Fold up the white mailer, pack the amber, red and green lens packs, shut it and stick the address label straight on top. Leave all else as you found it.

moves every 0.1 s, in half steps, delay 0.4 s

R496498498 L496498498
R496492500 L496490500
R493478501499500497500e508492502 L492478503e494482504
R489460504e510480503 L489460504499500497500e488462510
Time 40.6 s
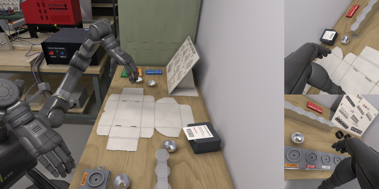C534 R437615338500600500588500453096t515488623i521606624m504606625r487607622l472604602e375590286 L477603437500600500412500547096t515512623i521394624m504394625r487393622l472396602e415607490

R489444504e506464505 L487444503e483442512
R492438503e502458510 L490436502e484432505
R497440501500500500500e499458511 L496438500e487430500
R499448497e497460510 L501448498e487438503
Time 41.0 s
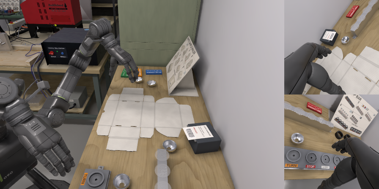C534 R437612338501600500588499453096t515488623i521606624m504606625r487607622l472604602e375590286 L476601438500600500412500547096t515512623i521394624m504394625r487393622l472396602e415606489

R500454496e494460508 L502454496e488444505
R499456497e493460505 L499456497e490446506
R498456499e494458508 L496454498e488444505
R498454499e494458508 L498454499e489444504
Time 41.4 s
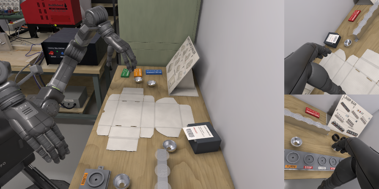C534 R436600339501600499588499453096t515488623i521606624m504606625r487607622l472604602e375582287 L475589438501600499412501547096t515512623i521394624m504394625r487393622l472396602e411593491

R499458497e495460506 L501456498e492446503
R502458496e496462507 L502456496e495446502
R503464495502500501500e497464505 L503460495500500500500e496448503
R502474496e499470502 L503474495e497458505
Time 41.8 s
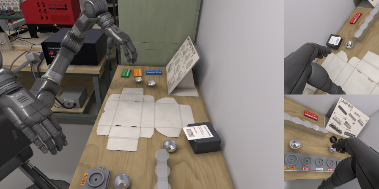C534 R436592339501600499588499453096t515488623i521606624m504606625r487607622l472604602e374574289 L475580438501600500412501547096t515512623i521394624m504394625r487393622l472396602e409581491

R503490495e503486499 L503490495e502478505
R502500496500500500500 L502498496500500500500
hold
R498496499
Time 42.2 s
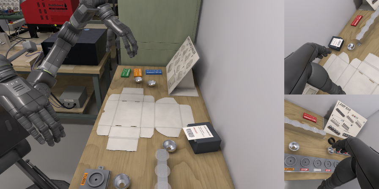C534 R437584338500600500588500453096t515488623i521606624m504606625r487607622l472604602e372566290 L476573438500600500412500547096t515512623i521394624m504394625r487393622l472396602e407570491

hold
hold
L496496500
L497500505500498500500
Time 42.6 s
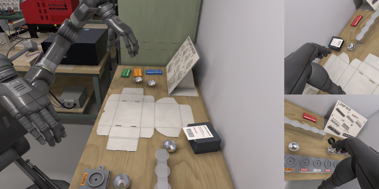C534 R437584338500600500588500453096t515488623i521606624m504606625r487607622l472604602e373565289 L477573437500600500412500547096t515512623i521394624m504394625r487393622l472396602e408568492

L501504516497496501500
L503508530493494501500
L504514542490492502500
L507522550487490503500
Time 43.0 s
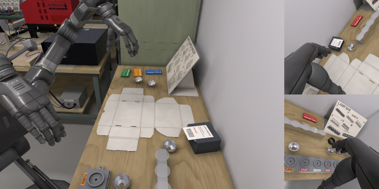C534 R437584338500600500588500453096t515488623i521606624m504606625r487607622l472604602e373565289 L477572437500600500412500547096t515512623i521394624m504394625r487393622l472396602e408567492

L508530555485490504500
L513540555482490505500e503568535
L515550552481490506500e506576532
L519558543481492506500e516586526
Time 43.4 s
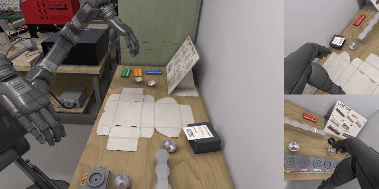C534 R437584338500600500588500453096t515488623i521606624m504606625r487607622l472604602e373565289 L478575444499600495410502543096t515512623i521394624m504394625r487393622l472396602e407572495

L522568529479494507500e527596518
L526574511478498509500
L529574487479502510500
L532572462479506510500e557598479
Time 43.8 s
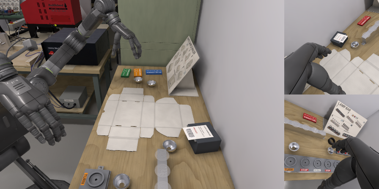C534 R437584338500600500588500453096t515488623i521606624m504606625r487607622l472604602e373565289 L480584454497598482407504536096t515512623i521394624m504394625r487393622l472396602e408585502

L535568435482510509500e567592464
L537564411486512511500e579586443
L538560383491514513500
L537560362497512519500
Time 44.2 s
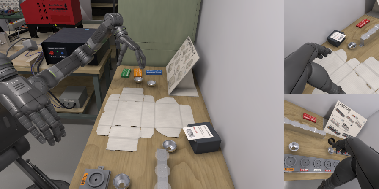C534 R437584338500600500588500453096t515488623i521606624m504606625r487607622l472604602e373565289 L486598455491594467406504535096t515512623i521394624m504394625r487393622l472396602e415605504

L530554350504512520500e581532408
L520542342509510518500e577510402
L507528341514510512500e569494400
L496514344520510505500e561480399
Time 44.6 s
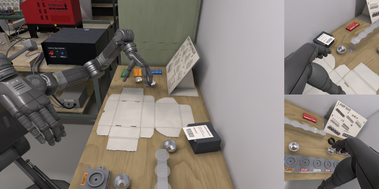C534 R437584338500600500588500453096t515488623i521606624m504606625r487607622l472604602e373565289 L493611436480589460410499543096t515512623i521394624m504394625r487393622l472396602e430622494

L486504348522510500500e553472397
L479494358523508494500e544460401
L472486370525506490500e534450408
L470482385525504486500e525446412
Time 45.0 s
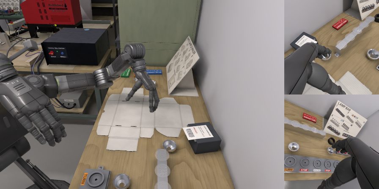C534 R437584338500600500588500453096t515488623i521606624m504606625r487607622l472604602e373565289 L497619406467589468414486549096t515512623i521394624m504394625r487393622l472396602e446625475

L470478398524504483500e517444421
L471478414520502481500e510450429
L475480429518500482500e505454440
L477480442515500483500e501458449
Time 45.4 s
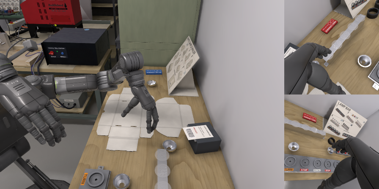C534 R437584338500600500588500453096t515488623i521606624m504606625r487607622l472604602e373565289 L494619379469594486416480550096t515512623i521394624m504394625r487393622l472396602e456617455

L480482454514500485500e498466459
L485484468511498487500e497476470
L488490479506498492500e498482477
L494492490
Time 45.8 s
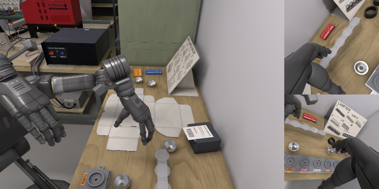C534 R437584338500600500588500453096t515488623i521606624m504606625r487607622l472604602e373565289 L489616363480598500414483548096t515512623i521394624m504394625r487393622l472396602e458607440

L496496496
hold
hold
hold
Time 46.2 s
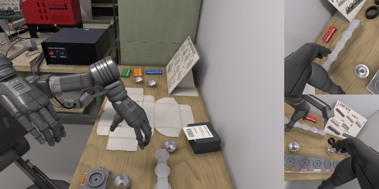C534 R437584338500600500588500453096t515488623i521606624m504606625r487607622l472604602e373565290 L487613358487599507413486547096t515512623i521394624m504394625r487393622l472396602e458601433

hold
hold
L496496500
L496494500
hold
L496496500
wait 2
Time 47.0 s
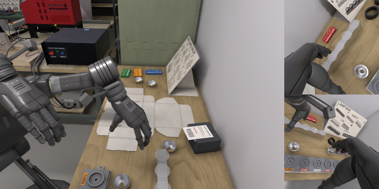C534 R437584338500600500588500453096t515488623i521606624m504606625r487607622l472604602e373565289 L487613357487599506413486547096t515512623i521394624m504394625r487393622l472396602e458601433

B499501501
B495507505
B489515511
B482523518
B476530524
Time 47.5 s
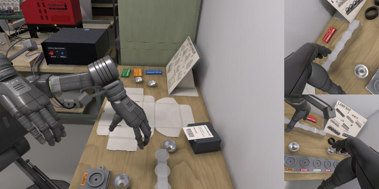C534 R437584338500600500588500453096t515488623i521606624m504606625r487607622l472604602e373565289 L487613358487599506413486547096t515512623i521394624m504394625r487393622l472396602e458601433

B470537529
B465544533
B462548537
B459551540
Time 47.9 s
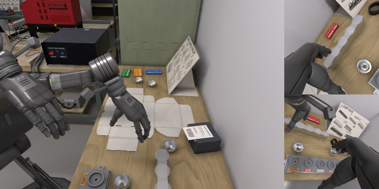C534 R438584346500600501589500455096t515488623i521606624m504606625r487607622l472604602e374565297 L487613367487599507411486544096t515512623i521394624m504394625r487393622l472396602e455601443

B456554542
B455555543
B456554543
B457553542
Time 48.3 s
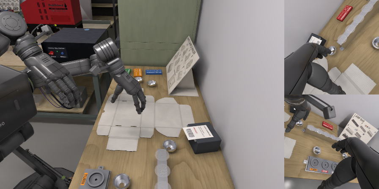C534 R436584379500600500593500464096t515488623i521606624m504606625r487607622l472604602e378565323 L483613404487599505408486536096t515512623i521394624m504394625r487393622l472396602e445601476

B458552540
B462548537
B467541532
B471536528
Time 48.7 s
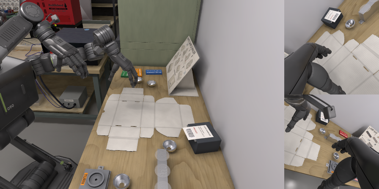C534 R431584420500600500597500476096t515488623i521606624m504606625r487607622l472604602e380565356 L474613451486599503404486524096t515512623i521394624m504394625r487393622l472396602e427601516

B477529522
B484521516
B490513510
hold
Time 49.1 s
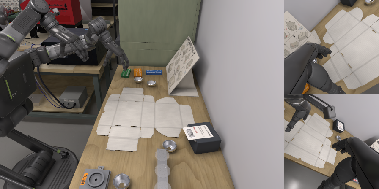C534 R421584455500600500599500486096t515488623i521606624m504606625r487607622l472604602e378565386 L461613490486599501402486513096t515512623i521394624m504394625r487393622l472396602e408601550

hold
hold
hold
hold
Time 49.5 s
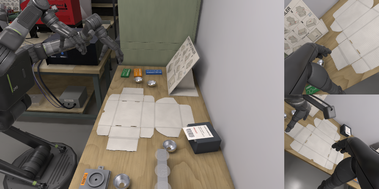C534 R416584471500600500600500491096t515488623i521606624m504606625r487607622l472604602e376565399 L453613508486599500401486508096t515512623i521394624m504394625r487393622l472396602e397601565

hold
hold
hold
L504502497
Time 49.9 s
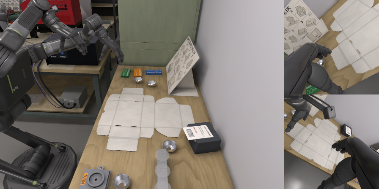C534 R416584470500600500600500491096t515488623i521606624m504606625r487607622l472604602e376565400 L454613507486599501401486508096t515512623i521394624m504394625r487393622l472396602e397601566

L534528499
L567556500
L589576500
L596578500501498498500
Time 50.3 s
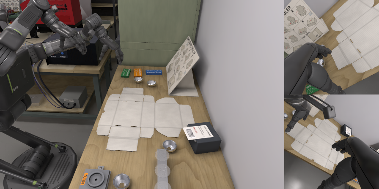C534 R416584471500600500600500491096t515488623i521606624m504606625r487607622l472604602e376565400 L453613508486599501401486508096t515512623i521394624m504394625r487393622l472396602e397601566

L596578500501498498500
L591578500
L581584498
L572592498
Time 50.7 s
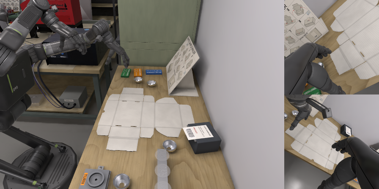C534 R416584471500600500600500491096t515488623i521606624m504606625r487607622l472604602e376565400 L464622508485599501401485508096t515512623i521394624m504394625r487393622l472396602e399605562

L559600498
L548602497
L528570498
L510528498
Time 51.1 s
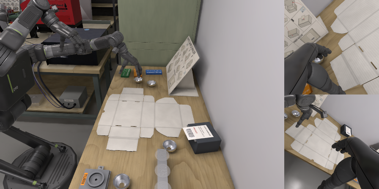C534 R416584470500600500600500491096t515488623i521606624m504606625r487607622l472604602e376565400 L483638509485599501401485508096t515512623i521394624m504394625r487393622l472396602e403610552

hold
hold
L496498498
hold
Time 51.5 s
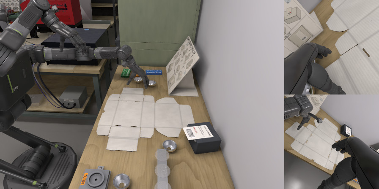C534 R416584470500600500600500491096t515488623i521606624m504606625r487607622l472604602e376565400 L492657509485599501401485508096t515512623i521394624m504394625r487393622l472396602e404617542

R497500501504500502500
R495504506506500505500
R491510513511500510500
R490514520517500515500e508512497
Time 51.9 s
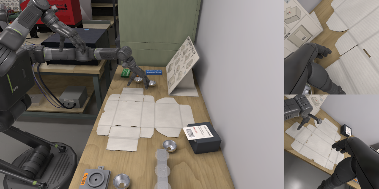C534 R416584471500600500600500491096t515488623i521606624m504606625r487607622l472604602e376565400 L493657509486599501401486507096t515512623i521394624m504394625r487393622l472396602e404617543

R488518523524500519500e510516494
R484518528529502523500e512520493 Le501492498
R479520534532502529500e517528493
R474518539538504536500e517528493
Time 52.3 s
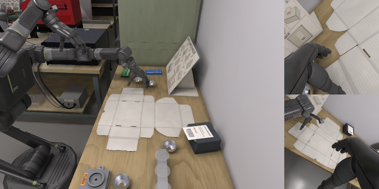C534 R415585472497600504600503492096t515488623i521606624m504606625r487607622l472604602e377566400 L493657508486599501401486507096t515512623i521394624m504394625r487393622l472396602e404617543

R472514542542506541500e518532491
R469506545546510547500e521540490
R465498548549512553500e522544491
R465486548552514561500e521548488
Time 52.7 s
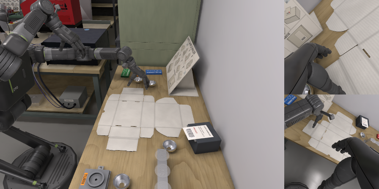C534 R412589478482596522598520493096t515488623i521606624m504606625r487607622l472604602e379569399 L493657508486599501401486508096t515512623i521394624m504394625r487393622l472396602e404616543

R467474544554516567500e520552486
R472460538554518576500e520558486
R480446531554520585500e520560486
R497434521552522593500e516560486
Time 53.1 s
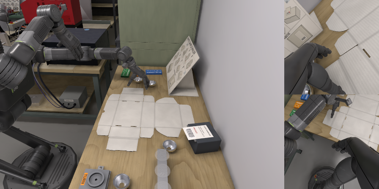C534 R405590489456575550586551498096t515488623i521606624m504606625r487607622l472604602e382576397 L493657508486599501401486507096t515512623i521394624m504394625r487393622l472396602e404616543

R512424508552522602500e516568486
R530418493552520608500e515572487
R552416476551518614500e512576486
R577418458551514623500e509576487
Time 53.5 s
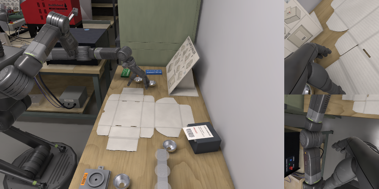C534 R399581498439524575551584515096t515488623i521606624m504606625r487607622l472604602e386586395 L493657509486599501401486507096t515512623i521394624m504394625r487393622l472396602e404616543

R601430440548510629500e503578484
R622448424548504633500e499580484
R641472409548498637500e496582485
R653500397552490639500e493584488
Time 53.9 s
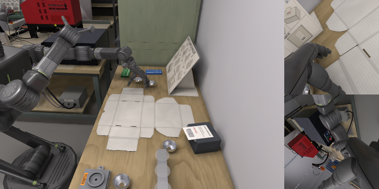C534 R405563498458457580489590543096t515488623i521606624m504606625r487607622l472604602e389599392 L493657508486599501401486507096t515512623i521394624m504394625r487393622l472396602e404616543

R658534388554484638500e488584488
R661566381559478638500e484582488
R659600378563474638500e479582488
R654632382568474638500e478576491
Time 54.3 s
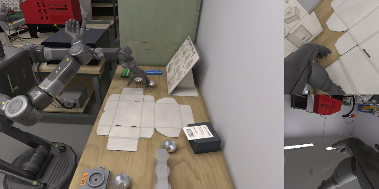C534 R431551484520423560431533565096t515488623i521606624m504606625r487607622l472604602e389614388 L493657508486599501401486507096t515512623i521394624m504394625r487393622l472396602e404616543

R649660393564480637500e479562494
R635666417552490626500e487538498
R614650445527502607500e499512506
R587620467503510589500
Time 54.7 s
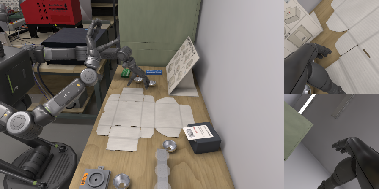C534 R465564460577453543436440549096t515488623i521606624m504606625r487607622l472604602e386629385 L493657508486599501401486507096t515512623i521394624m504394625r487393622l472396602e404616543

R569598474489516577500
R550588471482518569500
R536582464482518564500
R521576457482518563500
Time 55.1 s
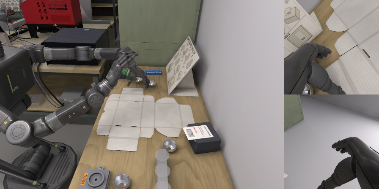C534 R493597444589512543505402517096t515488623i521606624m504606625r487607622l472604602e383637384 L493657508486599501401486507096t515512623i521394624m504394625r487393622l472396602e404616543

R507570454485520562500
R496562454487520558500
R485554453488520556500
R476546453490518553500
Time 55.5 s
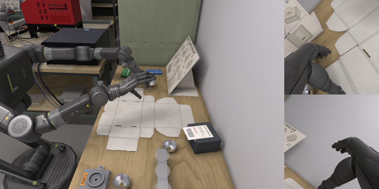C534 R504618437576557531552418522096t515488623i521606624m504606625r487607622l472604602e386631386 L493657508486599501401486507096t515512623i521394624m504394625r487393622l472396602e404616543

R469538454490518548500
R464532455491518545500
R461524461492518543500
R460518464494518539500
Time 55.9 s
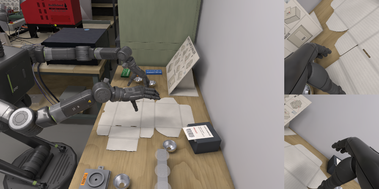C534 R504632427550585517583447519096t515488623i521606624m504606625r487607622l472604602e388624388 L493657508486599501401486507096t515512623i521394624m504394625r487393622l472396602e404616543

R459512466494516535500
R460508469496514531500
R461504474495512529500
R466502479497512525500
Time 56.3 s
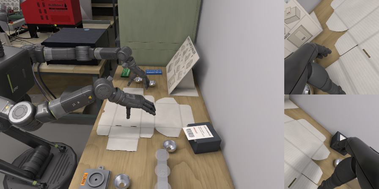C534 R496640418522597507597477510096t515488623i521606624m504606625r487607622l472604602e389618390 L493657508486599501401486507096t515512623i521394624m504394625r487393622l472396602e404616543

R469498482497510521500
R473498487498508517500
R478496491498506513500
R483498494497504510500
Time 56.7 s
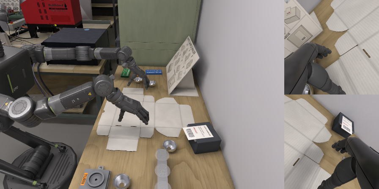C534 R488643412501600503600499500096t515488623i521606624m504606625r487607622l472604602e390614391 L493657508486599501401486507096t515512623i521394624m504394625r487393622l472396602e404616543

R489498495
hold
hold
hold
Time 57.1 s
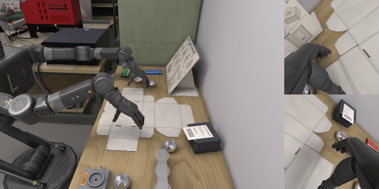C534 R483643409489599502599511494096t515488623i521606624m504606625r487607622l472604602e390612392 L493657508486599501401486507096t515512623i521394624m504394625r487393622l472396602e404616543

hold
hold
R495496502
hold
R495496502
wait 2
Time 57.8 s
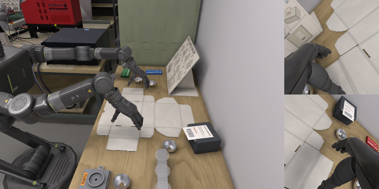C534 R482643408486599501599514493096t515488623i521606624m504606625r487607622l472604602e390612392 L493657508486599501401486507096t515512623i521394624m504394625r487393622l472396602e404616543

R507542499502502501500
R517582497 L497502501
R517602497 L498520499
R512580499 L496538498
R502560501 L495540497
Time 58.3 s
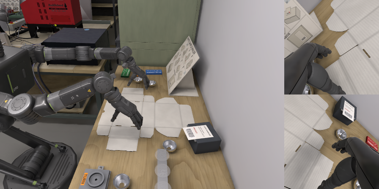C534 R482642408486599501599514493096t515488623i521606624m504606625r487607622l472604602e390612391 L493657508486599501401486507096t515512623i521394624m504394625r487393622l472396602e404616543

R497542501 L496532500
R496528500 L496522500
R496520500 L496518500
R497510501 L497508501
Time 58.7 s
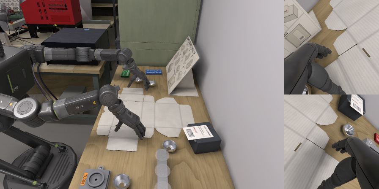C534 R485659407485599502599515492096t515488623i521606624m504606625r487607622l472604602e391619394 L493661508486599501401486507096t515512623i521394624m504394625r487393622l472396602e404618543

hold
hold
hold
R492506507 L491506496
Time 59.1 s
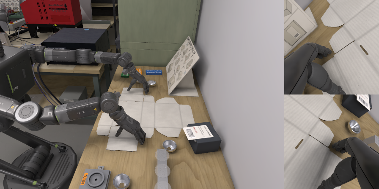C534 R485666408486599501599514493096t515488623i521606624m504606625r487607622l472604602e390623394 L493666508486599501401486507096t515512623i521394624m504394625r487393622l472396602e404621544

R486508511e496502489 L484508492
R481508515 L480510490
R480510514 L477510488
R472508515m502497502 L471510495
R464508514m503495502 L464508505500500504500m503505502
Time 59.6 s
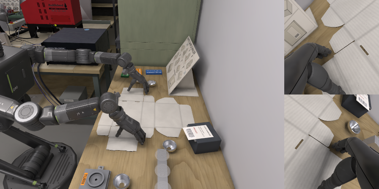C534 R485666408487599501599513492096t515488623i521606624m503606625r487607622l472604602e390623394 L493666508487599501401487507096t515512623i521394624m504394625r487393622l472396602e404622544

R452508516m503493502 L452508512m503507503
R440508517m502491502 L442508518m502509503
R433508518m501490503 L434508521m500511503
R433508518i500498501m501489503 L433508523m499512503e478508558
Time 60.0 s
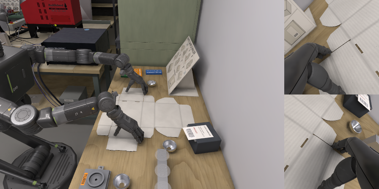C534 R482666410488599501599512492096t515488623i521606624m502612624r487607622l472604602e388625389 L489667506488599501401488507096t515512623i521394624m503388624r487393622l472396602e403623548

R435508519 L434510521m499511502e478504554
R435508519m500489502 L436510522m499511502
R433508518 L434510521i500501500
R435508519m500490501 L436510522m499510502
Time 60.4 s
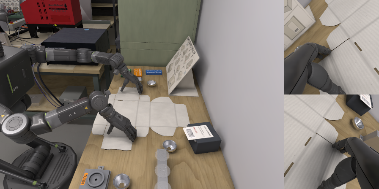C534 R473666413489599501599511492096t515488623i521606624m505611624r487607622l472604602e383628381 L480666509489599501401489507096t515512623i521393624m506389625r487393622l472396602e400626559

R445508517i500501500 L445510517
R456508512 L457510515m498509501
R474508507 L473510509
R485510504m500495502
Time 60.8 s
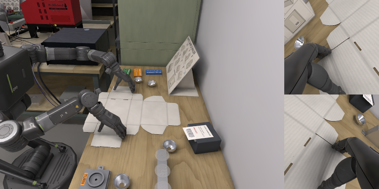C534 R461666417489599501599511492096t515488623i521605625m505607625r487607622l472604602e378631374 L469666512489599501401489507096t515512623i521394624m505393625r487393622l472396602e395627570

Rm500496502 L492510503
R493510501
Rm500496502
R496504500m500496501 L496504500i500501500m500506502
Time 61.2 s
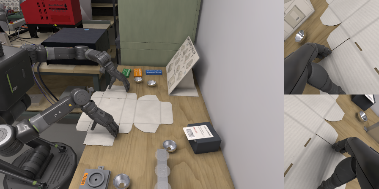C534 R453666419489599501599511493096t515488623i521605625m505604625r487607622l472604602e375632370 L461666515489599501401489507096t515512623i521395624m504395625r487393622l472396602e391628576

R499494502m500497501 L501494498
R505486498 L508486497
R512482490m500498501 L513482500m500504501
R513486482m500502500 L516486503m500499500
R512498479m500504499 L514498507m500494499
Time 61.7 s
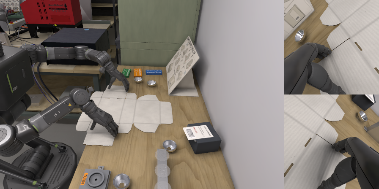C534 R453666419488599501599512493096t515488623i521604625m504605626r487607622l472604602e375632370 L461666515488599501401488507096t515512623i521395624m504396625r487393622l472396602e391628576

R510508485 L510508507i500499500
R506514492 L504514504m500495499
R498514499e500500500 L498516499
R493512505 L491512496i500499500
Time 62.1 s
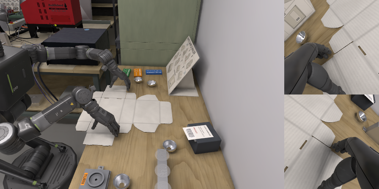C534 R455664417486599501599514493096t515488623i521604625m504603626r487607622l472604602e376630371 L463664515486599501401486507096t515512623i521396624m504400627r487393622l472396602e393626574

R487510509 L484512492
R484510514m500499500 L481512488m502499500
R481510515 L479510492m503502500
R480510514m501496501 L476510499
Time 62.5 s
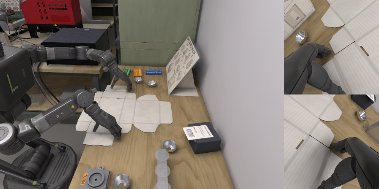C534 R457666416486599502599514493096t515488623i521604625m504607625r487607622l472604602e376631371 L465666515487599501401487507096t515512623i521395624m503395625r487393622l472396602e393627574

R479508512m502495502 L477508506m503506501
Rm502493502 Lm502507502
Ri501502499m502492502 Lm501508503
Rm502491502 Li500501501m500509503
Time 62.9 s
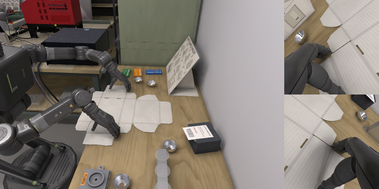C534 R454666418488599501599512492096t515488623i521605625m503610624r487607622l472604602e375631370 L462667514488599501401488507096t515512623i521394624m503389624r487393622l472396602e392628574

Rm502491502 Lm500510503
R496500500i501503499m501491503 L496502500m499510503
R502466492506500505500i501504499m501491503 L498472495501502503500m499511503
R511430483511504505500m501492502 L499440484500502500500m499510502e515468487
R515422478519506503500i500502499m500499500 L484434452499502488500m500502500
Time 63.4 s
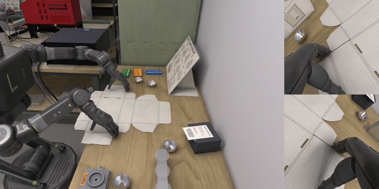C534 R453666419488599501599512492096t515488623i521604625m504610624r487607622l472604602e375631370 L460666515488599501401488507096t515512623i521393624m505389624r487393622l472396602e391628576

R511446478524506501500i499499500m499504499 L460458418497502479500m500495498
R512468477531506500500m499506499 L442482396498502472500m500494498
R513476473536506500500m499504499 L439488389497500470500m500495499
R515480474540506500500 L437492389497500470500
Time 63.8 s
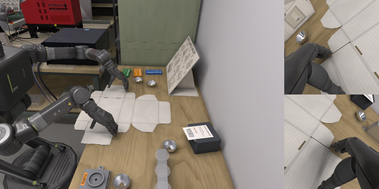C534 R454661417486599505599514492096t515488623i522607624m505601627r487607622l472604602e375629370 L461662514488599501401488508096t515512623i521396625m504400627r487393622l472396602e392626575

R514480476540508500500e485508486 L439492389496500471500e526508433
R516480477538508499500 L439492389496500471500e528506420
R516480477538508499500 L439492392497500470500e527504413
R516486481537508498500 L449504410497500474500
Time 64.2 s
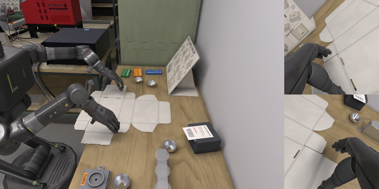C534 R457652414486596524598516491096t515488623i521606624m504606626r487607622l472604602e374628367 L452656496505600500401505509096t515512623i521396625m504395625r487393622l472396602e395626570

R519488485537508498500 L460518431497500479500
R522490486537508498500 L477534466498500486500
R525492490537508498500 L487544489498500490500
R522496495532508498500 L495540502499500493500
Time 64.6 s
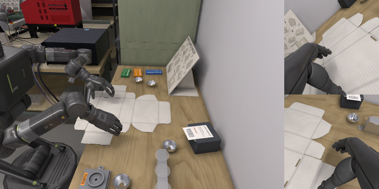C534 R460648410488586549598519491096t515488623i521606624m504606626r487607622l472604602e371630365 L442654474525597498404525508096t515512623i521396625m504394625r487393622l472396602e401627555

R521500499526508497500 L496530503
R519500498521506497500 L497524501
R519502498523506498500 L499522502501500498500
R529506501529510496500 L499524502
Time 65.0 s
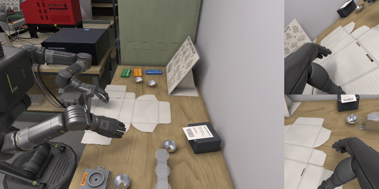C534 R465646407492571570597520491096t515488623i521606624m504606626r487607622l472604602e371633366 L437660464537593497407537508096t515512623i521396625m504394625r487393622l472396602e402632547

R538512503536512495500 L496522503499500497500
R546514507538512494500 L496514503
R547514510538514494500
R547516510536514495500
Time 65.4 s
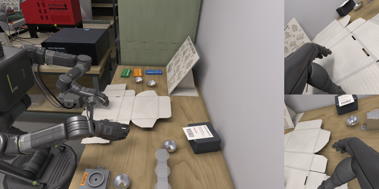C534 R469646407496558581597521490096t515488623i521606624m504606626r487607622l472604602e372636368 L437665464538592497408538508096t515512623i521396625m504394625r487393622l472396602e401636547

R543516508534514494500
R528508507524508496500 Lt500501500
R511502505510504498500
R499496502
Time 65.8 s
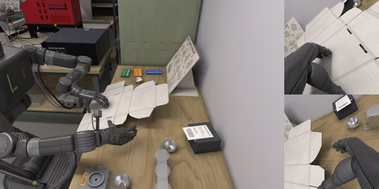C534 R478648408504536593597521487096t515488623i521606624m504606625r487607622l472604602e375641375 L437669464539592497408539508096t515512623i521396625m504394625r487393622l472396602e400637547

hold
hold
R501498530 L499500502
R504498555500498500500
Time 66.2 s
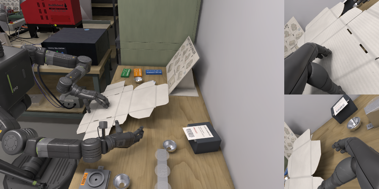C534 R485650410511520598597521485096t515488623i521606624m504606625r487607622l472604602e379643381 L437669464539592497408539507096t515513623i521396625m504394625r487393622l472396602e400637547

R506498574500496500500
R505496572500496500500 Lt501500500
R500494567500496500500e507502517
R496494563499494497500e505504513 L499498502500500500500
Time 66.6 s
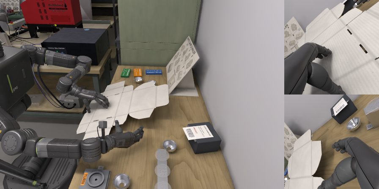C534 R485650410511520597597521485096t515488623i521606624m504606625r487607622l472604602e379644381 L437668464539592497408539508096t515513623i521396625m504394625r487393622l472396602e400637547

R489492555500494496500 L502498501502500510500t500499500e504488500
R486494547498492495500 L504498500503500521500
R489492528 L509496500502500528500
R493494514499498497500 L506498501501500530500m500501500
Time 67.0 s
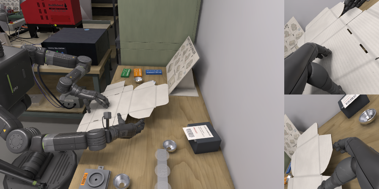C534 R486650424509520598597521487096t515488623i521606624m504606625r487607622l472604602e380646385 L437669464539592497408539507096t516513623i521396625m504394625r487393622l472396602e400637547

R496498504501500498500 L506498501503500530500
Ri501499501 L506500501502502532500
R499496502 L506502501502502532500
R496492500499500497500 L506504501502500532500m501501501
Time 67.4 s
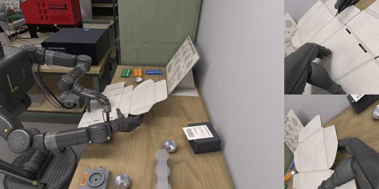C534 R484649433505520598598518491096t515488623i520606624m504606625r487607622l472604602e380648386 L437668464529596498405529508096t516512623i521396625m503393625r487393622l472396602e401635547

R474478503498500490500i502497500 L504512500505500531500
R451464505497500483500 L504520502503500530500m501502502
R434460508498500477500i502497501 L501520503503502521500
R427462508497500474500i502497501 L496518503500502513500m502501502
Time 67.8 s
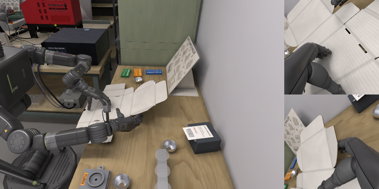C534 R484650433505520598598518492096t515488623i520607624m504606625r487607622l472604602e379648386 L438667464510599499401510508096t516512623i521396625m503393624r487393622l472396602e402633545

R427474508497500474500i501494502 L496520503
R426480510497498474500i501491503 L496520503500500509500m503502503e500502500
R425490512497498474500i500491503
R423498511498498472500i500491503e435534473
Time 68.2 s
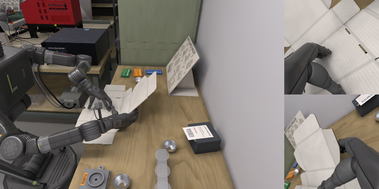C534 R476644434507520598599509491096t515488623i521606623m504606625r487607622l472604602e373653380 L439667464496600500400496508096t516512623i521396625m503394624r487393622l472396602e402632543

R423510511498498472500i500492502e431540482
R424518509498498472500e430544492 Lm503501502
R430524510498498472500i499495501e433550505
R437530511497498474500
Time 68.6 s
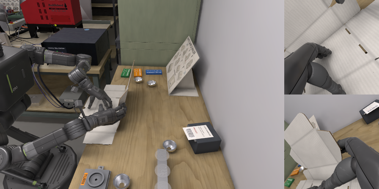C534 R462640435512521597599491490096t515488623i522602625m504606625r487607622l472604602e361660373 L439667464496600500400496508096t516512623i521396625m503394625r487393622l472396602e403631543

R441534511499498475500i499498500 Lm503501502
R446534509497498479500
R466522506498498486500
Ri500497501 Lm503501502
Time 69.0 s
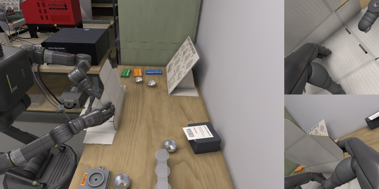C534 R447643436515520597596472491096t515488623i522597627m504606625r487607622l472604602e347668370 L439667464496600500400496508096t516512623i521396625m503394625r487393622l472396602e403631543

Ri500496501
Ri500496501
Ri500498500 Lm503502502
hold
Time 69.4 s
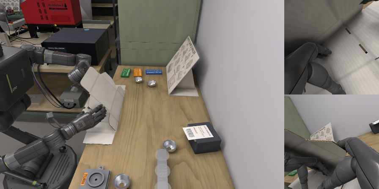C534 R437649437518519597591458492096t515488623i520598626m504606625r487607622l472604602e336677374 L439667464496600500400496508096t516512623i521396625m504393625r487393622l472396602e403631543

hold
R507496499499500502500i500496501
R531484491493502514500
R562468479487504527500t500503501i500497501m500498500r500497500l500498501
R579460466484508532500i500501500m500499500r500492500l500495503
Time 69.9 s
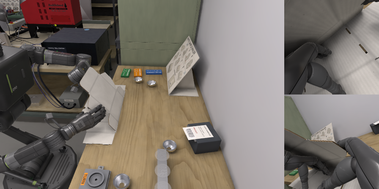C534 R437649437517519597590458492096t515488623i521598626m504606625r487607622l472604602e336677374 L439667464496600500400496507096t516512623i521396625m504393625r487393622l472396602e403631543

R579464457482508531500t500512503i500498500m500497500r500492500l500494503 Lm503502502
R568476435479508525500t500522504i500492501m500495501
R557484417473508518500t500521503i500491501m500495501 L497518501500504509500t499494502i500502501m502504501r500503500l500502501
R536496418471508510500t501524501i500488501m500494501 L504504506501510507500t499488502i500508501m500509500r500508500l500506503
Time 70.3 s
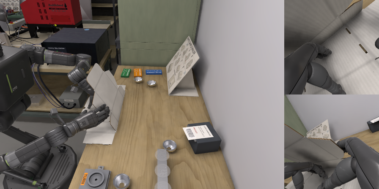C534 R444646435516526595594468493096t515489623i521596627m504605625r488605622l472603603e342670369 L439667464496600501400496507096t516512623i521396625m504393625r487393622l472396602e403631543

R512500439468508502500t501525499i500486499m500491500r500498500 L510486512501518503500t500486501i500511500m500512500r500512500l500508504
R476504477466510497500t501521498i500488498m500491499r500495500l500497502 L513466515498522499500i500511500m500512500r500512500
R445504513463510493500t499475497i500513498m500502499r500498500l501490504 L512452517498522495500i500509499m500511500r500512500l501504502
R422506535462510490500t499473498i500513499m500500499r500494500 L511462519500522496500i500511500m500512500r500512500l501507503
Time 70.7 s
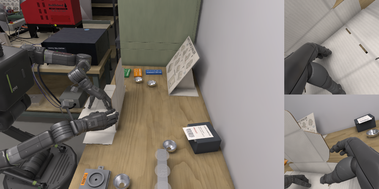C534 R457642421516542589598482492069t515510627i521589628m504600626r488598622l472598606e354656364 L439667464497600501400497508096t515509624i521397625m504394625r488395622l472397603e403631543

R420508541462510490500t499482498i500506499m500495500r500495500 L510480516501526498500t500512498i500511500m500512500r500512500l500512503
R422512542462510490500i500499499m500492500r500495500 L513496515501530503500t500513499i500505500m500511500r500505500l500509502
R423514542462510490500t500501499i500497500m500495500r500495500 L514500516501536503500i500505500m500505500r500505500l500506500
R429514545462510490500t500502500i500498500r500496500 L515502519503538504500t500496501i500501500m500499500r500503500l500505500
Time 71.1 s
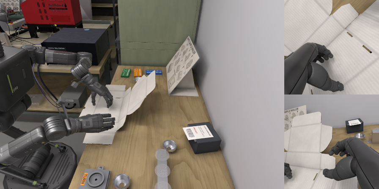C534 R452644417522561576597477490058t515516627i521585626m504595626r488595622l472592608e350650357 L442661466499600501402498522070t516496625i521412625m504409625r488411622l472404607e402629548

R433514550462512490500t501514499i500491500m500496499r500493500l500496500 L514502518503538504500t500482502i500507499m500501499
R440518558463514493500t500502500i500499500m500498500r500498500l500499500 L512502517503538504500t500494500i500501500m500502500l500503500
R447524567463516493500t500504500i500495500m500495500r500495500l500497499 L512502517503540504500t500495499
R455528574465518494500t499501500i500496500m500495500r500495500l500497500 L514502518503540504500t500496498e497494514
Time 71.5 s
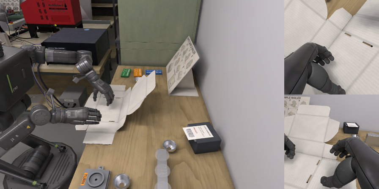C534 R437647424532576557594468490065t515507624i521587625m504588625r488588622l473588609e342647352 L445660469498600503410497543072t515508624i521421625m504421625r488420622l473416609e401628553

R460530581465520494500t500503500m500495500e581552585 L515502519503540504500t500491499
R465530581465520494500m500495500r500497500l499497500e586548601 L514500518504540502500t500488500
R464530582465520494500t501509499i500495499m500498500e584542615 L512500517504540502500t500488500i500506499m500503499
R464532582465520494500t501519496i500490498m500495499r500499500e578538623 L512502517503538504500t500497500i501500500m500500499
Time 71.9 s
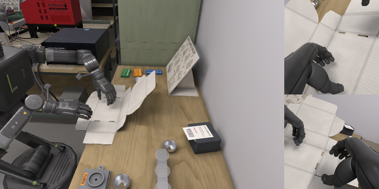C534 R426652434541585533591460489055t515513624i521581626m504584625r488583622l473584609e346653357 L447661473496600506424493565060t515497625i521423625m504422625r488421622l472420609e400628556

R466530579466520492500t500499500i500501500m500499500e567526622 L511500514501536503500t500496500i500501500m500501500
R476520553478514496500 L506500510501524503500t500501500i500497500m500498500
R489506522489506499500 Lm500499501
R497500501
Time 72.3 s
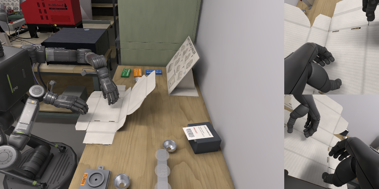C534 R419658448548587507587453486042t515520624i521575625m504579625r488579622l472581609e361662375 L450661476496599509445490583044t515484624i521425625m504424625r488421622l472420609e400627558

L497498496501500498500
hold
hold
hold
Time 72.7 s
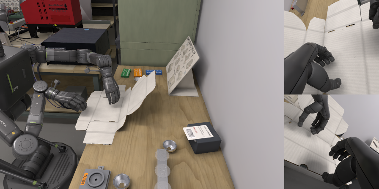C534 R415661457551586492585449486045t515517624i521577625m504578625r488578622l472581609e370666392 L452661478496599510457489589046t515484624i521423625m504422625r488421622l472420609e400627557

hold
R499500497 L499500502
hold
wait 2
L504498506501516503500
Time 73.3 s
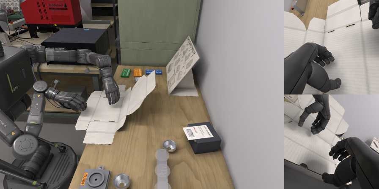C534 R415662456550586492585449486046t515516624i521577625m504578625r488578622l472581609e370666392 L452661478497599511457489589047t515484624i521423625m504422626r488421622l472420609e400627557

L509500513503530504500
L513500515503540504500
L511502514504538502500
L505500507502524501500
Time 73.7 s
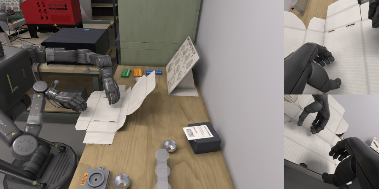C534 R416662456550586492585449486046t515516624i521577625m504578625r488578622l472581609e370666392 L452662478497599511457489589047t515484624i521423625m504422626r488421622l472420609e400627557

L501498503
L497496501500502500500
hold
hold
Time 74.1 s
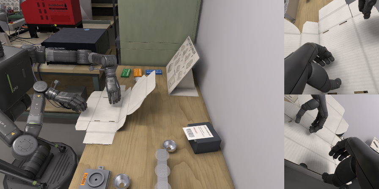C534 R416662456550586492585449486046t515516624i521577625m504578625r488578622l472581609e370666392 L454662481497599513478487597047t515484624i521423625m504422626r488421622l472420609e401627554

hold
R498520499497498483500 L499510502500498500500
R497540501496494471500 L498520504
R496538500496494476500 L496528503500496500500
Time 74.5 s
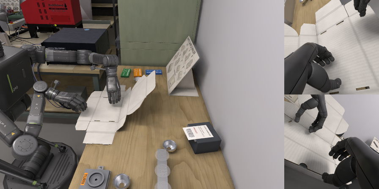C534 R415662456550586492585449486046t515516624i521577625m504578625r488578622l472581609e370666392 L454662481498599513483486598047t515484624i521423625m504422626r488421622l472420609e402626553

L497522501
R498500499 L496524503500496500500
R502498501 L497528505
R518500500499500497500 L497528505i500499501
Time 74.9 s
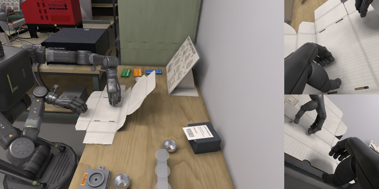C534 R416667456560579492579439489046t515516624i521578625m504578625r488578622l472581609e366668388 L454665482497599514482486597047t515484624i521423625m504422626r488421622l472420609e401628553

R535496497498500495500t500498500i500502500m500502500r500501500l500501500 Li500498501
R538486496498498495500e513484491 L496528507i500497502m500497501
R532472498t500497500i500503500m500503500r500503500l500503500e519480494 Li500496502
R525458499502494501500t500497500i500504500m500504500r500504500l501504500e521474495 Li500495502m500496501
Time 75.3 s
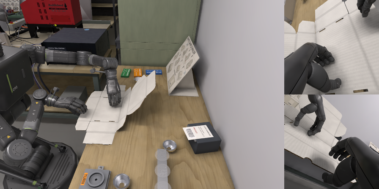C534 R416667456562578492577438490046t515516624i521578625m504578625r488578622l472581609e364668387 L454667481498599511480489597045t515484624i521424624m504424625r488421622l472420609e401629554

R525450499502494505500r500504500e524472496
R532450498501492512500 Li501494501m500497501
R541450498501492516500t501503500i500504500m500504500r500505500l501501500 Lm500497501
R551456496502492519500t501505501i500504500r500504500 Li501494501
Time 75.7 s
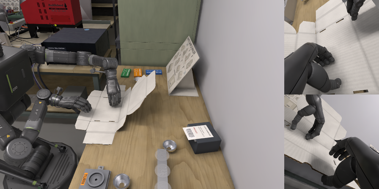C534 R422664456564576492576436491056t514509624i521580625m504580625r488580622l472583609e366666386 L454667481498599510480490597045t515484624i521425625m504423625r488421622l472420609e401630554

R555464496502492523500 Li501494501
R562474497501490525500t501507501l500501500 Li501493501
R563480498502490528500t500507501i500504500m500504500r500503500l499504500e527460504
R561492499501492525500e524464505
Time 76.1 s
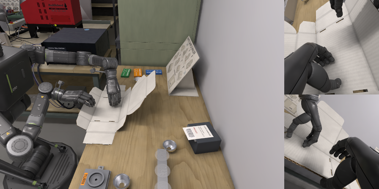C534 R428656456558582496581442495066t515503624i521584625m504585625r488585622l473586609e371660385 L454667481498600510480490597046t515484624i521424625m504422625r488421622l472420609e400630555

R556500499501492525500t500509501r500503500l500502500 Li501492501
R552508499501492525500t500510501l500502499 Lm499498501
R550512498501494525500t501511501
R537508498501496516500
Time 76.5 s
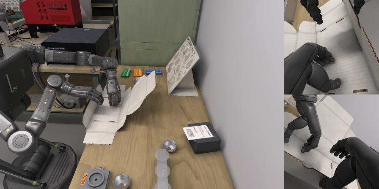C534 R438652456542591500591458500073t515500624i521588625m504588625r488588622l473589609e376653386 L454667481498599510480490597046t515484624i521424625m504422625r488421622l472420609e400630555

Rt500511500 Li502491502
hold
Rt500510500
Rt500508500
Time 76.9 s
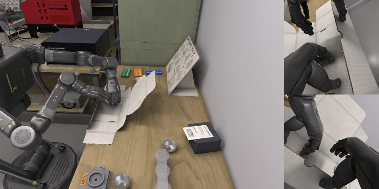C534 R447654456526596502596474504073t515501625i521590625m504590625r488590622l473589609e380648389 L454667481498600510480490597046t515484624i521424625m504422625r488421622l472420609e400630555

R502502501499502502500t500505500i500502500m500502500r500502500l499506498 Li501490501m500499501
R494506504504504515500t500501501i500505500m500505500r500505500
R487512509508508529500t500499501l499507497 Lm500500501
R481516511513510537500t500497501 Li501489500
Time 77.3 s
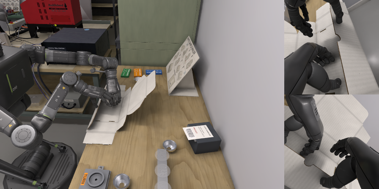C534 R448654456525597502597475504069t515505624i521590625m504590625r488590622l473588609e381648389 L454666481498600510480490597047t515484624i521424626m504421626r488421622l472420609e400630555

R478520514512510539500t500498500
R469526514515508538500t501499500
R460532514516508535500t501500500
R457540510515506528500t501500500 Li500488500
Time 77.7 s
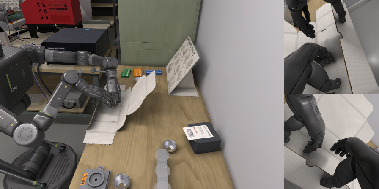C534 R446655457514599505599486500076t515503625i521594625m504594625r487595622l473594608e382647391 L454666481498600510480490597047t515484624i521424626m504421626r488421622l472420609e400630555

R463542506512504517500
R477540502506500510500t501499500
R491532500503500504500 L497522505509498504500t500497500i500496501m500503500r500503500l500503500
R497526501 L498484508506492510500t500496500i500500501m500501500
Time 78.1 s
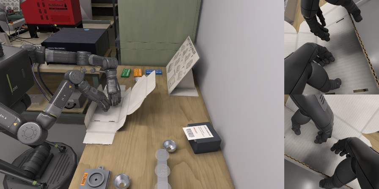C534 R438661460489598515599512494079t515500625i521595625m504595625r487595622l473593608e383649396 L454666481498600510480490597046t515484624i521424625m504422625r488421622l472420609e400630555

Rt500500499 L499442511505484516500t500489499i500505500m501504500r500506500l500505500
Rm499501502 L502414519500476518500t501479496i500513498m501506499l500504500e507450504
R496522500 L502416528496472518500t503469491i499519496m501510498
Rt499500500m499503502r499502501 L503438544492468516500t499504501i500501500m500501500l500502500
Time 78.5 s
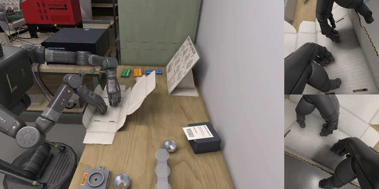C534 R435665460486597519599515494080t516499625i521595625m504594624r488595621l473593608e380654395 L454666482498599511479489597046t515483624i521423625m503421625r488423622l472421609e400630555

Rr499503501 L505454549490466515500m500501501r500501500
Rm499504502 L505462554493464514500t498519505
L505464554492462516500
Rm500504502r500503500 L506466552490464515500
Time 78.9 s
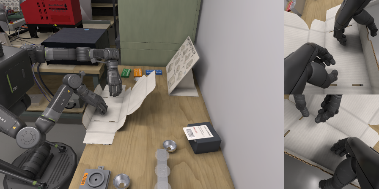C534 R435665460488598518599514494080t516499624i521595625m504593624r488594621l473593608e380654395 L454653486484598508465487593010t517458619i521437623m505430624r488428622l472426609e401623556

Rr500504500 L508470551490464515500
Rt500501501m500505503 L513476551491464513500
L519484552491464513500
Rr500504500 L529496554491462513500e485496530
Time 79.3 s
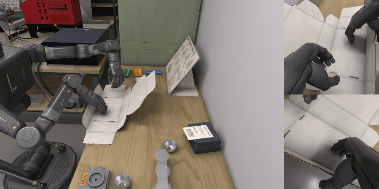C534 R435665461488598518599513494080t515498624i521595625m504593625r487594622l473593608e380654395 L454645496474596497444488582033t515477624i521429625m504429625r488429622l472427609e399621563

Rm499506502 L537506556489460513500
Rr500500499 L546514556490460511500
L550522556490462511500
Rm500507502r500499500 L552526552491464509500
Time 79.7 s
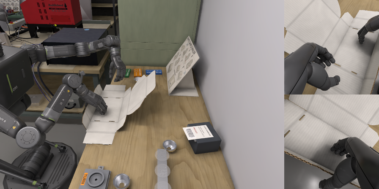C534 R435665461488598518599513494081t515498625i521595625m504593625r487597622l473593608e380654395 L457640506468593483427487567033t515477624i521429625m504429625r488429622l472427609e396620570

Rr500498500 L549532549491464509500
Rm500508502 L549544531490468506500
L549564513491472505500
L550584489494476504500
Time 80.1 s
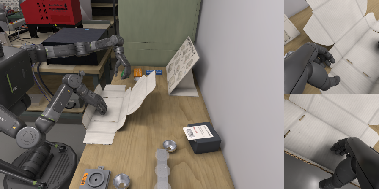C534 R435665461488598518599513494080t515498625i521595625m504593625r487597621l473593608e380654395 L465644517467589468413484547033t515477624i521429625m504429625r488429622l472427609e393621574

Rt500501500m500509502 L545590476495482502500
L529562478497490501500
Rm500509501 L512526490
Rm500510501
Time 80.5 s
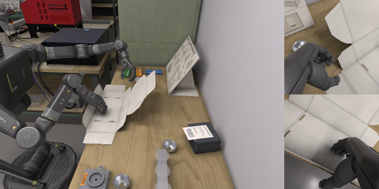C534 R435665461488598518599513494080t515499625i521595625m504594625r487595621l473593608e380654395 L475653522471585455406483529033t515477624i521429625m504429625r488429622l472427609e394624573

Rt501501499
Rm500510501
L501500498
Rm499511502
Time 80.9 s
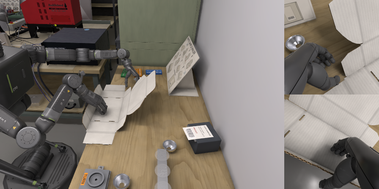C534 R435665461488598518599513494080t515499625i521595625m504593625r487595621l473593608e380654395 L480664519473583452404482523033t515477624i521429625m504429625r488429622l472427609e395630568

hold
Rt500500501
Rt499500501 Le500516491
Rm500512501 Le501528485
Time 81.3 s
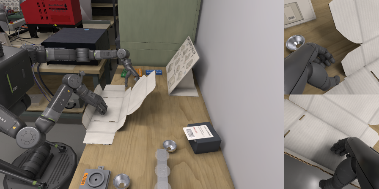C534 R435665461488598518599513494079t516500624i521595625m504594625r487595621l473593608e380654395 L480664519473584452404483523033t515477624i521429625m504429625r488429622l472427609e395630568

Le501534480
Re497502496 Le501530480
Le500528478
Le502526474
Rm500512501 Le501524476
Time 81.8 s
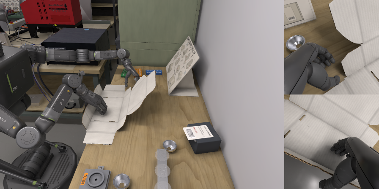C534 R435665461488598518599513494081t515499624i521595625m504594625r487595621l473594608e380654395 L480664519473584452404483523033t515477624i521429625m504429625r488429622l472427609e395632567

hold
hold
hold
Rm500513501 L489494472500498500500
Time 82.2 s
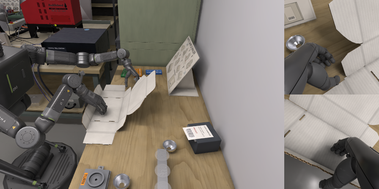C534 R434665461488598518599513494081t515499624i521595625m504594625r487595621l473594608e380654394 L480664519474584452404483523033t515477624i521429625m504429625r488429622l472427609e396638562

L478486449
L462476446496500496500
Rt500501500 L456468463491500491500
L449466473488500488500
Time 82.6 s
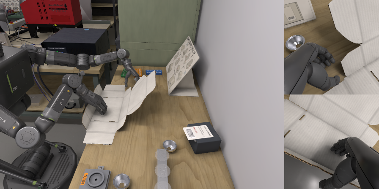C534 R434665461488598518599513494081t515499624i521595625m504594625r487595621l473594608e380654394 L480664519473584452404483523033t515477624i521429625m504429625r488429622l472427609e396640561

Rm499513501 L447468472487500485500
L447474463491500482500
Rm500514501 L451484456492500480500
L468494447488502479500i500502500
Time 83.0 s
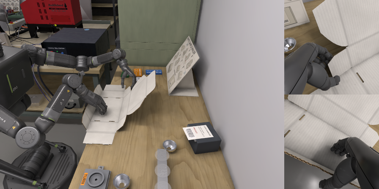C534 R435665461488598518599513494081t515499624i521595625m504594625r487595621l473594607e380654394 L474660510477583450403486522033t515477624i521428625m504429625r488429622l472427609e393645563

L482502446483502480500
Rt501500500 L494504462487502487500
L499502484
Li501500501
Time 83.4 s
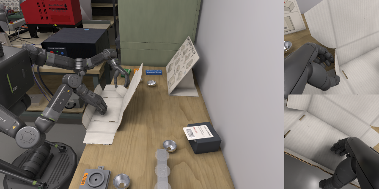C534 R435665461488598518599513494080t515499624i521595625m504594625r487595621l473594607e380654394 L464655503487582445402499522034t515477624i521428625m504429625r488429622l472427609e386652569

Li501499501
hold
L500502504t500502500i500497500m500498500r500498500l500498500
Rt499500500m499514501 L490498529501500498500t500507500i500491500m500493500r500493500l500493500
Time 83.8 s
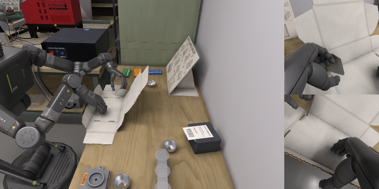C534 R434665461488598518599513494081t515499624i521595625m504595625r487595621l473594607e380654394 L462654496495579438403511522033t515477624i521430625m504429625r488429622l472427609e383658568

L479496556501498494500t500502500i500496500m500498500r500498500l500498500
L465494572500498482500t500505500i500492499m500495500r500495500l500495500
L448496568500500473500t500509500i500489499m500491500r500491500l500491500
L433498558498500468500t500512500m500488500r500488500l500489500
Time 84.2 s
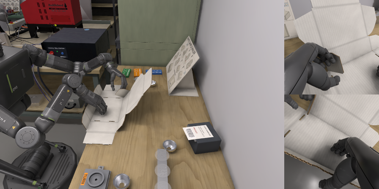C534 R434665461488598518599513494081t516499624i521595625m504595625r487595621l473594607e380654394 L462655496494578438403511523033t515478624i521429626m504429625r488428622l472426609e383658568

Rm500515500 L422500549498500468500t500501500i500502500m500499500r500499500l501500500
L419502538498498468500t500502500i500501500m500498500r500498500l501499500
L423502520497500470500t500502500i500499500m500498500r500498500l500498500
L447498485495500473500t500510500i500490500m500491500r500491500l500491498
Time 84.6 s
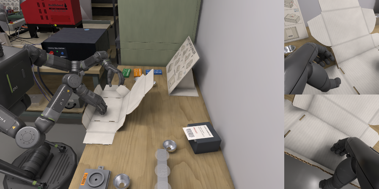C534 R434665461488598518599513494081t515499624i521595625m504595625r487595621l473594607e380654394 L456654508504579438405521522048t515484625i521419625m504422625r488421622l472419610e373660579

L476494455494500477500t500502500i500498500m500499500r500499500l500499500
L514488444495500482500t500505500i500496500m500495500r500496500l500497499
Rt500500501m500513501 L540488455497500487500t500507500i500493500m500493500r500493500l499493497
L556484467498500490500t500508500
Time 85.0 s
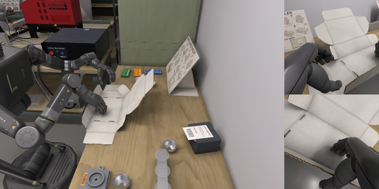C534 R434665461488598518599513494081t515499624i521595625m504596625r487595621l473594607e380654394 L440653516522575438412543520058t515490625i521417625m504416625r488415622l473413610e352664591

Rm500512501 L555486469498502495500t501506500l500495498
Rt500499500i500499500m500508501 L550488462497502496500t501502500
Rt500504500i500497500m500501500 L541492453496502500500
Rt501510501i500494501m500498500 L527496444493504501500t501498500
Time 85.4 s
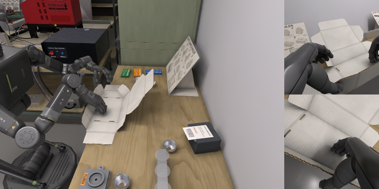C534 R434665461488598518599513494082t515498624i521595625m504596625r487595621l473594607e380654394 L440651508532570436418555519074t514498625i521409625m504409626r488409622l472408608e352670586

Rm500498501r500494500l500497501 L515500443490506502500t501497500
Rt500503500i500499500m500500501 L502502445486508502500t501496500
Rt500501500i500499500m500498502r500493501l500496501 L493502454485510504500t501495501
Rm500499502 L493502470
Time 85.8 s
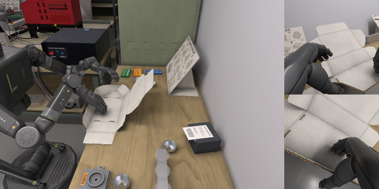C534 R434665461488598518599513493080t515499625i521594625m504595625r487595621l473594607e380654394 L450648501533567434420557519087t515506624i521404625m504405626r488404622l472404606e361671578

Rt500499500i500501500
Rt500498499m500500501 L497498496498500499500
Rt499497499 L498498499
Rm500501501
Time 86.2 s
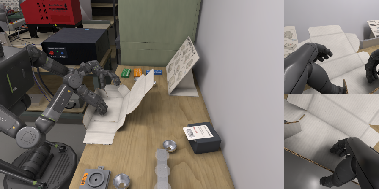C534 R435665461487598518599514494072t515505625i521590626m504593624r488591621l473588609e380654394 L451649491528562427420557519084t514503624i521404625m504405625r488404622l472403606e365673572

Rt499498500i500501500r500498500 L502500505t502503500i500497500m500497500r500497500l500497499
L511500537501500507500t502507500i500495500m500494500r500494500l500496498
Rt500499500 L520500572505504513500t501508499e499466547
Ri500501500 L519498596506508519500t501506499
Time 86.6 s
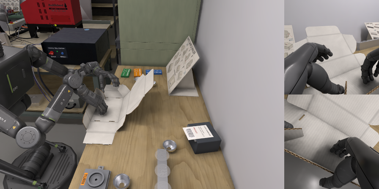C534 R435665461488598518599514494074t516502625i521590626m504592624r488590621l474586610e380654394 L450649489526561425420558519081t515501625i521404625m504405625r488404622l472403606e365674571

L512500602504512520500t499503499i499497500m500497500r500497500l500497498
L506506601497514514500t499504499i500495499m500495500r500495500l499495497
L502512599489516508500i500496499
L495520596480516499500
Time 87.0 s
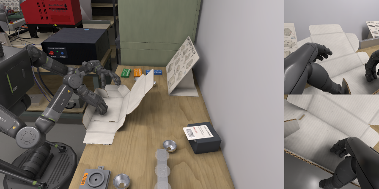C534 R435666460488598518599514494077t515499625i521591626m505593624r488590621l474586610e380654394 L452649496523563426418554520093t516507625i522399625m504400626r487399622l472401605e365670575

L493526595474514494500
L492530594470512489500
L491528587472512489500l500497498
L493520555481508493500
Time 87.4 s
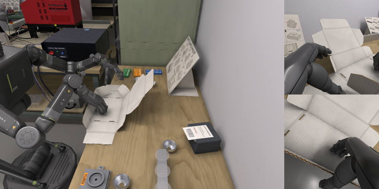C534 R435666461488598518599514494078t515499624i521592626m504592624r488590621l474586610e380654394 L453650516510563423416546527096t515512623i521395624m504395626r487394622l472399604e362664584

L498508521
L501500498498502499500
hold
hold
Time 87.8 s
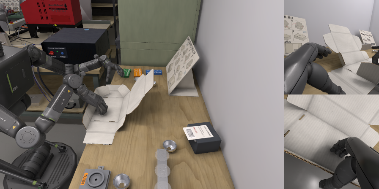C534 R435666461488598518599514494078t515499624i521592626m504592624r488590621l474586610e380654394 L451655535507547412421556524096t515512623i521394624m504394626r487393622l472399604e357670582

hold
hold
hold
L500500496502500501500
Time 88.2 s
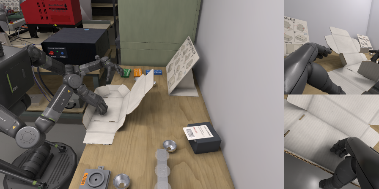C534 R435666460488598518599514494078t515499624i521592626m504592623r488590621l473586610e380654394 L451656537506544410422559524096t515512623i521394624m504394626r487393622l473399604e357671581

hold
hold
L501498498
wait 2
L502516496
L505534494
L508544493
L507540490
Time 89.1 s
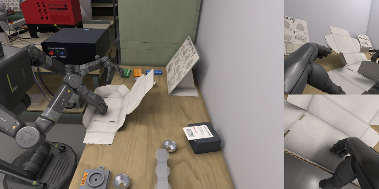C534 R435666461488598518599514494078t515499624i521592626m504592623r488590621l473586610e380654394 L451656537505544410422558524096t515512623i521394624m504394626r487393622l473399604e357670581

L504526482
L501512471
L498502463
L498496463
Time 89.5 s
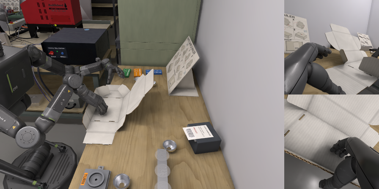C534 R435666461488598518599514494078t515499624i521592626m504592623r488590621l473586610e380654394 L452661536505544410422558524096t515512623i521394624m504394626r487393622l473399604e358672579

L499486470
L500478478
L505472485499500502500
L512474488496498507500
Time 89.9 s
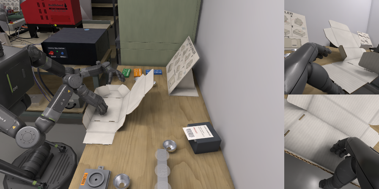C534 R435666461488598518599514494078t515499624i521592626m504592623r488590621l473586610e380654394 L453665532505544410422558524096t515512623i521394624m504394626r487393622l473399604e358674577

L529486487493494514500
L541500485491490522500
L548508479489488526500
L547506476490488524500t501499501
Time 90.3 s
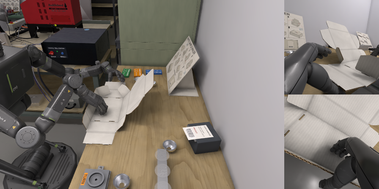C534 R435666461488598518599514494078t515499624i521592626m504592623r488590621l473586610e380654394 L453662528505544410422558524096t515513623i521394624m504394626r487393622l473399604e358674576

L542506474492490521500
L538504472495490520500
R496520500503498513500 L533506469497492519500
R496518500503498517500 L529504468497492516500
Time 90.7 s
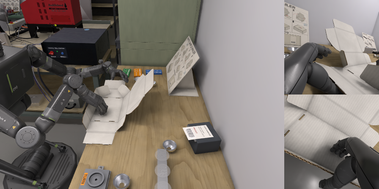C534 R435666461488598518599514494078t515499624i521592626m504592623r488590621l473586610e380654394 L460661525504539408414548517096t515513623i521394624m504394626r487393622l473399604e363672574

R496518500503500521500 L524500465497494516500
R496518500503500521500 L516498463495494515500t500499500r500502500l499498499
R496518500503498521500 L506492465494496517500i500501500r500501500l499497499
R496518500503498521500 L501488467492496521500t500497501i500502501m500502500r500502500l499498499
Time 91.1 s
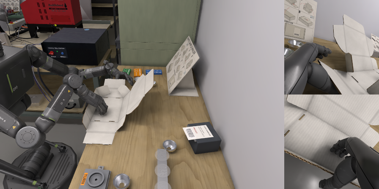C534 R435666461487598518599514494078t515499624i521592626m504592623r488590621l473586610e380653394 L468662520505536407407536509096t516512623i521394624m504394626r487393622l473399604e368671571

R496518500502498523500 L503484470491496522500
R496518500504500524500e506490505 L507482472488496525500
R496518500504500524500e509486500 L512484470487498522500t504496501
R494518499503500521500e507486499 L516488468486502520500t505496502
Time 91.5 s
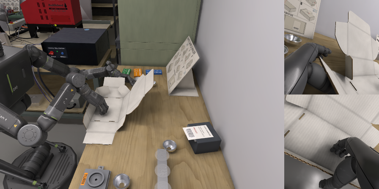C534 R436665460480596518597522494078t515499624i521592626m505592623r488590621l473586610e382652396 L471662514504532405404526505096t514511623i521395624m504394626r487395622l472398604e371670569

Re502496501 L515494465493510514500t506496502
L510494462498520513500t506496502
L503494462502526510500
R491522500 L498494463503526508500t503495502i500504501m500502500r500502500
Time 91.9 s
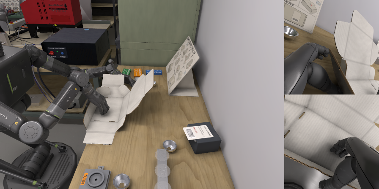C534 R436664460471594519595530494079t515498624i521592626m504592623r488590621l473586610e384648397 L473659508501525403401511502096t512512623i521396625m504396626r488396622l472397603e373668568

L494492468504524506500t501492502i500506501m500508500r500507500l500505502
L488494474504522504500t500489501i500506500m500510500r500509500l500507504
L483492480504518502500t501494501i500504500m500504500r500504500
L479492488503516499500t501495500i500498500m500505500r500505500l500505503
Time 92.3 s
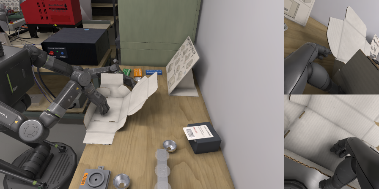C534 R436664460469593519594533494079t515498624i521592626m504592623r488588621l473586610e385647397 L474658502487522403401502513096t515511623i521396625m504396626r487396622l472397603e380664563

L478492489503516495500t502493500m500509500r500509500l501507503
L478492489504518493500m500512500r500511500l501510503
L481492488503520490500t502494499m500511500r500511500l500509502
L484492492504520488500t502490500m499500500r500504500l500505500
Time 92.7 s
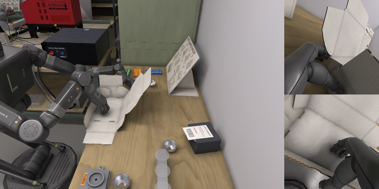C534 R436664460469593519594533494078t515498624i521591626m504592623r488588621l473586610e385647397 L472657497472523407404499528085t513504624i521403625m504405626r488404622l472403606e386659559

L489494495t502494501i500503501m500501500r500497500l500496499
L493496496502506496500t502482500i500510502m500504499
Lt503470496i500518502m501510498
Lt504468494i500517501m501510498
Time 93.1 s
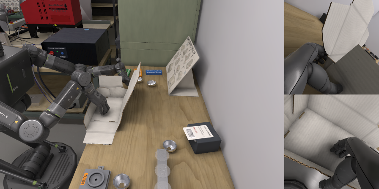C534 R436664460469593519594533494078t515498624i521591626m504592623r488588621l473586610e385647397 L468656496462526411408502539075t513497624i521400626m504414626r488415622l473414610e388657558

Lt504469492i500515500m500513498r500501500l500501500
Lt504474492i500516497m500513499r500506500l500506501
Lt504482495i500513497m500512499r500511500l500511500
Lt504491498i500507498r500511500l500511500
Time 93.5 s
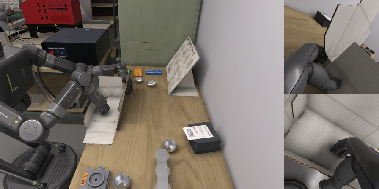C534 R436664460469593519594533494078t515498624i521591626m504592623r488588621l473586610e385647397 L467656496458528414411505545058t513485625i521409628m504416625r488412622l473410609e390655557

Lt504493499i500505498m500511499r500513500l500512500
Lt503497500i500502499m500509499l500508500
Rt500504501i500499500m500501502 L497498487502498505500m500507500l500505500
R491522500503498513500t500512501i500496500m500499502 L497496487501500521500t503502501i500499501m500502500r500498500l500498500
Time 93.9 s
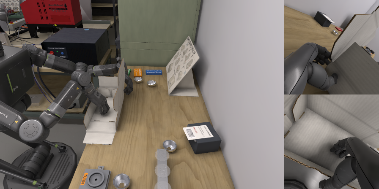C534 R436664460469593519594533494078t515498624i521591626m504592623r488588621l473586610e385647397 L467656497458528414411505545032t512470622i521422626m504426625r488418622l473416609e390655557

R494522499t501520501i500491500m500497502 L496492489501500534500t503509502i500498501m500495500r500493500l500493500
Rt501522500i500490500m500496502 L498490490501500543500t504512502i500497501m500492500r500491500l500491500
R493522501501500512500t501515500i500491500m500494502r500501500 L498488490503500544500t506511501m500492500
R493522501t500508499i500494499m500492502r500496500l499497499 L501490494503502544500t505507500
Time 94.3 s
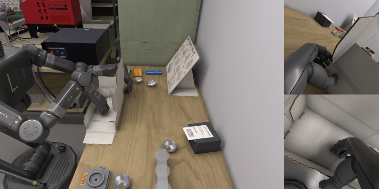C534 R436664460469593519594533494078t515498624i521591626m504592623r488588621l473586610e385647397 L468655497458528414411504545031t512473623i521424625m504429625r488430622l473428609e390655557

R496522500501500512500t500503499i500496499m500494501r500491501l499493499 L500488496503502544500t505504500
R496520498503498513500t500500499i500499500 L499490497504500542500
R496518498t500499500i500502500m500500501 L497490496504496538500t501499500r500501499l500504500e505486507
Rt500499500 L496490496506488529500t500490499i500504499m501502499r500501499l500503500
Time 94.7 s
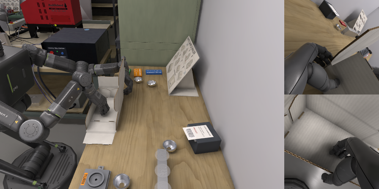C534 R437664460467592520593535494053t516516625i521581626m504587624r488586621l473586610e385646397 L467654496451517414413481546048t512485625i521421626m504422626r488422622l472419609e393651555

Rt499499500i500502500m500503502 L494490495508480520500r500501500l500501500
Ri500503500 L490492493512472508500
Rt500501500 L489494490513468500500t501492500i500502500m500502500
Rt500501500 L488498488512468493500i500502500r500501500l500502500
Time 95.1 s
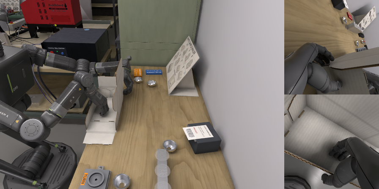C534 R437665460463591519592538495051t516513624i521578625m504579623r488577621l472579609e385646398 L468651495448505415422457545053t516489624i521421626m504420626r487418622l472419609e395646554

L489502486509476487500m500502500
Rm500504502 L492510489503494479500t502493499i500503500m500502500
Rt500501501 L496518494497510474500l500501500
L498524495495516473500t499497500i501500500r500503500
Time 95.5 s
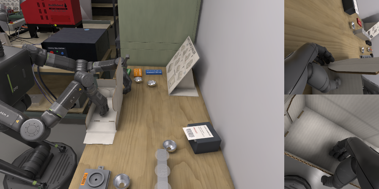C534 R437665460463591519592539495054t515509624i521578625m504579623r488576621l472579609e385646398 L467650495463507408419449529044t514483624i521425625m504422625r487417622l472418609e390651563

L499528497498512472500t497502500i500496500m500499500r500504500
Rt500501500 L500526500502500474500t494503500i500495500r500504500
L498522504505488480500t492503500
L498516508508474493500t490502500
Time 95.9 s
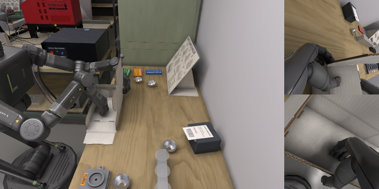C534 R437665460463591520592539495054t515509624i521579625m504579623r488577621l472579609e385646398 L467651494470514406412459522039t519480624i520428625m504424625r487418622l472420609e386655566

L496512512510464503500
L496510512511458510500t487500500
L496508512511458510500t486499500
L496506509512460508500t484497499
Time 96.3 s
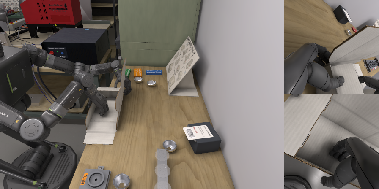C534 R437665460463591520592539495056t515508624i521579625m504579623r488576621l472579609e385646398 L467654494470518406407473524045t525483624i521424625m504423625r487422622l472420609e384658564

L496508509513460506500t483494499
L496508507513460506500t482492498
L497508505514460507500t483489498
L496510503514460507500t484487498
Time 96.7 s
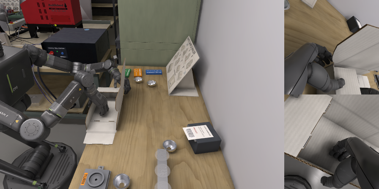C534 R437665460463591520592539495056t515508624i521579625m504579623r488576621l472579609e386646398 L468654496494522403405468498051t522489625i521423625m504423625r487422622l472420609e378660573

L498512504515462505500t486484497
L498514504513464504500t488483497
L495514502513466506500t489481497
L487514503513466509500t491479497
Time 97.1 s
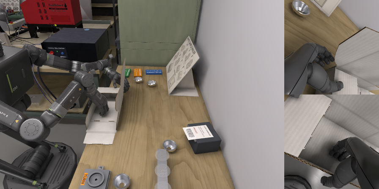C534 R437665460463591520592539495056t515508624i521579625m504579623r488577621l472579609e386646398 L468654498518529406411464472054t516492625i521423625m504423625r487422622l472420609e376659577

L478514505512472512500t491478497
L467514504507484512500t492478497e497502501
L460516505502498510500t491480496
L464518505496512507500
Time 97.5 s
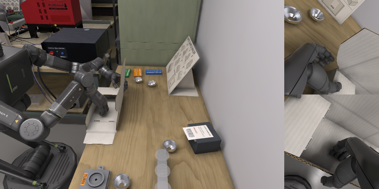C534 R437664460463591520592539495056t515508624i521579625m504579623r488577621l472579609e386646398 L468653500537536415422462450054t513492624i521423625m504423625r487422622l472420609e376661574

L473520500494524504500t487492497
L479520498489532499500t485496498
L478522496487538498500t484499498
L478522496486540497500t482502499
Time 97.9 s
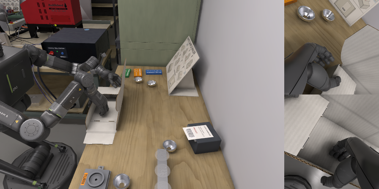C534 R437665460463591520592539496056t515508624i521579625m505579623r488576621l472579609e386646398 L463653500544541420431458441038t518477624i521423625m504423625r487422622l472420609e376662573

L479522497488538492500t481504499
L479522497495530482500t480505499
L480524495503524472500t480504498
L479528492508520466500t480503498
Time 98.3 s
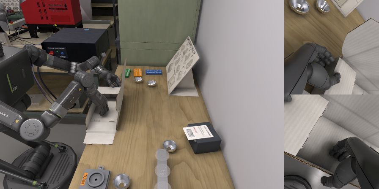C534 R437665460463591520592539495056t515508624i521579625m505579623r488576621l472579609e386646398 L458654499528533410422454458034t519472623i521423625m504423625r487422622l472420609e372662578

L479530492507516468500t478504498i501507501
L482528491506510479500t474505498i501509501
Lt472506498i502511500
Lt481503500i501502500
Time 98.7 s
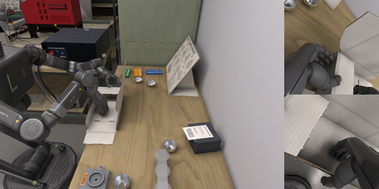C534 R437665460463591520592539495056t515508624i521579625m504579623r488576621l472579609e386646398 L455654499513525404411461477043t519479624i520417625m504423625r487422622l472420609e367662583

Lt488498499i501502499m500501500
R496514500500500504500 Lt489493499i501504499m500502500
R491508500499500493500t501500500i500505501m500507502r499504501l500503500 L496522489t489494499
R484498501500498478500t500496500i500511501m500511502r500510501l500507500 L507518490504500500500t487497500
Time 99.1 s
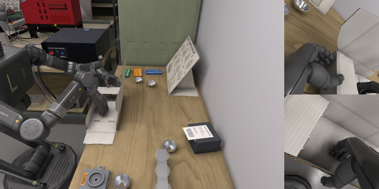C534 R437665460463591520592539495056t515507624i520579625m504579623r488576621l472579609e385646398 L454655500513525404405474481044t526479624i520416626m504423625r487422622l472420609e364663584

R483480503500496469500t500492500i500514500m500514501r500514501l500514498 L509518491t486499500i500504500
R491462505499496470500t500492500i500512500m500514501l501511499 Lt486499500m500499500
R512434508499498479500r500511499 Lt486500500i500499500
R529412514501500489500t500502500i500499500m500498500r500499499l500497501 Lt488504501i500504501m500498501
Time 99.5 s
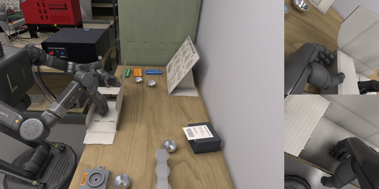C534 R436665460465592519593537495056t515508624i520579625m504579624r488577621l472580609e385647398 L454656500512525404405475481042t529477623i521415625m504425625r487422622l472420609e363664584

R533422514t500509500i500491500m500489500r500492499l500486502 Lt485504501
R521458508501500498500t500512500i500490500m500488500r500488500l500484501 Lt483504501i500504500
R506488501t500512500i500490500m500488500r500488500l500487500 Lt481503501
Rt500511500i500490500m500488500r500488500l500496500 Lt479502500
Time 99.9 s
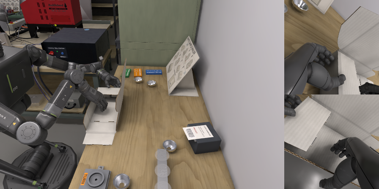C534 R436658461483597518598518497080t515500624i521595626m504595625r488591622l473594607e384646395 L455656498513525404405475481044t529481624i521419625m504424625r487422622l472420609e364664583

Rt500510500i500489500m500488500r500489500l500495500 Lt477501499
Rt500510500i501489500m500495500r500495500 L498498499500500500500t474501499
Rt500503500i501494500m500495500r500497500l500497500 Lt473501498
Rt500503500i500496500 Lt473500497
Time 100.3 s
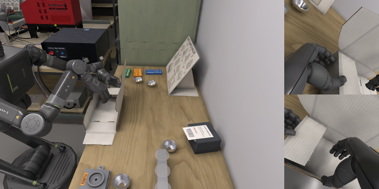C534 R441648464484597518599517496058t515511624i521585626m504582625r488581622l473577609e388640399 L456656499513525404405474481047t529485624i521423625m504423626r487422622l472420609e365664583

Ri500497499m500498499 Lt475499496
Rt500504499i500496499m500499499 Lt475499496
Rt500502500i500499500m499500500 Lt475498497
R501498498m500500501 L492522498505502498500
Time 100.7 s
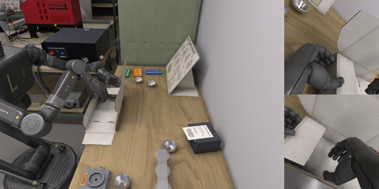C534 R440648464485597519599516496035t515522625i521572626m504572625r488571621l473572609e388640399 L456654499513524404406473481047t521485625i521423625m504423626r487422622l472420609e365664583

R504496497 L487536500511504496500t475498497
R507494499499498497500i500501500 L482546500513504495500
R511492501500498496500 L485546499
R513492504501500494500
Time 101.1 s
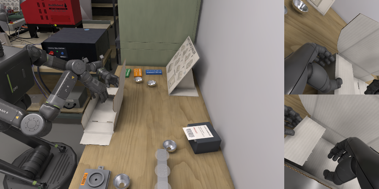C534 R440648464485597519599516496030t515524624i521568625m504570625r488570621l473573609e388640399 L456653499513523404406473481047t518484624i521422625m504423626r487422622l472420609e365664583

R516492503501500494500 L492536498509502500500t468502497
R516492503501500494500 Lt468503497
R516492503501500494500
R515492505504500493500 Lt467503496
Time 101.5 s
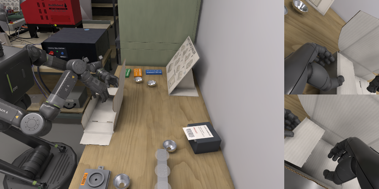C534 R442647464486597518599515497031t515524625i521570625m504570626r488570621l473573609e389639399 L455655499513525404405476481044t525482624i521423625m504423626r487422622l472420609e364664583

R516492503504500493500 Lt467503496
R514492503501502494500 Lt467504496
R513492504501502494500
R513492506501502494500 L490534497
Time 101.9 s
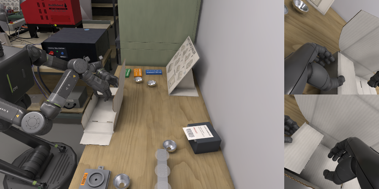C534 R445646465490598519599511497031t515524625i521570625m504570626r488570621l473573609e389638400 L455655499513525404405475481045t526483624i521423625m504423626r487422622l472420609e364664583

R513494509502504492500 Lt466504497
R516496517504508488500e502498505
R515502537507514486500e505492509 Lt466504497
R512508553508516484500e506496519
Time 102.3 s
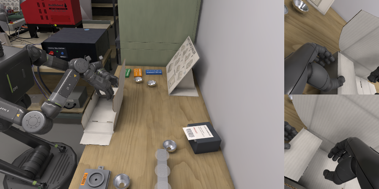C534 R448645466494598520600507497031t515524625i521570625m504570626r488570621l473573609e389638401 L455655499513525404405475481046t526483624i521423625m504423626r487422622l472420609e364664583

R506520561510512489500e506508529 Lt466505497
R502534555511504496500
R501550534512500499500
R498560517512500499500 L489530495508502502500
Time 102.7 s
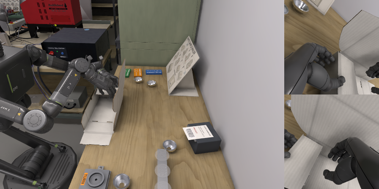C534 R452644469502597523600500492031t515524625i521570625m504570626r488570621l473573609e390637402 L455655499513525404405475481046t526484624i521423625m504423626r487422622l472420609e364664583

R499562511512500499500 L489524495504500515500t466504496
R498558517509500500500t501499500 L492518494502498528500
R501540516507500499500 L494510495498498535500t469500496
R497524514 L493504496498498537500t472498496
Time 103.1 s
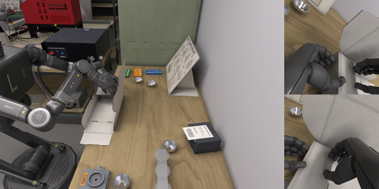C534 R453650480507595529599496487031t515524625i521570625m504570625r488570621l473573609e390640407 L455656500513525404405475481047t526485625i521423625m504423626r487422622l472420609e364664583

R498512513503500499500 L492500498496496536500t475495495
R497510514503500499500 L494498499498496530500t481493496
R498512517t501499500 L494500499499498520500t486492496
R498510521504500500500 Lt490491497
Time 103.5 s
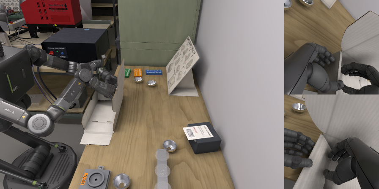C534 R453661483508593535599497486030t515524624i521570625m504570626r488570621l473573609e387648407 L455655499510525404411459480053t516491625i521423625m504423626r487422622l472420609e367662582

R499506524 Lt497492499
R499502524t500501500 Lt499492500
R499498524503498499500 Lt502491500
R498496526504498500500 Lt504491500
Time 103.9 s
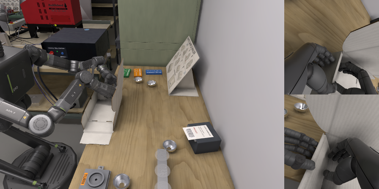C534 R453663486508593537599497486031t515523624i521570625m504570626r488570621l473573609e387650409 L454654499508524403422441479051t501489622i521422625m504423626r487422622l472420609e371660581

R497494528 L496508489t505491500i500503500
R495492529 Lt504492500m499501499
R496492522t503500500 Lt505493500i499504500
L493508488500504496500t506493501
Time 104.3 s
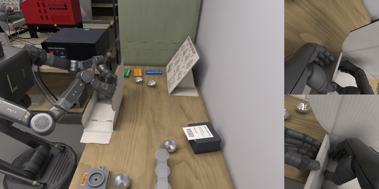C534 R454664489508592537599497485031t513523624i519570625m504570626r488570621l473573609e387650412 L454653500508524403423440479050t502486623i521421625m504422626r487422622l472420609e371659582

R497496505i503498500 L495512488503504486500t505494500i499504500
R496498504 L494516490506506474500t504495500
R495500506 L494520490509508469500t502496500i499504500
R496502507t500500501i503498500 L495522491509508469500
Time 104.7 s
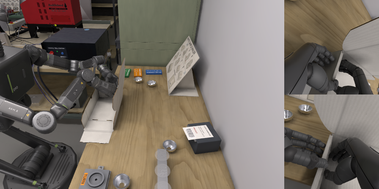C534 R454663493508592539599498485031t514524624i520571626m504570626r488570621l473573609e387650414 L455654500508524403422441479046t509483624i521421625m504423625r487422622l472420609e371659582

R496504507t499500500 L496524489509506469500t496495500m500500501
R496504507i503497500 L496526489507506468500t493494500
Ri502497500 L496530489509506469500i501502501
R497504510 L496530489510506471500t485492499
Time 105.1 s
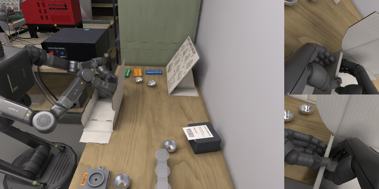C534 R454663493508592539599497485031t516524624i520571626m504570626r488570621l473573609e387650414 L454655500510526404414453479045t519483625i521423625m504423625r487422622l472420609e368661582

Re502496501 Lt482492499
L496524489505504494500t476491498i502500500
L496524489t473491498
Ri501496499 Lt472491498i503499500
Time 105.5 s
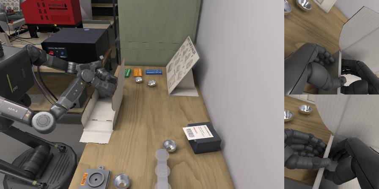C534 R454664493509592539599497485031t515524624i521571626m504570626r488570621l473573609e387650414 L455656500513527405406473479047t530486625i519424625m504423626r487422622l472420609e364664583

Lt470491498
Lt469491498
R495500511502498501500 L497522492501506507500t468490498
R492500512502500501500 L497520492496508522500t467490497i503499500
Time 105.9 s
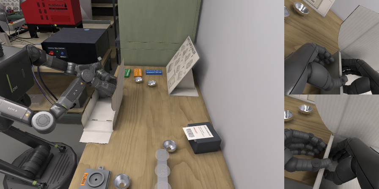C534 R454664493509592539599497485031t515524624i521571626m504570626r488570621l473573609e387649414 L455657500515528405404480480046t532485624i519424625m504423626r487422622l472420609e363665583

R491498513502502501500 L498520495494508535500t467490497
R490496515502502501500i502495499 L498518495492508539500t470489497
R490496515i502494499 L497516496491510540500t471488496i502499501
R491496513502498501500 L495516497491510540500t474487495
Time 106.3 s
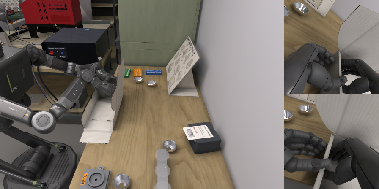C534 R454664493509592539599497484031t515524624i521571625m504570626r488570621l473573609e387650414 L455657500514527405405478480047t530485624i520423625m504423626r487422622l472420609e363664583

Ri502493499 L495514497491510540500
Ri502493499 L495514497491510540500t481486495i500498501
L493512496489510541500t485487496
L493510496489508541500t489486496
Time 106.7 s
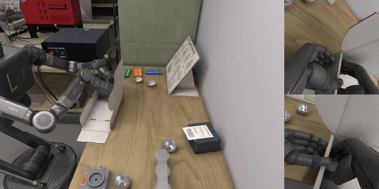C534 R453664493510592538598497481032t515524624i521572625m504570626r488570621l473573609e387650415 L455656500505521402413453485048t518487625i523424625m504423626r487422622l472420609e368661583

R500496513i501497500 L496508498492506530500t492486496i499499500
R507496517i501499501 L503508499t495486497i497500500
R513496520i502501501 L507508504498504504500t499487498i498501499
R514496520i502503501 L509508504t502489499i498501499m500500501
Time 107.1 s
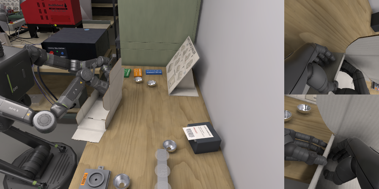C534 R453664494510592538598498480029t515524624i521567625m504570626r488570621l473573609e387650415 L455655502497513401428431493048t505486623i524423626m504423625r487422622l472420609e372658581

R511496519i502505501 L507508499t504489499
Ri502506501m499502499 Lt506490500
Ri502507502m499501500 Lt507491500
Ri502508502 Lt508492500
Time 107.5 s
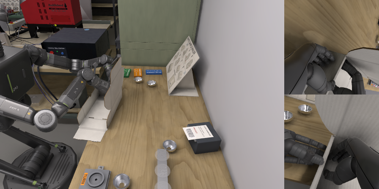C534 R454664496510592538598498481027t515524624i521564624m504569625r488570621l473573609e388649417 L457655504494509401438422497045t500482622i522422626m504423625r487422622l472420609e375657580

Ri502509502 Lt508495500
R499496506i502510502 Lt508498500
R499496502i502511502m501500500 L493504483t506500501m499498502 B500502500
R500496496i502511502 L491504478t505502501 B500504500
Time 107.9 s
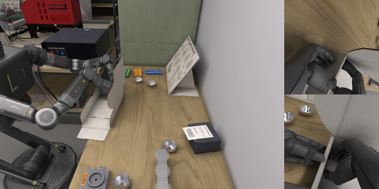C534 R456664497510592538598498481028t515524624i521564624m504570625r488570621l473573609e388648419 L458655505493509401438422497041t506479623i521423625m505423625r487422622l472420609e375657579

R498496490i503512502 L491502473t501506501i500500501 B500507500
R496496485i503512502 L489502468t499507500m498497502 B500510500
R496496480i503512502 L490502462t498506500e507502490 B500513500
R498498477i503511501 L489502459t498503500 B500514500
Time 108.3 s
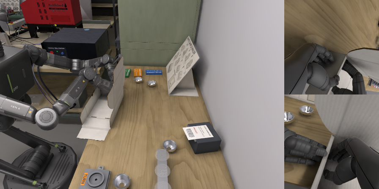C534 R455664497509592539598498481029t515524624i521566625m504570625r488570621l473573609e388648419 L458656505494510401438422496037t516476623i521423625m505424624r487422622l472420609e375657580

R497498474i503511501 L490502457m499498502 B500515500
R495496473 L489502454i500501499 B500515500
R495496473 L490502453 B500515500
R497496474 L489502454 B500515500
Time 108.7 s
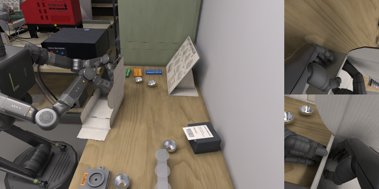C534 R455664497510592539598498481030t515524624i521569625m504570625r488570621l473573609e388649419 L458656505494510401438422496045t516482624i521422626m504423625r487422622l472420609e376657582

R497496474 L488502456i500499500 B500514500
R496496480e495498478 L488502461 B500512500
R497496483i503507501 L489500463 B500510500
R496496489i503506501 L490500471 B500508500
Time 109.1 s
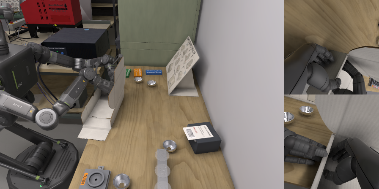C534 R456664497510592539598498481032t515524624i521571625m504570625r488570621l473573609e387651420 L459656505494510401438422496045t515483624i521424625m504423625r487422622l472420609e379657586

R498496495 L492500476m499499501
Ri503505501 B500502500
hold
Ri503504501
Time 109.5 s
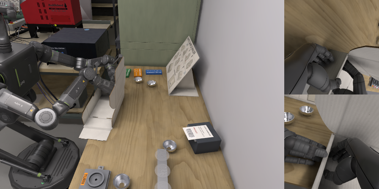C534 R456664497510592538598498481032t515524624i521572626m504570625r488570621l473573609e387651421 L458656505494510401438422496046t515483624i521423625m504422626r487422622l472420609e380658589

Lm499500501
Ri502503501
hold
Ri502502501 Lm500501501
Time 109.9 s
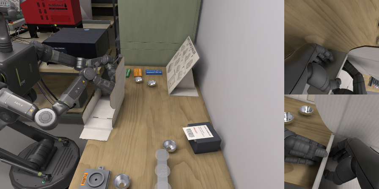C534 R456664497510592539598498481032t515524624i521572626m504570625r488570621l473573609e386651421 L459656505494510401438422496046t515483624i521423625m504422625r487422622l472420609e381658590

hold
Ri502502500
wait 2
R486460480499500497500i503502500 L489486495504502487500i500500501
R476422455496504498500i503501500 L486474502509504473500t500497500i500502501m500503501r500503500l500504500
R469394436 L488470507511504468500t500495500i500505500m500506500r500505500l500506500
R469398431t500499500i498499500m500501500r500501500l500501500 L489476508511504474500i500507499m500507499r500505500l500506500
R473418420502496501500i497499500 L495482506509504478500t500496500r500505500l500504500
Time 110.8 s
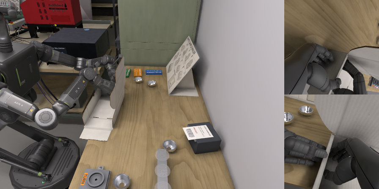C534 R456664497510592538598498481032t515524624i521571626m504570626r488570621l473573609e386651421 L458656505494510401438422496046t515483624i521423625m504422625r487422622l472420609e381658590

R476444404504492500500e476482421 L496482504508504479500i500502500
R479470385506490501500t500499500i499499500 L495478502512508477500t500490498i500505499m500503499
R477484375508488502500 L494472499518514473500t500499500i500499500m500501500
R476490372510488503500 L494470499520518468500t500493499i500503500m500502500
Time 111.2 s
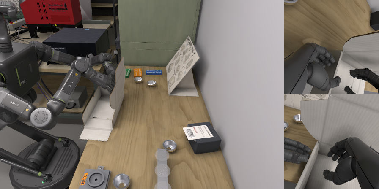C534 R450646486511592537598496479033t515524624i523572626m504571626r488571621l473573609e387645415 L456651506494519402424436492036t515479624i521428625m504429626r487427622l472426609e379657593

R477492375511486501500 L493470496520518468500t500503501i500498501m500499501
R479492376509486500500 L493472496520518468500m500499500
R481494377509486500500 L495470497522518469500i500499500
R489500378510488503500 L495472497522518469500
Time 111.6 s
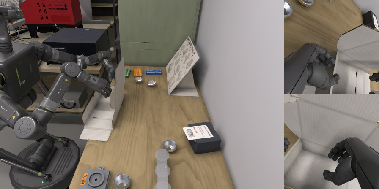C534 R446640464508590542599498486033t515523624i521571626m504571626r488571621l473573609e381643398 L456648507491529405414450493028t515474624i521431625m504431625r487429622l472427609e380655594

R502506383508488506500 L493472496522518469500
R530518394506486510500 L492476494520518472500
R556532409506486514500 L494476495520518474500
R571550437505488516500 L494478490521516475500
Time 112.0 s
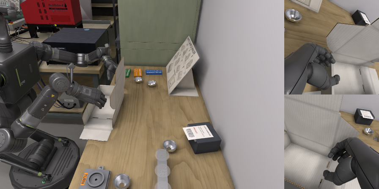C534 R443639440504588548600499495033t515523624i521571626m504571626r488571621l473573609e367645382 L455643507488545412404471498030t515475624i521430625m504430625r487429622l473427609e382651595

R576564468503492517500 L492482485525514477500
R576576504499496515500 L491486478524510483500
R569578527496498512500 L491492473522506491500
R545556527496500507500 L493498470522504495500
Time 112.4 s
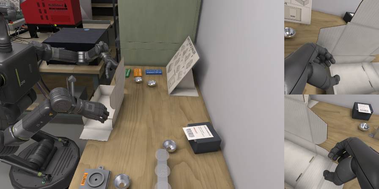C534 R449644420492585553600507504033t515523624i521571626m504571626r488571621l473573609e363643378 L454639506487560421401489507030t515476624i521430625m504430625r487429622l473427609e385647594

L490500466524504496500
L489502454530504497500
L487504440537502498500
L489512437540502500500
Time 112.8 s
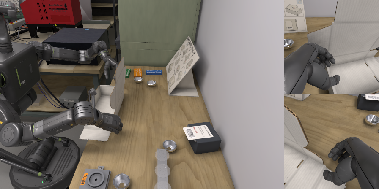C534 R463658420482583553598516508033t515523624i521571626m504571626r488571621l473573609e374642388 L453638502489573432401497512030t515476624i521430625m504430625r487429622l472427609e389643591

L490522439540502500500
L488546447538502501500
L485572453538502499500e520488436
L484596461538502501500e512504444
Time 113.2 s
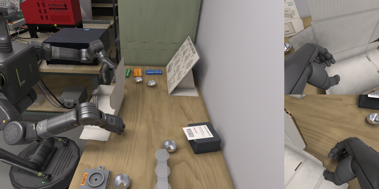C534 R464660421482583552598517507033t515523624i521571626m504571626r488571621l473573609e376642390 L451640493489586450401495514030t515476624i521430625m504430625r487429622l472427609e396637583

L486602469534502499500e508514448
L491570482521502499500
L496528496
L498500504
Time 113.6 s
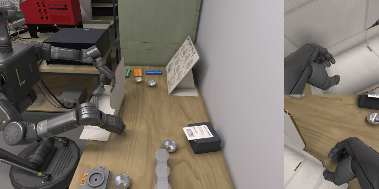C534 R465660421482583552598517507033t515523624i521571626m504571626r488571621l473573609e376642390 L449651483488596474401491513030t515476624i521430625m504430625r487429622l472427609e402632569

L496498503500500500500
hold
hold
hold
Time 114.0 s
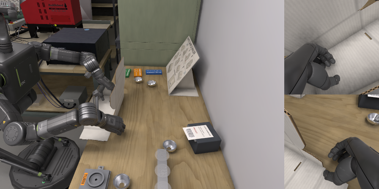C534 R465660421482583552598517507033t515523624i521571626m504571626r488571621l473573609e376642390 L448663480488598487401489513030t515476624i521430625m504430625r487429622l472427609e403634562

L498496504
L497496505
hold
hold
hold
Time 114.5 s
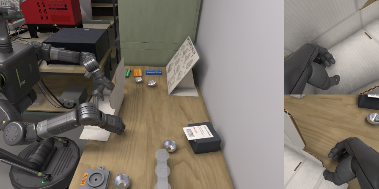C534 R465660421482583552598517507033t515523624i521571626m504571626r488571621l473573609e376642390 L448663480487598487401489513030t515476624i521430625m504430625r487429622l472427609e403634562

L499508502
L501518503500498500500
L501524503
R496498507 L503524504500498500500
R483494530 L501524503
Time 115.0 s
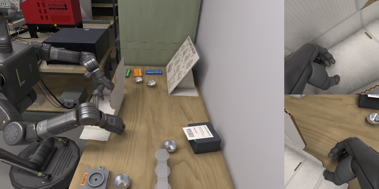C534 R465660421482583552598517507033t515523624i521571626m504571626r488571621l473573609e376642390 L448663480488598487401489513030t515476624i521430625m504430625r487429622l472427609e403634562

R468494551501502498500 L500526504502498501500
R451494554504502493500e461532476 L497526505m500497502
R440498544506502487500 L497526505m500496503r500497501
R438500539508502484500 Lm500494503
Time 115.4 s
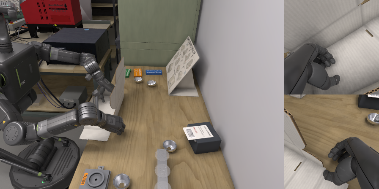C534 R464660421482583552598517507033t515523624i521571626m504571626r488571621l473573609e375642390 L448667480488598487401489512030t515476624i521430625m504431624r487430622l472427609e403636562

R444500546507500481500 Li500498501r500495502
R458500557506498479500 Li500497501m500492504r500494502
R474502565503498475500i500498499 Lm499491504
R494506566504500473500 Lm499490504r499493502
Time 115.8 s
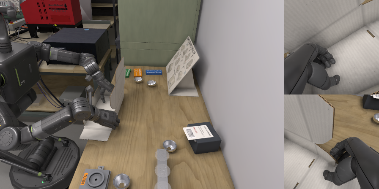C534 R456659430487583554599512506034t515523624i521572626m504571626r488571621l473573609e368648386 L449667480490599487401491512028t515476624i521432625m504434623r488433620l472427609e402636562

R507506562507500472500 Li499497501m499490505r499493502
R521508553509498469500i501500500 Li499497501m499489505r499492502
R528508543510498467500 Li500497501m499489505
R523506525507498477500 Li500497501m500488505r500492502
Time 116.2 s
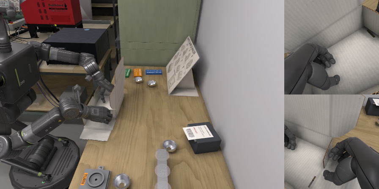C534 R448660440499582557600497506034t515523624i521572626m504571626r488571621l473573609e359655383 L449667480490599487401492512028t515476624i521432625m504434623r488432621l472427609e402636562

Rm500501500 Li500497501
Lm500488505
Ri499501500 Li500498500
Rm500502500 Lm499487505
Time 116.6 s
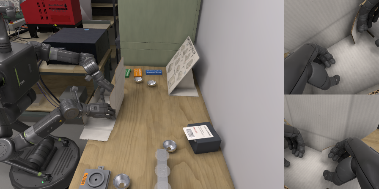C534 R451661450515577562597476506032t515523624i521570625m504570625r488571621l473573609e357663387 L449667480490599487401492512029t515476624i521430626m504433624r487431621l472427609e402636562

R500498500498500504500 Lr499494502
R484494479499500515500 Lm499486505
R469490454497500528500t500497500i500503500m500506500r500503500l500503500
R470484434497500525500t500493500i500507500m500510500r500507500l500507500 Li500501500
R479478429t500497500i500503500m500504500r500503500l500503500 Lm499485505
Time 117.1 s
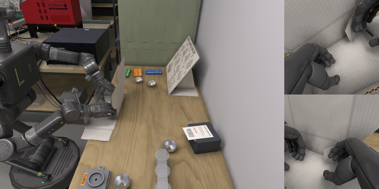C534 R452661451519575563596472505032t515523624i521571625m504570625r488571621l473573609e356665388 L449667480490599487401492511030t515476624i521429626m504432624r488429622l472427609e402636562

R483470431496500494500t500493500i500507500m500505500r500506500l500506500 Li500502499
R477466438495500478500t500490500i500510500m500508500r500510500l500510500 Lm499484506
R455474447494502466500t500489500i500510500m500509500r500511500l500508500 Li500501500
R434486458494502462500t500499500i500501500m500500501r500501500l500500499
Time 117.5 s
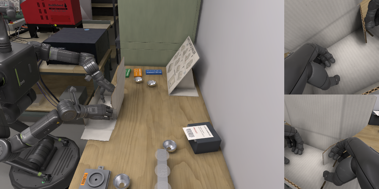C534 R447660444509578562599484505039t515520624i521574625m504576625r488574622l473577609e355660383 L449667480490599487401492511031t515476624i521428626m504432624r487429622l472427609e402636562

R424494483495502464500t500497500i500502500m500502500r500502500l500502500 Lm499483505r500495501
R433494509496500467500
R468492538499500470500t500491500i500509500m500509499r500509500l500506499 Lm500483505
R507490550501500476500t501497500i500501500m500501500r500502500l501500500 Lm500483505
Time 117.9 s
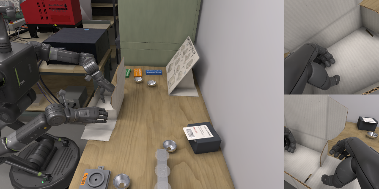C534 R443654431519578560596473505059t515510624i521584625m504585625r488585622l472587609e345658375 L449667480490599488401492511030t515476624i521430625m504432625r487429622l472427609e402636562

R545490544502500483500t502492500i500505500m500505500r500505500l500504498 Lm500483505
R563492531501500489500t502490499i500506500m500507500r500506500l500507497 Lr499497501
R567496526504498493500t502488499m500507500 Lm499482505
R562498533l499507497 Lr499498500
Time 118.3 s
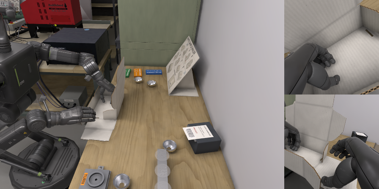C534 R430652430537573558587451505065t513507624i521587625m504587625r488588622l472590609e327660371 L448667480490599488401492511030t515476624i521430626m504431625r487428622l472427609e402636562

R551498545505496498500t500499500m500501500l499505498
R538498554508496502500t499503501
R522500560512492508500t499504501 Lm499481505r500499500
R508502560514492516500
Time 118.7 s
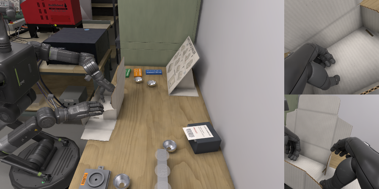C534 R440650438544568559582443505083t515496624i521594625m504595625r488595622l473592608e336665378 L448667480490599487401492511030t515476624i521430626m504431625r488428622l472427609e402636562

R496500554512494526500
R490500547506496529500 Lm499480506r500500501
R492498530500498522500
Lm500479506
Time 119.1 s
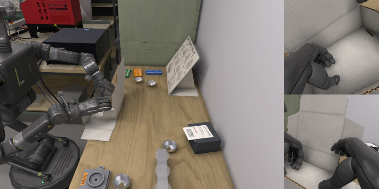C534 R448650448540565564583444505084t515496624i521595625m504596625r488596622l473595607e346668385 L449667480490599487401492511030t515476624i521430626m504431625r487428622l472427609e402636562

hold
Lr500501500
Lm499478505
R504500496501500498500
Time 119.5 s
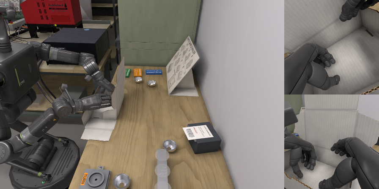C534 R446650457527568568591458505083t515497624i521595625m504596625r488596622l473595607e352668389 L449667480490599487401492512030t515476624i521430626m504431625r487428622l472427609e402636562

R512500470503500486500
R518502437503498477500t500498500i500503500m500503500r500503500l499504498
R508500406500496482500t500495500i500505500m500505500r500506500l499506497 Lm499477505r500502500
R494498390501492498500t500498500i500503500m500503500r500503500l499504498
R482498387502488510500t500495499i500503500m500506500r500506500l500506497
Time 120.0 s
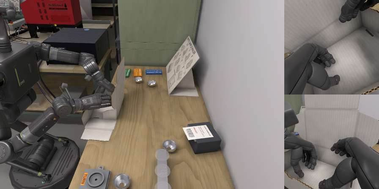C534 R446650456527568568591458505083t515497624i521595625m504596625r488596622l473595607e352668389 L449667480490599487401492512030t515476624i521430626m504432625r487428622l472427609e402636562

R477502388507484512500t500494498i500505499m500507500r500506500l500506497 Lm499476505
R473512391515482501500l499507496e469506491
R471524392524482492500t500497499i500504499e471532514 Lr500500499
R472534395530484484500e481542529
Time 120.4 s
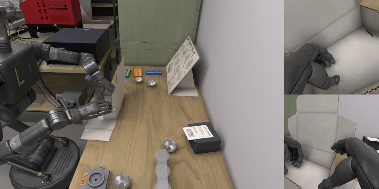C534 R446650438530564570587451508091t515494625i521600625m504600625r488600622l472597606e345665381 L449667480490599487401492512030t515476624i521430626m504431625r487430622l472427609e402636562

R474536400531484482500e497534528
R484526438521490488500 Lr500499500
R496512476509494495500
Lm499476505
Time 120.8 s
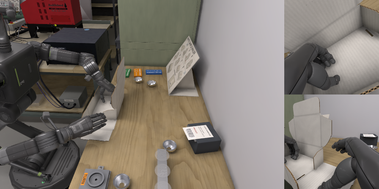C534 R440652416522556580585449512096t515488623i521605624m504606625r488606622l472602604e339664377 L448667480490599487401492511030t515476624i521430626m504431625r487430621l472427609e402636562

hold
hold
hold
hold
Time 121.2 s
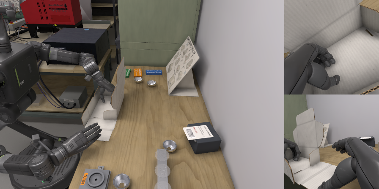C534 R437656405521544588580441510096t515488623i521606624m504606625r488606622l472602604e338669381 L448667480490599487401492511030t515476624i521430626m504431625r487430621l472427609e402636562

R505502503
R507502504
R507502504
hold
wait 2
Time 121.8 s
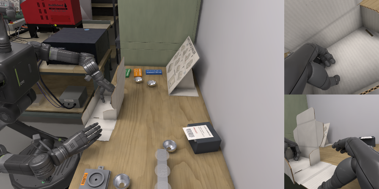C534 R437656405520544587580441511096t515488623i521606624m504606625r488606622l472602604e338668381 L448667480490599487401492511030t515476624i521430626m504431625r487429621l472427609e402636562

hold
Lm500476505
hold
hold
hold
hold
Lm499477505
Rl500502499
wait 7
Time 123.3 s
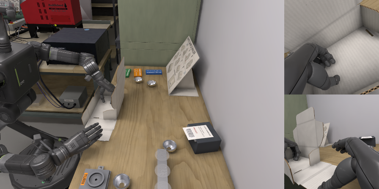C534 R438656405520544587580441511096t515488623i521606624m504606625r488606622l472604602e339668382 L448667480490599487401492512030t515476624i521430626m504431624r487429621l472427609e402636562

hold
hold
hold
hold
hold
hold
hold
Lm498477506
hold
hold
Lm499478505
hold
hold
hold
hold
hold
hold
Lm500478506
hold
hold
hold
hold
hold
hold
hold
Lm499478506
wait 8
Lm499478506
hold
Rt500502501i500498501m500499500
R493496519492504503500t500508501i500492501m500495500r500495500l500497502
R477490542479512507500
R464486565468518511500t500505501m500495500l500497502
R458484571466518510500t500502500i500499500m500499500r500495500l500496502
R466484574469518509500t500509501i500496501m500497500r500495500l500496502
R474486576473518505500t500502500i500498500m500497500r500499500l500499501
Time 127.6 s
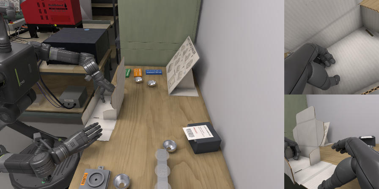C534 R437656407521547586581443511094t515493624i521600625m504604625r488604622l472603603e338668381 L449667480490599487401492511030t515476624i521430626m504431624r487429621l472427609e402636562

R484488581479518501500t500503500i500497500m500498500r500498500l500499500
R497492583487516496500t500497500i500501500m500497500
R514490571493514492500
R532492547496510489500l500499501
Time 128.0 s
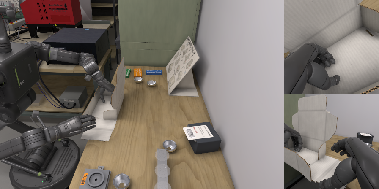C534 R429654420528566570586451512083t515500625i521596626m504600625r488598622l472597606e325663373 L448667480490599487401492511030t515476624i521430626m504431625r487429621l472427609e402636562

R550492525498506490500
R565496512500502491500
R572496513500500491500l500501500
R570498521501500494500
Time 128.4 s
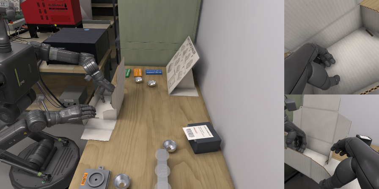C534 R429652434537571560585449508083t515498625i521596626m504597625r488596622l472596606e325659370 L448667480490599487401492512030t515476624i521430626m504431625r487429621l472427609e402636562

R560498536504498497500
R549500551507496499500t500503500
R534500562512494504500 Lm499477505
R519500565514492512500t501504500
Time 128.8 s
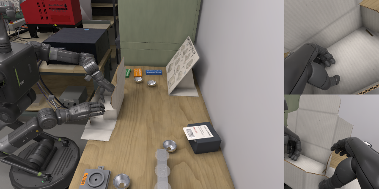C534 R441651437542568560582443507085t515496624i521596626m504596625r488596622l472596607e336664376 L448667480490599487401492511030t515476624i521430626m504431625r487429621l472427609e402636562

R503500562512492521500
R492502556507494530500
R489500541503498526500
R495500520502500514500
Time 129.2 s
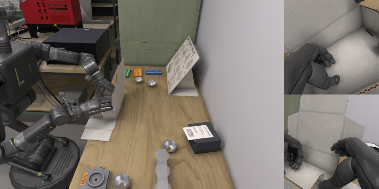C534 R449650447539565565583444507084t514497624i521596626m504596625r488596622l472596607e346667384 L448667480490599487401492511030t515476624i521430626m504431624r487429621l472427609e402636562

Rt502499500
R502500501t502498500
Rt502498500
Rt502498500
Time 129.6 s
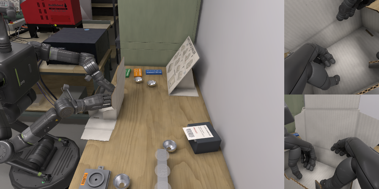C534 R447650457526568569590458507081t514500624i521596626m504596625r488596622l472596607e353667388 L448667480490599487401492512030t515476624i521430626m504431624r487429621l472427609e402636562

R507500481500500491500t502498500
R518500451500500478500
R515502416501498480500t501492500i500505500m500505500r500505500l500505497
R503498394501494494500t500493500i500503500m500500501r500502500l500503499
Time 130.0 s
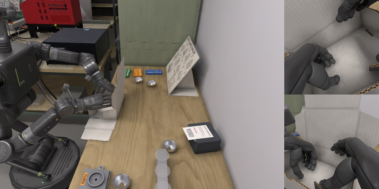C534 R447650457525567569591459507082t515499624i521596626m504596625r488596622l472596607e353667389 L448667480490599487401492511030t515476624i521430626m504431624r487429621l472427609e402636562

R488498385501488507500t499495500i500504500m500505500r500505500l499506497
R481498386504484511500t499496499i500506499m500507500r500507500l499507496
R476508390513484506500
R475520392522484495500t499497499
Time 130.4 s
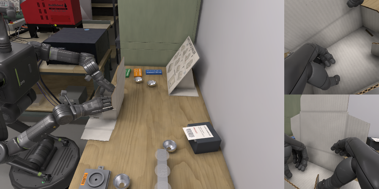C534 R449650446531564570586449508091t517493625i521600626m504599625r488599622l473596606e349666385 L448667480490599487401492512030t515476624i521430626m504431624r487429621l472427609e402636562

R473532393529484487500
R474536395531482482500l500501500
R481528421525486486500
R493516461
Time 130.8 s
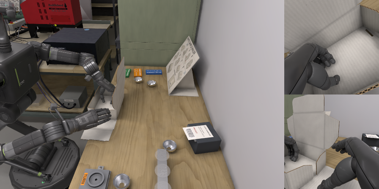C534 R445651424522562576587452514096t516489623i521604625m504605626r488606622l472603602e343661377 L448667480490599487401492511030t515476624i521430626m504431624r487429621l472427609e402636562

hold
hold
R504504504
R507524504
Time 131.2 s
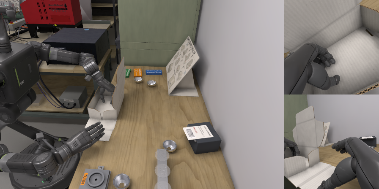C534 R440656406519544588580441512096t515487623i521604625m504606625r488606622l472605602e341667381 L448667480490599487401492511030t515476624i521430626m504431624r487429621l472427609e402636562

R510544507
R513548515
R511538523
R510520534 Lm499478506
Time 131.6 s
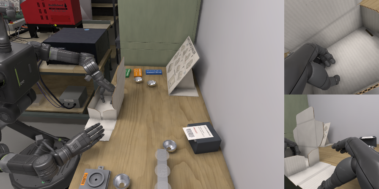C534 R440656405519544588580441512096t515487623i521604625m504606625r488606622l472605602e341667381 L448667480490599487401492512030t515476624i521430626m504431624r487429621l472427609e402636562

R508506542
R508486538
R509474527502500501500
R523472516507504508500
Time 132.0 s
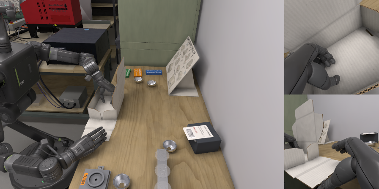C534 R441665408519544588580441512096t515487623i521604625m504606625r488606622l472605602e343670384 L448667480490599487401492511030t515476624i521430626m504431624r487429621l472427609e402636562

R541482511512508517500
R556498512516512526500t501501501
R564508516517514529500
R563510522515514528500 Lm500478506
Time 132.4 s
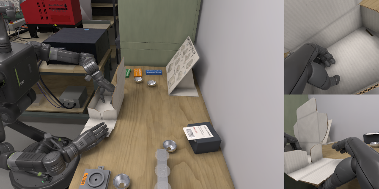C534 R443662414519544588580442512096t514487623i521604625m504606625r488606622l472605602e343671386 L448667480490599487401492511030t515476624i521430626m504431624r487429621l472427609e402636562

R559508529512512526500
R550506534509510522500
R541504538510508521500t501502501i500501500l500499500
R529498541510506521500
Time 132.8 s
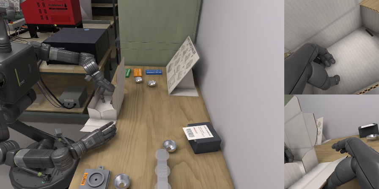C534 R453661417519537591590455500096t515488623i521604625m504606625r488606622l472605602e348669388 L448667480490599487401492511030t515476624i521430626m504431624r487429621l472427609e402636562

R517492542512506521500t500501500i500497501m500498500r500498500l500499501
R506484534515510523500t500499500i500495501m500495500r500496500l500498502e489494486 Lm499478506
R498484526519518525500
R494486517519526520500t503506502i500499500m501500500r500497500l500497502
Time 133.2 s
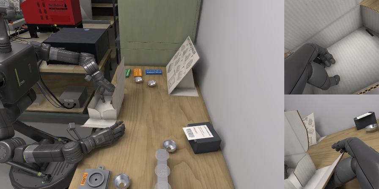C534 R462662423518533593595470492096t515488623i521605625m504606625r488606622l472604602e355668391 L449667480490599487401492511030t515476624i521430626m504431624r487429621l472427609e402636562

R490490515518532513500t503514504i500497501m500499500r500495500l500497502 Lm499477506
R486494515513536511500t503526504i500490502m500496500l500497501
R485494517509536509500t503537503i500483503m500491501r500496500e457496470
R484494519507532508500t504535500i500483502m500491501e465512494
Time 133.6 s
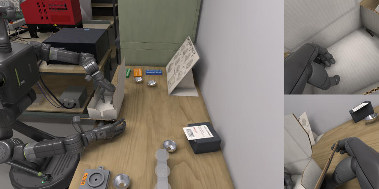C534 R463659429521526594597486482096t512488623i521600626m504601625r488602622l472601604e354667389 L449667480490599487401492511030t515476624i521430626m504431624r487429621l472427609e402636562

R485494522505530507500t504525497i500488500m500492500r500497500l499501500
R486496520503532508500t503516494i500483496m500483498r500496500l499500500
R482496518500536509500t501484498i500497497m500485499r500482500l500488502
R474498516501540512500t501476500r500483500l500485502
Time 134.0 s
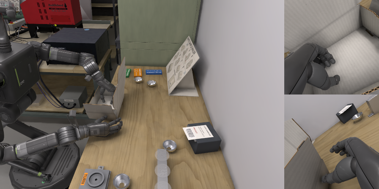C534 R461658431541521589591495459059t513517627i521587628m504596626r488597622l473594607e345666383 L449667480490599487401492511030t515476624i521430626m504431624r487429621l472427609e402636562

R471500514501538512500t501472501
R471502513500528509500t501480499
R479502510500508509500t501486499 Lm499477505
R488504512501488507500
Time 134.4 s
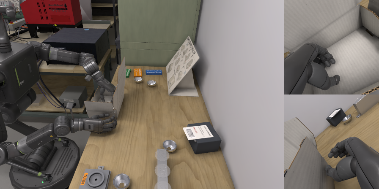C534 R457657435558522579580501441031t515530623i521573625m504579625r488586622l473587609e341677392 L449667480490599487401492511030t515476624i521430626m504431624r487429621l472427609e402636562

R494504513501472507500t500491501
R495504515499464506500e502450419
R495504515499458506500t500491501e507440414
R497504516501458507500e511438423
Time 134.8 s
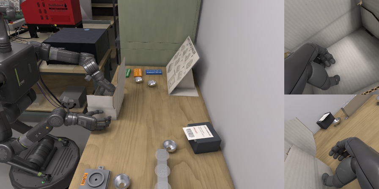C534 R452657436567525570571506430048t515514622i521577625m504577625r488578622l472580609e338685405 L449667480490599487401492511030t515476624i521430626m504431624r487429621l472427609e402636562

R497504516501458507500t500489501e517442439
R497502516501458507500t500489502e523450458
R497502516501456507500
R498500517502462505500 Li500499500m500477506
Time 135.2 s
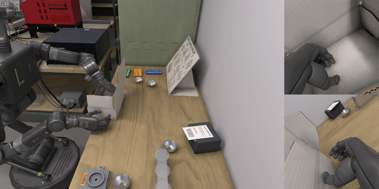C534 R450657438547527584586509449044t516518622i521577625m504577625r488578622l472580609e338677391 L449667480490599487401492511030t515476624i521430626m504431624r487429621l472427609e402636562

R498500513501476503500t501491501
hold
Rt502493501
Rt502494501
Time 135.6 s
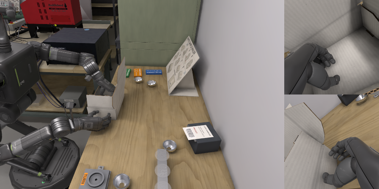C534 R449657440521527594596514475046t514516624i521577625m504577625r488578622l472580609e342667382 L449667480490599488401491511030t515476624i521431626m504431624r487429621l472427609e402636562

Rt502495501
R500500509502502510500t503496500
R502496510508504524500
R502490510512506535500
R503488508515506537500t505496501
R503488508515506537500t507498501
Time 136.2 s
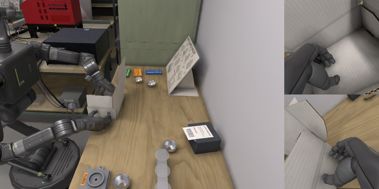C534 R448657440514527595597515482048t514514625i521577625m504577625r488578622l472580609e345666382 L449667481490599488401491511030t515476624i521430626m504431624r487429621l472427609e402636562

R502488510516506539500t508499501
R504484511515506538500t509500501 Lm500477506
R505484509515506538500t510499501
R503490508511508537500t506501500
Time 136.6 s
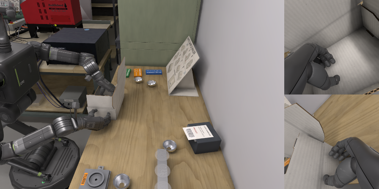C534 R448656440512523597592534481049t511513624i521577625m504577625r488578622l472580609e347663381 L449667481490599488401491511030t515476624i521430626m504431624r487429621l472427609e402636562

R501492507506512532500
R501492507499516524500t502502500 Lm500480505
R502494510493520519500t501502500
R501494512485524513500t500502500
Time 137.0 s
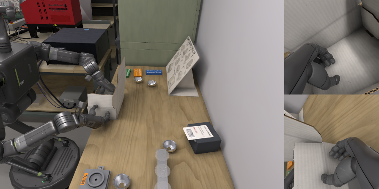C534 R448653441511515598580558482049t517513625i521577625m504577625r488578622l472580609e351659380 L449667481490599487401492511031t515476624i521430626m504429625r487429621l472427609e402636562

R499498515479524507500t499502500 Lm499481505
R499502515479520498500t499502500
R500506513480514490500t499502500
R500514509486502482500t499502500 Lm500482506
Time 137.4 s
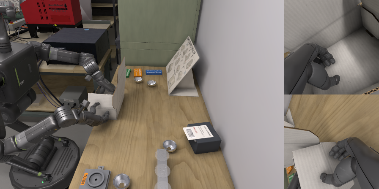C534 R448652442518516597566571476048t519514625i521577625m504577625r488578622l472580609e353656379 L449667481490599487401492511031t515476624i521430626m504429625r487429621l472427609e402636562

R500520504495486478500t498503500
R501522498497480474500t496503499 Lm500483506
R501522498496480471500t494504499
R502522501491484469500t493504499 Lm499483505
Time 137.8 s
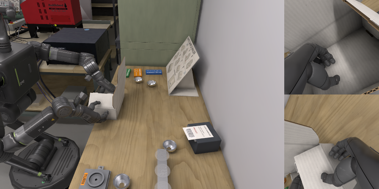C534 R448651443531527591562567459047t518515625i521577625m504577625r488578622l472580609e354654378 L449667481491599487401492511031t515476624i521430626m504429625r487429621l472427609e402636562

R501522503486488466500t491504499e473512496
R501524503483490463500t489505499i501500500
R501526503483490463500t487505499
R501524503486492473500t485506499 Lm500484505
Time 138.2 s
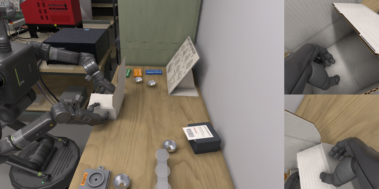C534 R448654443527524593576554464047t521515624i521577625m504577625r488578622l472580609e349657377 L449667481491599487401492511031t515476624i521430626m504429625r487429621l472427609e402636562

R503520504491496487500
hold
Rt481506499
Rt480506499 Lm499485505
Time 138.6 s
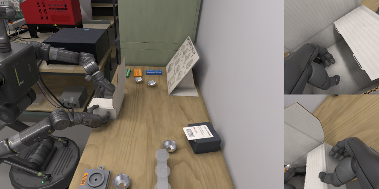C534 R448655443526525593589531466047t524515624i520577625m504577625r488578622l472580609e344659376 L449666481491599487401492511031t515476624i521430626m504429625r487429621l472427609e402636562

R502520505t479507498 L501518503499500506500
R502520505496496500500t477507498i501499500 L509480500495498502500
R501520507t476507498 L517440493489496495500m499486505
Rt475508498i502499501 L518408473486490488500
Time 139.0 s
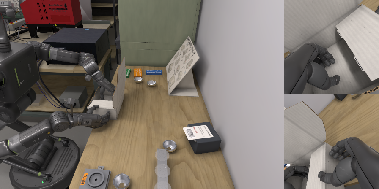C534 R448656443527525593591525467047t525515624i521578625m504577625r488578622l472580609e343660376 L449666481491599487401492511031t515476624i521430626m504429625r487429621l472427609e402636562

Rt475507497 L508400453486486484500m501509498e514456462
Rt488507499i500498500m500499500 L500420433485486486500m501514496e513462446
Rt492510499i499496499m500498500 L497448429487488489500
Rt492508499 L495492437488494496500m500506497
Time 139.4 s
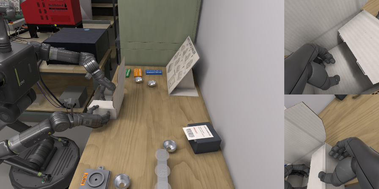C534 R448655443527525593591525467048t524514625i521577625m504577625r488578622l472580609e343660376 L450662480492598485401493510038t515476624i521430626m503416630r487429621l472427609e403635562

Rt491507500i499497500 L496526454489498499500
Rt489505500i500499500m500501500 L496552476488500501500m500501499
R500514504498500504500i500501500 L498558490488500501500
R500508504503502517500t489504500 L496558489488500501500
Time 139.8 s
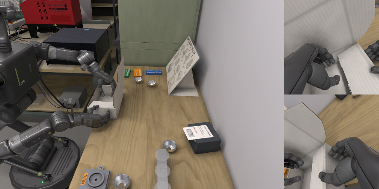C534 R448656443526525593591525468047t525515625i522577626m504576625r488578622l472580609e343660376 L452646468503597475400503502032t515476624i521430626m504428627r487429621l472427609e405628553

R500502504508502529500 L496554485491500500500
R500496504510502534500 L496540485493500501500t499501500
R500492504511504537500t493503499 L497526487t499501500
R500486504511504537500 L498514490
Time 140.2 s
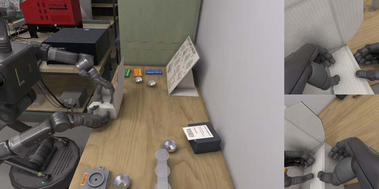C534 R448656443526525593591526468046t526514625i521575625m504576625r488578622l472580609e343660376 L451654461503595468400503500031t515476624i521430626m504430625r487429621l472427609e404634550

R500484504511502532500m500499500r500496500l500496500 L495512487498500499500
R498488504508500520500t499499500i500501500m500501500r500500499l501500500 L495510482496500500500e499502488
R498494504503500508500l500501500 L493510479
Rr500502500 L495504478497500501500i501501500
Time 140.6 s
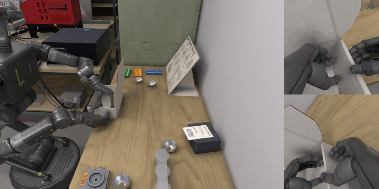C534 R448655443523524594583546468045t518516625i521576625m504577625r488578622l472580609e347658377 L451661458502593463400503500031t515476624i521430626m504430625r487429621l472427609e402640549

L494502477497500501500
L493500474
L492498471t501500500
Ri501497501 L490494471496504500500
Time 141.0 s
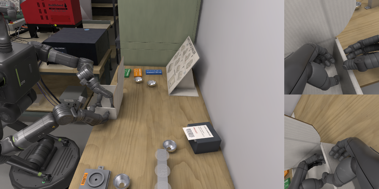C534 R448653443521522595574560470045t515517624i521578625m504577625r488577621l473579609e351655377 L451663455503592462400503500031t515476624i520430625m504430625r487429621l472427609e402640547

L489494472
Rm499499501
R497502516500494496500i500497500m499499501
R496506512495494487500i500497500 L496498496i503503499
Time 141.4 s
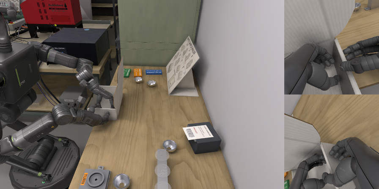C534 R448653442523523595573560468047t515517624i521579625m504578625r488578622l472580609e350655376 L451663452504592462400503498031t514476624i519430625m504430625r487429621l472427609e402640544

R496512512492494476500 L495500493497504501500
R496514512490494471500i500497500m500501500 L495502493i503503500
R498516513488492470500 L493502492i503503500
R498516513488492470500 L493502492
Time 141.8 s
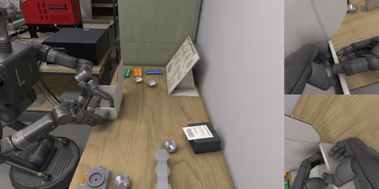C534 R448653442523523595574559468046t515516624i522578626m504577625r488578622l472580609e350655377 L450663449503592460400503498032t515476624i520429626m504430625r487429621l472427609e402640542

R498518513488492470500t496501500 L493504492
R498522513486494469500t493503500i500499500
R498522513486494473500t490503500
R498520513491494482500t489504500i501500500 Li502504500
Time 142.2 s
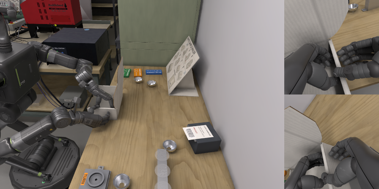C534 R448655442525525594584543467046t518515624i521576625m504577626r488578622l472580609e346658376 L450664449503592460400503498032t515476624i521429625m504430625r487429621l472427609e402640542

Rt486504500
R498518513t482505500i502501501
Rt480506500
Rt478506500i503501501
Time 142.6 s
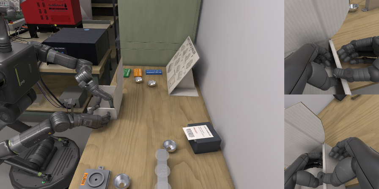C534 R449656442528526592591523466048t528513624i520576625m504577625r488578622l472580609e343661377 L450664449504592460400503498032t515476624i521429625m504430625r487429621l472427609e402641542

Rt476507499i503502501 Li502505499
Rt474507498i503502500
R501516512501496507500t473508497 L494500490499502502500
R502514510507494521500t473508497 L495498488499500502500
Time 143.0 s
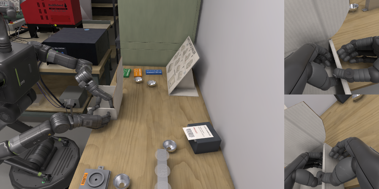C534 R448656442528526593592520467048t529514624i520576625m504577625r488578622l472580609e342661377 L450664449504592460400503498032t515476624i521429626m504430625r487429621l472427609e402641542

R503514508511492532500t471509497 L495498487500498500500
R504512506514490536500 L495496487498496499500
R502512505515488537500t476511496 Li501505500
R502512505516488539500 L493496488497500501500
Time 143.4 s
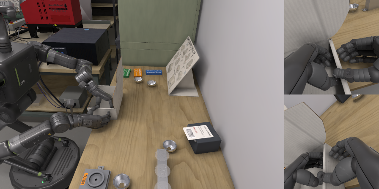C534 R449656442527525593592522467048t526514625i521578625m504577625r488578622l472580609e343661377 L450664449504592460400503497032t515476624i521429625m504430625r487429621l472427609e402641542

R501510507516488539500t483512495
R499510506516488539500t487512496i499502501m500499500 Li501503500
R498508508519488538500t491512496 Li502502500
R496506507519488538500t494512497i498500500 Li502501500
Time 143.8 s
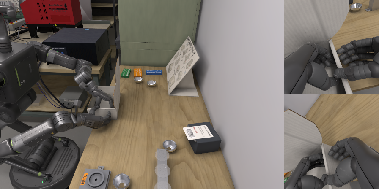C534 R449655442520520596585546473048t513513625i523576625m504578625r488578622l472580609e348658377 L451664449506592460400503493031t515476624i521431625m504430625r487429621l472427609e402640540

R502504510516490530500t497512498m499497502 L499496493i502500500
R510504512509492518500t501510499 L511496492i502498500
R525502512504496506500t504507500i499500500m499497502 L526496493i502496500
R536502513502498501500t506504501m499498502 L538496492498506499500i502494501
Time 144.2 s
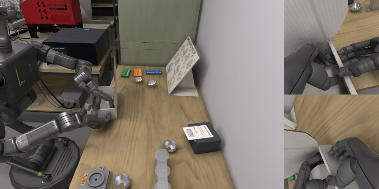C534 R450654441511513599571569483048t502515623i522578626m505579624r488578622l472580609e354655379 L451664448506592460400503492030t515476624i521433625m504430625r487429621l472427609e402640540

R543500512502500501500t507501501 L545496491i502493501
R544500510t507499502 L547494490498506499500i502492502e505474480
R541498511502500501500t509494502m499501501 L544494488i502491502e507466481
R534498512t507492502 L536494491i502491502e505468485
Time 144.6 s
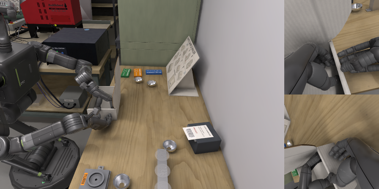C534 R453654440507508599561579490038t501524622i521577625m504577625r488578622l472580609e359654381 L453664448505592460400502493028t515476624i521436624m504430625r487429621l472427609e402640539

R522500515499500493500m499502501 L522490500i503491502e505476494
R506502514492500480500t502496500i501499500 L509484518503504499500
R496504513486500473500i501498500 L498462535508502497500
R493504510485500468500m500503501e478512489 L490434547514502498500
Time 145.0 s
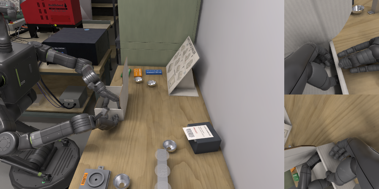C534 R462655439508508599560579489038t510523624i521578626m504575625r488578622l472580609e366652386 L462664447504592461400502495029t515476624i521433624m504430625r487429621l472427609e403636537

R494504504485502468500 L483412552519500498500i499502500
R495504502485502468500i499500500m501501500 L481398553521500499500i498504499
R494504504484502470500i500501500m501499499 L479390548521502497500i498505499
R496504504484502470500 L484384541523504494500
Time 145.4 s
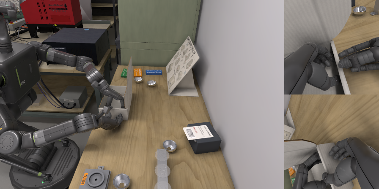C534 R465655440510512599568572485045t515517624i521577626m503577626r488578622l472580609e367653387 L465662450504593463400503496033t515476624i523425626m504430625r487429621l472427609e404632539

R496506504483502467500t496501500 L490378533522504491500e502414496
R493510505483502467500 L495376524522506486500
R493510505486502475500t491502500 L499378520521506484500
R495512506t489504500 L500378518521508484500
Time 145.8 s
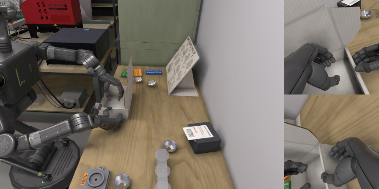C534 R464656441514519597581554478047t518515624i521577626m504578626r488578622l472580609e362655385 L462643460506597475400505497032t515476624i522428626m504430625r487429621l472427609e406621543

R497512505 L513382515517506484500
Rt486504499 L531386509512504484500
Rt484504499 L552398503506502483500e475426465
R499512506496500500500t483505499 L567404500503502481500e467418459
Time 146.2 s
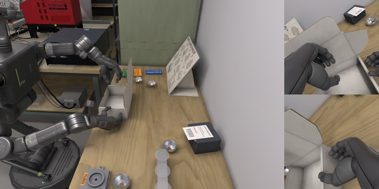C534 R464656441520525595590533472048t524514625i521578626m504577625r488578622l472580609e358658384 L461620466513599489401513502031t515476624i522430625m504430625r487429621l472427609e406604542

Rt482505499 L560424501500500482500e469432463
Rt480506498 L533458501
Rt479507498
R497516505t477507497
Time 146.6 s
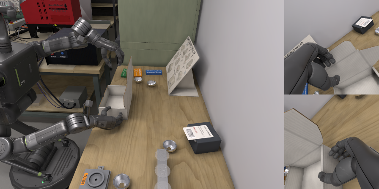C534 R464656441521525595591532472048t524514625i521578626m504577625r488578622l472580609e358658384 L467598467523597498403523507031t515476624i522430625m504430625r487429621l472427609e402590536

Rt477508497 L500500504498500499500
Rt476508497
L504502502t500498500i499502500m500502500r500502500l500502500
Rt476509497 L524516505t500496500i499503500m500501500e499502493
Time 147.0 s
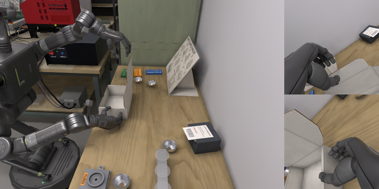C534 R464655441521525595591531472048t522514625i521578626m504577625r488578622l472580609e358658384 L475588467530595499405530507031t515476624i522430625m504430625r487429621l472427609e398582531

Rt476509496 L543532508t500499500i500502500m500502500r500501500l500502500e497500487
Rt476509496 L539544511t500497500i500503500r500503501l500503500
Rt476509496 L521548506t501488497i500507498m500504499
Rt475509496 L506550505t500499500i500501500m499500500
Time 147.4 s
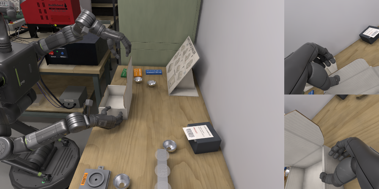C534 R464655441521524595591532472047t520515625i521578626m504577625r488578622l472580609e358658384 L475588468530595498405531507031t515476624i521430625m504430625r487430621l472428609e398582531

L501550503t500493498i500504499m500502499r500501500
Rt475510495 L498534504t499505502i500497501m500501501
hold
hold
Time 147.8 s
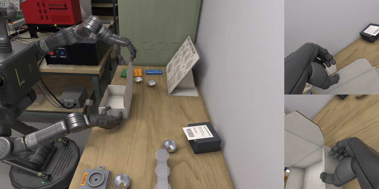C534 R464655441521524595590532472047t520515625i521578626m504577625r488578622l472580609e358658384 L482596469530595498405530507022t515471624i521435625m504433625r487433622l473431609e399584531

Lt500498500i500502500m500502500r500504500l500502500
Rt476510496 Lt500494500i500505500m500506500r500506500l500505500
Lt500494500r500506500
Lt500495500i500505500m500505500r500506500l500505500
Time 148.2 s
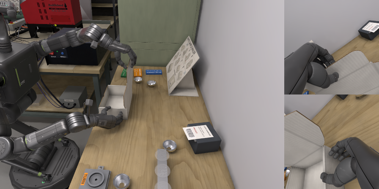C534 R464654441521524595590532472047t519515624i521578626m504577625r488578622l472580609e358658384 L482603469531595498405531507021t515470624i521435625m504434625r487434622l473432609e401588535

L499498502t500495500i500505500m500506500r500506500l500504500
Lt500495500i500505500m500506500r500506500l500504500
Rt476511496 Lt500495500i500505500m500506500r500506499l500504500
Lt500494500i500505500m500506500r500505499l500504500
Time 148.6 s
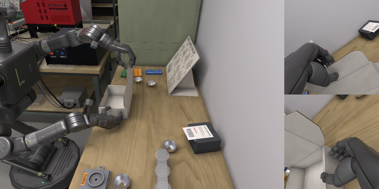C534 R464654441521524595590532472047t519515624i521578626m504577625r488578622l472580609e358658384 L482603469530595498405531507013t515467625i521438625m504439626r487439622l473436609e401588534

Lt500499499i500506500r500501499l500505500
Lt501490496i500503498m500502498r501502499l500508500
Lt503476490i499509495m501505496r501504499l500501500
Lt505464482i499513492m501507495r501504498l501502499
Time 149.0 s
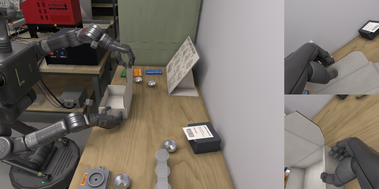C534 R464654441521524595590532472047t519515624i521578626m504577625r488578622l472580609e358658384 L482603469530595498405530507002t515462625i521444626m504445626r487445622l473441609e401588534

L499498502499498497500t505462481i499514493m501508496r501504498l502503499
L492498503499498484500t505465481i499515493m500509495r501506497l501503499
L480500504497498470500t504465482r500505498
Rt477511495 L475504506497498461500l501504499e507502562
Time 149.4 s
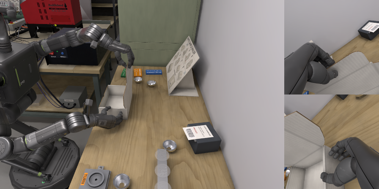C534 R464654441521524595590532472046t519516625i521578626m504577625r488578622l472580609e358658384 L482603469530595498405530507000t515462625i521448625m504448625r488447622l472445610e401588534

L473506505495498460500t505466482l502504499
L475510506495498460500
L478512505495498460500r501506497l503505498
L479516505497498461500
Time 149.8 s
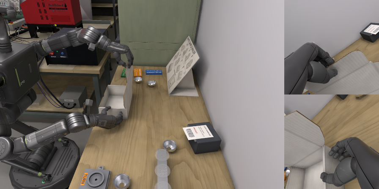C534 R464654441521524595590532472047t519515625i521578626m504577625r488578622l472580609e358658384 L481604469539592498408539507000t515460624i521447625m503447625r488446622l472443610e402588539

L480520504497498461500
L482522505495498460500e506522510
L485526504495498460500e506524501
Rt476510496 L489528504495496460500m502510495l501505498e506526496
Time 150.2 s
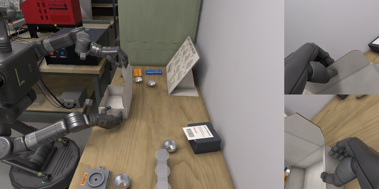C534 R464654441521524595591532472046t519516624i521578626m504577625r488578622l472580609e358658384 L476604469563578496422563506000t515460624i520447625m503447625r487446622l472442610e403590549

L491532505494496462500
Rt477509496 L491536505494498462500
L492536503496498462500
L496540503495498460500t504468483l501503499
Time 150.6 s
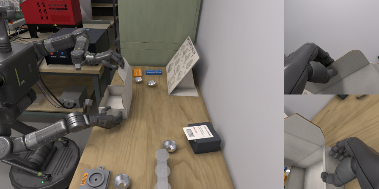C534 R464654441521524595591532472045t519517624i521578626m504577625r488578622l472580609e358658384 L472606469581558494442581505000t515459624i520447625m503447625r487446622l472442610e404593552

L499540502495498460500e506544470
L503544504495498460500
Rt476508496 L504544502495498460500e503560470
L505546503494498462500e502578474
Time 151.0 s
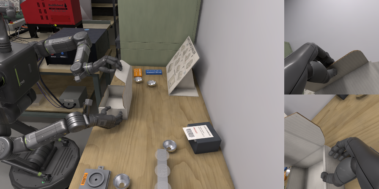C534 R464654441521524595591532472045t518517624i521578626m504577625r488578622l472580609e358658384 L470610470594534493466594503000t515459624i520447625m504447625r487446622l472443609e405600551

L506544501495498464500e498580477
L505532503498500477500e497556483
L504518502
hold
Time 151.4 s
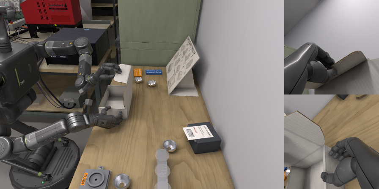C534 R464654441521524595591532472046t518516624i521578626m504577625r488578622l472580609e358658384 L469616470600507493493600501000t515459624i520447625m504447625r487446621l473445608e406609546

L504506502499498502500
hold
hold
L504504502
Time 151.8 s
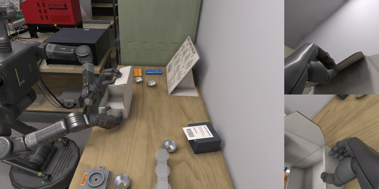C534 R464654441521524595590532472046t518516625i521578626m504577625r488578622l472580609e358658384 L469620470599489493511599499000t515459624i520447625m504447625r487447621l473445608e406619543

hold
Rt477508495
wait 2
Lt503475488i500511495m500508496r501504498l500499500
L501494503501500512500t501491497i500504499m500503499r500501499l500499500e502502514
L501484503501500521500t500501500i500499500m500499500r500499500e503500526
Rt477509497 L499476502502498528500t500501500i499498500r500498500l500499500
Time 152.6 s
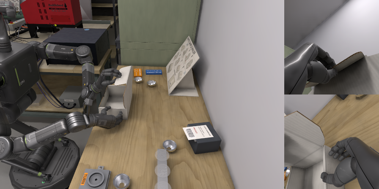C534 R464654441521524595590532472046t518516624i521578626m504577625r488578622l472580609e358658384 L469620470599489493511599499000t515459624i520447625m504447625r487447621l473445608e406619543

L499474502502498528500t500499500i499500500r500500501l500501500
Rt476509497 L499472502502500528500t500499500i499500500r500500499l500499500
L496472503502500528500t500503500i500497500m500497500r500497500l500496500
L496468503502500528500t500511500i501489500m500491500r499488501l500492500
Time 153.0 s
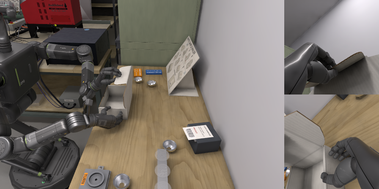C534 R464654441521524595590532472047t518516624i521578626m504577625r488578622l472580609e358658384 L469619470600497493503600500000t515461625i521446625m504446625r487446621l473445608e406619545

L495464502503500530500t500504500i501495500m500496500r500496500l500497501
L489460504502500532500t500505500i501494500m500495500r501495500l499495501e498460513
R496524503495498502500 L480456504502500532500t500507500i500493500m500493500r501494499l499491501e497456510
R496520500502496514500t477509495 L466452506503500530500i500494501m500492500l500491500e496454513
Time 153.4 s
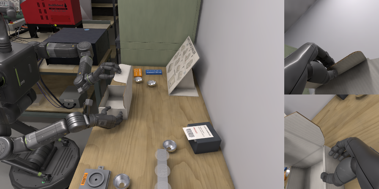C534 R464654441521524595590532472046t518516625i521578626m504577625r488578622l472580609e358658384 L468614470598516493484599501004t515462625i520443625m504443626r487443621l473442608e406615550

R496516496507496526500t477509495 L457452506504500529500i500496501r500495500l500493500
R497514496507496521500 L465466503502500519500i500499500
L483484503500500509500
R496516500496498503500
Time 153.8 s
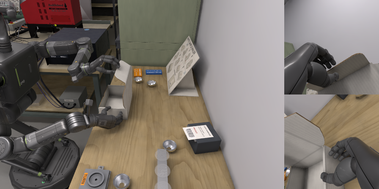C534 R464654441521524595590533472046t518516625i521578626m504577625r488578622l472580609e358658384 L466607470593537494463593502022t515471625i521434625m504435626r487434621l472433609e406608552

Rt483507497
hold
Rt484506497
L499500502
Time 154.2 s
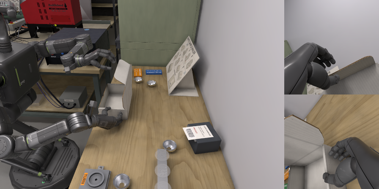C534 R464654440516520597586545476045t513517624i521578626m504577625r488578622l472580609e360656384 L460602470588547494453588503029t515475625i521431625m504431626r487431621l472429609e405602554

Rt485506497 L501500503
Rt486505498
hold
Rt487505498
Rt487505498
Rt487504498
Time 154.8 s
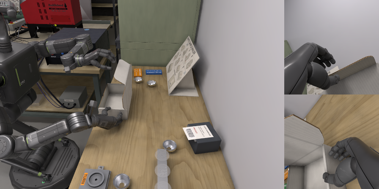C534 R464654440516521596586545476045t514517624i521578626m504577625r488578622l472580609e360656384 L460602470588547494453588503029t515475625i521431625m504431626r487431621l472429609e405602554

R496510498501498507500t487504498 L496500507500500504500t500505500i500495500m500496500r500495500l500496500
R496506494507496521500t487504498 L493502519502500510500t500510500i500490500m500490500r500489500l500490500
R495500491514494531500t488504498 L490504529502502514500t500515500i500485500m500485500r500485500l500485500
R496496489514492534500t490503498 L488506534500502518500t500518500i500483500m500483500r500483500l501486499
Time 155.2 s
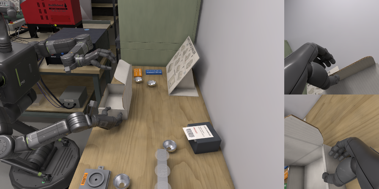C534 R464654440516521596586545476045t515517624i521578626m504577625r488578622l472580609e360656384 L460602470588547494453588503029t515475625i521431625m504431626r487431621l472429609e405602554

R495490488511490528500t493497499i500505500m500505500r500505500l500504500 L488506534502504519500t500516500i500485500m500486500r500486500l501489498
R494484486505490521500t500488500i500510500m500511500r500510500l500510500 L486506533502504519500i500491500r500491500e494492535
R491480482496488507500t509482502i500514500m500515500r500514500l500511499 L488504534503502517500e493488532
R488478479485484490500t510486502 L486504533502502519500
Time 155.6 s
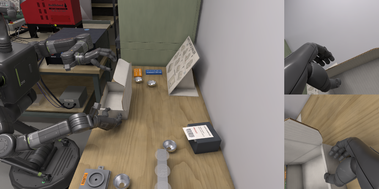C534 R464654439511517598579559481044t509518624i521578626m504577625r488578622l472580609e362654384 L459603474584553494447585504052t515486625i521419626m504419626r487418622l472416610e405602557

R486478475477480480500t508492501l500505498 L488506534502502519500
R486478475472480475500 L488506534502504519500
R486478475473480473500 L490508533502502519500
R485480477471480472500 L489506532502502519500
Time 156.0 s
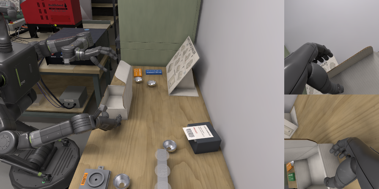C534 R462652435502516599573567488069t509506624i521589626m504590626r488590622l472591609e366650385 L457605480577563493437577507077t514500625i521407626m504408626r487407622l473408608e404601564

R486480475471480472500 L489506532502502519500
R485478477473480473500 L489506532503504517500
R485478477473480473500 L489506535503504517500
R485478477473480473500 L488506534502502519500
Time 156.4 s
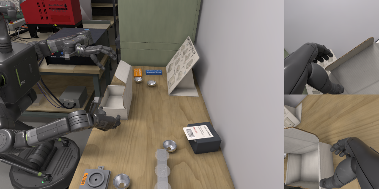C534 R459649430493533594585551488076t515501625i521592626m504593625r488593622l473593608e366646383 L454607486568573492428569509077t514500625i521407626m504408626r487407622l473408608e403600570

R483478476473480473500 L489506532502502519500e489492528
R483480476473480473500 L489506532502502519500
R483480476473480473500 L491504527502502514500
R484478479473482473500
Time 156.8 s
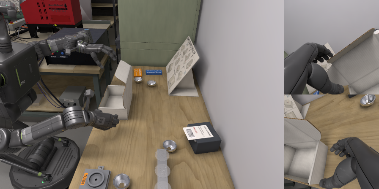C534 R457646424489552585594533492076t515501625i521592626m504593625r488593622l473593608e366643380 L452609492559581492420559512077t514500625i521407626m504408626r487407622l473408608e401601576

R482478478473482473500 L497500505
R482480478473480473500e484484483
R482480478473480473500
R482480478473480473500
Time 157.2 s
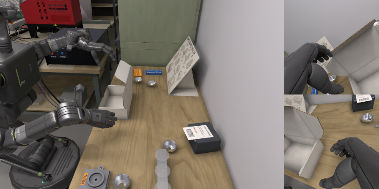C534 R454643419489568572599514501076t515501625i521592626m504593625r488593622l473593608e364640377 L450611497549587492414550513077t514500625i521407626m504408626r487407622l473408608e399599581

R484484483478484478500 L509508522500498504500
L530524562501496512500
L550538594501494516500
L556542608500494518500
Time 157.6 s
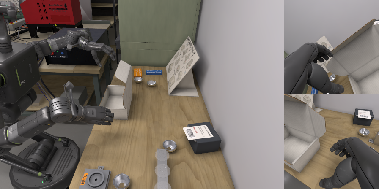C534 R451640413495582557599497513076t515501625i521592626m504593625r488593622l473593608e361637374 L450611497549587493414550513077t514500625i521407626m504408626r487407622l473408608e398599582

L556542608500494518500e466520559
L553542604502494519500
L554542603502492519500
L554544603502492519500
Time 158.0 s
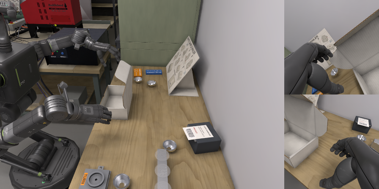C534 R450638411498586551598491519076t515501625i521592626m504593625r488593622l473593608e359636372 L456616509542590495410543511077t515500625i521407626m504408626r487407622l473408608e396603588

L555542605500492518500
L555542605500494518500
L554542603500494518500
L554542603502494519500e498504504
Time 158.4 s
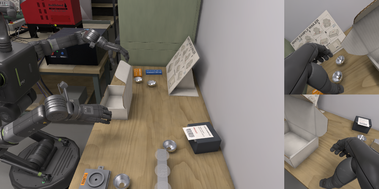C534 R450638411498586551598491519076t515501625i521592626m504593625r488593622l473593608e359636372 L467625530530595497405530507077t515500625i521407626m504408626r487407622l473408608e390607599

L554542603502492519500
L555542605502492519500
L553542600503492517500
L554544603503492517500
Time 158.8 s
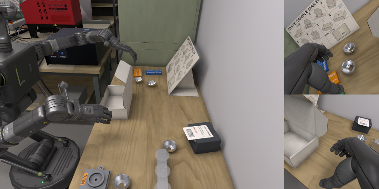C534 R450638412498586551598491519076t515501625i521592626m504593625r488593622l473593608e359636373 L477634550518598498402518503077t515500625i521407626m504408626r487407622l473408608e387611603

L542534581502494514500
R498498499 L523516545
hold
hold
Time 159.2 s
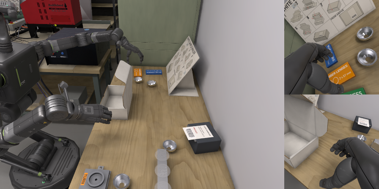C534 R450638412498586551598491519076t515501625i521592626m504593625r488593622l473593608e359636372 L488643571504600500400504498077t515500625i521407626m504408626r487407622l473408608e389611600

hold
hold
hold
R497498501
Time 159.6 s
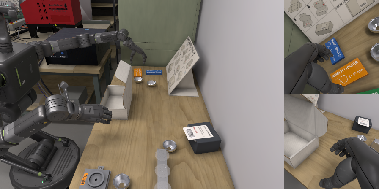C534 R450638412498586551598491519076t515501625i521592626m504593625r488593622l473593608e359636372 L492647579499600500400499496077t515500625i521407626m504408626r487407622l473408608e392612595

R494496499 L496498498
hold
R494496499
hold
hold
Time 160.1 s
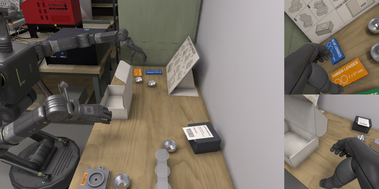C534 R450638412498586551598491519076t515501625i521592626m504593625r488593622l473593608e359636372 L492647579500600500400500496077t515500625i521407626m504408626r487407622l473408608e392612596

L498504499
L497538501
L497574501e495528506
L496584503
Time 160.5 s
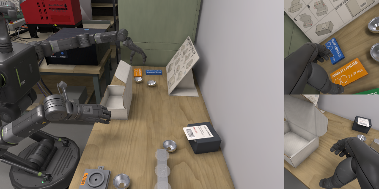C534 R449638411498586551598491519076t515501625i521592626m504593625r488593622l473593608e358636372 L492647579500600500400500496077t515500625i521407626m504408626r487407622l473408608e392612596

L497568501
L498552499
L498546499
L498530499
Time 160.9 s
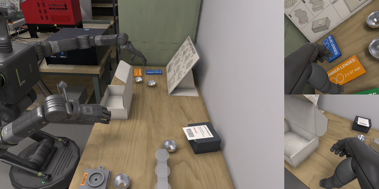C534 R449638411498586551598491519076t515501625i521592626m504593625r488593622l473593608e358636372 L492656579499600500400499496077t515500625i521407626m504408626r487407622l473408608e392615597

L497512501
hold
Lt500499500i500502500m500502500r500503500l499506501
Lt500494500i500507500m500508500r500508500l499509501
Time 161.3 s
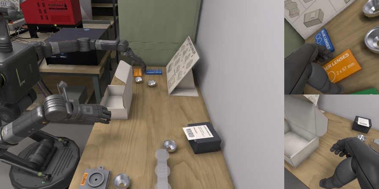C534 R449638411498586551598491519076t515501625i521592626m504593625r488593622l473593608e358636372 L492667579499600500400499496077t515500625i521407626m504408626r487407622l473408608e391620597

Lt500490500i500511500m500511500r500512500l499509501
Lt500490500i500511500m500512500r500512500l500506501
Lt500491500i500504500m500505500r500505500
Lt500502500i500505500m500504500r500503500l500502500
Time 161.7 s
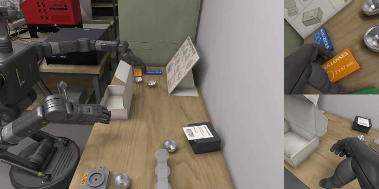C534 R449638411498586551598491519076t515501625i521592626m504593625r488593622l473593608e358636372 L492668579500600500400500496076t515499625i521408626m504409626r487408622l473412608e391621597

Lt500495499i500503499m500502499r500501500l500503500
Lt501487499i500507499m500504499r500502500
L497494501t501478498i500508499m500504499r500503500
L498480499t501480498
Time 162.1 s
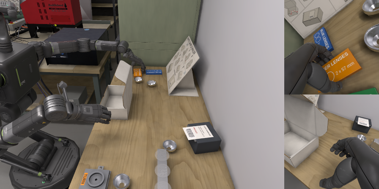C534 R449638411498586551598491519076t515501625i521592626m504593625r488593622l473593608e358636372 L492668579500600500400500496057t515491625i521418626m504419626r487419622l473419610e391621597

L498458499t500479497i500512499m500508499l500503500
L498428499
L497404501r501504499
L497388501
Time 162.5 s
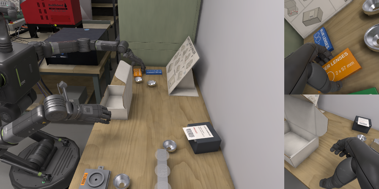C534 R449638411498586551598491519076t515501625i521592626m504593625r488593622l473593608e358636372 L492667579499600500400499496055t515490625i521420625m504420625r487420622l473422609e391621597

L498390499e511448483
L498428499e506460487
L498468499e504482491
L497496501
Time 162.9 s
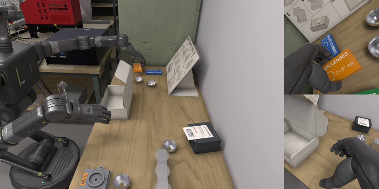C534 R449638411498586551598491519076t515501625i521592626m504593625r488593622l473593608e358636372 L492653579500600500400500496054t515490624i521420625m504421626r488421622l473424609e391616597

hold
hold
hold
hold
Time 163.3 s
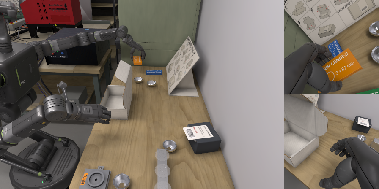C534 R449638411498586551598491519076t515501625i521592626m504593625r488593622l473593608e358636372 L492641579500600500400500496054t515490624i521421625m504421626r488421621l473425609e392609595

L497496501
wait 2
L475492461
L455486420500502500500
L439484394500504500500
L439484394500504500500
L439484394500504500500t499479497m501507498r500503500e501490498
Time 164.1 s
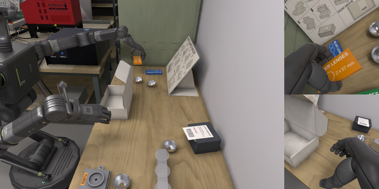C534 R449638411498586551598491519076t515501625i521592626m504593625r488593622l473593608e358636372 L492641579500600500400500496054t515490624i521421625m504421626r488421621l473425609e392609595

L440484395499504502500e504486491
L441484397499504502500
L442484396499504502500
L448486394500504500500
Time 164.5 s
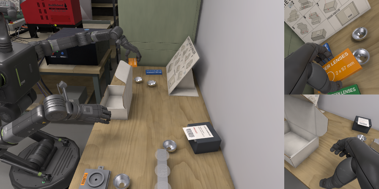C534 R449638411498586551598491519076t515501625i521592626m504593625r488593622l473593608e358636372 L482639561500600500400500498054t515490624i521421625m504421626r488421621l472425609e390609598

L455490393500504500500
L466496387e531488442
L477500384499504502500e536490426
L486504384499504502500e536492418
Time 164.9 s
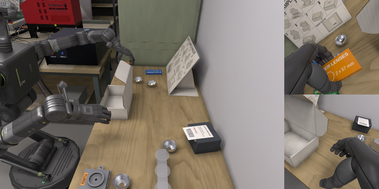C534 R449638411498586551598491519076t515501625i521592626m504593625r488593622l473593608e358636372 L471636540500600500400500500054t515490624i521421625m504421625r488421622l472425609e392607595

L491506382500504500500e533494411
L491506382498504499500e528494407
L491506382498504499500e524496402
L490512388498504499500e519498402
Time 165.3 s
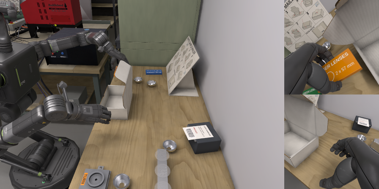C534 R449638411498586551598491519076t515501625i521592626m504593625r488593622l473593608e358636372 L465636518500600500400500503054t515490624i521421625m504421625r488421622l472425609e398605585

L494522394
L495540420
L494562448500502500500
L494580471
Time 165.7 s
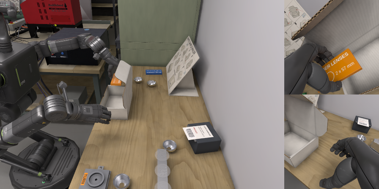C534 R449638411498586551598491519076t515501625i521592626m504593625r488593622l473593608e358636372 L463637495499600500400499505054t515490624i521421625m504421625r488421622l472425609e404604567

L495588479
L496584485
L497570487e500534487
L496552494e500522491
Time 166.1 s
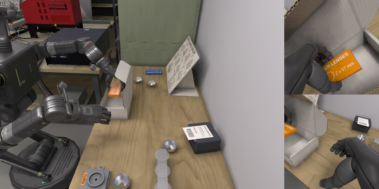C534 R449638411498586551598491519076t515501625i521592626m504593625r488593622l473593608e358636372 L463645478499600500400499507054t515490624i521421625m504421625r488421622l473425609e406607553

L497536501
L498518504
hold
hold
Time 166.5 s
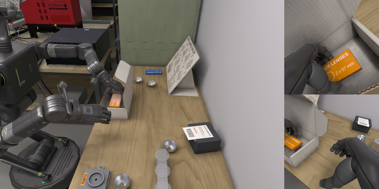C534 R449638411498586551598491519076t515501625i521592626m504593625r488593622l473593608e358636372 L462662474499600500400499507054t515490624i521421625m504421625r488421622l472425609e406616550

hold
hold
Lt501479498m500507499
hold
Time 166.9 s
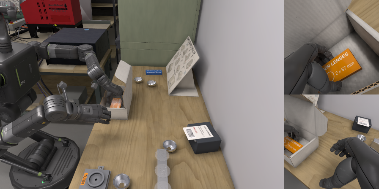C534 R449638411498586551598491519076t515501625i521592626m504593625r488593622l473593608e358636372 L462667474499600500400499507054t515490624i521421625m504421625r488421622l472425609e406618549

L498498504
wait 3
Lt500490499i500505499m500503499r500502500
Lt499500500i500501500m500501500r500501500
Lt500501500i500499500m500499500r500499500l500499500
Lt500501500i500498500m500498500r500498500l500498500
Lt500501500i500497500m500497500r500497500l500497500
Lt500502500i500497500m500497500r500497500l500496500
Lt500506500i500492500m500492500r500491500l500488500
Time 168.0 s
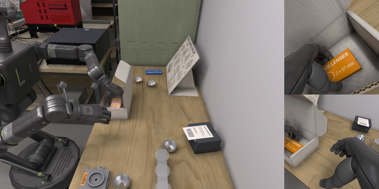C534 R449638411498586551598491519076t515501625i521592626m504593625r488593622l473593608e358636372 L462667474499600500400499507056t515491624i521420625m504420625r488421622l472425609e406618550

Lt500504500
Lt500502500
Ll500496499
L498478504t500499500
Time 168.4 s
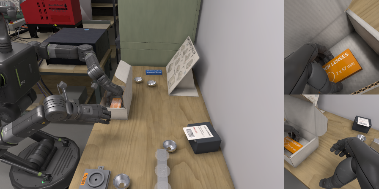C534 R449638411498586551598491519076t515501625i521592626m504593625r488593622l473593608e358636372 L462667474499600500400499507062t515494624i521417625m504417626r488417622l472420610e406618550

L496442503
L496412503
L497402501
L497404501e498448490
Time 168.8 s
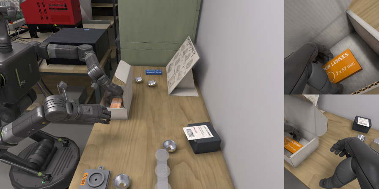C534 R449638411498586551598491519076t515501625i521592626m504593625r488593622l473593608e358636372 L462667474499600500400499507071t515497624i521411625m504411626r488410622l472410609e406618550

L497402501e496446489
L496418527e496460518
L492452570500504500500e496482563
L489480608500506500500e492498603
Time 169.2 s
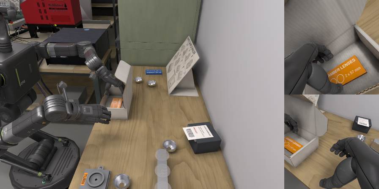C534 R449638411498586551598491519076t515501625i521592626m504593625r488593622l473593608e358636372 L462651474500600500400500507071t515496624i521411625m504411626r488410622l472408608e406612550

L489490622500506500500e485504613
L486492623500506500500
L487492621500506500500
L489492617500506500500
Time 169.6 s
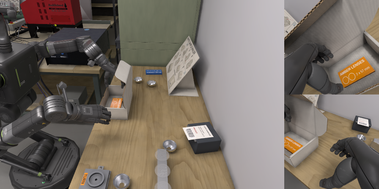C534 R449638411498586551598491519076t515501625i521592626m504593625r488593622l473593608e358636372 L461638482500600500400500509071t515496624i521410625m504411626r488410622l472408608e406604554

L488492619499506502500
L487492621501506503500e450504596
L488490623500506500500
L489490622500506500500
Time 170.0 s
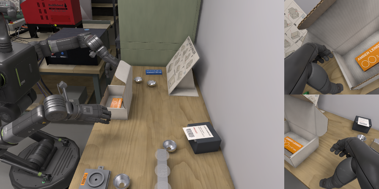C534 R449638411498586551598491519076t515501625i521592626m504593625r488593622l473593608e358636372 L459637505500600500401500513071t515496624i521410625m504411626r488410622l472408608e401605577

L489492622500508500500
L488490619
L487490621500506500500
L488492619500506500500
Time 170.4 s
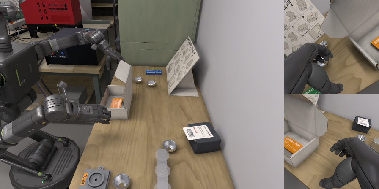C534 R449638411498586551598491519076t515501625i521592626m504593625r488593622l473593608e358636372 L457635529500600500401500517071t515496624i521410625m504411626r488410622l472408608e392607595

L488492619502506501500
L490492593500506500500e450498538
L494494553
hold
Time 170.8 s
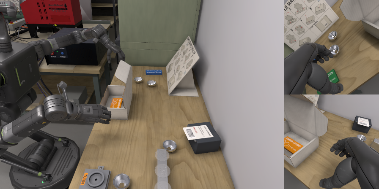C534 R449638411498586551598491519076t515501625i521592626m504593625r488593622l473593608e358636372 L454634552500600500402500521071t515496624i521410625m504411626r488410622l472408608e379609610

hold
hold
hold
hold
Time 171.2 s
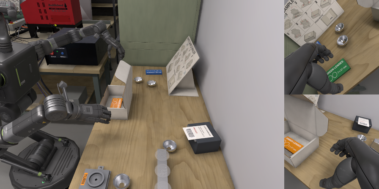C534 R449638412498586551598491519076t515501625i521592626m504593625r488593622l473593608e358636372 L453633568500600499403500525071t515496624i521410625m504411626r488410622l472408608e369610618

L496498498
hold
hold
L498498499
hold
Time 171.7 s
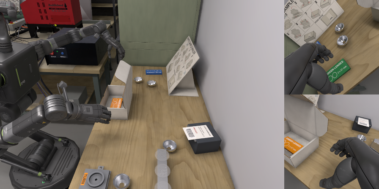C534 R449638411498586551598491519076t515501625i521592626m504593625r488593622l473593608e358636372 L453633567500600500403500524071t515496624i521410625m504411626r488410622l472408608e369610618

R497496501
hold
B504497500
B512492500
B520485501
B529479501
B536474501
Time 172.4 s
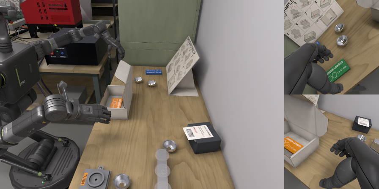C534 R449638411498586551598491519076t515501625i521592626m504593625r488593622l473593608e358636372 L453633567500600500403500524071t515496624i521410625m504411626r488410622l472408608e369610618

B543470501
B548465502
B552463502
B555460502
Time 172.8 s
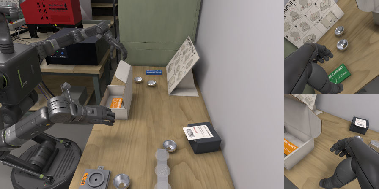C534 R456638406498586551598491519076t515501625i521592626m504593625r488593622l473593608e366636366 L459633562500600499403500524071t515496624i521410625m504411626r488410622l472408608e376610612

B556459502
B558458502
B558459502
B555461502
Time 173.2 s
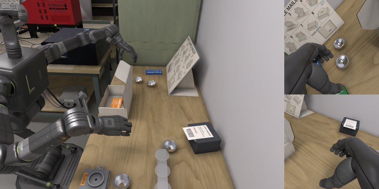C534 R475638391498586551598491520076t515501625i521592626m504593625r488593622l473593608e385636351 L478633547500600500403500524071t515496624i521410625m504411626r488410622l472408608e394610597

B551463502
L495498502500500500500 B546466502
B541470501
R495496502 B534476501
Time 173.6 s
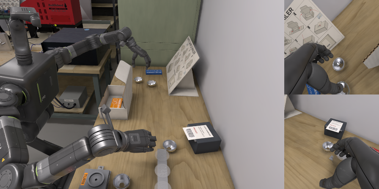C534 R498638373497586551598491520076t515501625i521592626m504593625r488593622l473593608e408636332 L500633528500600500403500523071t515496624i521410625m504411626r488410622l472408608e416610578

B526481501
B517487501
B510493500
hold
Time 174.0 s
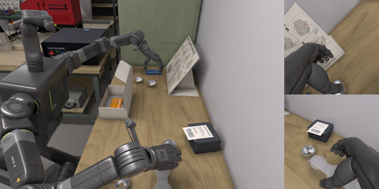C534 R517638357497586551597491521076t515501625i521592626m504593625r488593622l473593608e427636317 L518633513500600500403500523071t515496624i521410625m504411626r488410622l472408608e433610563

hold
hold
hold
hold
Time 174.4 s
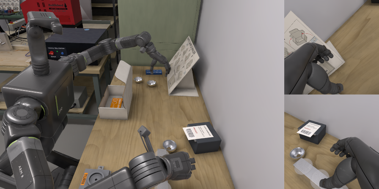C534 R525638351497586551597491521076t515501625i521592626m504593625r488593622l473593608e435636310 L526633507500600500403500523071t515496624i521410625m504411626r488410622l472408608e441610557

hold
hold
L497496501
hold
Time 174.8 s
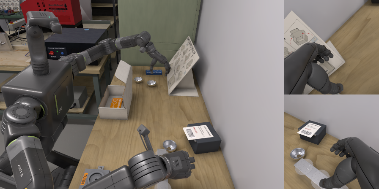C534 R524638352497586551597491521076t515501625i521592626m504593625r488593622l473593608e435636310 L526633507500600500403500523071t515496624i521410625m504411626r488410622l472408608e441610556

hold
R502498496498502499500
R525504481488506501500
R549508464477512502500
R565512454470516503500
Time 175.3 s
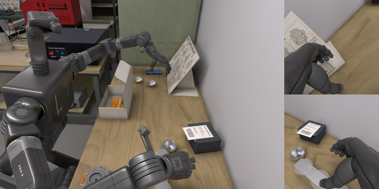C534 R525638351497586551597491521076t515501625i521592626m504593625r488593622l473593608e435636310 L526633507500600500403500523071t515496624i521410625m504411626r488410622l472408608e442610556

R567514450467518504500
R567514450467518504500
R567512450468518502500
R569512450468518502500
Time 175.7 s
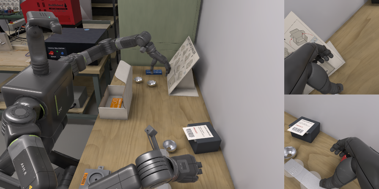C534 R531639347499591542598494517076t515501625i521592626m504593625r488593622l473593608e438634312 L526633507500600500403500523071t515496624i521410625m504411626r488410622l472408608e442610556

R569514450468518502500
R569516451468518502500
R563514453469518500500
R540508468478512500500
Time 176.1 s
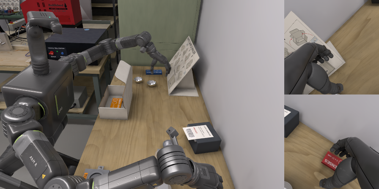C534 R545643336500597522600499506076t515501625i521592626m504593625r488593622l473593608e448628319 L526633507500600500403500523071t515496624i521410625m504411626r488410622l472408608e442610556

hold
hold
hold
R498498499
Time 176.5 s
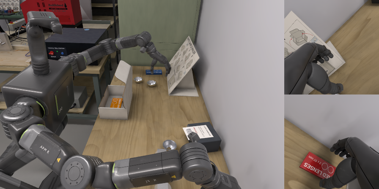C534 R558646326500600503600501494076t515501625i521592626m504593625r488593622l473593608e458620330 L526633507500600500403500523071t515496624i521410625m504411626r488410622l472408608e442610556

hold
hold
R498538504
R499578506
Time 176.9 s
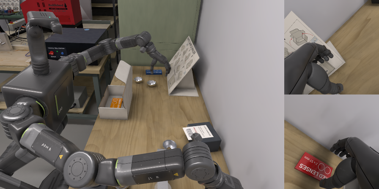C534 R559646325500600500600500493076t515501625i521592626m504593625r488593622l473593608e460618332 L526633507500600500403500523071t515496624i521410625m504411626r488410622l472408608e441610556

R498592504
R500566500
R496552498
R496546500
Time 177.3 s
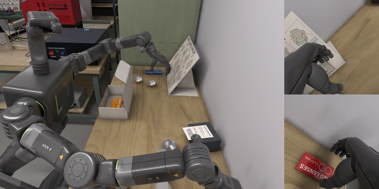C534 R559651326500600500600500493076t515501625i521592626m504593625r488593622l473593608e460619332 L526633507500600500403500523071t515496624i521410625m504411626r488410622l472408608e441610556

R496532500
hold
hold
Rt500501500i500498500m500497500r500498500l500497501
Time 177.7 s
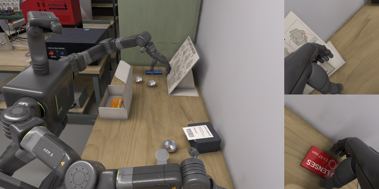C534 R559665326500600500600500493076t515501625i521592626m504593625r488593622l473593608e458628331 L526633507500600500403500523071t515496624i521410625m504411626r488410622l472408608e442610556

Rt500506500i500492500m500492500r500492500l500491501
Rt500510500i500489500m500488500r500489500l500488501
Rt500510500i500489500m500488500r500489500l500494500
Rt500509500i500496500m500495500r500495500l500497500
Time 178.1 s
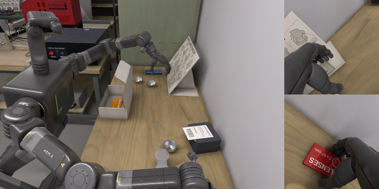C534 R559668326500600500600500493076t515501625i521592626m504593625r488593622l473593608e458630331 L526633507500600500403500523071t515496624i521410625m504411626r488410622l472408608e441610556

Rt500498500m500499500r500495500l500498500
Rt500506499i499497499m500499499r500499500l500497500
Rt500514499i499493499m500496499r500498500
R498494499t501521498i499490499m500495499r500497499
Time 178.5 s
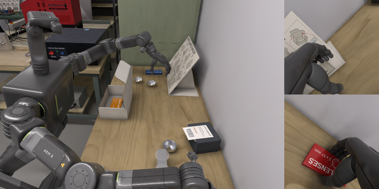C534 R559668326500600500600500493057t515509625i521581626m504581626r488581622l473582609e458630331 L526633507500600500403500523071t515496624i521410625m504411626r488410622l472408608e441610556

R498480499t501519498m500495499
R497458501t501520497i500487499m500492499r500496499l500497500
R497428501e507460499
R498404499l500497500
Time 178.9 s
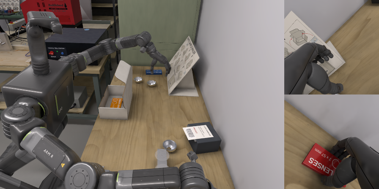C534 R559668326500600500600500493055t515510625i521581625m504581625r488580622l473579609e458630331 L526633507500600500403500523071t515496624i521410625m504411626r488410622l472408608e442610556

R498390499t500520498
R497394501
R497426501
R497466501
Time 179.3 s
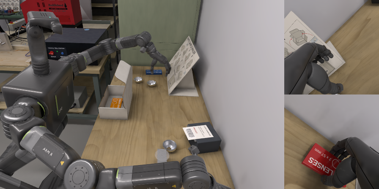C534 R559658326500600500600500493054t516510624i521580625m504580625r488579621l473577609e458626331 L526633507500600500403500523071t515496624i521410625m504411626r488410622l472408608e442610556

Rt499521497i500489498r500497500
hold
R496498498
R491492518500496500500
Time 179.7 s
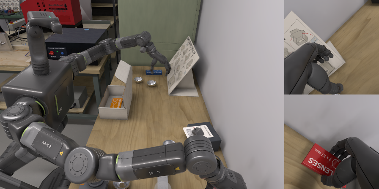C534 R559641326500600500600500493054t516510625i521579625m504579625r488579621l473576609e461615333 L526633507500600500403500523071t515496624i521410625m504411626r488410622l472408608e441610556

R484482555500490500500
R478474585500486500500
R475470595500484500500
R475470595500484500500e500502500
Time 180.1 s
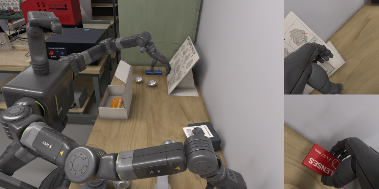C534 R559641326500600500600500493054t515510624i521579625m504579625r487579621l473576609e461615333 L526633507500600500403500523071t515496624i521410625m504411626r488410622l472408608e442610556

R475470595500484500500
R480476577502486501500
R489486541502492501500
hold
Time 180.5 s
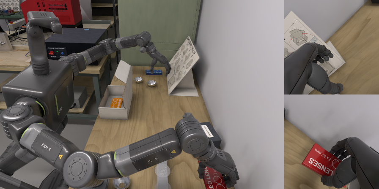C534 R555637342500600500600500502054t515510624i521579625m504579625r487579621l473576609e460618332 L526633507500600500403500523071t515496624i521410625m504411626r488410622l472408608e441610556

hold
hold
hold
hold
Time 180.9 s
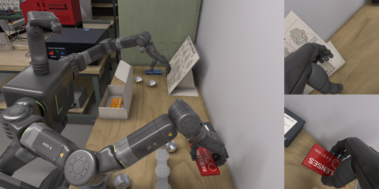C534 R553633354500600500600500510054t515510624i521579625m504579625r487579621l473576609e460618332 L526633507500600500403500523071t515496624i521410625m504411626r488410622l472408608e442610556

B498501500
B492505500
B483512499
B473518499
B464524499
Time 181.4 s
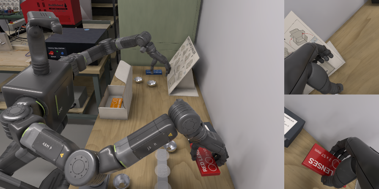C534 R553633354500600500600500510054t515510624i521579625m504579625r487579621l473576609e460618333 L526633507500600500403500523071t515496624i521410625m504411626r488410622l472408608e442610556

B457529499
B451533499
B446535499
B444537498
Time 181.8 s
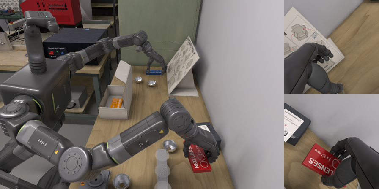C534 R545634359500600500600500510054t515510624i521579625m504579625r487579621l473576609e454618337 L519633512500600500403500523071t515496624i521410625m504411626r488410622l472408608e435610561

B443538498
B441539498
B444537499
B447536499
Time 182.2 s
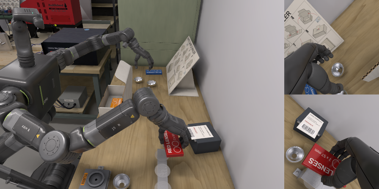C534 R524633374500600500600500509054t515510624i521579625m504579625r487579621l473576609e435618351 L498633528500600500403500523071t515496624i521410625m504411626r488410622l472408608e417610575

B452532499
B457528498
B466523499
B474518499
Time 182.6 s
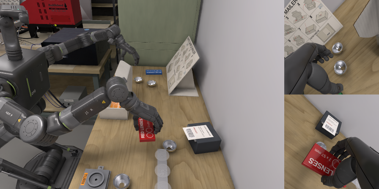C534 R501633391500600500600500509054t515510624i521579625m504579625r487579621l473576609e412618368 L476633545500600500403500524071t515496624i521410625m504411626r488410622l472408608e395610592

B483511500
B493505500
hold
hold
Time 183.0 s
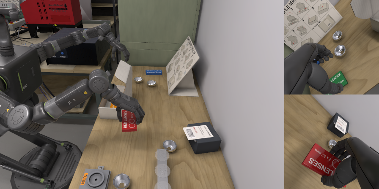C534 R485633403500600500600500509054t515510624i521579625m504579625r487579621l473576609e394618382 L461633557500600500403500524071t515496624i521410625m504411626r488410622l472408608e379610605

hold
hold
hold
hold
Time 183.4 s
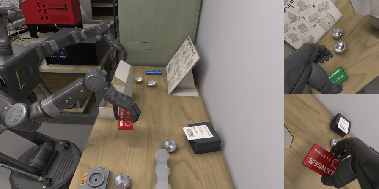C534 R483634405500600500600500508054t515510624i521579625m504579625r487579621l473576609e390618385 L458633558500600500403500524071t515496624i521410625m504411626r488410622l472408608e375610609

hold
hold
hold
hold
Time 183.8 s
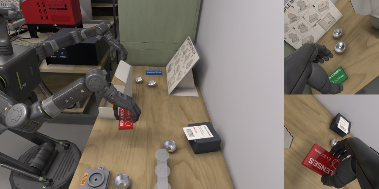C534 R483633405500600500600500509054t515510624i521579625m504579625r487579621l473576609e390618385 L458633559500600500403500524071t515496624i521410625m504411626r488410622l472408608e374610609

R456490521500502500500 L514514522500496500500t500502500i500498500m500498500r500497500l500498499
R416486543500506500500 L532532545500490500500t500503500i500497500m500497500
R391484558500508500500 L540544560500488500500m500497500r500497500l500498499
R395484564500508500500 L540542560501488498500
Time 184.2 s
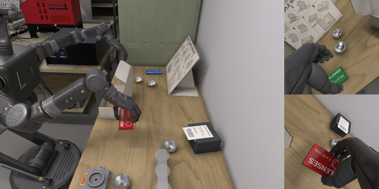C534 R483633405500600500600500509054t515510624i521579625m504579625r487579621l473576609e390618385 L458633559500600500403500524071t515496624i521410625m504411626r488410622l472408608e375610609

R418490576502506501500 L540542560501488498500
R443500588501506503500 L540540555501488498500
R474510603501506503500e532500540 L527526536
R494516615499506502500e542498559
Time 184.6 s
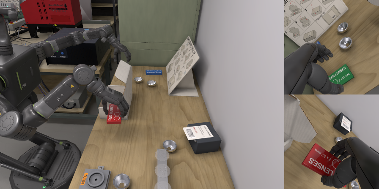C534 R468631413501600500600499505054t515510624i521579625m504579625r487579622l473576609e385622378 L464639567499600500402500519076t515499624i521408625m504408626r488407622l472406607e374612609

R506518619500506500500e549498573 L499498502
R510518621500506500500e549500582
R510520619502508501500
R511522617500506500500
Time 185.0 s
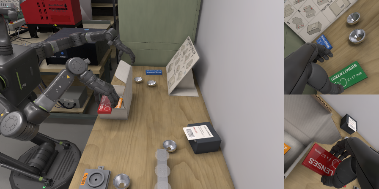C534 R459632431500600500600500500054t515510624i521579625m504579625r487579622l473576609e386624380 L471646576500600500401500512076t515499624i521408625m504407626r488407622l472406607e375614608

R509534603500506500500
R506548583
R502570555
R501582534
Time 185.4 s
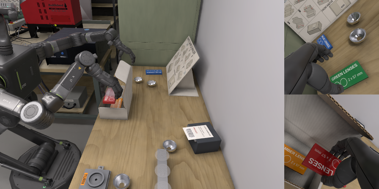C534 R461636455500600500600500495054t515510624i521579625m504579625r487579622l473576609e395623395 L471647577500600500401500512076t515499624i521408625m504407626r488407622l472406607e375614608

R499586520e494544508
R498578517e493538505
R498558508501502498500e494528504
R498538504
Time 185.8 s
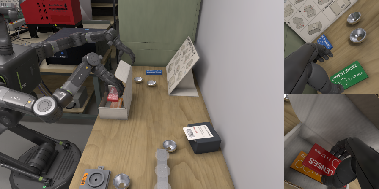C534 R462647471499600500600501493054t515510624i521579625m504579625r487579622l473576609e399627409 L471646577500600500401500512076t515499624i521408625m504407626r488407622l472406607e375614608

R498516499
hold
hold
hold
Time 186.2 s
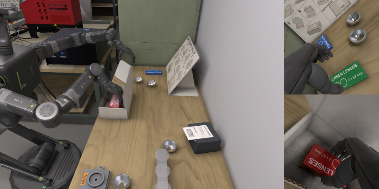C534 R462662474500600500600500493054t515510624i521579625m504579625r487579622l473576609e398635410 L471646576500600500401500512076t515499624i521408625m504407626r488407622l472406607e375614608

hold
hold
R500496496 L497496496
hold
hold
L499496497
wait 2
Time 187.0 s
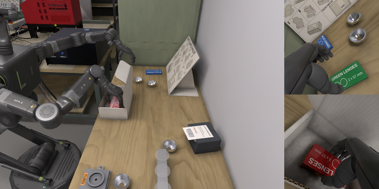C534 R462663474500600500600500493054t515510624i521579625m504579625r487579622l473576609e398636410 L471646576500600500401500512076t515499624i521408625m504407626r488407622l472406607e375614608

Rt500511499i500495499m500497499r500498500
Rt500499500i500499500m500499500r500499500
Ri500501500m500501500r500501500l500501500
Rt500499500i500502500m500502500r500502500l500502500
Rt500499500i500503500m500503500r500503500l500503500
Rt500498500i500503500m500503500r500503500l500504500
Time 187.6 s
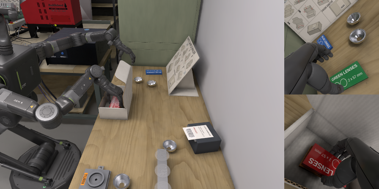C534 R463663473500600500600500493054t515510624i521579625m504579625r487579622l473576609e398636409 L471646576500600500401500512076t515499624i521408625m504407626r488407622l472406607e375614608

Rt500494500i500508500m500508500r500509500l500512500
Rt500496500
Rt500498500
Rt500501500l500504499
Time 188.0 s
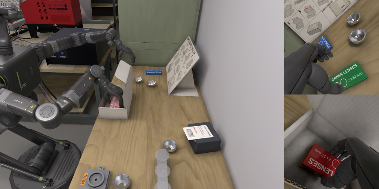C534 R463663473500600500600500493059t515507624i521582625m504581625r487581622l473577609e398636409 L471646576500600500401500512076t515499624i521408625m504407626r488407622l472406607e375614608

R496472498
R496426498
R494386499
R494374499e518424513
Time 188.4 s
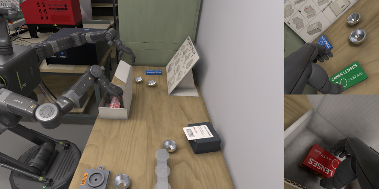C534 R463663473500600500600500493071t515503624i521589625m504589625r487590622l473589609e398636409 L471646576500600500401500512076t515499624i521408625m504407626r488407622l472406607e375614608

R484398479500498500500e508424484
R467436446500494500500e489452441
R449472417500490500500
R443486407500490500500
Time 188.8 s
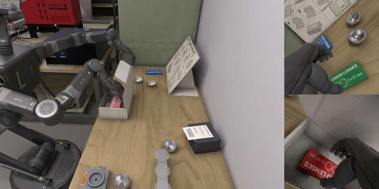C534 R462651473500600500600500493070t515504624i521589625m504589625r487590622l473591609e399630411 L471646576500600500401500512076t515499624i521408625m504407626r488407622l472406607e375614608

R445488408500490500500
R444490410499490502500
R444488410499488502500
R443488407501490503500
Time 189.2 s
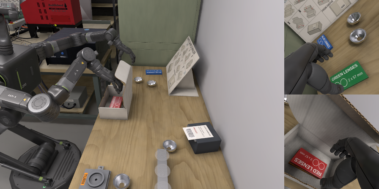C534 R457637465501600500600499496070t515504624i521589625m504589625r487590622l473591609e398621401 L471646576500600500401500512076t515499624i521408625m504407626r488407622l472406607e376614608

R443488407502490501500e435502419
R443488407500490500500e428498420
R455490429500492500500
R475492461
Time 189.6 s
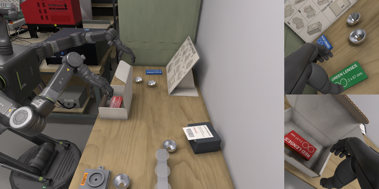C534 R446635448501600500600499503070t515504624i521589625m504589625r487590622l473591609e389623384 L471646576500600500401500512076t515499624i521408625m504407626r488407622l472406607e375614608

R492496489499498502500
hold
hold
hold
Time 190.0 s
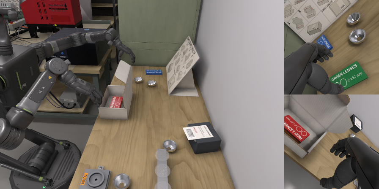C534 R436633431501600500600499509070t515504624i521589625m504589625r487590622l473591609e376624369 L471646576500600500401500512076t515499624i521408625m504407626r488407622l472406607e376614608

hold
hold
L496496498
hold
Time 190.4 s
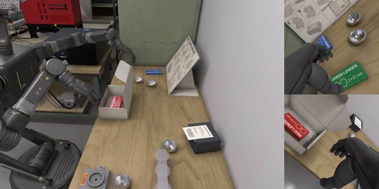C534 R436633429500600500599500510070t515504624i521589625m504589625r487590622l473591609e375624368 L471646576500600500401500512076t515499624i521408625m504407626r488407622l472406607e376614608

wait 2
L490538506500498500500
L486576511500496500500
L486588511
L492566503500498500500e490510506
L496554500e497510501
L497546496e497508501
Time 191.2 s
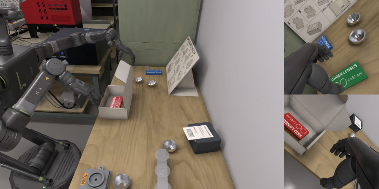C534 R436633429500600500599500510070t515504624i521589625m504589625r487590622l473591609e375623368 L471648576501600500401501512076t515499624i521408625m504407626r488407622l472406607e375615609

L496532498e501512498
Le500504500
hold
Lt500497500i500503500m500502500r500502500l500509502
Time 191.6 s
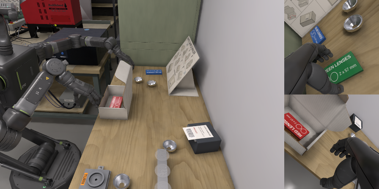C534 R436633429500600500599500510070t515504624i521589625m504589625r487590622l473591609e375624368 L469663578500600500401500510076t515499624i521408625m504407626r488407622l472406607e372618611

L499496497t500492500i500509500m500508500r500508500l500511502
Lt500488500i500512500m500512500r500512500
Lt500489500i500511500m500512500r500512500l500506500
Lt500498500i500502500m500500499r500506500l500502500
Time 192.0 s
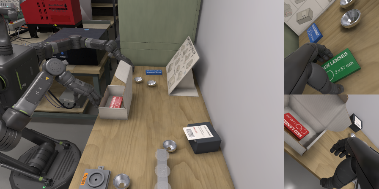C534 R436633429500600500599500510070t515504624i521589625m504589625r487590622l473591609e375624368 L469668578500600500401500510076t515499624i521408625m504407626r488407622l472406607e372619611

Lt501491500i499503500m500499500r500503500l500502500
Lt501483498i499506499m500501499
Lt501479497i499509499m500504499
L498494499i500510499
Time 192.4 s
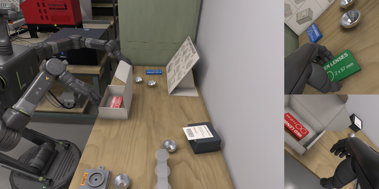C534 R436633429500600500599500510070t515504624i521589625m504589625r487590622l473591609e375624368 L469667578500600500401500510057t515490625i521418625m504418626r488418622l472417609e372619611

L498478499t500480497i500515499m500507499r500503499l500504500
L498458499
L498428499t499481497
L498404499t499480497i500514498
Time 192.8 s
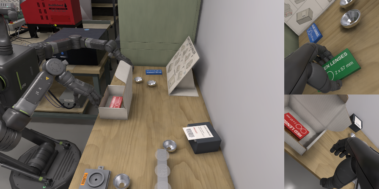C534 R436633429500600500599500510070t515504624i521589625m504589625r487590622l473591609e375624368 L469667578500600500401500510055t516487624i521418625m504417625r487418622l472419609e372619610

L499388497
L497392496
L496426498
hold
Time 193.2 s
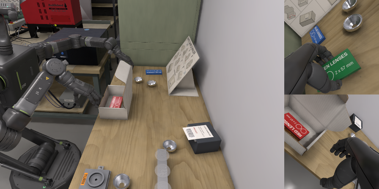C534 R436633429500600500599500510070t515504624i521589625m504589625r487590622l473591609e375624368 L469661578500600500401500510054t516487624i521419626m504418625r487418621l472423609e372618611

hold
hold
hold
hold
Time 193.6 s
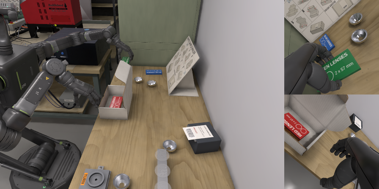C534 R436633429500600500599500510070t515504624i521589625m504589625r487590622l473591609e375624368 L469641578500600500401500510054t515488624i521419625m504418625r487418621l472423609e374613609

hold
L501498498
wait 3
L493496454e513492491
L491494411e524490483
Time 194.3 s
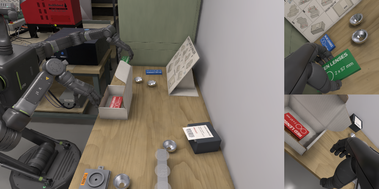C534 R436633429500600500599500510070t515504624i521589625m504589625r487590622l473591609e375624368 L469641578500600500401500510054t515488624i521419625m504418625r487418621l472423609e374613609

L489492378
L490494381500498500500
L491494382
L489494383
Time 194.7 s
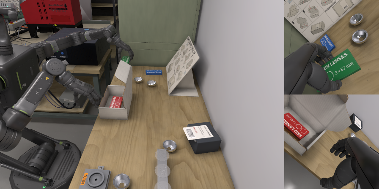C534 R436633429500600500599500510070t515504624i521589625m504589625r487590622l473591609e375624368 L469641576500600500400500510054t515488624i521419625m504418625r487418621l472423609e375613609

L489494383e552488450
L489494383
L490494384500498500500
L490494384
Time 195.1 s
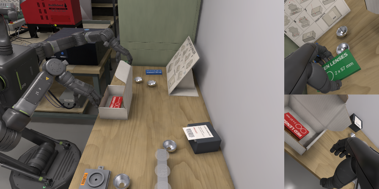C534 R436633429500600500599500510070t515504624i521589625m504589625r487590622l473591609e375624368 L468641553500600500400500509054t515488624i521419625m504418625r487418621l472423609e383612603

L489494383
L489494383e548486421
L489494383e543484417
L490494384e542486411
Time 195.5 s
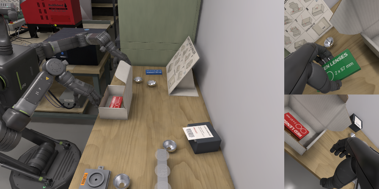C534 R436633429500600500599500510070t515504624i521589625m504589625r487590622l473591609e375624368 L466640530500600500400500509054t515488624i521419625m504418625r487418621l472423609e393610592

L490494386498498499500e536488409
L490498386
L491506397
L491526415
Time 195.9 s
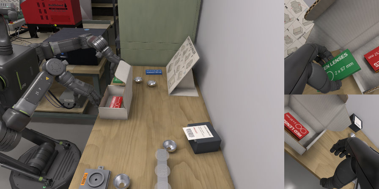C534 R436633429500600500599500510070t515504624i521589625m504589625r487590622l473591609e375623368 L465639507500600500400500508054t515488624i521419625m504418625r487418621l472423609e403607577

L493550438
L495568460
L496574476e504534482
L496564485
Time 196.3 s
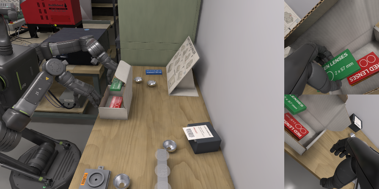C534 R436633429500600500599500510070t515504624i521589625m504589625r487590622l473591609e375623368 L463639484500600500400500507054t515488624i521419625m504418625r487418621l472423609e409606559

L497550492
L496534498
L497516501
hold
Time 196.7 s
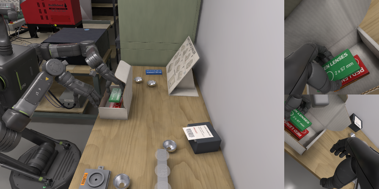C534 R436633429500600500599500510070t515504624i521589625m504589625r487590622l473591609e375624368 L463652474500600500400500507054t515488624i521419625m504418625r487418621l472423609e411612551

hold
L499498502t499479497i500512499m500505500r501503500
hold
L500498504
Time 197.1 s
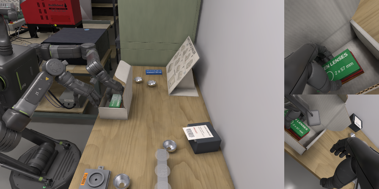C534 R436633429500600500599500510070t515504624i521589625m504589625r487590622l473591609e375624368 L462660473500600500400500507054t515488624i521419625m504418625r487418621l472423609e411615551

L499498506
L499498506
hold
hold
Lt501484498i500510499m500505499r500503500
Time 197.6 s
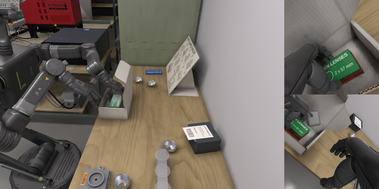C534 R436633429500600500599500510070t515504624i521589625m504589625r487590622l473591609e375624368 L463660473500600500400500507054t514488624i521419625m504418625r488418622l472423609e411615551

Lt500494500i500504500m500502500r500501500
Lt500501500i500499500m500499500r500499500
Lt500501500l500498500
Lt500501500i500498500m500498500r500498500l500497500
Lt500501500i500498500m500497500r500497500l500496500
Lt500505500i500495500m500495500r500495500l500494500
Lt500507500i500493500m500494500r500494500l501490500
Lt501505500i500495500m500496500
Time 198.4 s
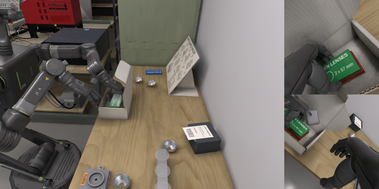C534 R436633429500600500599500510070t515504624i521589625m504589625r487590622l473591609e375624368 L463660474500600499400500507059t514490624i521417625m504416626r488416622l472421609e411616551

hold
R499496502503500499500t500503500i500496500m500498500r500498500l500498501 L499494502l500498499
R515490496511508496500t500508500i500491500m500492500r500492500l500492501 L496460503
R532482489519518494500t500512500i500487500m500488500r500488500l500488501 L496422503
R544478484524524492500t500512500i500487500m500488500r500488500l500489500 L495394502l499497499e499442493
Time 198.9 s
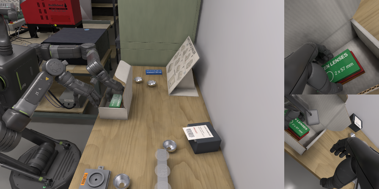C534 R436633429500600500599500510070t515504624i521589625m504589625r487590622l473591609e375624368 L463660474500600500400500507071t514496624i521410626m504411626r488410622l473410609e411616551

R546476485527526491500t500511500i500488500m500488500r500488500l500491499 L495396506502498501500t500498500i500502500m500502500r500502500l499500500
R546476485528526489500t500510500i500496500m500495500r500495500l500492499 L491420536502492501500t500492500i500507500m500508500r500508500l499505500
R545476486528526489500t500504500i500496500m500495500r500495500l500496500 L486456573500484500500t500488500i500511500m500512500r500512500l499510500
R546476487528526489500t500503500m500497500r500497500l500498500 L484478601500478500500t500489500i500511500m500512500r500512500
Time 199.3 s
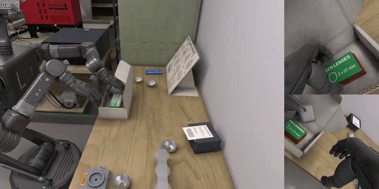C534 R439632428502600506600498505056t515511624i521581625m504582625r487583622l473583610e375624368 L463653474500600499400500507071t515496624i521410626m504410626r488410622l474412609e411612551

R546476489527526491500i500499500m500499500r500497500l500499500 L482482605500478500500t500489500i500512500m500512500r500512500
R545476486527526491500t501508498i500496499m500498499 L483480603500478500500t500490500i500511500m500506500r500505500l500505499e477490573
R543478485528526489500t500501500i500501500m500499500 L482480600500478500500t500492500i500506500m500506500r500505500l500503500e474488570
R543478485528526489500t500506499i500497500m500498500 L481480602500478500500t500497500i500504500r500504500l500504500e471494573
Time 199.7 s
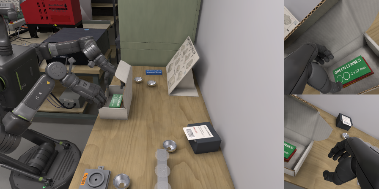C534 R448627425511597524599492487034t515523624i521571625m504572625r487573622l473572609e375626368 L461638480500600500400500502058t515490624i521417626m504417626r488417622l473418611e410604555

R542480487528526489500t499498501i500501501m500500501 L481484602501478503500m500502500l500504500e470496565
R545476486527526491500 L484482599502478501500t500494499i500505499m500503499
R545476486527526491500 L489482595502478501500t500498500i499500500m500501500
R544478488527524491500 L501488579500478500500i500499500
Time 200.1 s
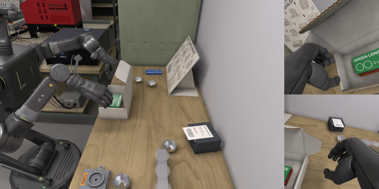C534 R458623423522590538594491468026t516527624i521568625m504569625r487570622l473571609e376628369 L458634500501600500401501487034t515478625i521430626m504428626r488427622l473425609e405603570

R544480488528524489500t500499500 L519494556500478500500
R545480486528526489500 L546500525500478500500t500501500
R543480485527526491500 L567506500502476501500
R528484489519518494500 L584512479500476500500
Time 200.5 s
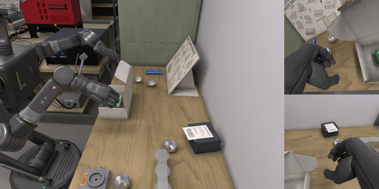C534 R468618421535580550587493450028t515526624i521569625m504569626r487570622l473571609e378629372 L455631519500600500404501472026t515474624i521433625m504432625r488431622l473429609e399602583

R511492496 L586514471500478500500e540496419
Re499498497 L560508478501486498500e527494442
hold
L502496501
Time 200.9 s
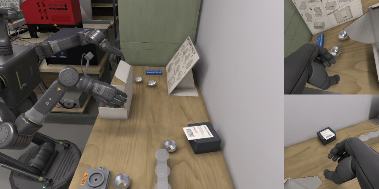C534 R477614419548567556577499436029t515525624i521569626m504569626r487570622l473571609e380631375 L463631526500600500409500458029t515475624i521431625m504431626r488431622l473429609e400603581

hold
hold
hold
L498498499
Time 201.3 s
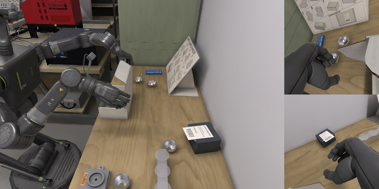C534 R479614418551564557574500433029t515525624i521569626m504569626r487570622l473571609e381631376 L475633522500600500414500449029t515475624i521431625m504431626r488431622l473429609e405602571

R499500502 L497498496
hold
hold
hold
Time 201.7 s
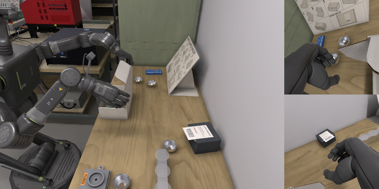C534 R479614418551564557574500433029t515525624i521569626m504569626r487570622l473571609e381631376 L475633522500600500414500449029t515475624i521431625m504431626r488431622l473429609e405602571

R474498498 L503484508487500491500
R454498493499500497500 L507472512472498484500
R459496493 L507464517464496478500
L505464516462498477500
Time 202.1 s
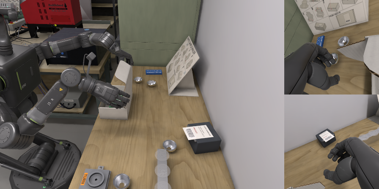C534 R479614418551564557574500433029t515525624i521569626m504569626r487570622l473571609e381631376 L475633522500600500414500449029t515475624i521431625m504431626r488431622l473429609e405602571

L509466518462498477500
L512468517462498477500
L511468514464498478500
L509468513465498476500e472520542
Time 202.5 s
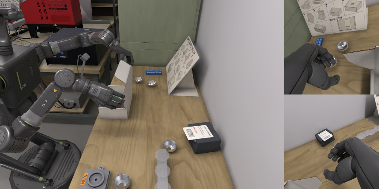C534 R473614417552564557574499433029t515525624i521569626m504569626r487570622l473571609e377633372 L476629523509599486415500448029t515475624i521431625m504431626r488431622l473429609e403604577

L509468513463498475500e470520543
L509468513462496477500
L509470513464498478500
L507470512466498479500
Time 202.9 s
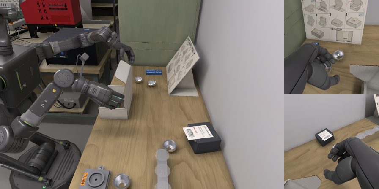C534 R473614417552564557574499433029t515525624i521569626m504569626r487570622l473571609e377633372 L479623525525589463416501446029t515475624i521431625m504431626r488431622l473429609e397608586

L505480509478498487500
hold
hold
hold
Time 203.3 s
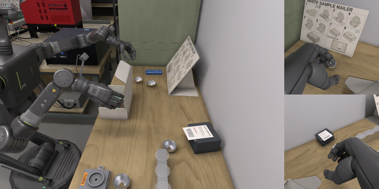C534 R473614417552564557574499433029t515525624i521569626m504569626r487570622l473571609e377633372 L482616527539573443417501445029t515475624i521431625m504431626r488431622l473429609e392612594

hold
hold
hold
R496496500
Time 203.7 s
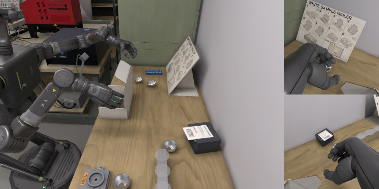C534 R473614417552564557574499433029t515525624i521569626m504569626r487570622l473571609e377633372 L483614528543564437417500444029t515475624i521431625m504431626r488431622l473429609e390614596

L496496500
hold
L496496500499500497500
L498498499
hold
R502506514t500501500i500499500m500499500r500499500l500499500 L500508487t500499500i500501500m500501500r500501500l500501500
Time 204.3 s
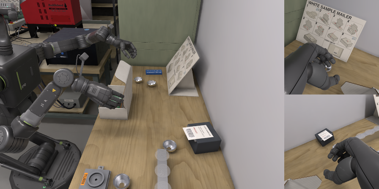C534 R473614417552564557574499433029t515525624i521569626m504569626r487570622l473571609e377633372 L483614528543564437417500444029t515475624i521431625m504431626r488431622l473429609e390614596

R508524538 L499524462
R513538560r500496500l500496500 L501538440r500504500l500504500
R515542565t501507499i500496499m500498499r500496500 L500542433t501494499i500503499m500502499
R513538560t500502500i500497500m500497500r500498500l500499500 L499536439t500498500i500502500m500503500r500502500l500502500
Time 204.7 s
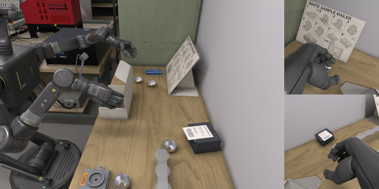C534 R473614417552564557574499433029t515525624i521569626m504569626r487570622l473571609e377632372 L483614528544564437417501444029t515475624i521431625m504431626r488431622l473429609e390615596

R508530551t500505499i500497499m500498499r500499500l500499500 L495530446t500495499i500503499m500502499r500501500l500501500e520508472
R505520536t501511497i500494499m500496499 L494520462t501489497i500506499m500503499
R500508518t500501500i500499500m500499500 Lt500499500i499500500m500501500
Rt500504499i500498500m500498500 Lt500495499i500502500m500502500
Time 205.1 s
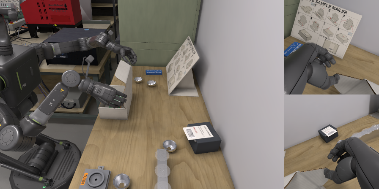C534 R476621428552564557574499433023t515528624i521566625m504568625r487566622l473568609e380636377 L484621517544564436417501444024t515472624i521433625m504433625r488434622l473432609e394618592

R497498501t499493502i500503501m500500501 Lt500495499i500503500m500503500
Rt500500501i500497500m500496500r500495500l500495500 Lt500492498i500505499r500505500l500505500
Rm500496500 Lt501493498i500505499m500503499r500506500l500506500
Rt500504500i500496500m500495500r500495500 L498498499t501494498i500504499m500504499l500506500
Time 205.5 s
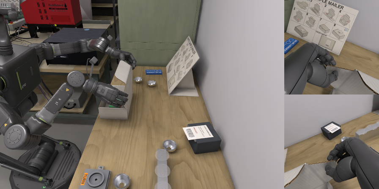C534 R477625434552564557574499433014t516534623i521562625m504565625r487566622l473567609e383639381 L483625510544564437417501444015t516466623i521437625m504436625r488435622l473433609e397619588

Rt500504500i500496500m500495500r500495500l500495500 Lt501493498i500504499m500504499r500503499
Rm500495500r501500500 Lt501492498m500505499r500504499l500502500
Rt500503500i500496500m500495500r500501500l500495500 Lt501491497i500503499
Rt500504500i500496500m500500499l500495500 Lt501490496i500504499m500506498l500502500
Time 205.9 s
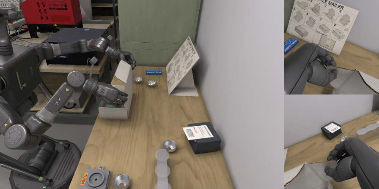C534 R477625434552564557574499433012t515533624i521560625m504561625r487561622l473563609e383639381 L483625510544564437417501444006t516461622i521442624m504438625r487438622l472438610e397619588

Rt500502500i500496500m500501499l500495500 Lt501489496i500505499m500507498r501504499
Rt500499500i500496500l500496500 Lt501488496
Rt500503499i500499499m500498499r500499500 Ll500501500
Rt501511496i500496498m500495499r500498499 Lt501487495i499505498m501507497l500502500
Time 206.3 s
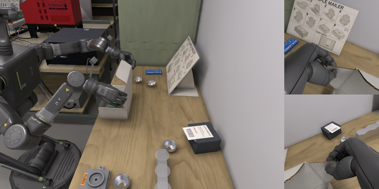C534 R477625434552564557574499433005t515536624i521556625m504557626r488561622l473558609e383639381 L483625510544564437417501444002t516459622i521444623m504439625r487439622l472440609e397619588

Rt502519493i499492496m500494498r500497499 Li499506498m501508497
R488498507500506500500t502520492i499491496m500494498r501497499 L487500496499494502500
R468498515500518500500i499491496m501494497e504500504 L465500489499486502500t501487495
R455500529500530500500m501493497e512500517 L448500479500474500500t501486495l500501500
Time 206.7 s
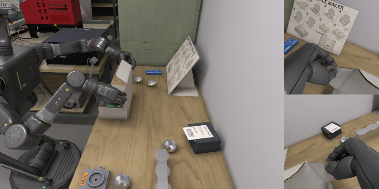C534 R477625434552564557574499433003t515538624i521553625m504558625r487561622l473553609e383639381 L483625510544564437417501444001t516459622i521445624m504440625r487439622l472442610e397619588

R455498542502536501500t503517493i500490496r500497499 L445500466500468500500i500507498
R465498552503534499500t503516494 L454500453498466499500
R476500557501532498500i499488495 L464502447498466499500i499510497m500507498l500501500
R482502558500530496500m500496499 L471504446499468497500i499512495r500502499
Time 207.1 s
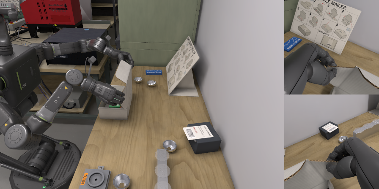C534 R474625435556564553569499428000t515541623i520553624m504557625r488560622l473553609e383639381 L480625510547564439421501439000t516458622i521445624m504441625r488440622l472444609e397619588

R485504557500526496500t500516493i499488495m500498499 L476506446499472497500m500503499
R478514545500518491500m499500500 L473514455499480493500
R465524530498508486500e496524507 L462526472498490486500t498485493i500511496m499500500e509514478
R455536518498500481500e479536483 L453538488499500479500
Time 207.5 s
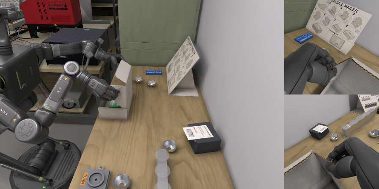C534 R468625443567563538550499414000t517541624i521556625m505553624r488558621l473553609e388639389 L472625503561563452437501422000t517457622i521443625m504445624r488442621l472445610e402618579

R454546515499496479500t496515494e470542474 L452546494497504479500
R461552512499494479500 L457550497499504479500t496487494m501500500
R465556512499494479500 L462556497499504479500
R469558509499494479500 L466558497499504479500e484562510
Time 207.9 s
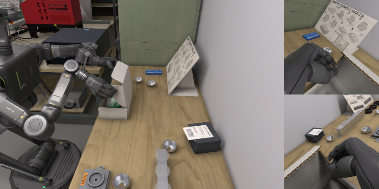C534 R463627449577557529538495408000t519542623i521559626m504554624r488558621l473553609e392641397 L467627497572558460449505414000t519458623i521440625m504445624r488443620l472445609e407619568

R467556508497496479500 L468558497497504479500e480574508
R471548508497496483500 L470548497497504483500e481566506
L482526496500504491500e489536504
Rt498514493m501497498
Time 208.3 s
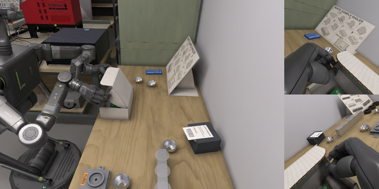C534 R456636449585545529537489408000t517542624i522560626m503554624r488558621l473553609e385649392 L459636498580546460450512414001t518457622i521439626m504444624r488443620l472445609e405626572

R496500507
L496500494500504500500
Li499516494
L496500494
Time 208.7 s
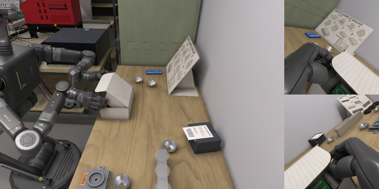C534 R452643449589537528536484408000t516542624i522560626m504554624r488558621l473553609e380656389 L455643499584537460451516414001t517457622i522439626m504444624r488443620l473445609e402637573

Rt498511496i499487496m500498500
Rt499504499i500496499m500499500
Rt500499500i500501500m500501500r500501500l500501500
Rt500499500i500501500m500502500r500502500l500502500 Lt497488495m500500501
Rt500498500i500501500m500503500r500503500l500502500
Rt500498500i500501500m500503500r500503500l500502500 Li498518493
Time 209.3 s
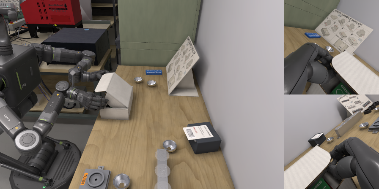C534 R452643450589537529536484408001t516541623i522559626m504553623r488558621l473553609e379656389 L455643499584537459451516414001t517457622i522439626m504444624r488443620l473445609e401637573

Rt499494500i500503499m500506500r500506500l500506500
Rt499490500i499506498m500509501r500508501l499511500
Rm500509501r500506501l500515499
Rt499494500m500506501r500502501l500512499
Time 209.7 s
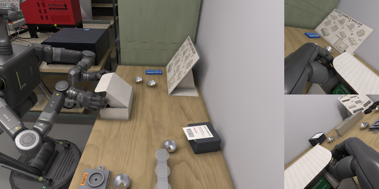C534 R451643450588537529537484409005t517539624i522563627m504555624r488559621l473556609e379656389 L455643499584537459451516414001t516457622i522439626m504444625r488443620l473445609e401637573

R497496501t500497501i500498499l500504500
R488490496i500497499l500499500
R479482494i500496499
R471478490i500495500l500498500
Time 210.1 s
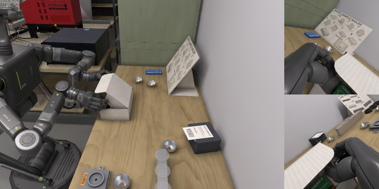C534 R452643450588537530537484409022t516530624i521570625m504564624r488567621l472566609e379656389 L455643498583537459451516414000t515458623i520441625m504444626r488443620l473445609e401637573

R473478487498498504500t500496500i500499500m500504501r500504500l500503500
R481478480493490510500t500494500i500503500m500507501r500507500l500506500
R488476474488484516500e489462454 Lt500487494i500517493m500502499l500501500
R492476467485478522500i501503500m500503500
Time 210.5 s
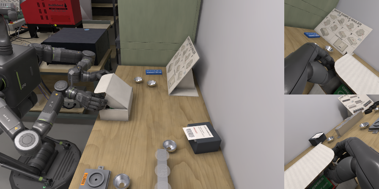C534 R450642450588537530538484409026t515527625i521570625m504566625r488567622l473570609e379655388 L455643498583537459450516415000t515458623i520441625m504444626r488443620l473445609e402637573

R494476466483476525500
R495474464480474526500
R498472468480474528500t500498500i500501501m500502500r500501500l500501500
R500472473480474528500t500496500i500503501m500503500r500503500l500503500
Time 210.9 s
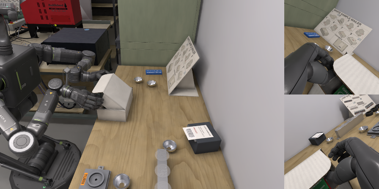C534 R446638446584544533544483412035t515522625i521572625m504572626r488573622l473575609e377652383 L455643498583537458450516415000t515458623i520442625m504444626r488443620l473445609e402637573

R504470482480474526500
R506468492480476523500
R511464496478476522500 Lt501486495i500517493m500501500
R512462504477474524500
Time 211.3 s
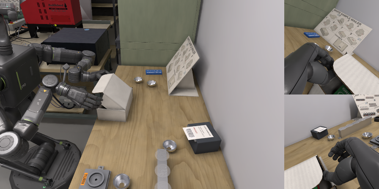C534 R445634440568562539561481423037t515521625i521574625m504573626r488574622l473576609e374642373 L455643498583537458450516415000t515458622i520442625m504444625r488443620l473446609e401637573

R514462507478474522500
R514462512478474522500
R513466513479474521500e531450522
R513470520477474520500
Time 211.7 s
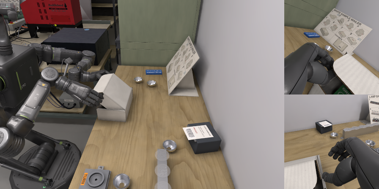C534 R446629437550577539576483437043t515518625i521576626m504576626r488577622l473579609e375633370 L455643498583537458450516415000t515458622i520442625m504444625r488443620l473446609e401637573

R511476528476474517500
R510486543475472514500
R509496554474472512500
R508504564472470511500
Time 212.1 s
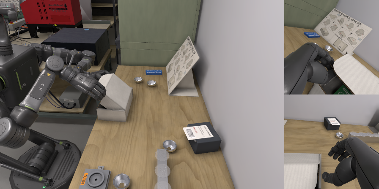C534 R448623439530589533588487454043t515517625i521576626m504576626r488577622l473579609e381624373 L455643498583537458450516415000t515458623i520442625m504444626r488443620l473446609e402637573

R508506566471470508500
R507506568473470509500
R506508565474472507500 Lt501489496i500513495m499500500
R503514553480478504500 Lt500496499i500504499m499500500
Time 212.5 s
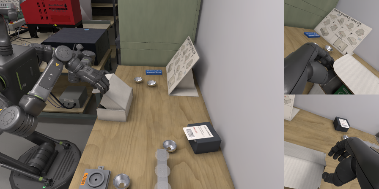C534 R450621446515596522596491473043t515517625i521576626m504576626r488577622l473579609e388617381 L455643498583537458450516415000t515458623i520442625m504444626r488443620l473446609e402638573

R501522538487486500500 L497498501t500501500i500499500m500499500r500499500l500499500
R498530521495494497500 L489492504i499499500m501498500r500498500l500498500e493510505
R497530514500498496500 L482486509t499502500i500498500m501497500r500497500l500497500e489518508
R496520507 L483486507t499502500i500498500m500497500r500497500l500497500e490516506
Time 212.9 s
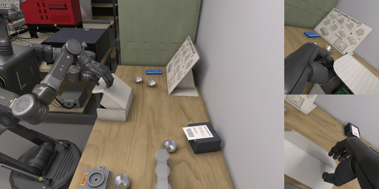C534 R451622458506600506600495494043t515517625i521576626m504576626r488577622l473579609e395612393 L455643498583537458450516415000t515458623i521442625m504444626r488443620l473446609e402638573

R496510503 L491490505t500506500i500494500m500493500r500494500l500494500e496508504
Lt500511500i500492500m500491500r500492501l500492500
Li500495500m500493500r500494501
Ll500493500
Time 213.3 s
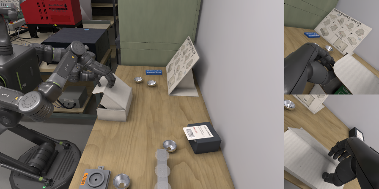C534 R452628464506600500600494501043t515517625i521576626m504576626r488577622l473579609e396613397 L453642498583537458450516415004t515461624i520440625m504443625r488442620l473444609e401639573

Lt500503501l500494500
L497496501r500499500
L490492506502502501500
Rt501500499 L484484514504504502500t500502500i500498500m500498500r500497500l499497500e492502516
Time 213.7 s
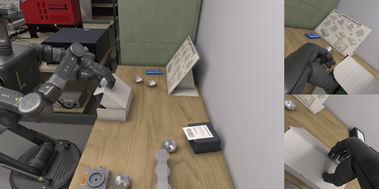C534 R451629464507600500600493501043t515517625i521576626m504576626r488577622l473579609e396614396 L452641499583537458450516415022t515470624i521433625m504434625r488434621l473436609e400640574

L487482522507510508500t500508500i500492500m500492500r500492500l499492500
R497498501 L494482530513518513500t500513500i500487500m500487500r500488500l500488500
Rt501501500 L500482536519524516500t500514500i500487500m500487500r500487500l500487500
Ri499500499 L504484538522528520500m500491500
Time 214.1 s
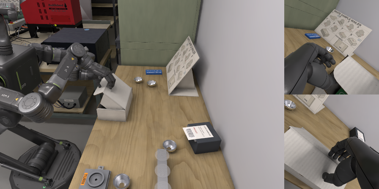C534 R451629464507600500600493501043t515517625i521576626m504576626r488577622l473579609e396614396 L452641499583538458449516415025t515474625i521433625m504433625r488433621l473431609e400640574

L506484537522528520500
L506484537522528520500
L508486533524530519500
L512488530525532517500t500502500i500498500m500498500r500498500l500498500e464454547
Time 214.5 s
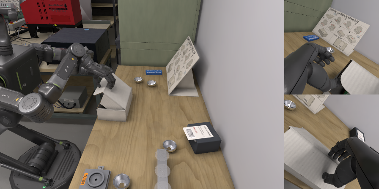C534 R451629464507600500600493501044t515517624i521576626m504576626r488577622l473579609e396614396 L450638505575547453440519422049t515485625i521421625m504421626r488421621l473419610e396637583

L517488524525532512500t500507500i500492500m500493500r500492500l500494499e471458537
Rt500501501 L520490519524530510500t500508500i500491500m500492500r500491500l500493498
L521492512523530507500l500495498
L521492508522530504500m500497500l500497499
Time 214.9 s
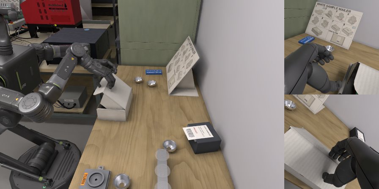C534 R451629464507600500600493501043t515517624i521576625m504576626r488577622l473579609e396614396 L451637512557564449423520439057t515490625i521418625m504417626r488417621l472415610e389628596

L522496504524530501500l501500500
L526496502523532498500l500501500
L527498500523532498500l499500500
L528496498523534498500l500499500
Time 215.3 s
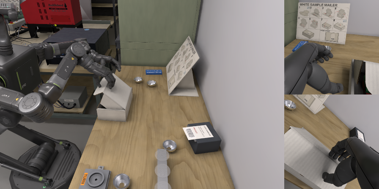C534 R451629465507600500600493501043t515517625i521576625m504576626r488577622l473579609e396615396 L455636516541576450411522460072t515497625i521409625m504409626r488409621l472408608e384622602

L528498498523534498500l500499500
L528498498521532499500
L526500497519532498500
Rt501501499 L525502494517534497500e512486488
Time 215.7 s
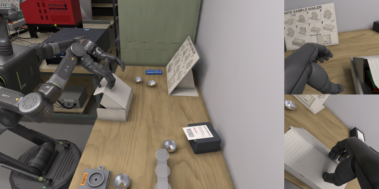C534 R451629465507600500600493501043t515518625i521576625m504576626r488577622l473579609e396614396 L460636517531584455405526483074t515498625i521409625m504408626r488408621l472408608e383619602

L527504495515536496500
L529506494513536495500
Rt501500500 L529512494511538496500
L530514493509542495500
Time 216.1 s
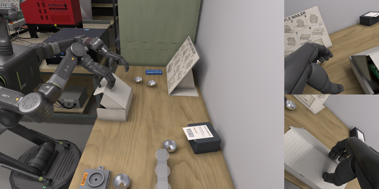C534 R451629465507600500600493501043t515518625i521576625m504576626r488577622l473579609e396614396 L465636517521590461404527509074t515498625i521409625m504408626r488408621l473407608e385617601

L530514493506542496500
L529516492505542498500
L529516490504542497500
L529518490502542496500
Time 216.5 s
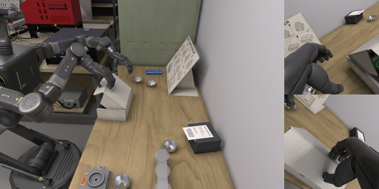C534 R451629464507600500600493501043t515518624i521576625m504576626r488577622l473579609e396614396 L471638516514593465410526535074t515498625i521409625m504408626r488408621l473407608e389616598

L529518490502540496500
Rt500501500 L528518489504538497500
L526520484504534497500
L521524475502530496500
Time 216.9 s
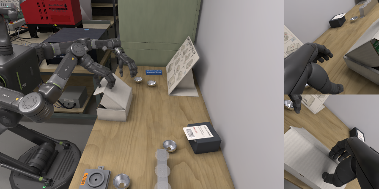C534 R451629465507600500600493501043t515517624i521576625m504576626r488577622l473579609e396614396 L477641515505594466424526560074t515498625i521409625m504408626r488408621l473407608e394619591

L517532457501520498500
L511538441501510498500
L509544433503504499500
Rt500501501 L505540436
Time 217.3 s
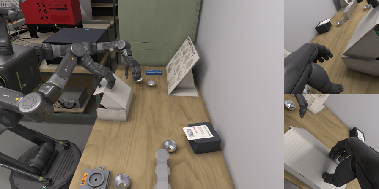C534 R451629465507600500600493501043t515517624i521576625m504576626r488577622l473579609e396614396 L482646513498594467442526578074t515498625i521409625m504408626r488408621l473407608e402622579

L502526454e510504467
hold
Rt499500500
hold
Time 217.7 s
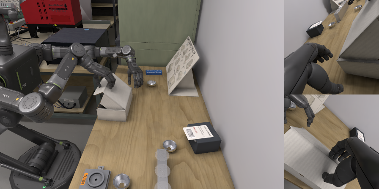C534 R451629464507600500600493501043t515517624i521576625m504576626r488577622l473579609e396614396 L485653503495594467451526583074t515498625i521409625m504408626r488408621l473407608e407625567

hold
hold
hold
R499500497t500500499
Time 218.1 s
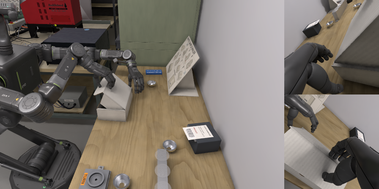C534 R451629464507600500600493501043t515518625i521576625m504576626r488577622l473579609e396614396 L486657498495595468451526583074t515498625i521409625m504408626r488408621l473407608e408625563

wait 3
R496498518499500493500 L492500494
R495498538499502488500 L486502488500502500500
R491500554500502487500t500501500 L482504487500504500500
R493500555500502487500e514494536 L481504488
R491500554500502487500 L479506488500504500500
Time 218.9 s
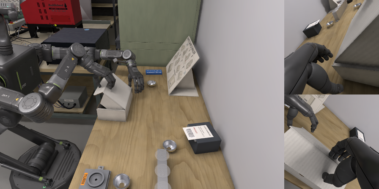C534 R452629464507600500600493501044t515517624i521576625m504576626r488577622l473579609e396614396 L486657498495595468451526583074t515498625i521409625m504408626r488408621l473407608e408625564

R492498552501502485500t500501501i501499501 L481506488500504500500
R491498554501502485500 L487502491
R492502547499502484500t501501501
R496510531499502479500t501501500m500500499
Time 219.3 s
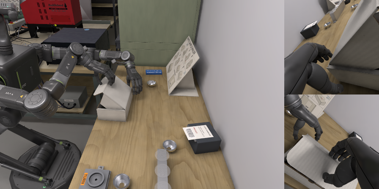C534 R451629474516599500599484500044t514517624i520577625m504576626r488577622l473579609e398614402 L483658495495595468452526584074t515498625i521409625m504408626r488408621l473407608e407626565

R501520512499502475500i500498500
R510524498500500478500
R516524495500500482500i500498499
R521522493501500489500t502502499
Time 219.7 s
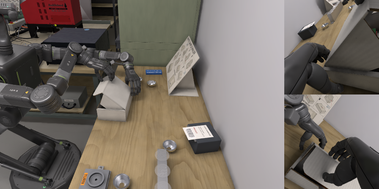C534 R450629484526596499596474498044t514517625i521577626m504576626r488577622l473579609e401614409 L481659494494595468454526585074t515498625i521409625m504408626r488408621l473407608e407627566

R523518494
R517512493m500500501
Rr500498500l500498500
R502502496t500507500i500498500m500499500r500495500l500495500
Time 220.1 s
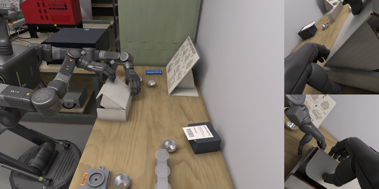C534 R453633485540592499592460498045t514516625i521576625m504576625r488577622l473579609e401617409 L481659494494595468454526585074t515498625i521408625m504408626r488408621l473407608e407627566

Rt500508500i500497500e499494497 Li501501501
hold
hold
Rt500505499
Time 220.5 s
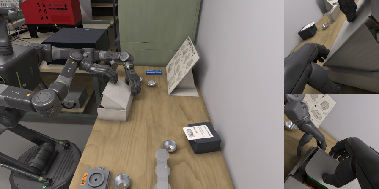C534 R455635484540591499591460498045t515516624i521575625m504576626r488576622l473578609e400619409 L481659494494595468453526585075t515498625i520408625m504408626r488408621l473407608e407627566

R504502496t500503500i500499500m500501500 Li502502500
R512506495500502504500t500502500
R518510495t500502500 Li502503500
R520512496500502504500t501502500i499500500
R513512495500502509500i500501500 Li501503500
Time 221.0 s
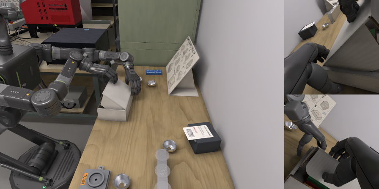C534 R455635485541591499591459498043t515517624i521575625m504576625r488572622l473574609e400618408 L481659494494595468453526585075t515498625i520407626m504408626r488408621l473407608e407627566

R506514496500500518500t501501500
R495518497501500516500t500503500i500499500
R486524497500500500500t500505500i500497500r500499500
R481526497500500487500t500510499i500496500m500499500
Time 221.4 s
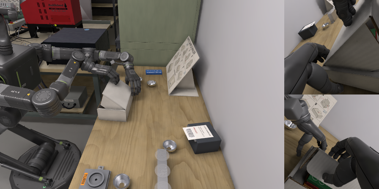C534 R458637484538592499592462497044t514516624i521575625m504576625r488572622l473574609e400618409 L481659494494595468453526584075t515498625i521408625m504408626r488408621l473407608e407627566

R479528498499500484500r500499500
R483522498499500488500m500498500
Rt500508499i500495499r500498499
Rm500497499 Li500502500
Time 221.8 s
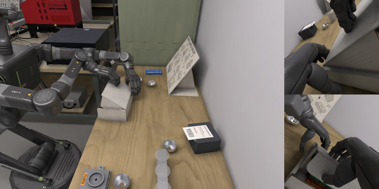C534 R457639485532595499595468497048t515513625i521577625m504577625r488572622l473574609e401619410 L481659494494595468453526585075t515498625i521408625m504408626r488408621l473407608e407627566

R497504496
Rt500506499r500499500
R496502496500500504500t500505500i500496500m500498500 Li500501500
R490506493501500516500t500502500i500499500m500499500
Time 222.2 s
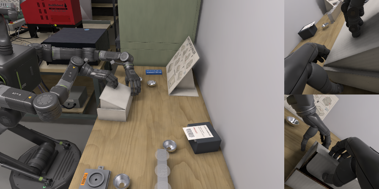C534 R455643485541591499591459497046t515516624i521577626m504578625r488573622l473574609e400623409 L481659494494595468453526585074t515498625i522409625m504408626r488408621l473407608e407627566

R482510491502502528500t500499500i500501500m500501500r500501500l500501500
R480516490502502537500t500499500i500501500m500501500r500501500l500502500e503494504
R483518494501500538500i500501500r500501500 Li500499500
R489518495502500537500m500499500
R492518498501500534500
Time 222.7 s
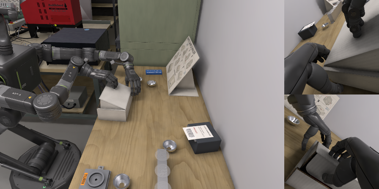C534 R454643485538593499593462498048t515515625i521578625m504579625r487573622l473574609e400623409 L481659494494595468453526585074t515498625i521409625m504408626r488408621l473407608e407627566

R495520497502500528500
R496518498502500519500i500499500m500497500
R499512497
R498506499500500504500m500497500
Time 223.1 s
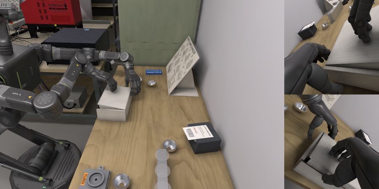C534 R450647484515599500599485497052t515514625i521580625m504582625r487574622l473576609e400622410 L481659494494595468454526585074t515498625i521409625m504408626r488408621l473407608e407628566

hold
hold
R495472484t500504500i500497500m500496500r500497500l499496500 L516492503500502500500
R492442467500500500500t500509500i500492500m500492500r500495500 L530484511t500498500i500504500m500503500r500503500l500502501
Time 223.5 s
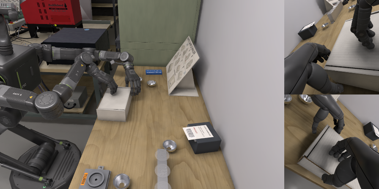C534 R450650484501600500600499497051t515514625i521579625m504581625r487575622l473576609e401623411 L481659494494595468454526585074t515498625i521409625m504408626r488408621l473407608e407627566

R489432437501500494500t500502499i500496500m500496500r500499500l500501500 L527460531t500493500i500506500m500508500r500509500l500508501
R483454413500500491500t501507499i500497500r500499500l500500501e475482423 L511440555t500489500i500506500m500511500r500511500l500510501
R480470396498500490500t500502500i500498500m500498500r500498500l500499500 L499420575i500506500m500505500r500505500l500506500
R479472394500500491500t500504500i500495500m500495500l500497500 L491418578500496500500t500496500i500508500m500506500r500506500l500505500
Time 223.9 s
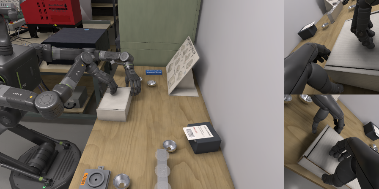C534 R449649483500600500600500497049t515514625i521578625m504579625r487574622l473575609e401622411 L482659494494595468454526585074t515498625i521409625m504408626r488408621l473407608e407627565

R481476395500500491500t500503500 L479432565503488499500t500494500i500512500m500509500r500510500l500509500
R481476395500500491500t500502500i500499500m499500500 L468450551505478498500t500490500i500512500m500512500r500512500l500512500
R480476396498500490500t501510498i500496499m500499499 L457466532508470497500t500489500i500505500m500506500r500505500l500505500e458486591
R480476396498500490500t500501500i500499500m500498500 L452476525508466497500t500495500i500505500m500505500r500505500l500504500e453482586
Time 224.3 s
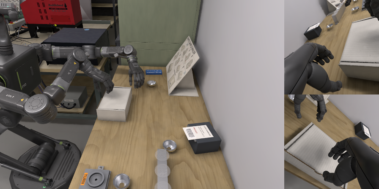C534 R447639468505600500600495497037t515521624i521573625m504575625r487571622l472573609e397618398 L486649504494595468454526585057t515489625i521416625m504418626r488418621l473416609e408621565

R481474395500500491500t500503500i500497500m500498500 L448478519508464497500t500496500
R481474395500500491500t500507499i500495499m500497500e424494424 L445480517506462496500t500498499i500502500m500503499
R481476395500500491500t500498500i500501500m500500501e420494432 L446480515506460496500t501490498i500505499m500504499
R481478404500500491500e422496441 L446480515508460497500t500499500i499500500m500501500
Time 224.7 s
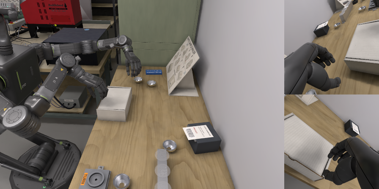C534 R444635448512599500599488497030t515525624i521569625m504571625r487569622l473572609e387619380 L481638515499596470444524579036t515480625i521428625m504428626r488428621l473427609e402618580

R487484436t499494501m500501500e447498463 L447478516508460497500
R493492474499500497500 L447482516508460497500i500498501
R499498497 L448482519508460497500m500499500
L447482521510460498500
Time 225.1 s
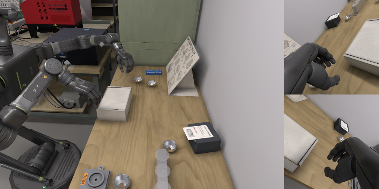C534 R441630427518598500598482497020t516531623i521564624m504568625r487569622l473572609e372619365 L471635519508597476426522563028t515474624i521432625m504432625r488431621l473428609e392613594

L446480518510460498500
L450482515508462497500
L466486510505474498500
hold
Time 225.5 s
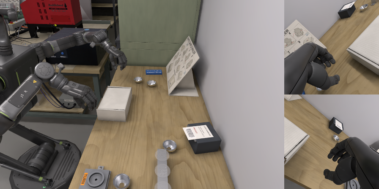C534 R440628419521598500598479497028t515525624i521568625m504569625r487569622l473572609e365619360 L462631522516598485412521542029t515475624i521431626m504432625r488431621l473428609e385609600

hold
hold
hold
hold
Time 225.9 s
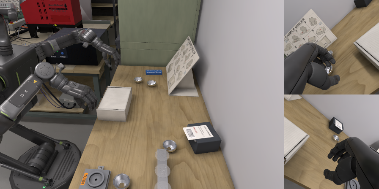C534 R440628419521598499598479497028t515525624i521568625m504569625r487569622l473572609e365619360 L453628526521598495405521521029t515475624i521431626m504431625r488431621l473428609e383605602

R497496501
hold
hold
R497498501
hold
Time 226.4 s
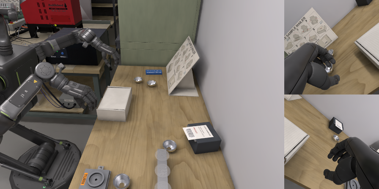C534 R440628419521598499598479497028t515525624i521568625m504569625r487569622l473572609e365619360 L453628526520598495404521520029t515475624i521431626m504431625r488431621l473428609e384605602

hold
R536502486501498494500
R577508471500494487500
R602514461502492483500
R603514459502490483500
R601512458501490480500
R600512460501492480500e517514515
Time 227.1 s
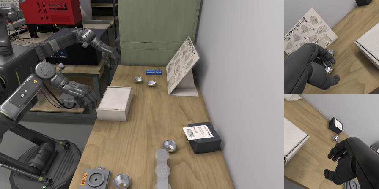C534 R442628418522598500597478497028t515525624i521568625m504569625r487569622l473571609e365619360 L453628526520598495404521520029t515475624i521431626m504431625r488431621l473428609e384605602

R600512460501492480500
R603512459501492480500
R602514461501490480500
R602514461501492480500
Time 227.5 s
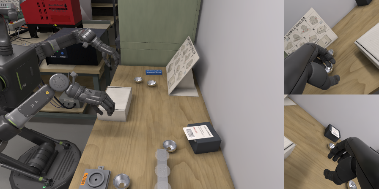C534 R462631411532595502595468503028t515525624i521568625m504569625r487569622l473571609e367623362 L453628526520598495404521520029t515475624i521431626m504431625r488431621l473428609e384605602

R602514461501492480500
R595512462500492482500
R562506475500496487500
R526500488
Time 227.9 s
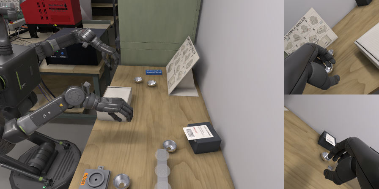C534 R483634404543590505590457509028t515525624i521568625m504569625r487569622l473571609e373626367 L453628526520598496404521520029t515475624i521431626m504431625r488431621l473428609e383605602

hold
hold
hold
B503500500
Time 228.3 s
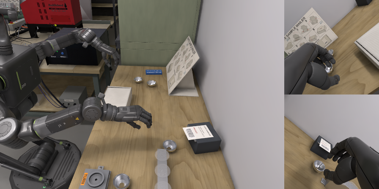C534 R501636397551586508585448513028t515525624i521568625m504569625r487569622l473571609e381627375 L453628526520598496404521520029t515475624i521431626m504431625r488431621l473428609e383605602

B512502501
B525504501
L506502501500500500500 B538506501
B547507501
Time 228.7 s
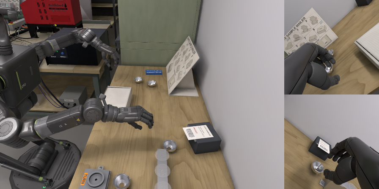C534 R502636397552585508584447513028t515525624i521568625m504569625r487569622l473571609e382627375 L453628526520598495404521520029t515475624i521431626m504431625r488431621l473428609e383605602

B552508502
B553508502
B551507502
B545507502
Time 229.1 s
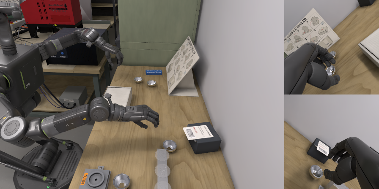C534 R510636398553585508584447513028t515525624i521568625m504569625r487569622l473571609e391627377 L461627527521598496404521520029t515475624i521431626m504431625r488431621l473428609e392605602

B535505502
B523504501
B510501500
hold
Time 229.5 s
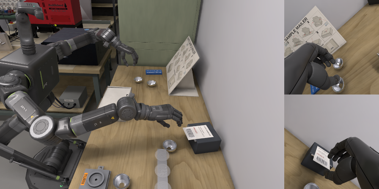C534 R534637401552585508584447513028t515525624i521568625m504569625r487569622l473571609e414627378 L484628529520598496404521520029t515475624i521431626m504431625r488431621l473428609e414605604

hold
hold
hold
hold
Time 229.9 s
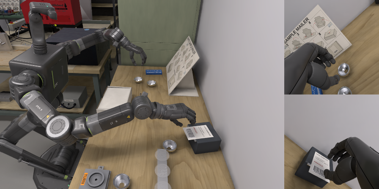C534 R545637402552585508584447513028t515525624i521568625m504569625r487569622l473571609e424627379 L495629531520598496404521519029t515475624i521431626m504431625r488431621l473428609e424605606

hold
hold
hold
hold
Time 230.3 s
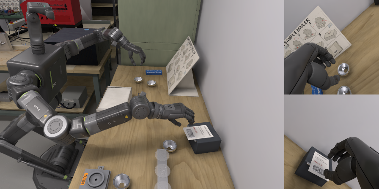C534 R544636402552585508584447513028t515525624i521568625m504569625r487569622l473571609e424627379 L494628530521598496404521519029t515475624i521431626m504431625r488431621l473428609e424605605

hold
R513540495
R523576489t500502500i500499500m500498500r500498500l500498500
R521584490t500503500m500499500
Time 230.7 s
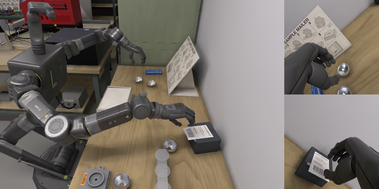C534 R544636402552585508584447513028t515525624i521568625m504569625r487569622l473571609e424627379 L494628530521598496404521519029t515475624i521431626m504431625r488431621l473428609e424605605

R513554497t501509498i500496499m500498499
R513526502t500501500i499500500m500500501
R516508503t500505499i500498500m500499500r500496500l500495500
R512498504t500498501i500500501m500499501r500497500l500498500
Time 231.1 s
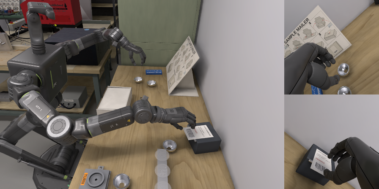C534 R546644401552585509584447514028t515525624i521568625m504569625r487569622l473571609e425630381 L494628530521598496404521519029t515475624i521431626m504431625r488431621l473428609e424605605

R504494502t500502501i500497501m500495500r500495500l500495500
R496494500i500496500m500495500r500495500l500495500
R495492497t500503501i500494500m500495500r500495500
R494494499t500504500i500495500m500495500l500497500
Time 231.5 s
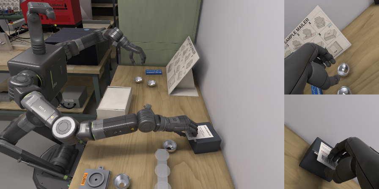C534 R550651400552585509584447513022t515530624i521566625m504568625r487566622l473569609e428633385 L494628530521598496404521519029t515475624i521431626m504431625r488431621l473428609e424605605

R496494500t500508498i500495499m500498499
Rt500502500i500498500m500498500
Rt500504499i500497499r500496500l500495500
Rt500506498i500495498m500498499r500495500
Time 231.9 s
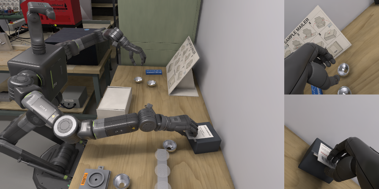C534 R550651401552585508584447513015t515532625i521562625m504562625r487560622l473563609e428632385 L494628530521598496404521519029t515475624i521431626m504431625r488431621l473428609e424605605

R497498501t501508497m500498499
R497498501t501507498i500495499m500497499r500497500l500497500
Rt501507498m500497499r500497499
Ri499494498r501496498
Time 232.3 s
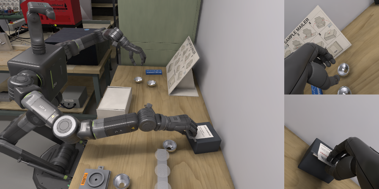C534 R550650400552585508584447513009t515535624i521559626m504560625r487558622l473561609e428632385 L494628530521598496404521519029t515475624i521431626m504431625r488431621l473428609e424605605

R497500501t501508498m500497499r501495498
Rt501508497i499493497m500496499r501496498
R496490500t501509497
R491480500t501510497i500492498
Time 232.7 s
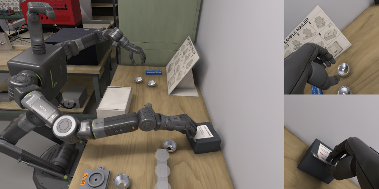C534 R550650401553585508583447514003t515539623i521557625m504559625r487556622l473555609e428632385 L494628530521598496404521519029t515475624i521431626m504431625r488431621l473428609e424605605

R489468499502500496500i500492497m501496498
R485458499503500490500t502510496i500490497m501495498r500499500l500499500
R486450497503502481500t502511496
R486444497503502475500t502512495i499491496
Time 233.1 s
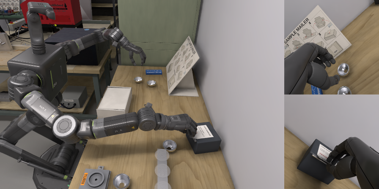C534 R550649401553584508583447514000t515542623i520556625m504558625r488555622l473555609e428632385 L494628530520598496404521519029t515475624i521431626m504431625r488431621l473428609e424605605

R483434498504500473500t502513495i499490496m500495498r500499500l500499500e477502473
R480424499504498473500e478498476
R479412498503500475500e481494480
R479414498504500478500r500499500
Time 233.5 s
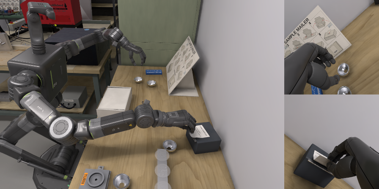C534 R548642400558581509580442513000t515544622i521554625m504555624r488552621l473554609e425631382 L494628530521598496404521519029t515475624i521431626m504431625r488431621l473428609e424605605

R485442499503500486500
R494474499
hold
hold
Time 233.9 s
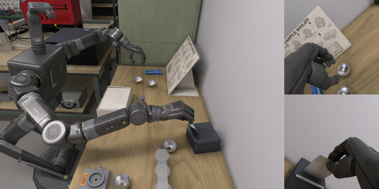C534 R546628400571569511568428511000t515544622i521554625m504555624r488552621l473553609e421632377 L494628530521598496404521519029t515475624i521431626m504431625r488431621l473428609e424605605

hold
R472498535500502500500 L512498481503514504500t500494500i500506500m500505500r500505500l500505500
R448498568500506500500 L525500463503530508500
R432498589500510500500 L535502448504540511500i500507500m500505500r500505500l500505500
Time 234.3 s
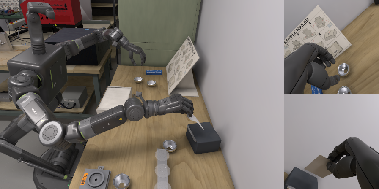C534 R545620400575565512564424510000t515544622i521554625m504555624r488551621l473553609e420631376 L494628530520598496404521519029t515475624i521431626m504431625r488431621l473428609e424605605

R432496587500512500500 L536502449504540511500t500495500i500505500m500505500r500505500l500505500
R431496591500512500500 L535500448505540512500t500498499i500503499m500501499l500505500
R430498593500512500500 L535500446505540512500t501491498i500506498m500503499
R431498591500512500500 L535500448504540511500t500499500i500501500m500501500
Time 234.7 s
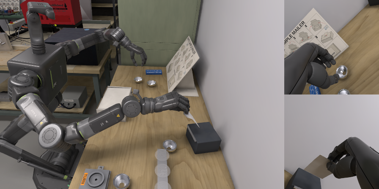C534 R540620406575565511564424509000t515544623i521554625m504555624r488551621l473553609e418635376 L496628527517598495406518528021t515471625i521435626m504435625r488435621l473432609e426605603

R428498592500512500500 L535502446504540511500t500494498i500504499m500502500
R429498594500510500500 L535502446504540511500t501489496i499506498m500503499
R430498593500510500500 L534500450505538509500t500501500i500499500m500499500
R429498594499510502500e530518557 L524498465504528506500t500499500i500499500m500501500
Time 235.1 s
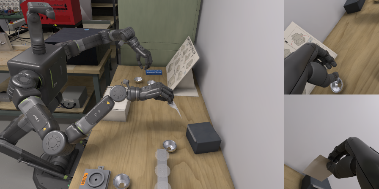C534 R527620422576564505564424504000t515544623i521554625m504555624r488551621l473553609e417646380 L503629517507600495416509553012t515466624i521441625m504438625r488439621l473438609e435605594

R431498591499512502500e534512562 Lt500497500i500502500m500501500
R429496594497512501500 Lt501494498i500504499
R433498592499510502500 Lt499506502i500496501m500500501
R453498564499506502500
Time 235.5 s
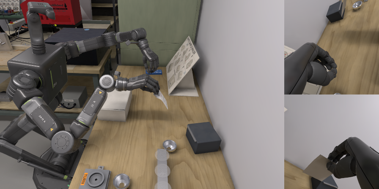C534 R513620440577564499564423499000t515544623i521554625m504555624r488551621l473553609e420653389 L510630506498600497433501574000t516458621i521445624m504441624r488440621l473438609e444605579

R478498527
hold
R498498499500500500500
hold
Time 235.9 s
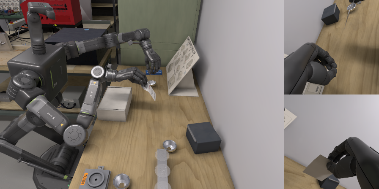C534 R500620457576564493564423494000t515544623i521554625m504555624r488551621l473553609e427656402 L512630505497600498437500578000t516458622i521445624m504441625r488440621l473438609e445605576

hold
B497500500
B487501500
B471502500
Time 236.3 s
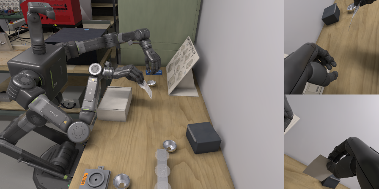C534 R497620460576564492564424493000t515544622i521554625m504555624r488551621l473553609e428656405 L512630505497600498437500578010t514465624i521440625m504441626r488440621l473438609e445605576

B456503500
B447503500
B442503499
B443503499
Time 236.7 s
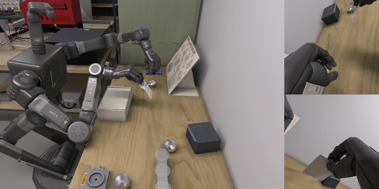C534 R497620461576565492564424493000t515544622i521554625m504555624r488551621l473553609e426656406 L511631505497600498437500578010t514465624i521440625m504441626r488440621l473438609e443605576

Rt502512496i499489496m500495498r500499499l500499500 B450503500
B463502500
B478502500
Rt502513494i500488495m500494497l500499500
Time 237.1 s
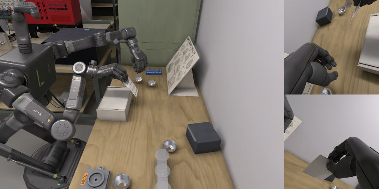C534 R474619463576564492564423493000t515544622i521554625m504555624r488551621l473553609e406656408 L489629508498600498437500578010t514465624i521440625m504441626r488440621l473438609e423605580

hold
hold
hold
hold
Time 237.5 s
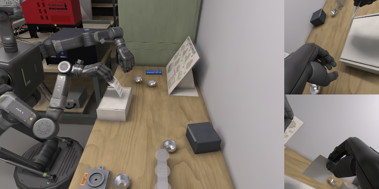C534 R458619465576564492564423493000t515543623i520554625m504555624r488550620l473553609e389656411 L472629509498600498437500578010t514465624i521440625m504441626r488440621l473438609e407605581

hold
hold
hold
hold
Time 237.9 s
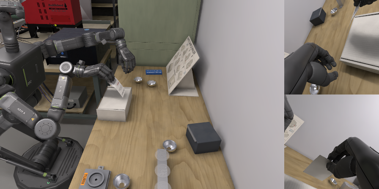C534 R460620465576565492564424493000t515543623i521553625m503554624r488550620l473552609e390656411 L474631509497600498437500578010t514465624i521440625m504441626r488440621l473438609e407605581

hold
hold
R504524502 L505506462
R510548503 L511514432
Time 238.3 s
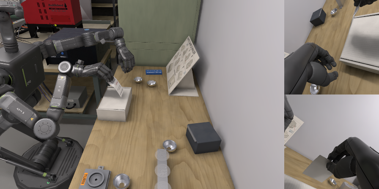C534 R459620465576564492564423493000t515543623i521553625m503554624r488550620l473552609e390656411 L473630510497600498437500578010t514465624i521440625m504441626r488440621l473438609e407605581

R509562500 L509516436
R499554497
R486542502 L499498497
R478532505e479518488 L495498497
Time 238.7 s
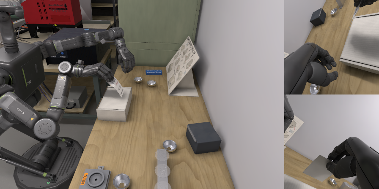C534 R459621466576564492564423493000t515543623i521553625m503554624r488550620l473552609e389657411 L474630508497600498437500578010t514465624i521440625m504441626r488440621l473438609e408605580

R476528504 L489508463
R477530502 L483522422
R478532500 L477532397e516504441
R478532500 L474532394
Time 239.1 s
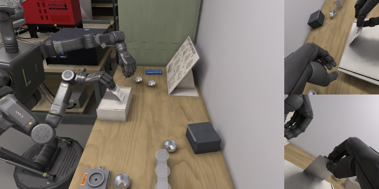C534 R460632466576564492564424493000t515543623i521553625m503554624r488550620l473552609e384663409 L476632500497600498437500578010t514465624i521440625m504441626r488440621l473438609e410605573

R479528501 L475530401
R483526503 L476532408
R486526502 L482538429
R487524503 L487538454
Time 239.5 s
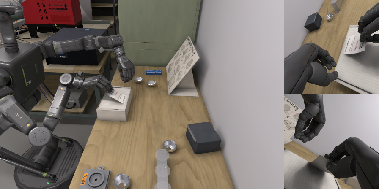C534 R455638467576564492564423493000t515543623i521553625m503554624r488550620l473552609e380667408 L473636488497600498437500578010t514465624i521440625m504441626r488440621l473438609e412606566

R492516503 L492532476
L494524490
L496518498
L497518501
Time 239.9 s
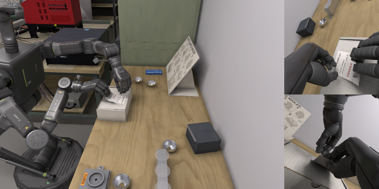C534 R452644466576564492564423493000t515543623i521553625m503554624r488550620l473552609e376670407 L469643470497600498437499578010t514465624i521440625m504441626r488440621l473438609e414608555

hold
hold
Lt501501500
Lm499499500
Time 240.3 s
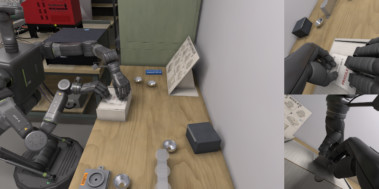C534 R452646467576564492564423493000t515543623i521553625m503554624r488550620l473552609e374672406 L468649466497600498437500578010t514465624i521440625m504441625r488440621l473438609e414611553

Rt501513496i499488495
Li500500501
R502498501 Lt501500501m500498501
R504500500t501507498i499494498m501497499 Li501500501
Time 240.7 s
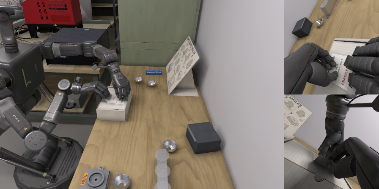C534 R452647467576564492564423493000t515543623i521553625m503554624r488550620l473552609e374672406 L468649466498600498437500578010t514466624i521440625m504441625r488440621l473438609e414612553

Rt500500499i499500500m500499500
Rt500499499i500501500m500501500r500501500l500501500
Rt500498499i500501499m499502499r500501500l500502500 Lt501501500i500499500
Rt500497500i500502500m500503500r500502500l500503500 Lm500499501
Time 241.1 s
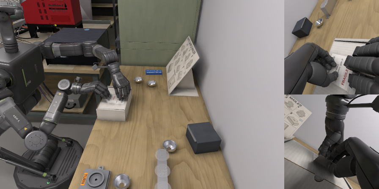C534 R452646467576564492564423493000t515543624i522553625m503554624r488550620l473552609e375672406 L468649466498600497437500578010t515466624i521441626m503441625r488440621l473438609e414612553

R497498501t500496500i500503500m500503500r500503500l500504500
Rt499488501i500509500m500508501r500511500l500508500
Rt499486502i500508500m500507501r500511501l500507500 Li500498500
Rt499486502r500509501l500507500 Lt501500500m501499501
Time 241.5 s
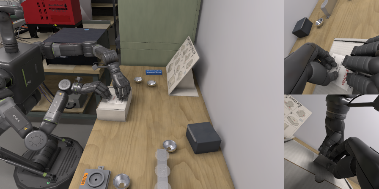C534 R452647467576564492564424493000t516542623i521555625m503555624r488552621l473553609e375672406 L468649466498600497437501578010t515466625i521441626m504440625r488440621l473438609e414612553

Rt500489501l500507500
Rm501501500
Rr500501500 Lm500498501
Rt499496501
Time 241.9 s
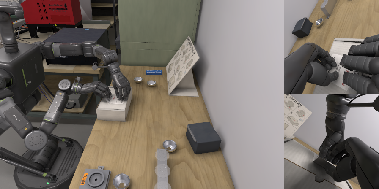C534 R452647467576564492564423493014t515533623i521562625m503562625r488561621l473560609e375672406 L468649466498600497437501578010t515466625i521441625m504441625r488440621l473438609e414612553

Rt499497501
Rt499498501 Li499499500m500498502
Lt499500500
Rt499499501 Lm499498502
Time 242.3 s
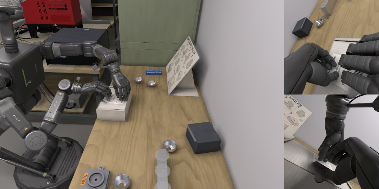C534 R452646467576564492564423493023t515526624i521564625m504564625r488565621l473567609e375672406 L469649466498600498437501578011t516466625i521440625m504441625r488440621l473438609e414612553

Li500501500
R496498500t499499501e498494495
R488498501t499500500e498496495 Lm500497502
R483496503
R476496504
R476492504t499499500
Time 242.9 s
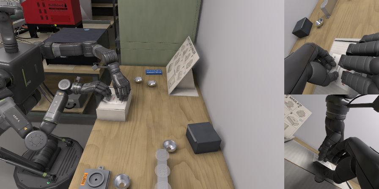C534 R452646467576564492564424493022t515527625i521564625m504564625r488565621l473567609e375672407 L468649466498600497437501578011t515466624i520439625m504441625r488440621l473438609e414612553

R479494503t500501500 Lm500496502
R480492504
R479492503
R479492503 Lm500495503
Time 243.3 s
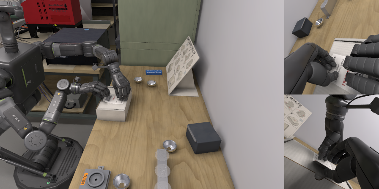C534 R449646467576564492564423493022t515527625i521564625m504564625r488565621l473567609e374671406 L468649466498600498437501578010t515466624i520441625m504441625r488440621l473438609e414612553

R479492503
R483494503
R490496502
Lm500495503
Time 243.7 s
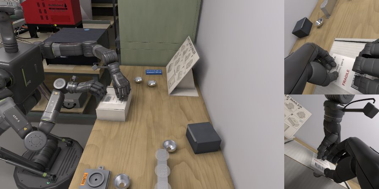C534 R445645467576564492564423493021t515528625i521564625m504564625r488565621l473567609e373672406 L468649466498600498437501578010t515466624i520441625m504441625r488440621l473438609e414612553

hold
Lm500494503
hold
hold
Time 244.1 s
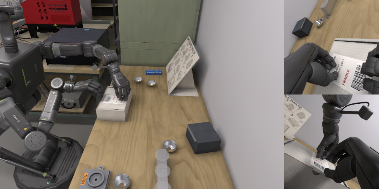C534 R442645468576564492564423493021t515528625i521564625m504564625r488565621l473567609e373673407 L468649466498600498437501578010t515466624i520441625m504441625r488440621l473438609e414612553

R477506506499500497500
R456516512500500496500e479516498
R448536515500500496500e467522495
R460548509498500495500 Lm499493503
R479560505499500497500
R502558501
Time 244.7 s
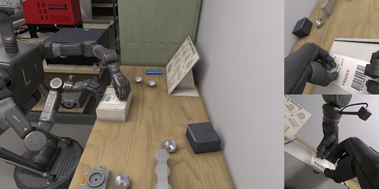C534 R440645468577564492563423493021t515528625i521564625m504564625r488565621l473567609e372673407 L468649466498600498437501578010t515466624i520441625m504441625r488440621l473438609e414612553

R516542499
R521520497 L496508503
R514504498 L478508505
L459508506m500493504e497496528
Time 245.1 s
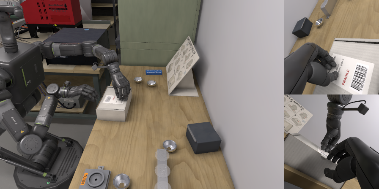C534 R433655470579561492561421494021t515528625i521564625m504564625r488565621l473567609e365678405 L468649466498600498437501578010t515466624i520441625m504441625r488440621l473438609e414612553

Rt500501500m500502501 L444508506
L442510505m501497502
L442510505m501499501
Rm500503501 L443510507m501501501
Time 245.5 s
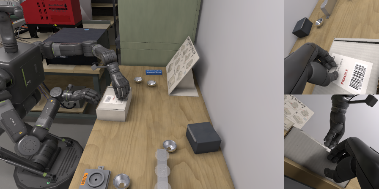C534 R437659470579561492561421494020t515528625i521564625m504563624r488565621l473567609e363678404 L466649466498600497437501578012t515466624i520441625m503438626r488440621l473438609e414612553

L443510507m501502500
L445508507m500503500
Rm499503502 L462508504m500503500
Lm500502500
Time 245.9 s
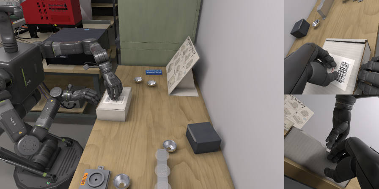C534 R437659470579561492561421493020t515529625i521564625m504563625r488565621l473567609e363678404 L456649467499600497437501578013t515466624i520441625m504435627r488440621l473438609e414610559

hold
Rm500503501 Lm500501500
Lm500501499
L500496500m500501499
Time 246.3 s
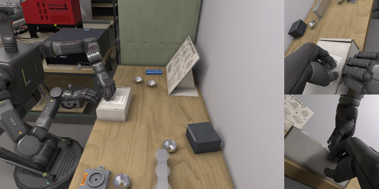C534 R436659470579561492561421494020t515529625i521564625m504564625r488565621l473567609e363678404 L448649468498600497437501578011t515466624i520441625m504439626r488440621l473438609e413610563

L508480497
L537472489e503482475
Rm500501500 L573476478
L602490470
Rm500499499 L611496465
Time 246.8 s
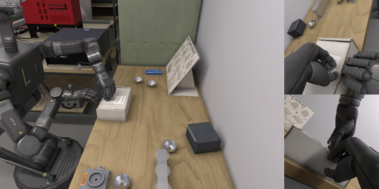C534 R437659470579561492561421494021t515529625i521564625m504566626r488565621l473567609e363678404 L448649468497600498437500578010t515466625i520441625m504440625r488440621l473438609e413610563

Rm500498499 L587504474
L545512486
L508518497
L489518504
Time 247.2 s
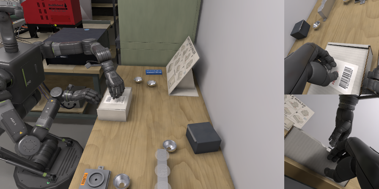C534 R437659470578562492561421494021t515529625i521564625m504567626r488565621l473567609e363679404 L463646463497600498437499578010t515466625i520441625m504440625r488440621l473438609e414609554

L470514507
L446508509e501498543
L426508510i501500500e499494551
L419506511m500499501e498494550
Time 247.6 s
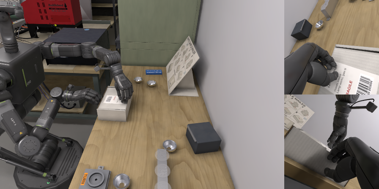C534 R437659469578562492561421493020t515529625i521564625m504565625r488565621l473567609e363679404 L472649460497600498437499578010t515466625i520441625m504440625r488440621l473438609e414611544

L416506512e497496547
Re505498498 L416504512t501501500
L437496511
L474480507
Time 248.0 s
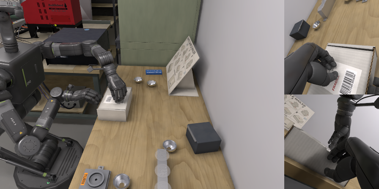C534 R437659469578562492561421494020t515529625i521564625m504565625r488565621l473567609e363679404 L462649462498600498437501578009t514465624i521441625m504441625r488440621l473438609e414610551

L525472508
L575478515
L607490522
L617496524
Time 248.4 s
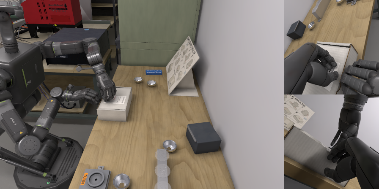C534 R437659470578562492561421493020t515529625i521564625m504565625r488565621l473567609e363678404 L448649464498600498437500578011t515466624i521441625m504440625r488440621l473438609e414609559

L592504521
L549510513
L511516505
L490518502
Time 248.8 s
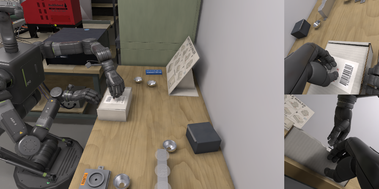C534 R437659469578562492561421493020t515529625i521564625m504565625r488565621l473567609e363678404 L464646467497600498437499578011t515466624i521441625m504440625r488440621l473438609e414609556

L471516504e499502524
L447508507
L426508510
L416506512i499500500
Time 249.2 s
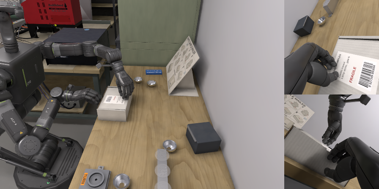C534 R437659469578562492561421493020t515529625i521564625m504565625r488565621l473567609e363678404 L473649469497600498437500578011t515466624i521441625m504440625r488440621l473438609e414611552

L414506511
L414504511
L435486515t500506500i500493500m500492501r500494500l500494500
L466454523501498503500t500510500i500489500m500488501r500490500l500491500e492470525
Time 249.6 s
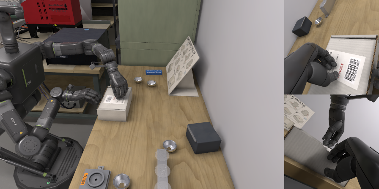C534 R437659470578562492561421494020t515529625i521564625m504565625r488565621l473567609e364678404 L463649470498600497437501578010t515466624i521441625m504441625r488440621l473438609e414611558

R491494500499500502500 L500434540499492502500m500488500l500491500e489464532
R479486503500500504500 L518438563499484502500m500495500e484470546
R475464501501502512500t500497500i500503500m500502500r500503500l499503500 L525458581499480502500e482484556
R483430494504502520500 L528466588499476502500m500501500e478486558
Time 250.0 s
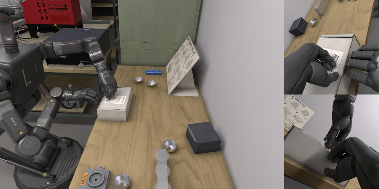C534 R437659470578562492561421494020t515529625i521564625m504565625r488565621l473567609e364678404 L449648472498600498437500578017t515469624i521437625m504437625r488437621l473435609e412610566

R498408481503500526500t500495500i500505500m500504500r500505500l500505500 L529466590499476502500m500501500e476486557
R508406466502500528500 L530466588499474502500
R519418449502500528500m500503500l500502500 L528468588499476502500
R528428434502500528500 L528468588497476501500
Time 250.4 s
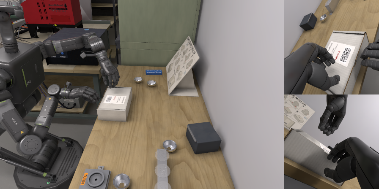C534 R434655469575566492565424493023t515528625i521566625m504566625r488567621l473568609e364678405 L452638484497600497429500571031t515476624i521430625m504429626r488430621l473428609e410605574

R534438423504500529500 L521474571499480502500
R539440417504500529500e537440474 L510484538
R531452433503500521500
R517472461501500512500 L499498497
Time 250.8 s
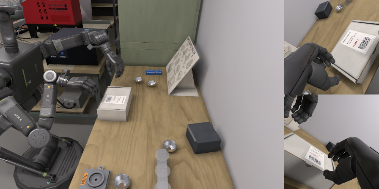C534 R436639462562579493578438491030t515524625i521570625m504570625r488571621l473572609e377671410 L459632502497600495418500558031t515476624i521430625m504430625r488430621l473428609e405602585

R501492489
R497498501500500500500
hold
hold
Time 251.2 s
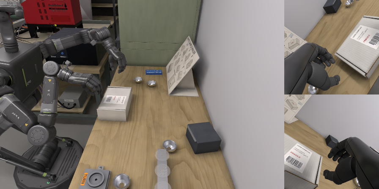C534 R442629448547588495587452491031t515524625i521570625m504570625r488571621l472572609e385660406 L461629509496600494414500552031t515476624i521430625m504430625r488430621l473428609e402602590

hold
hold
hold
hold
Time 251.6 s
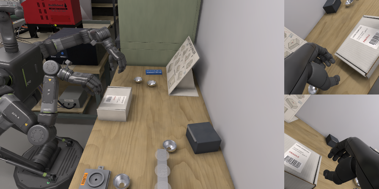C534 R442629448547588495588453491031t515524625i521570625m504570625r488571621l472572609e385659406 L461629509496600494414500552031t515476624i521430625m504430625r488430621l473428609e402602590

hold
hold
hold
hold
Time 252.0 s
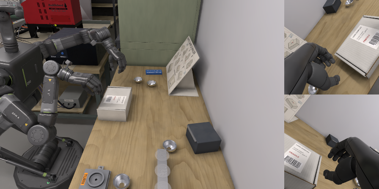C534 R442629448547588495588453491031t515524625i521570625m504570625r488571621l472572609e385659406 L461629509496600494414500552031t515476624i521430625m504430625r488430621l473428609e402602590

hold
hold
hold
hold
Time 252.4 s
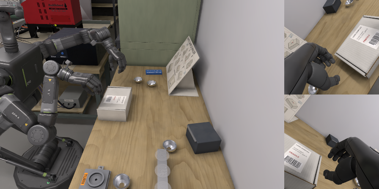C534 R442629448547588495588453491031t515524625i521570625m504570625r488571621l472572609e385659406 L461629509496600494414500552031t515476624i521430625m504430625r488430621l473428609e402602590

done
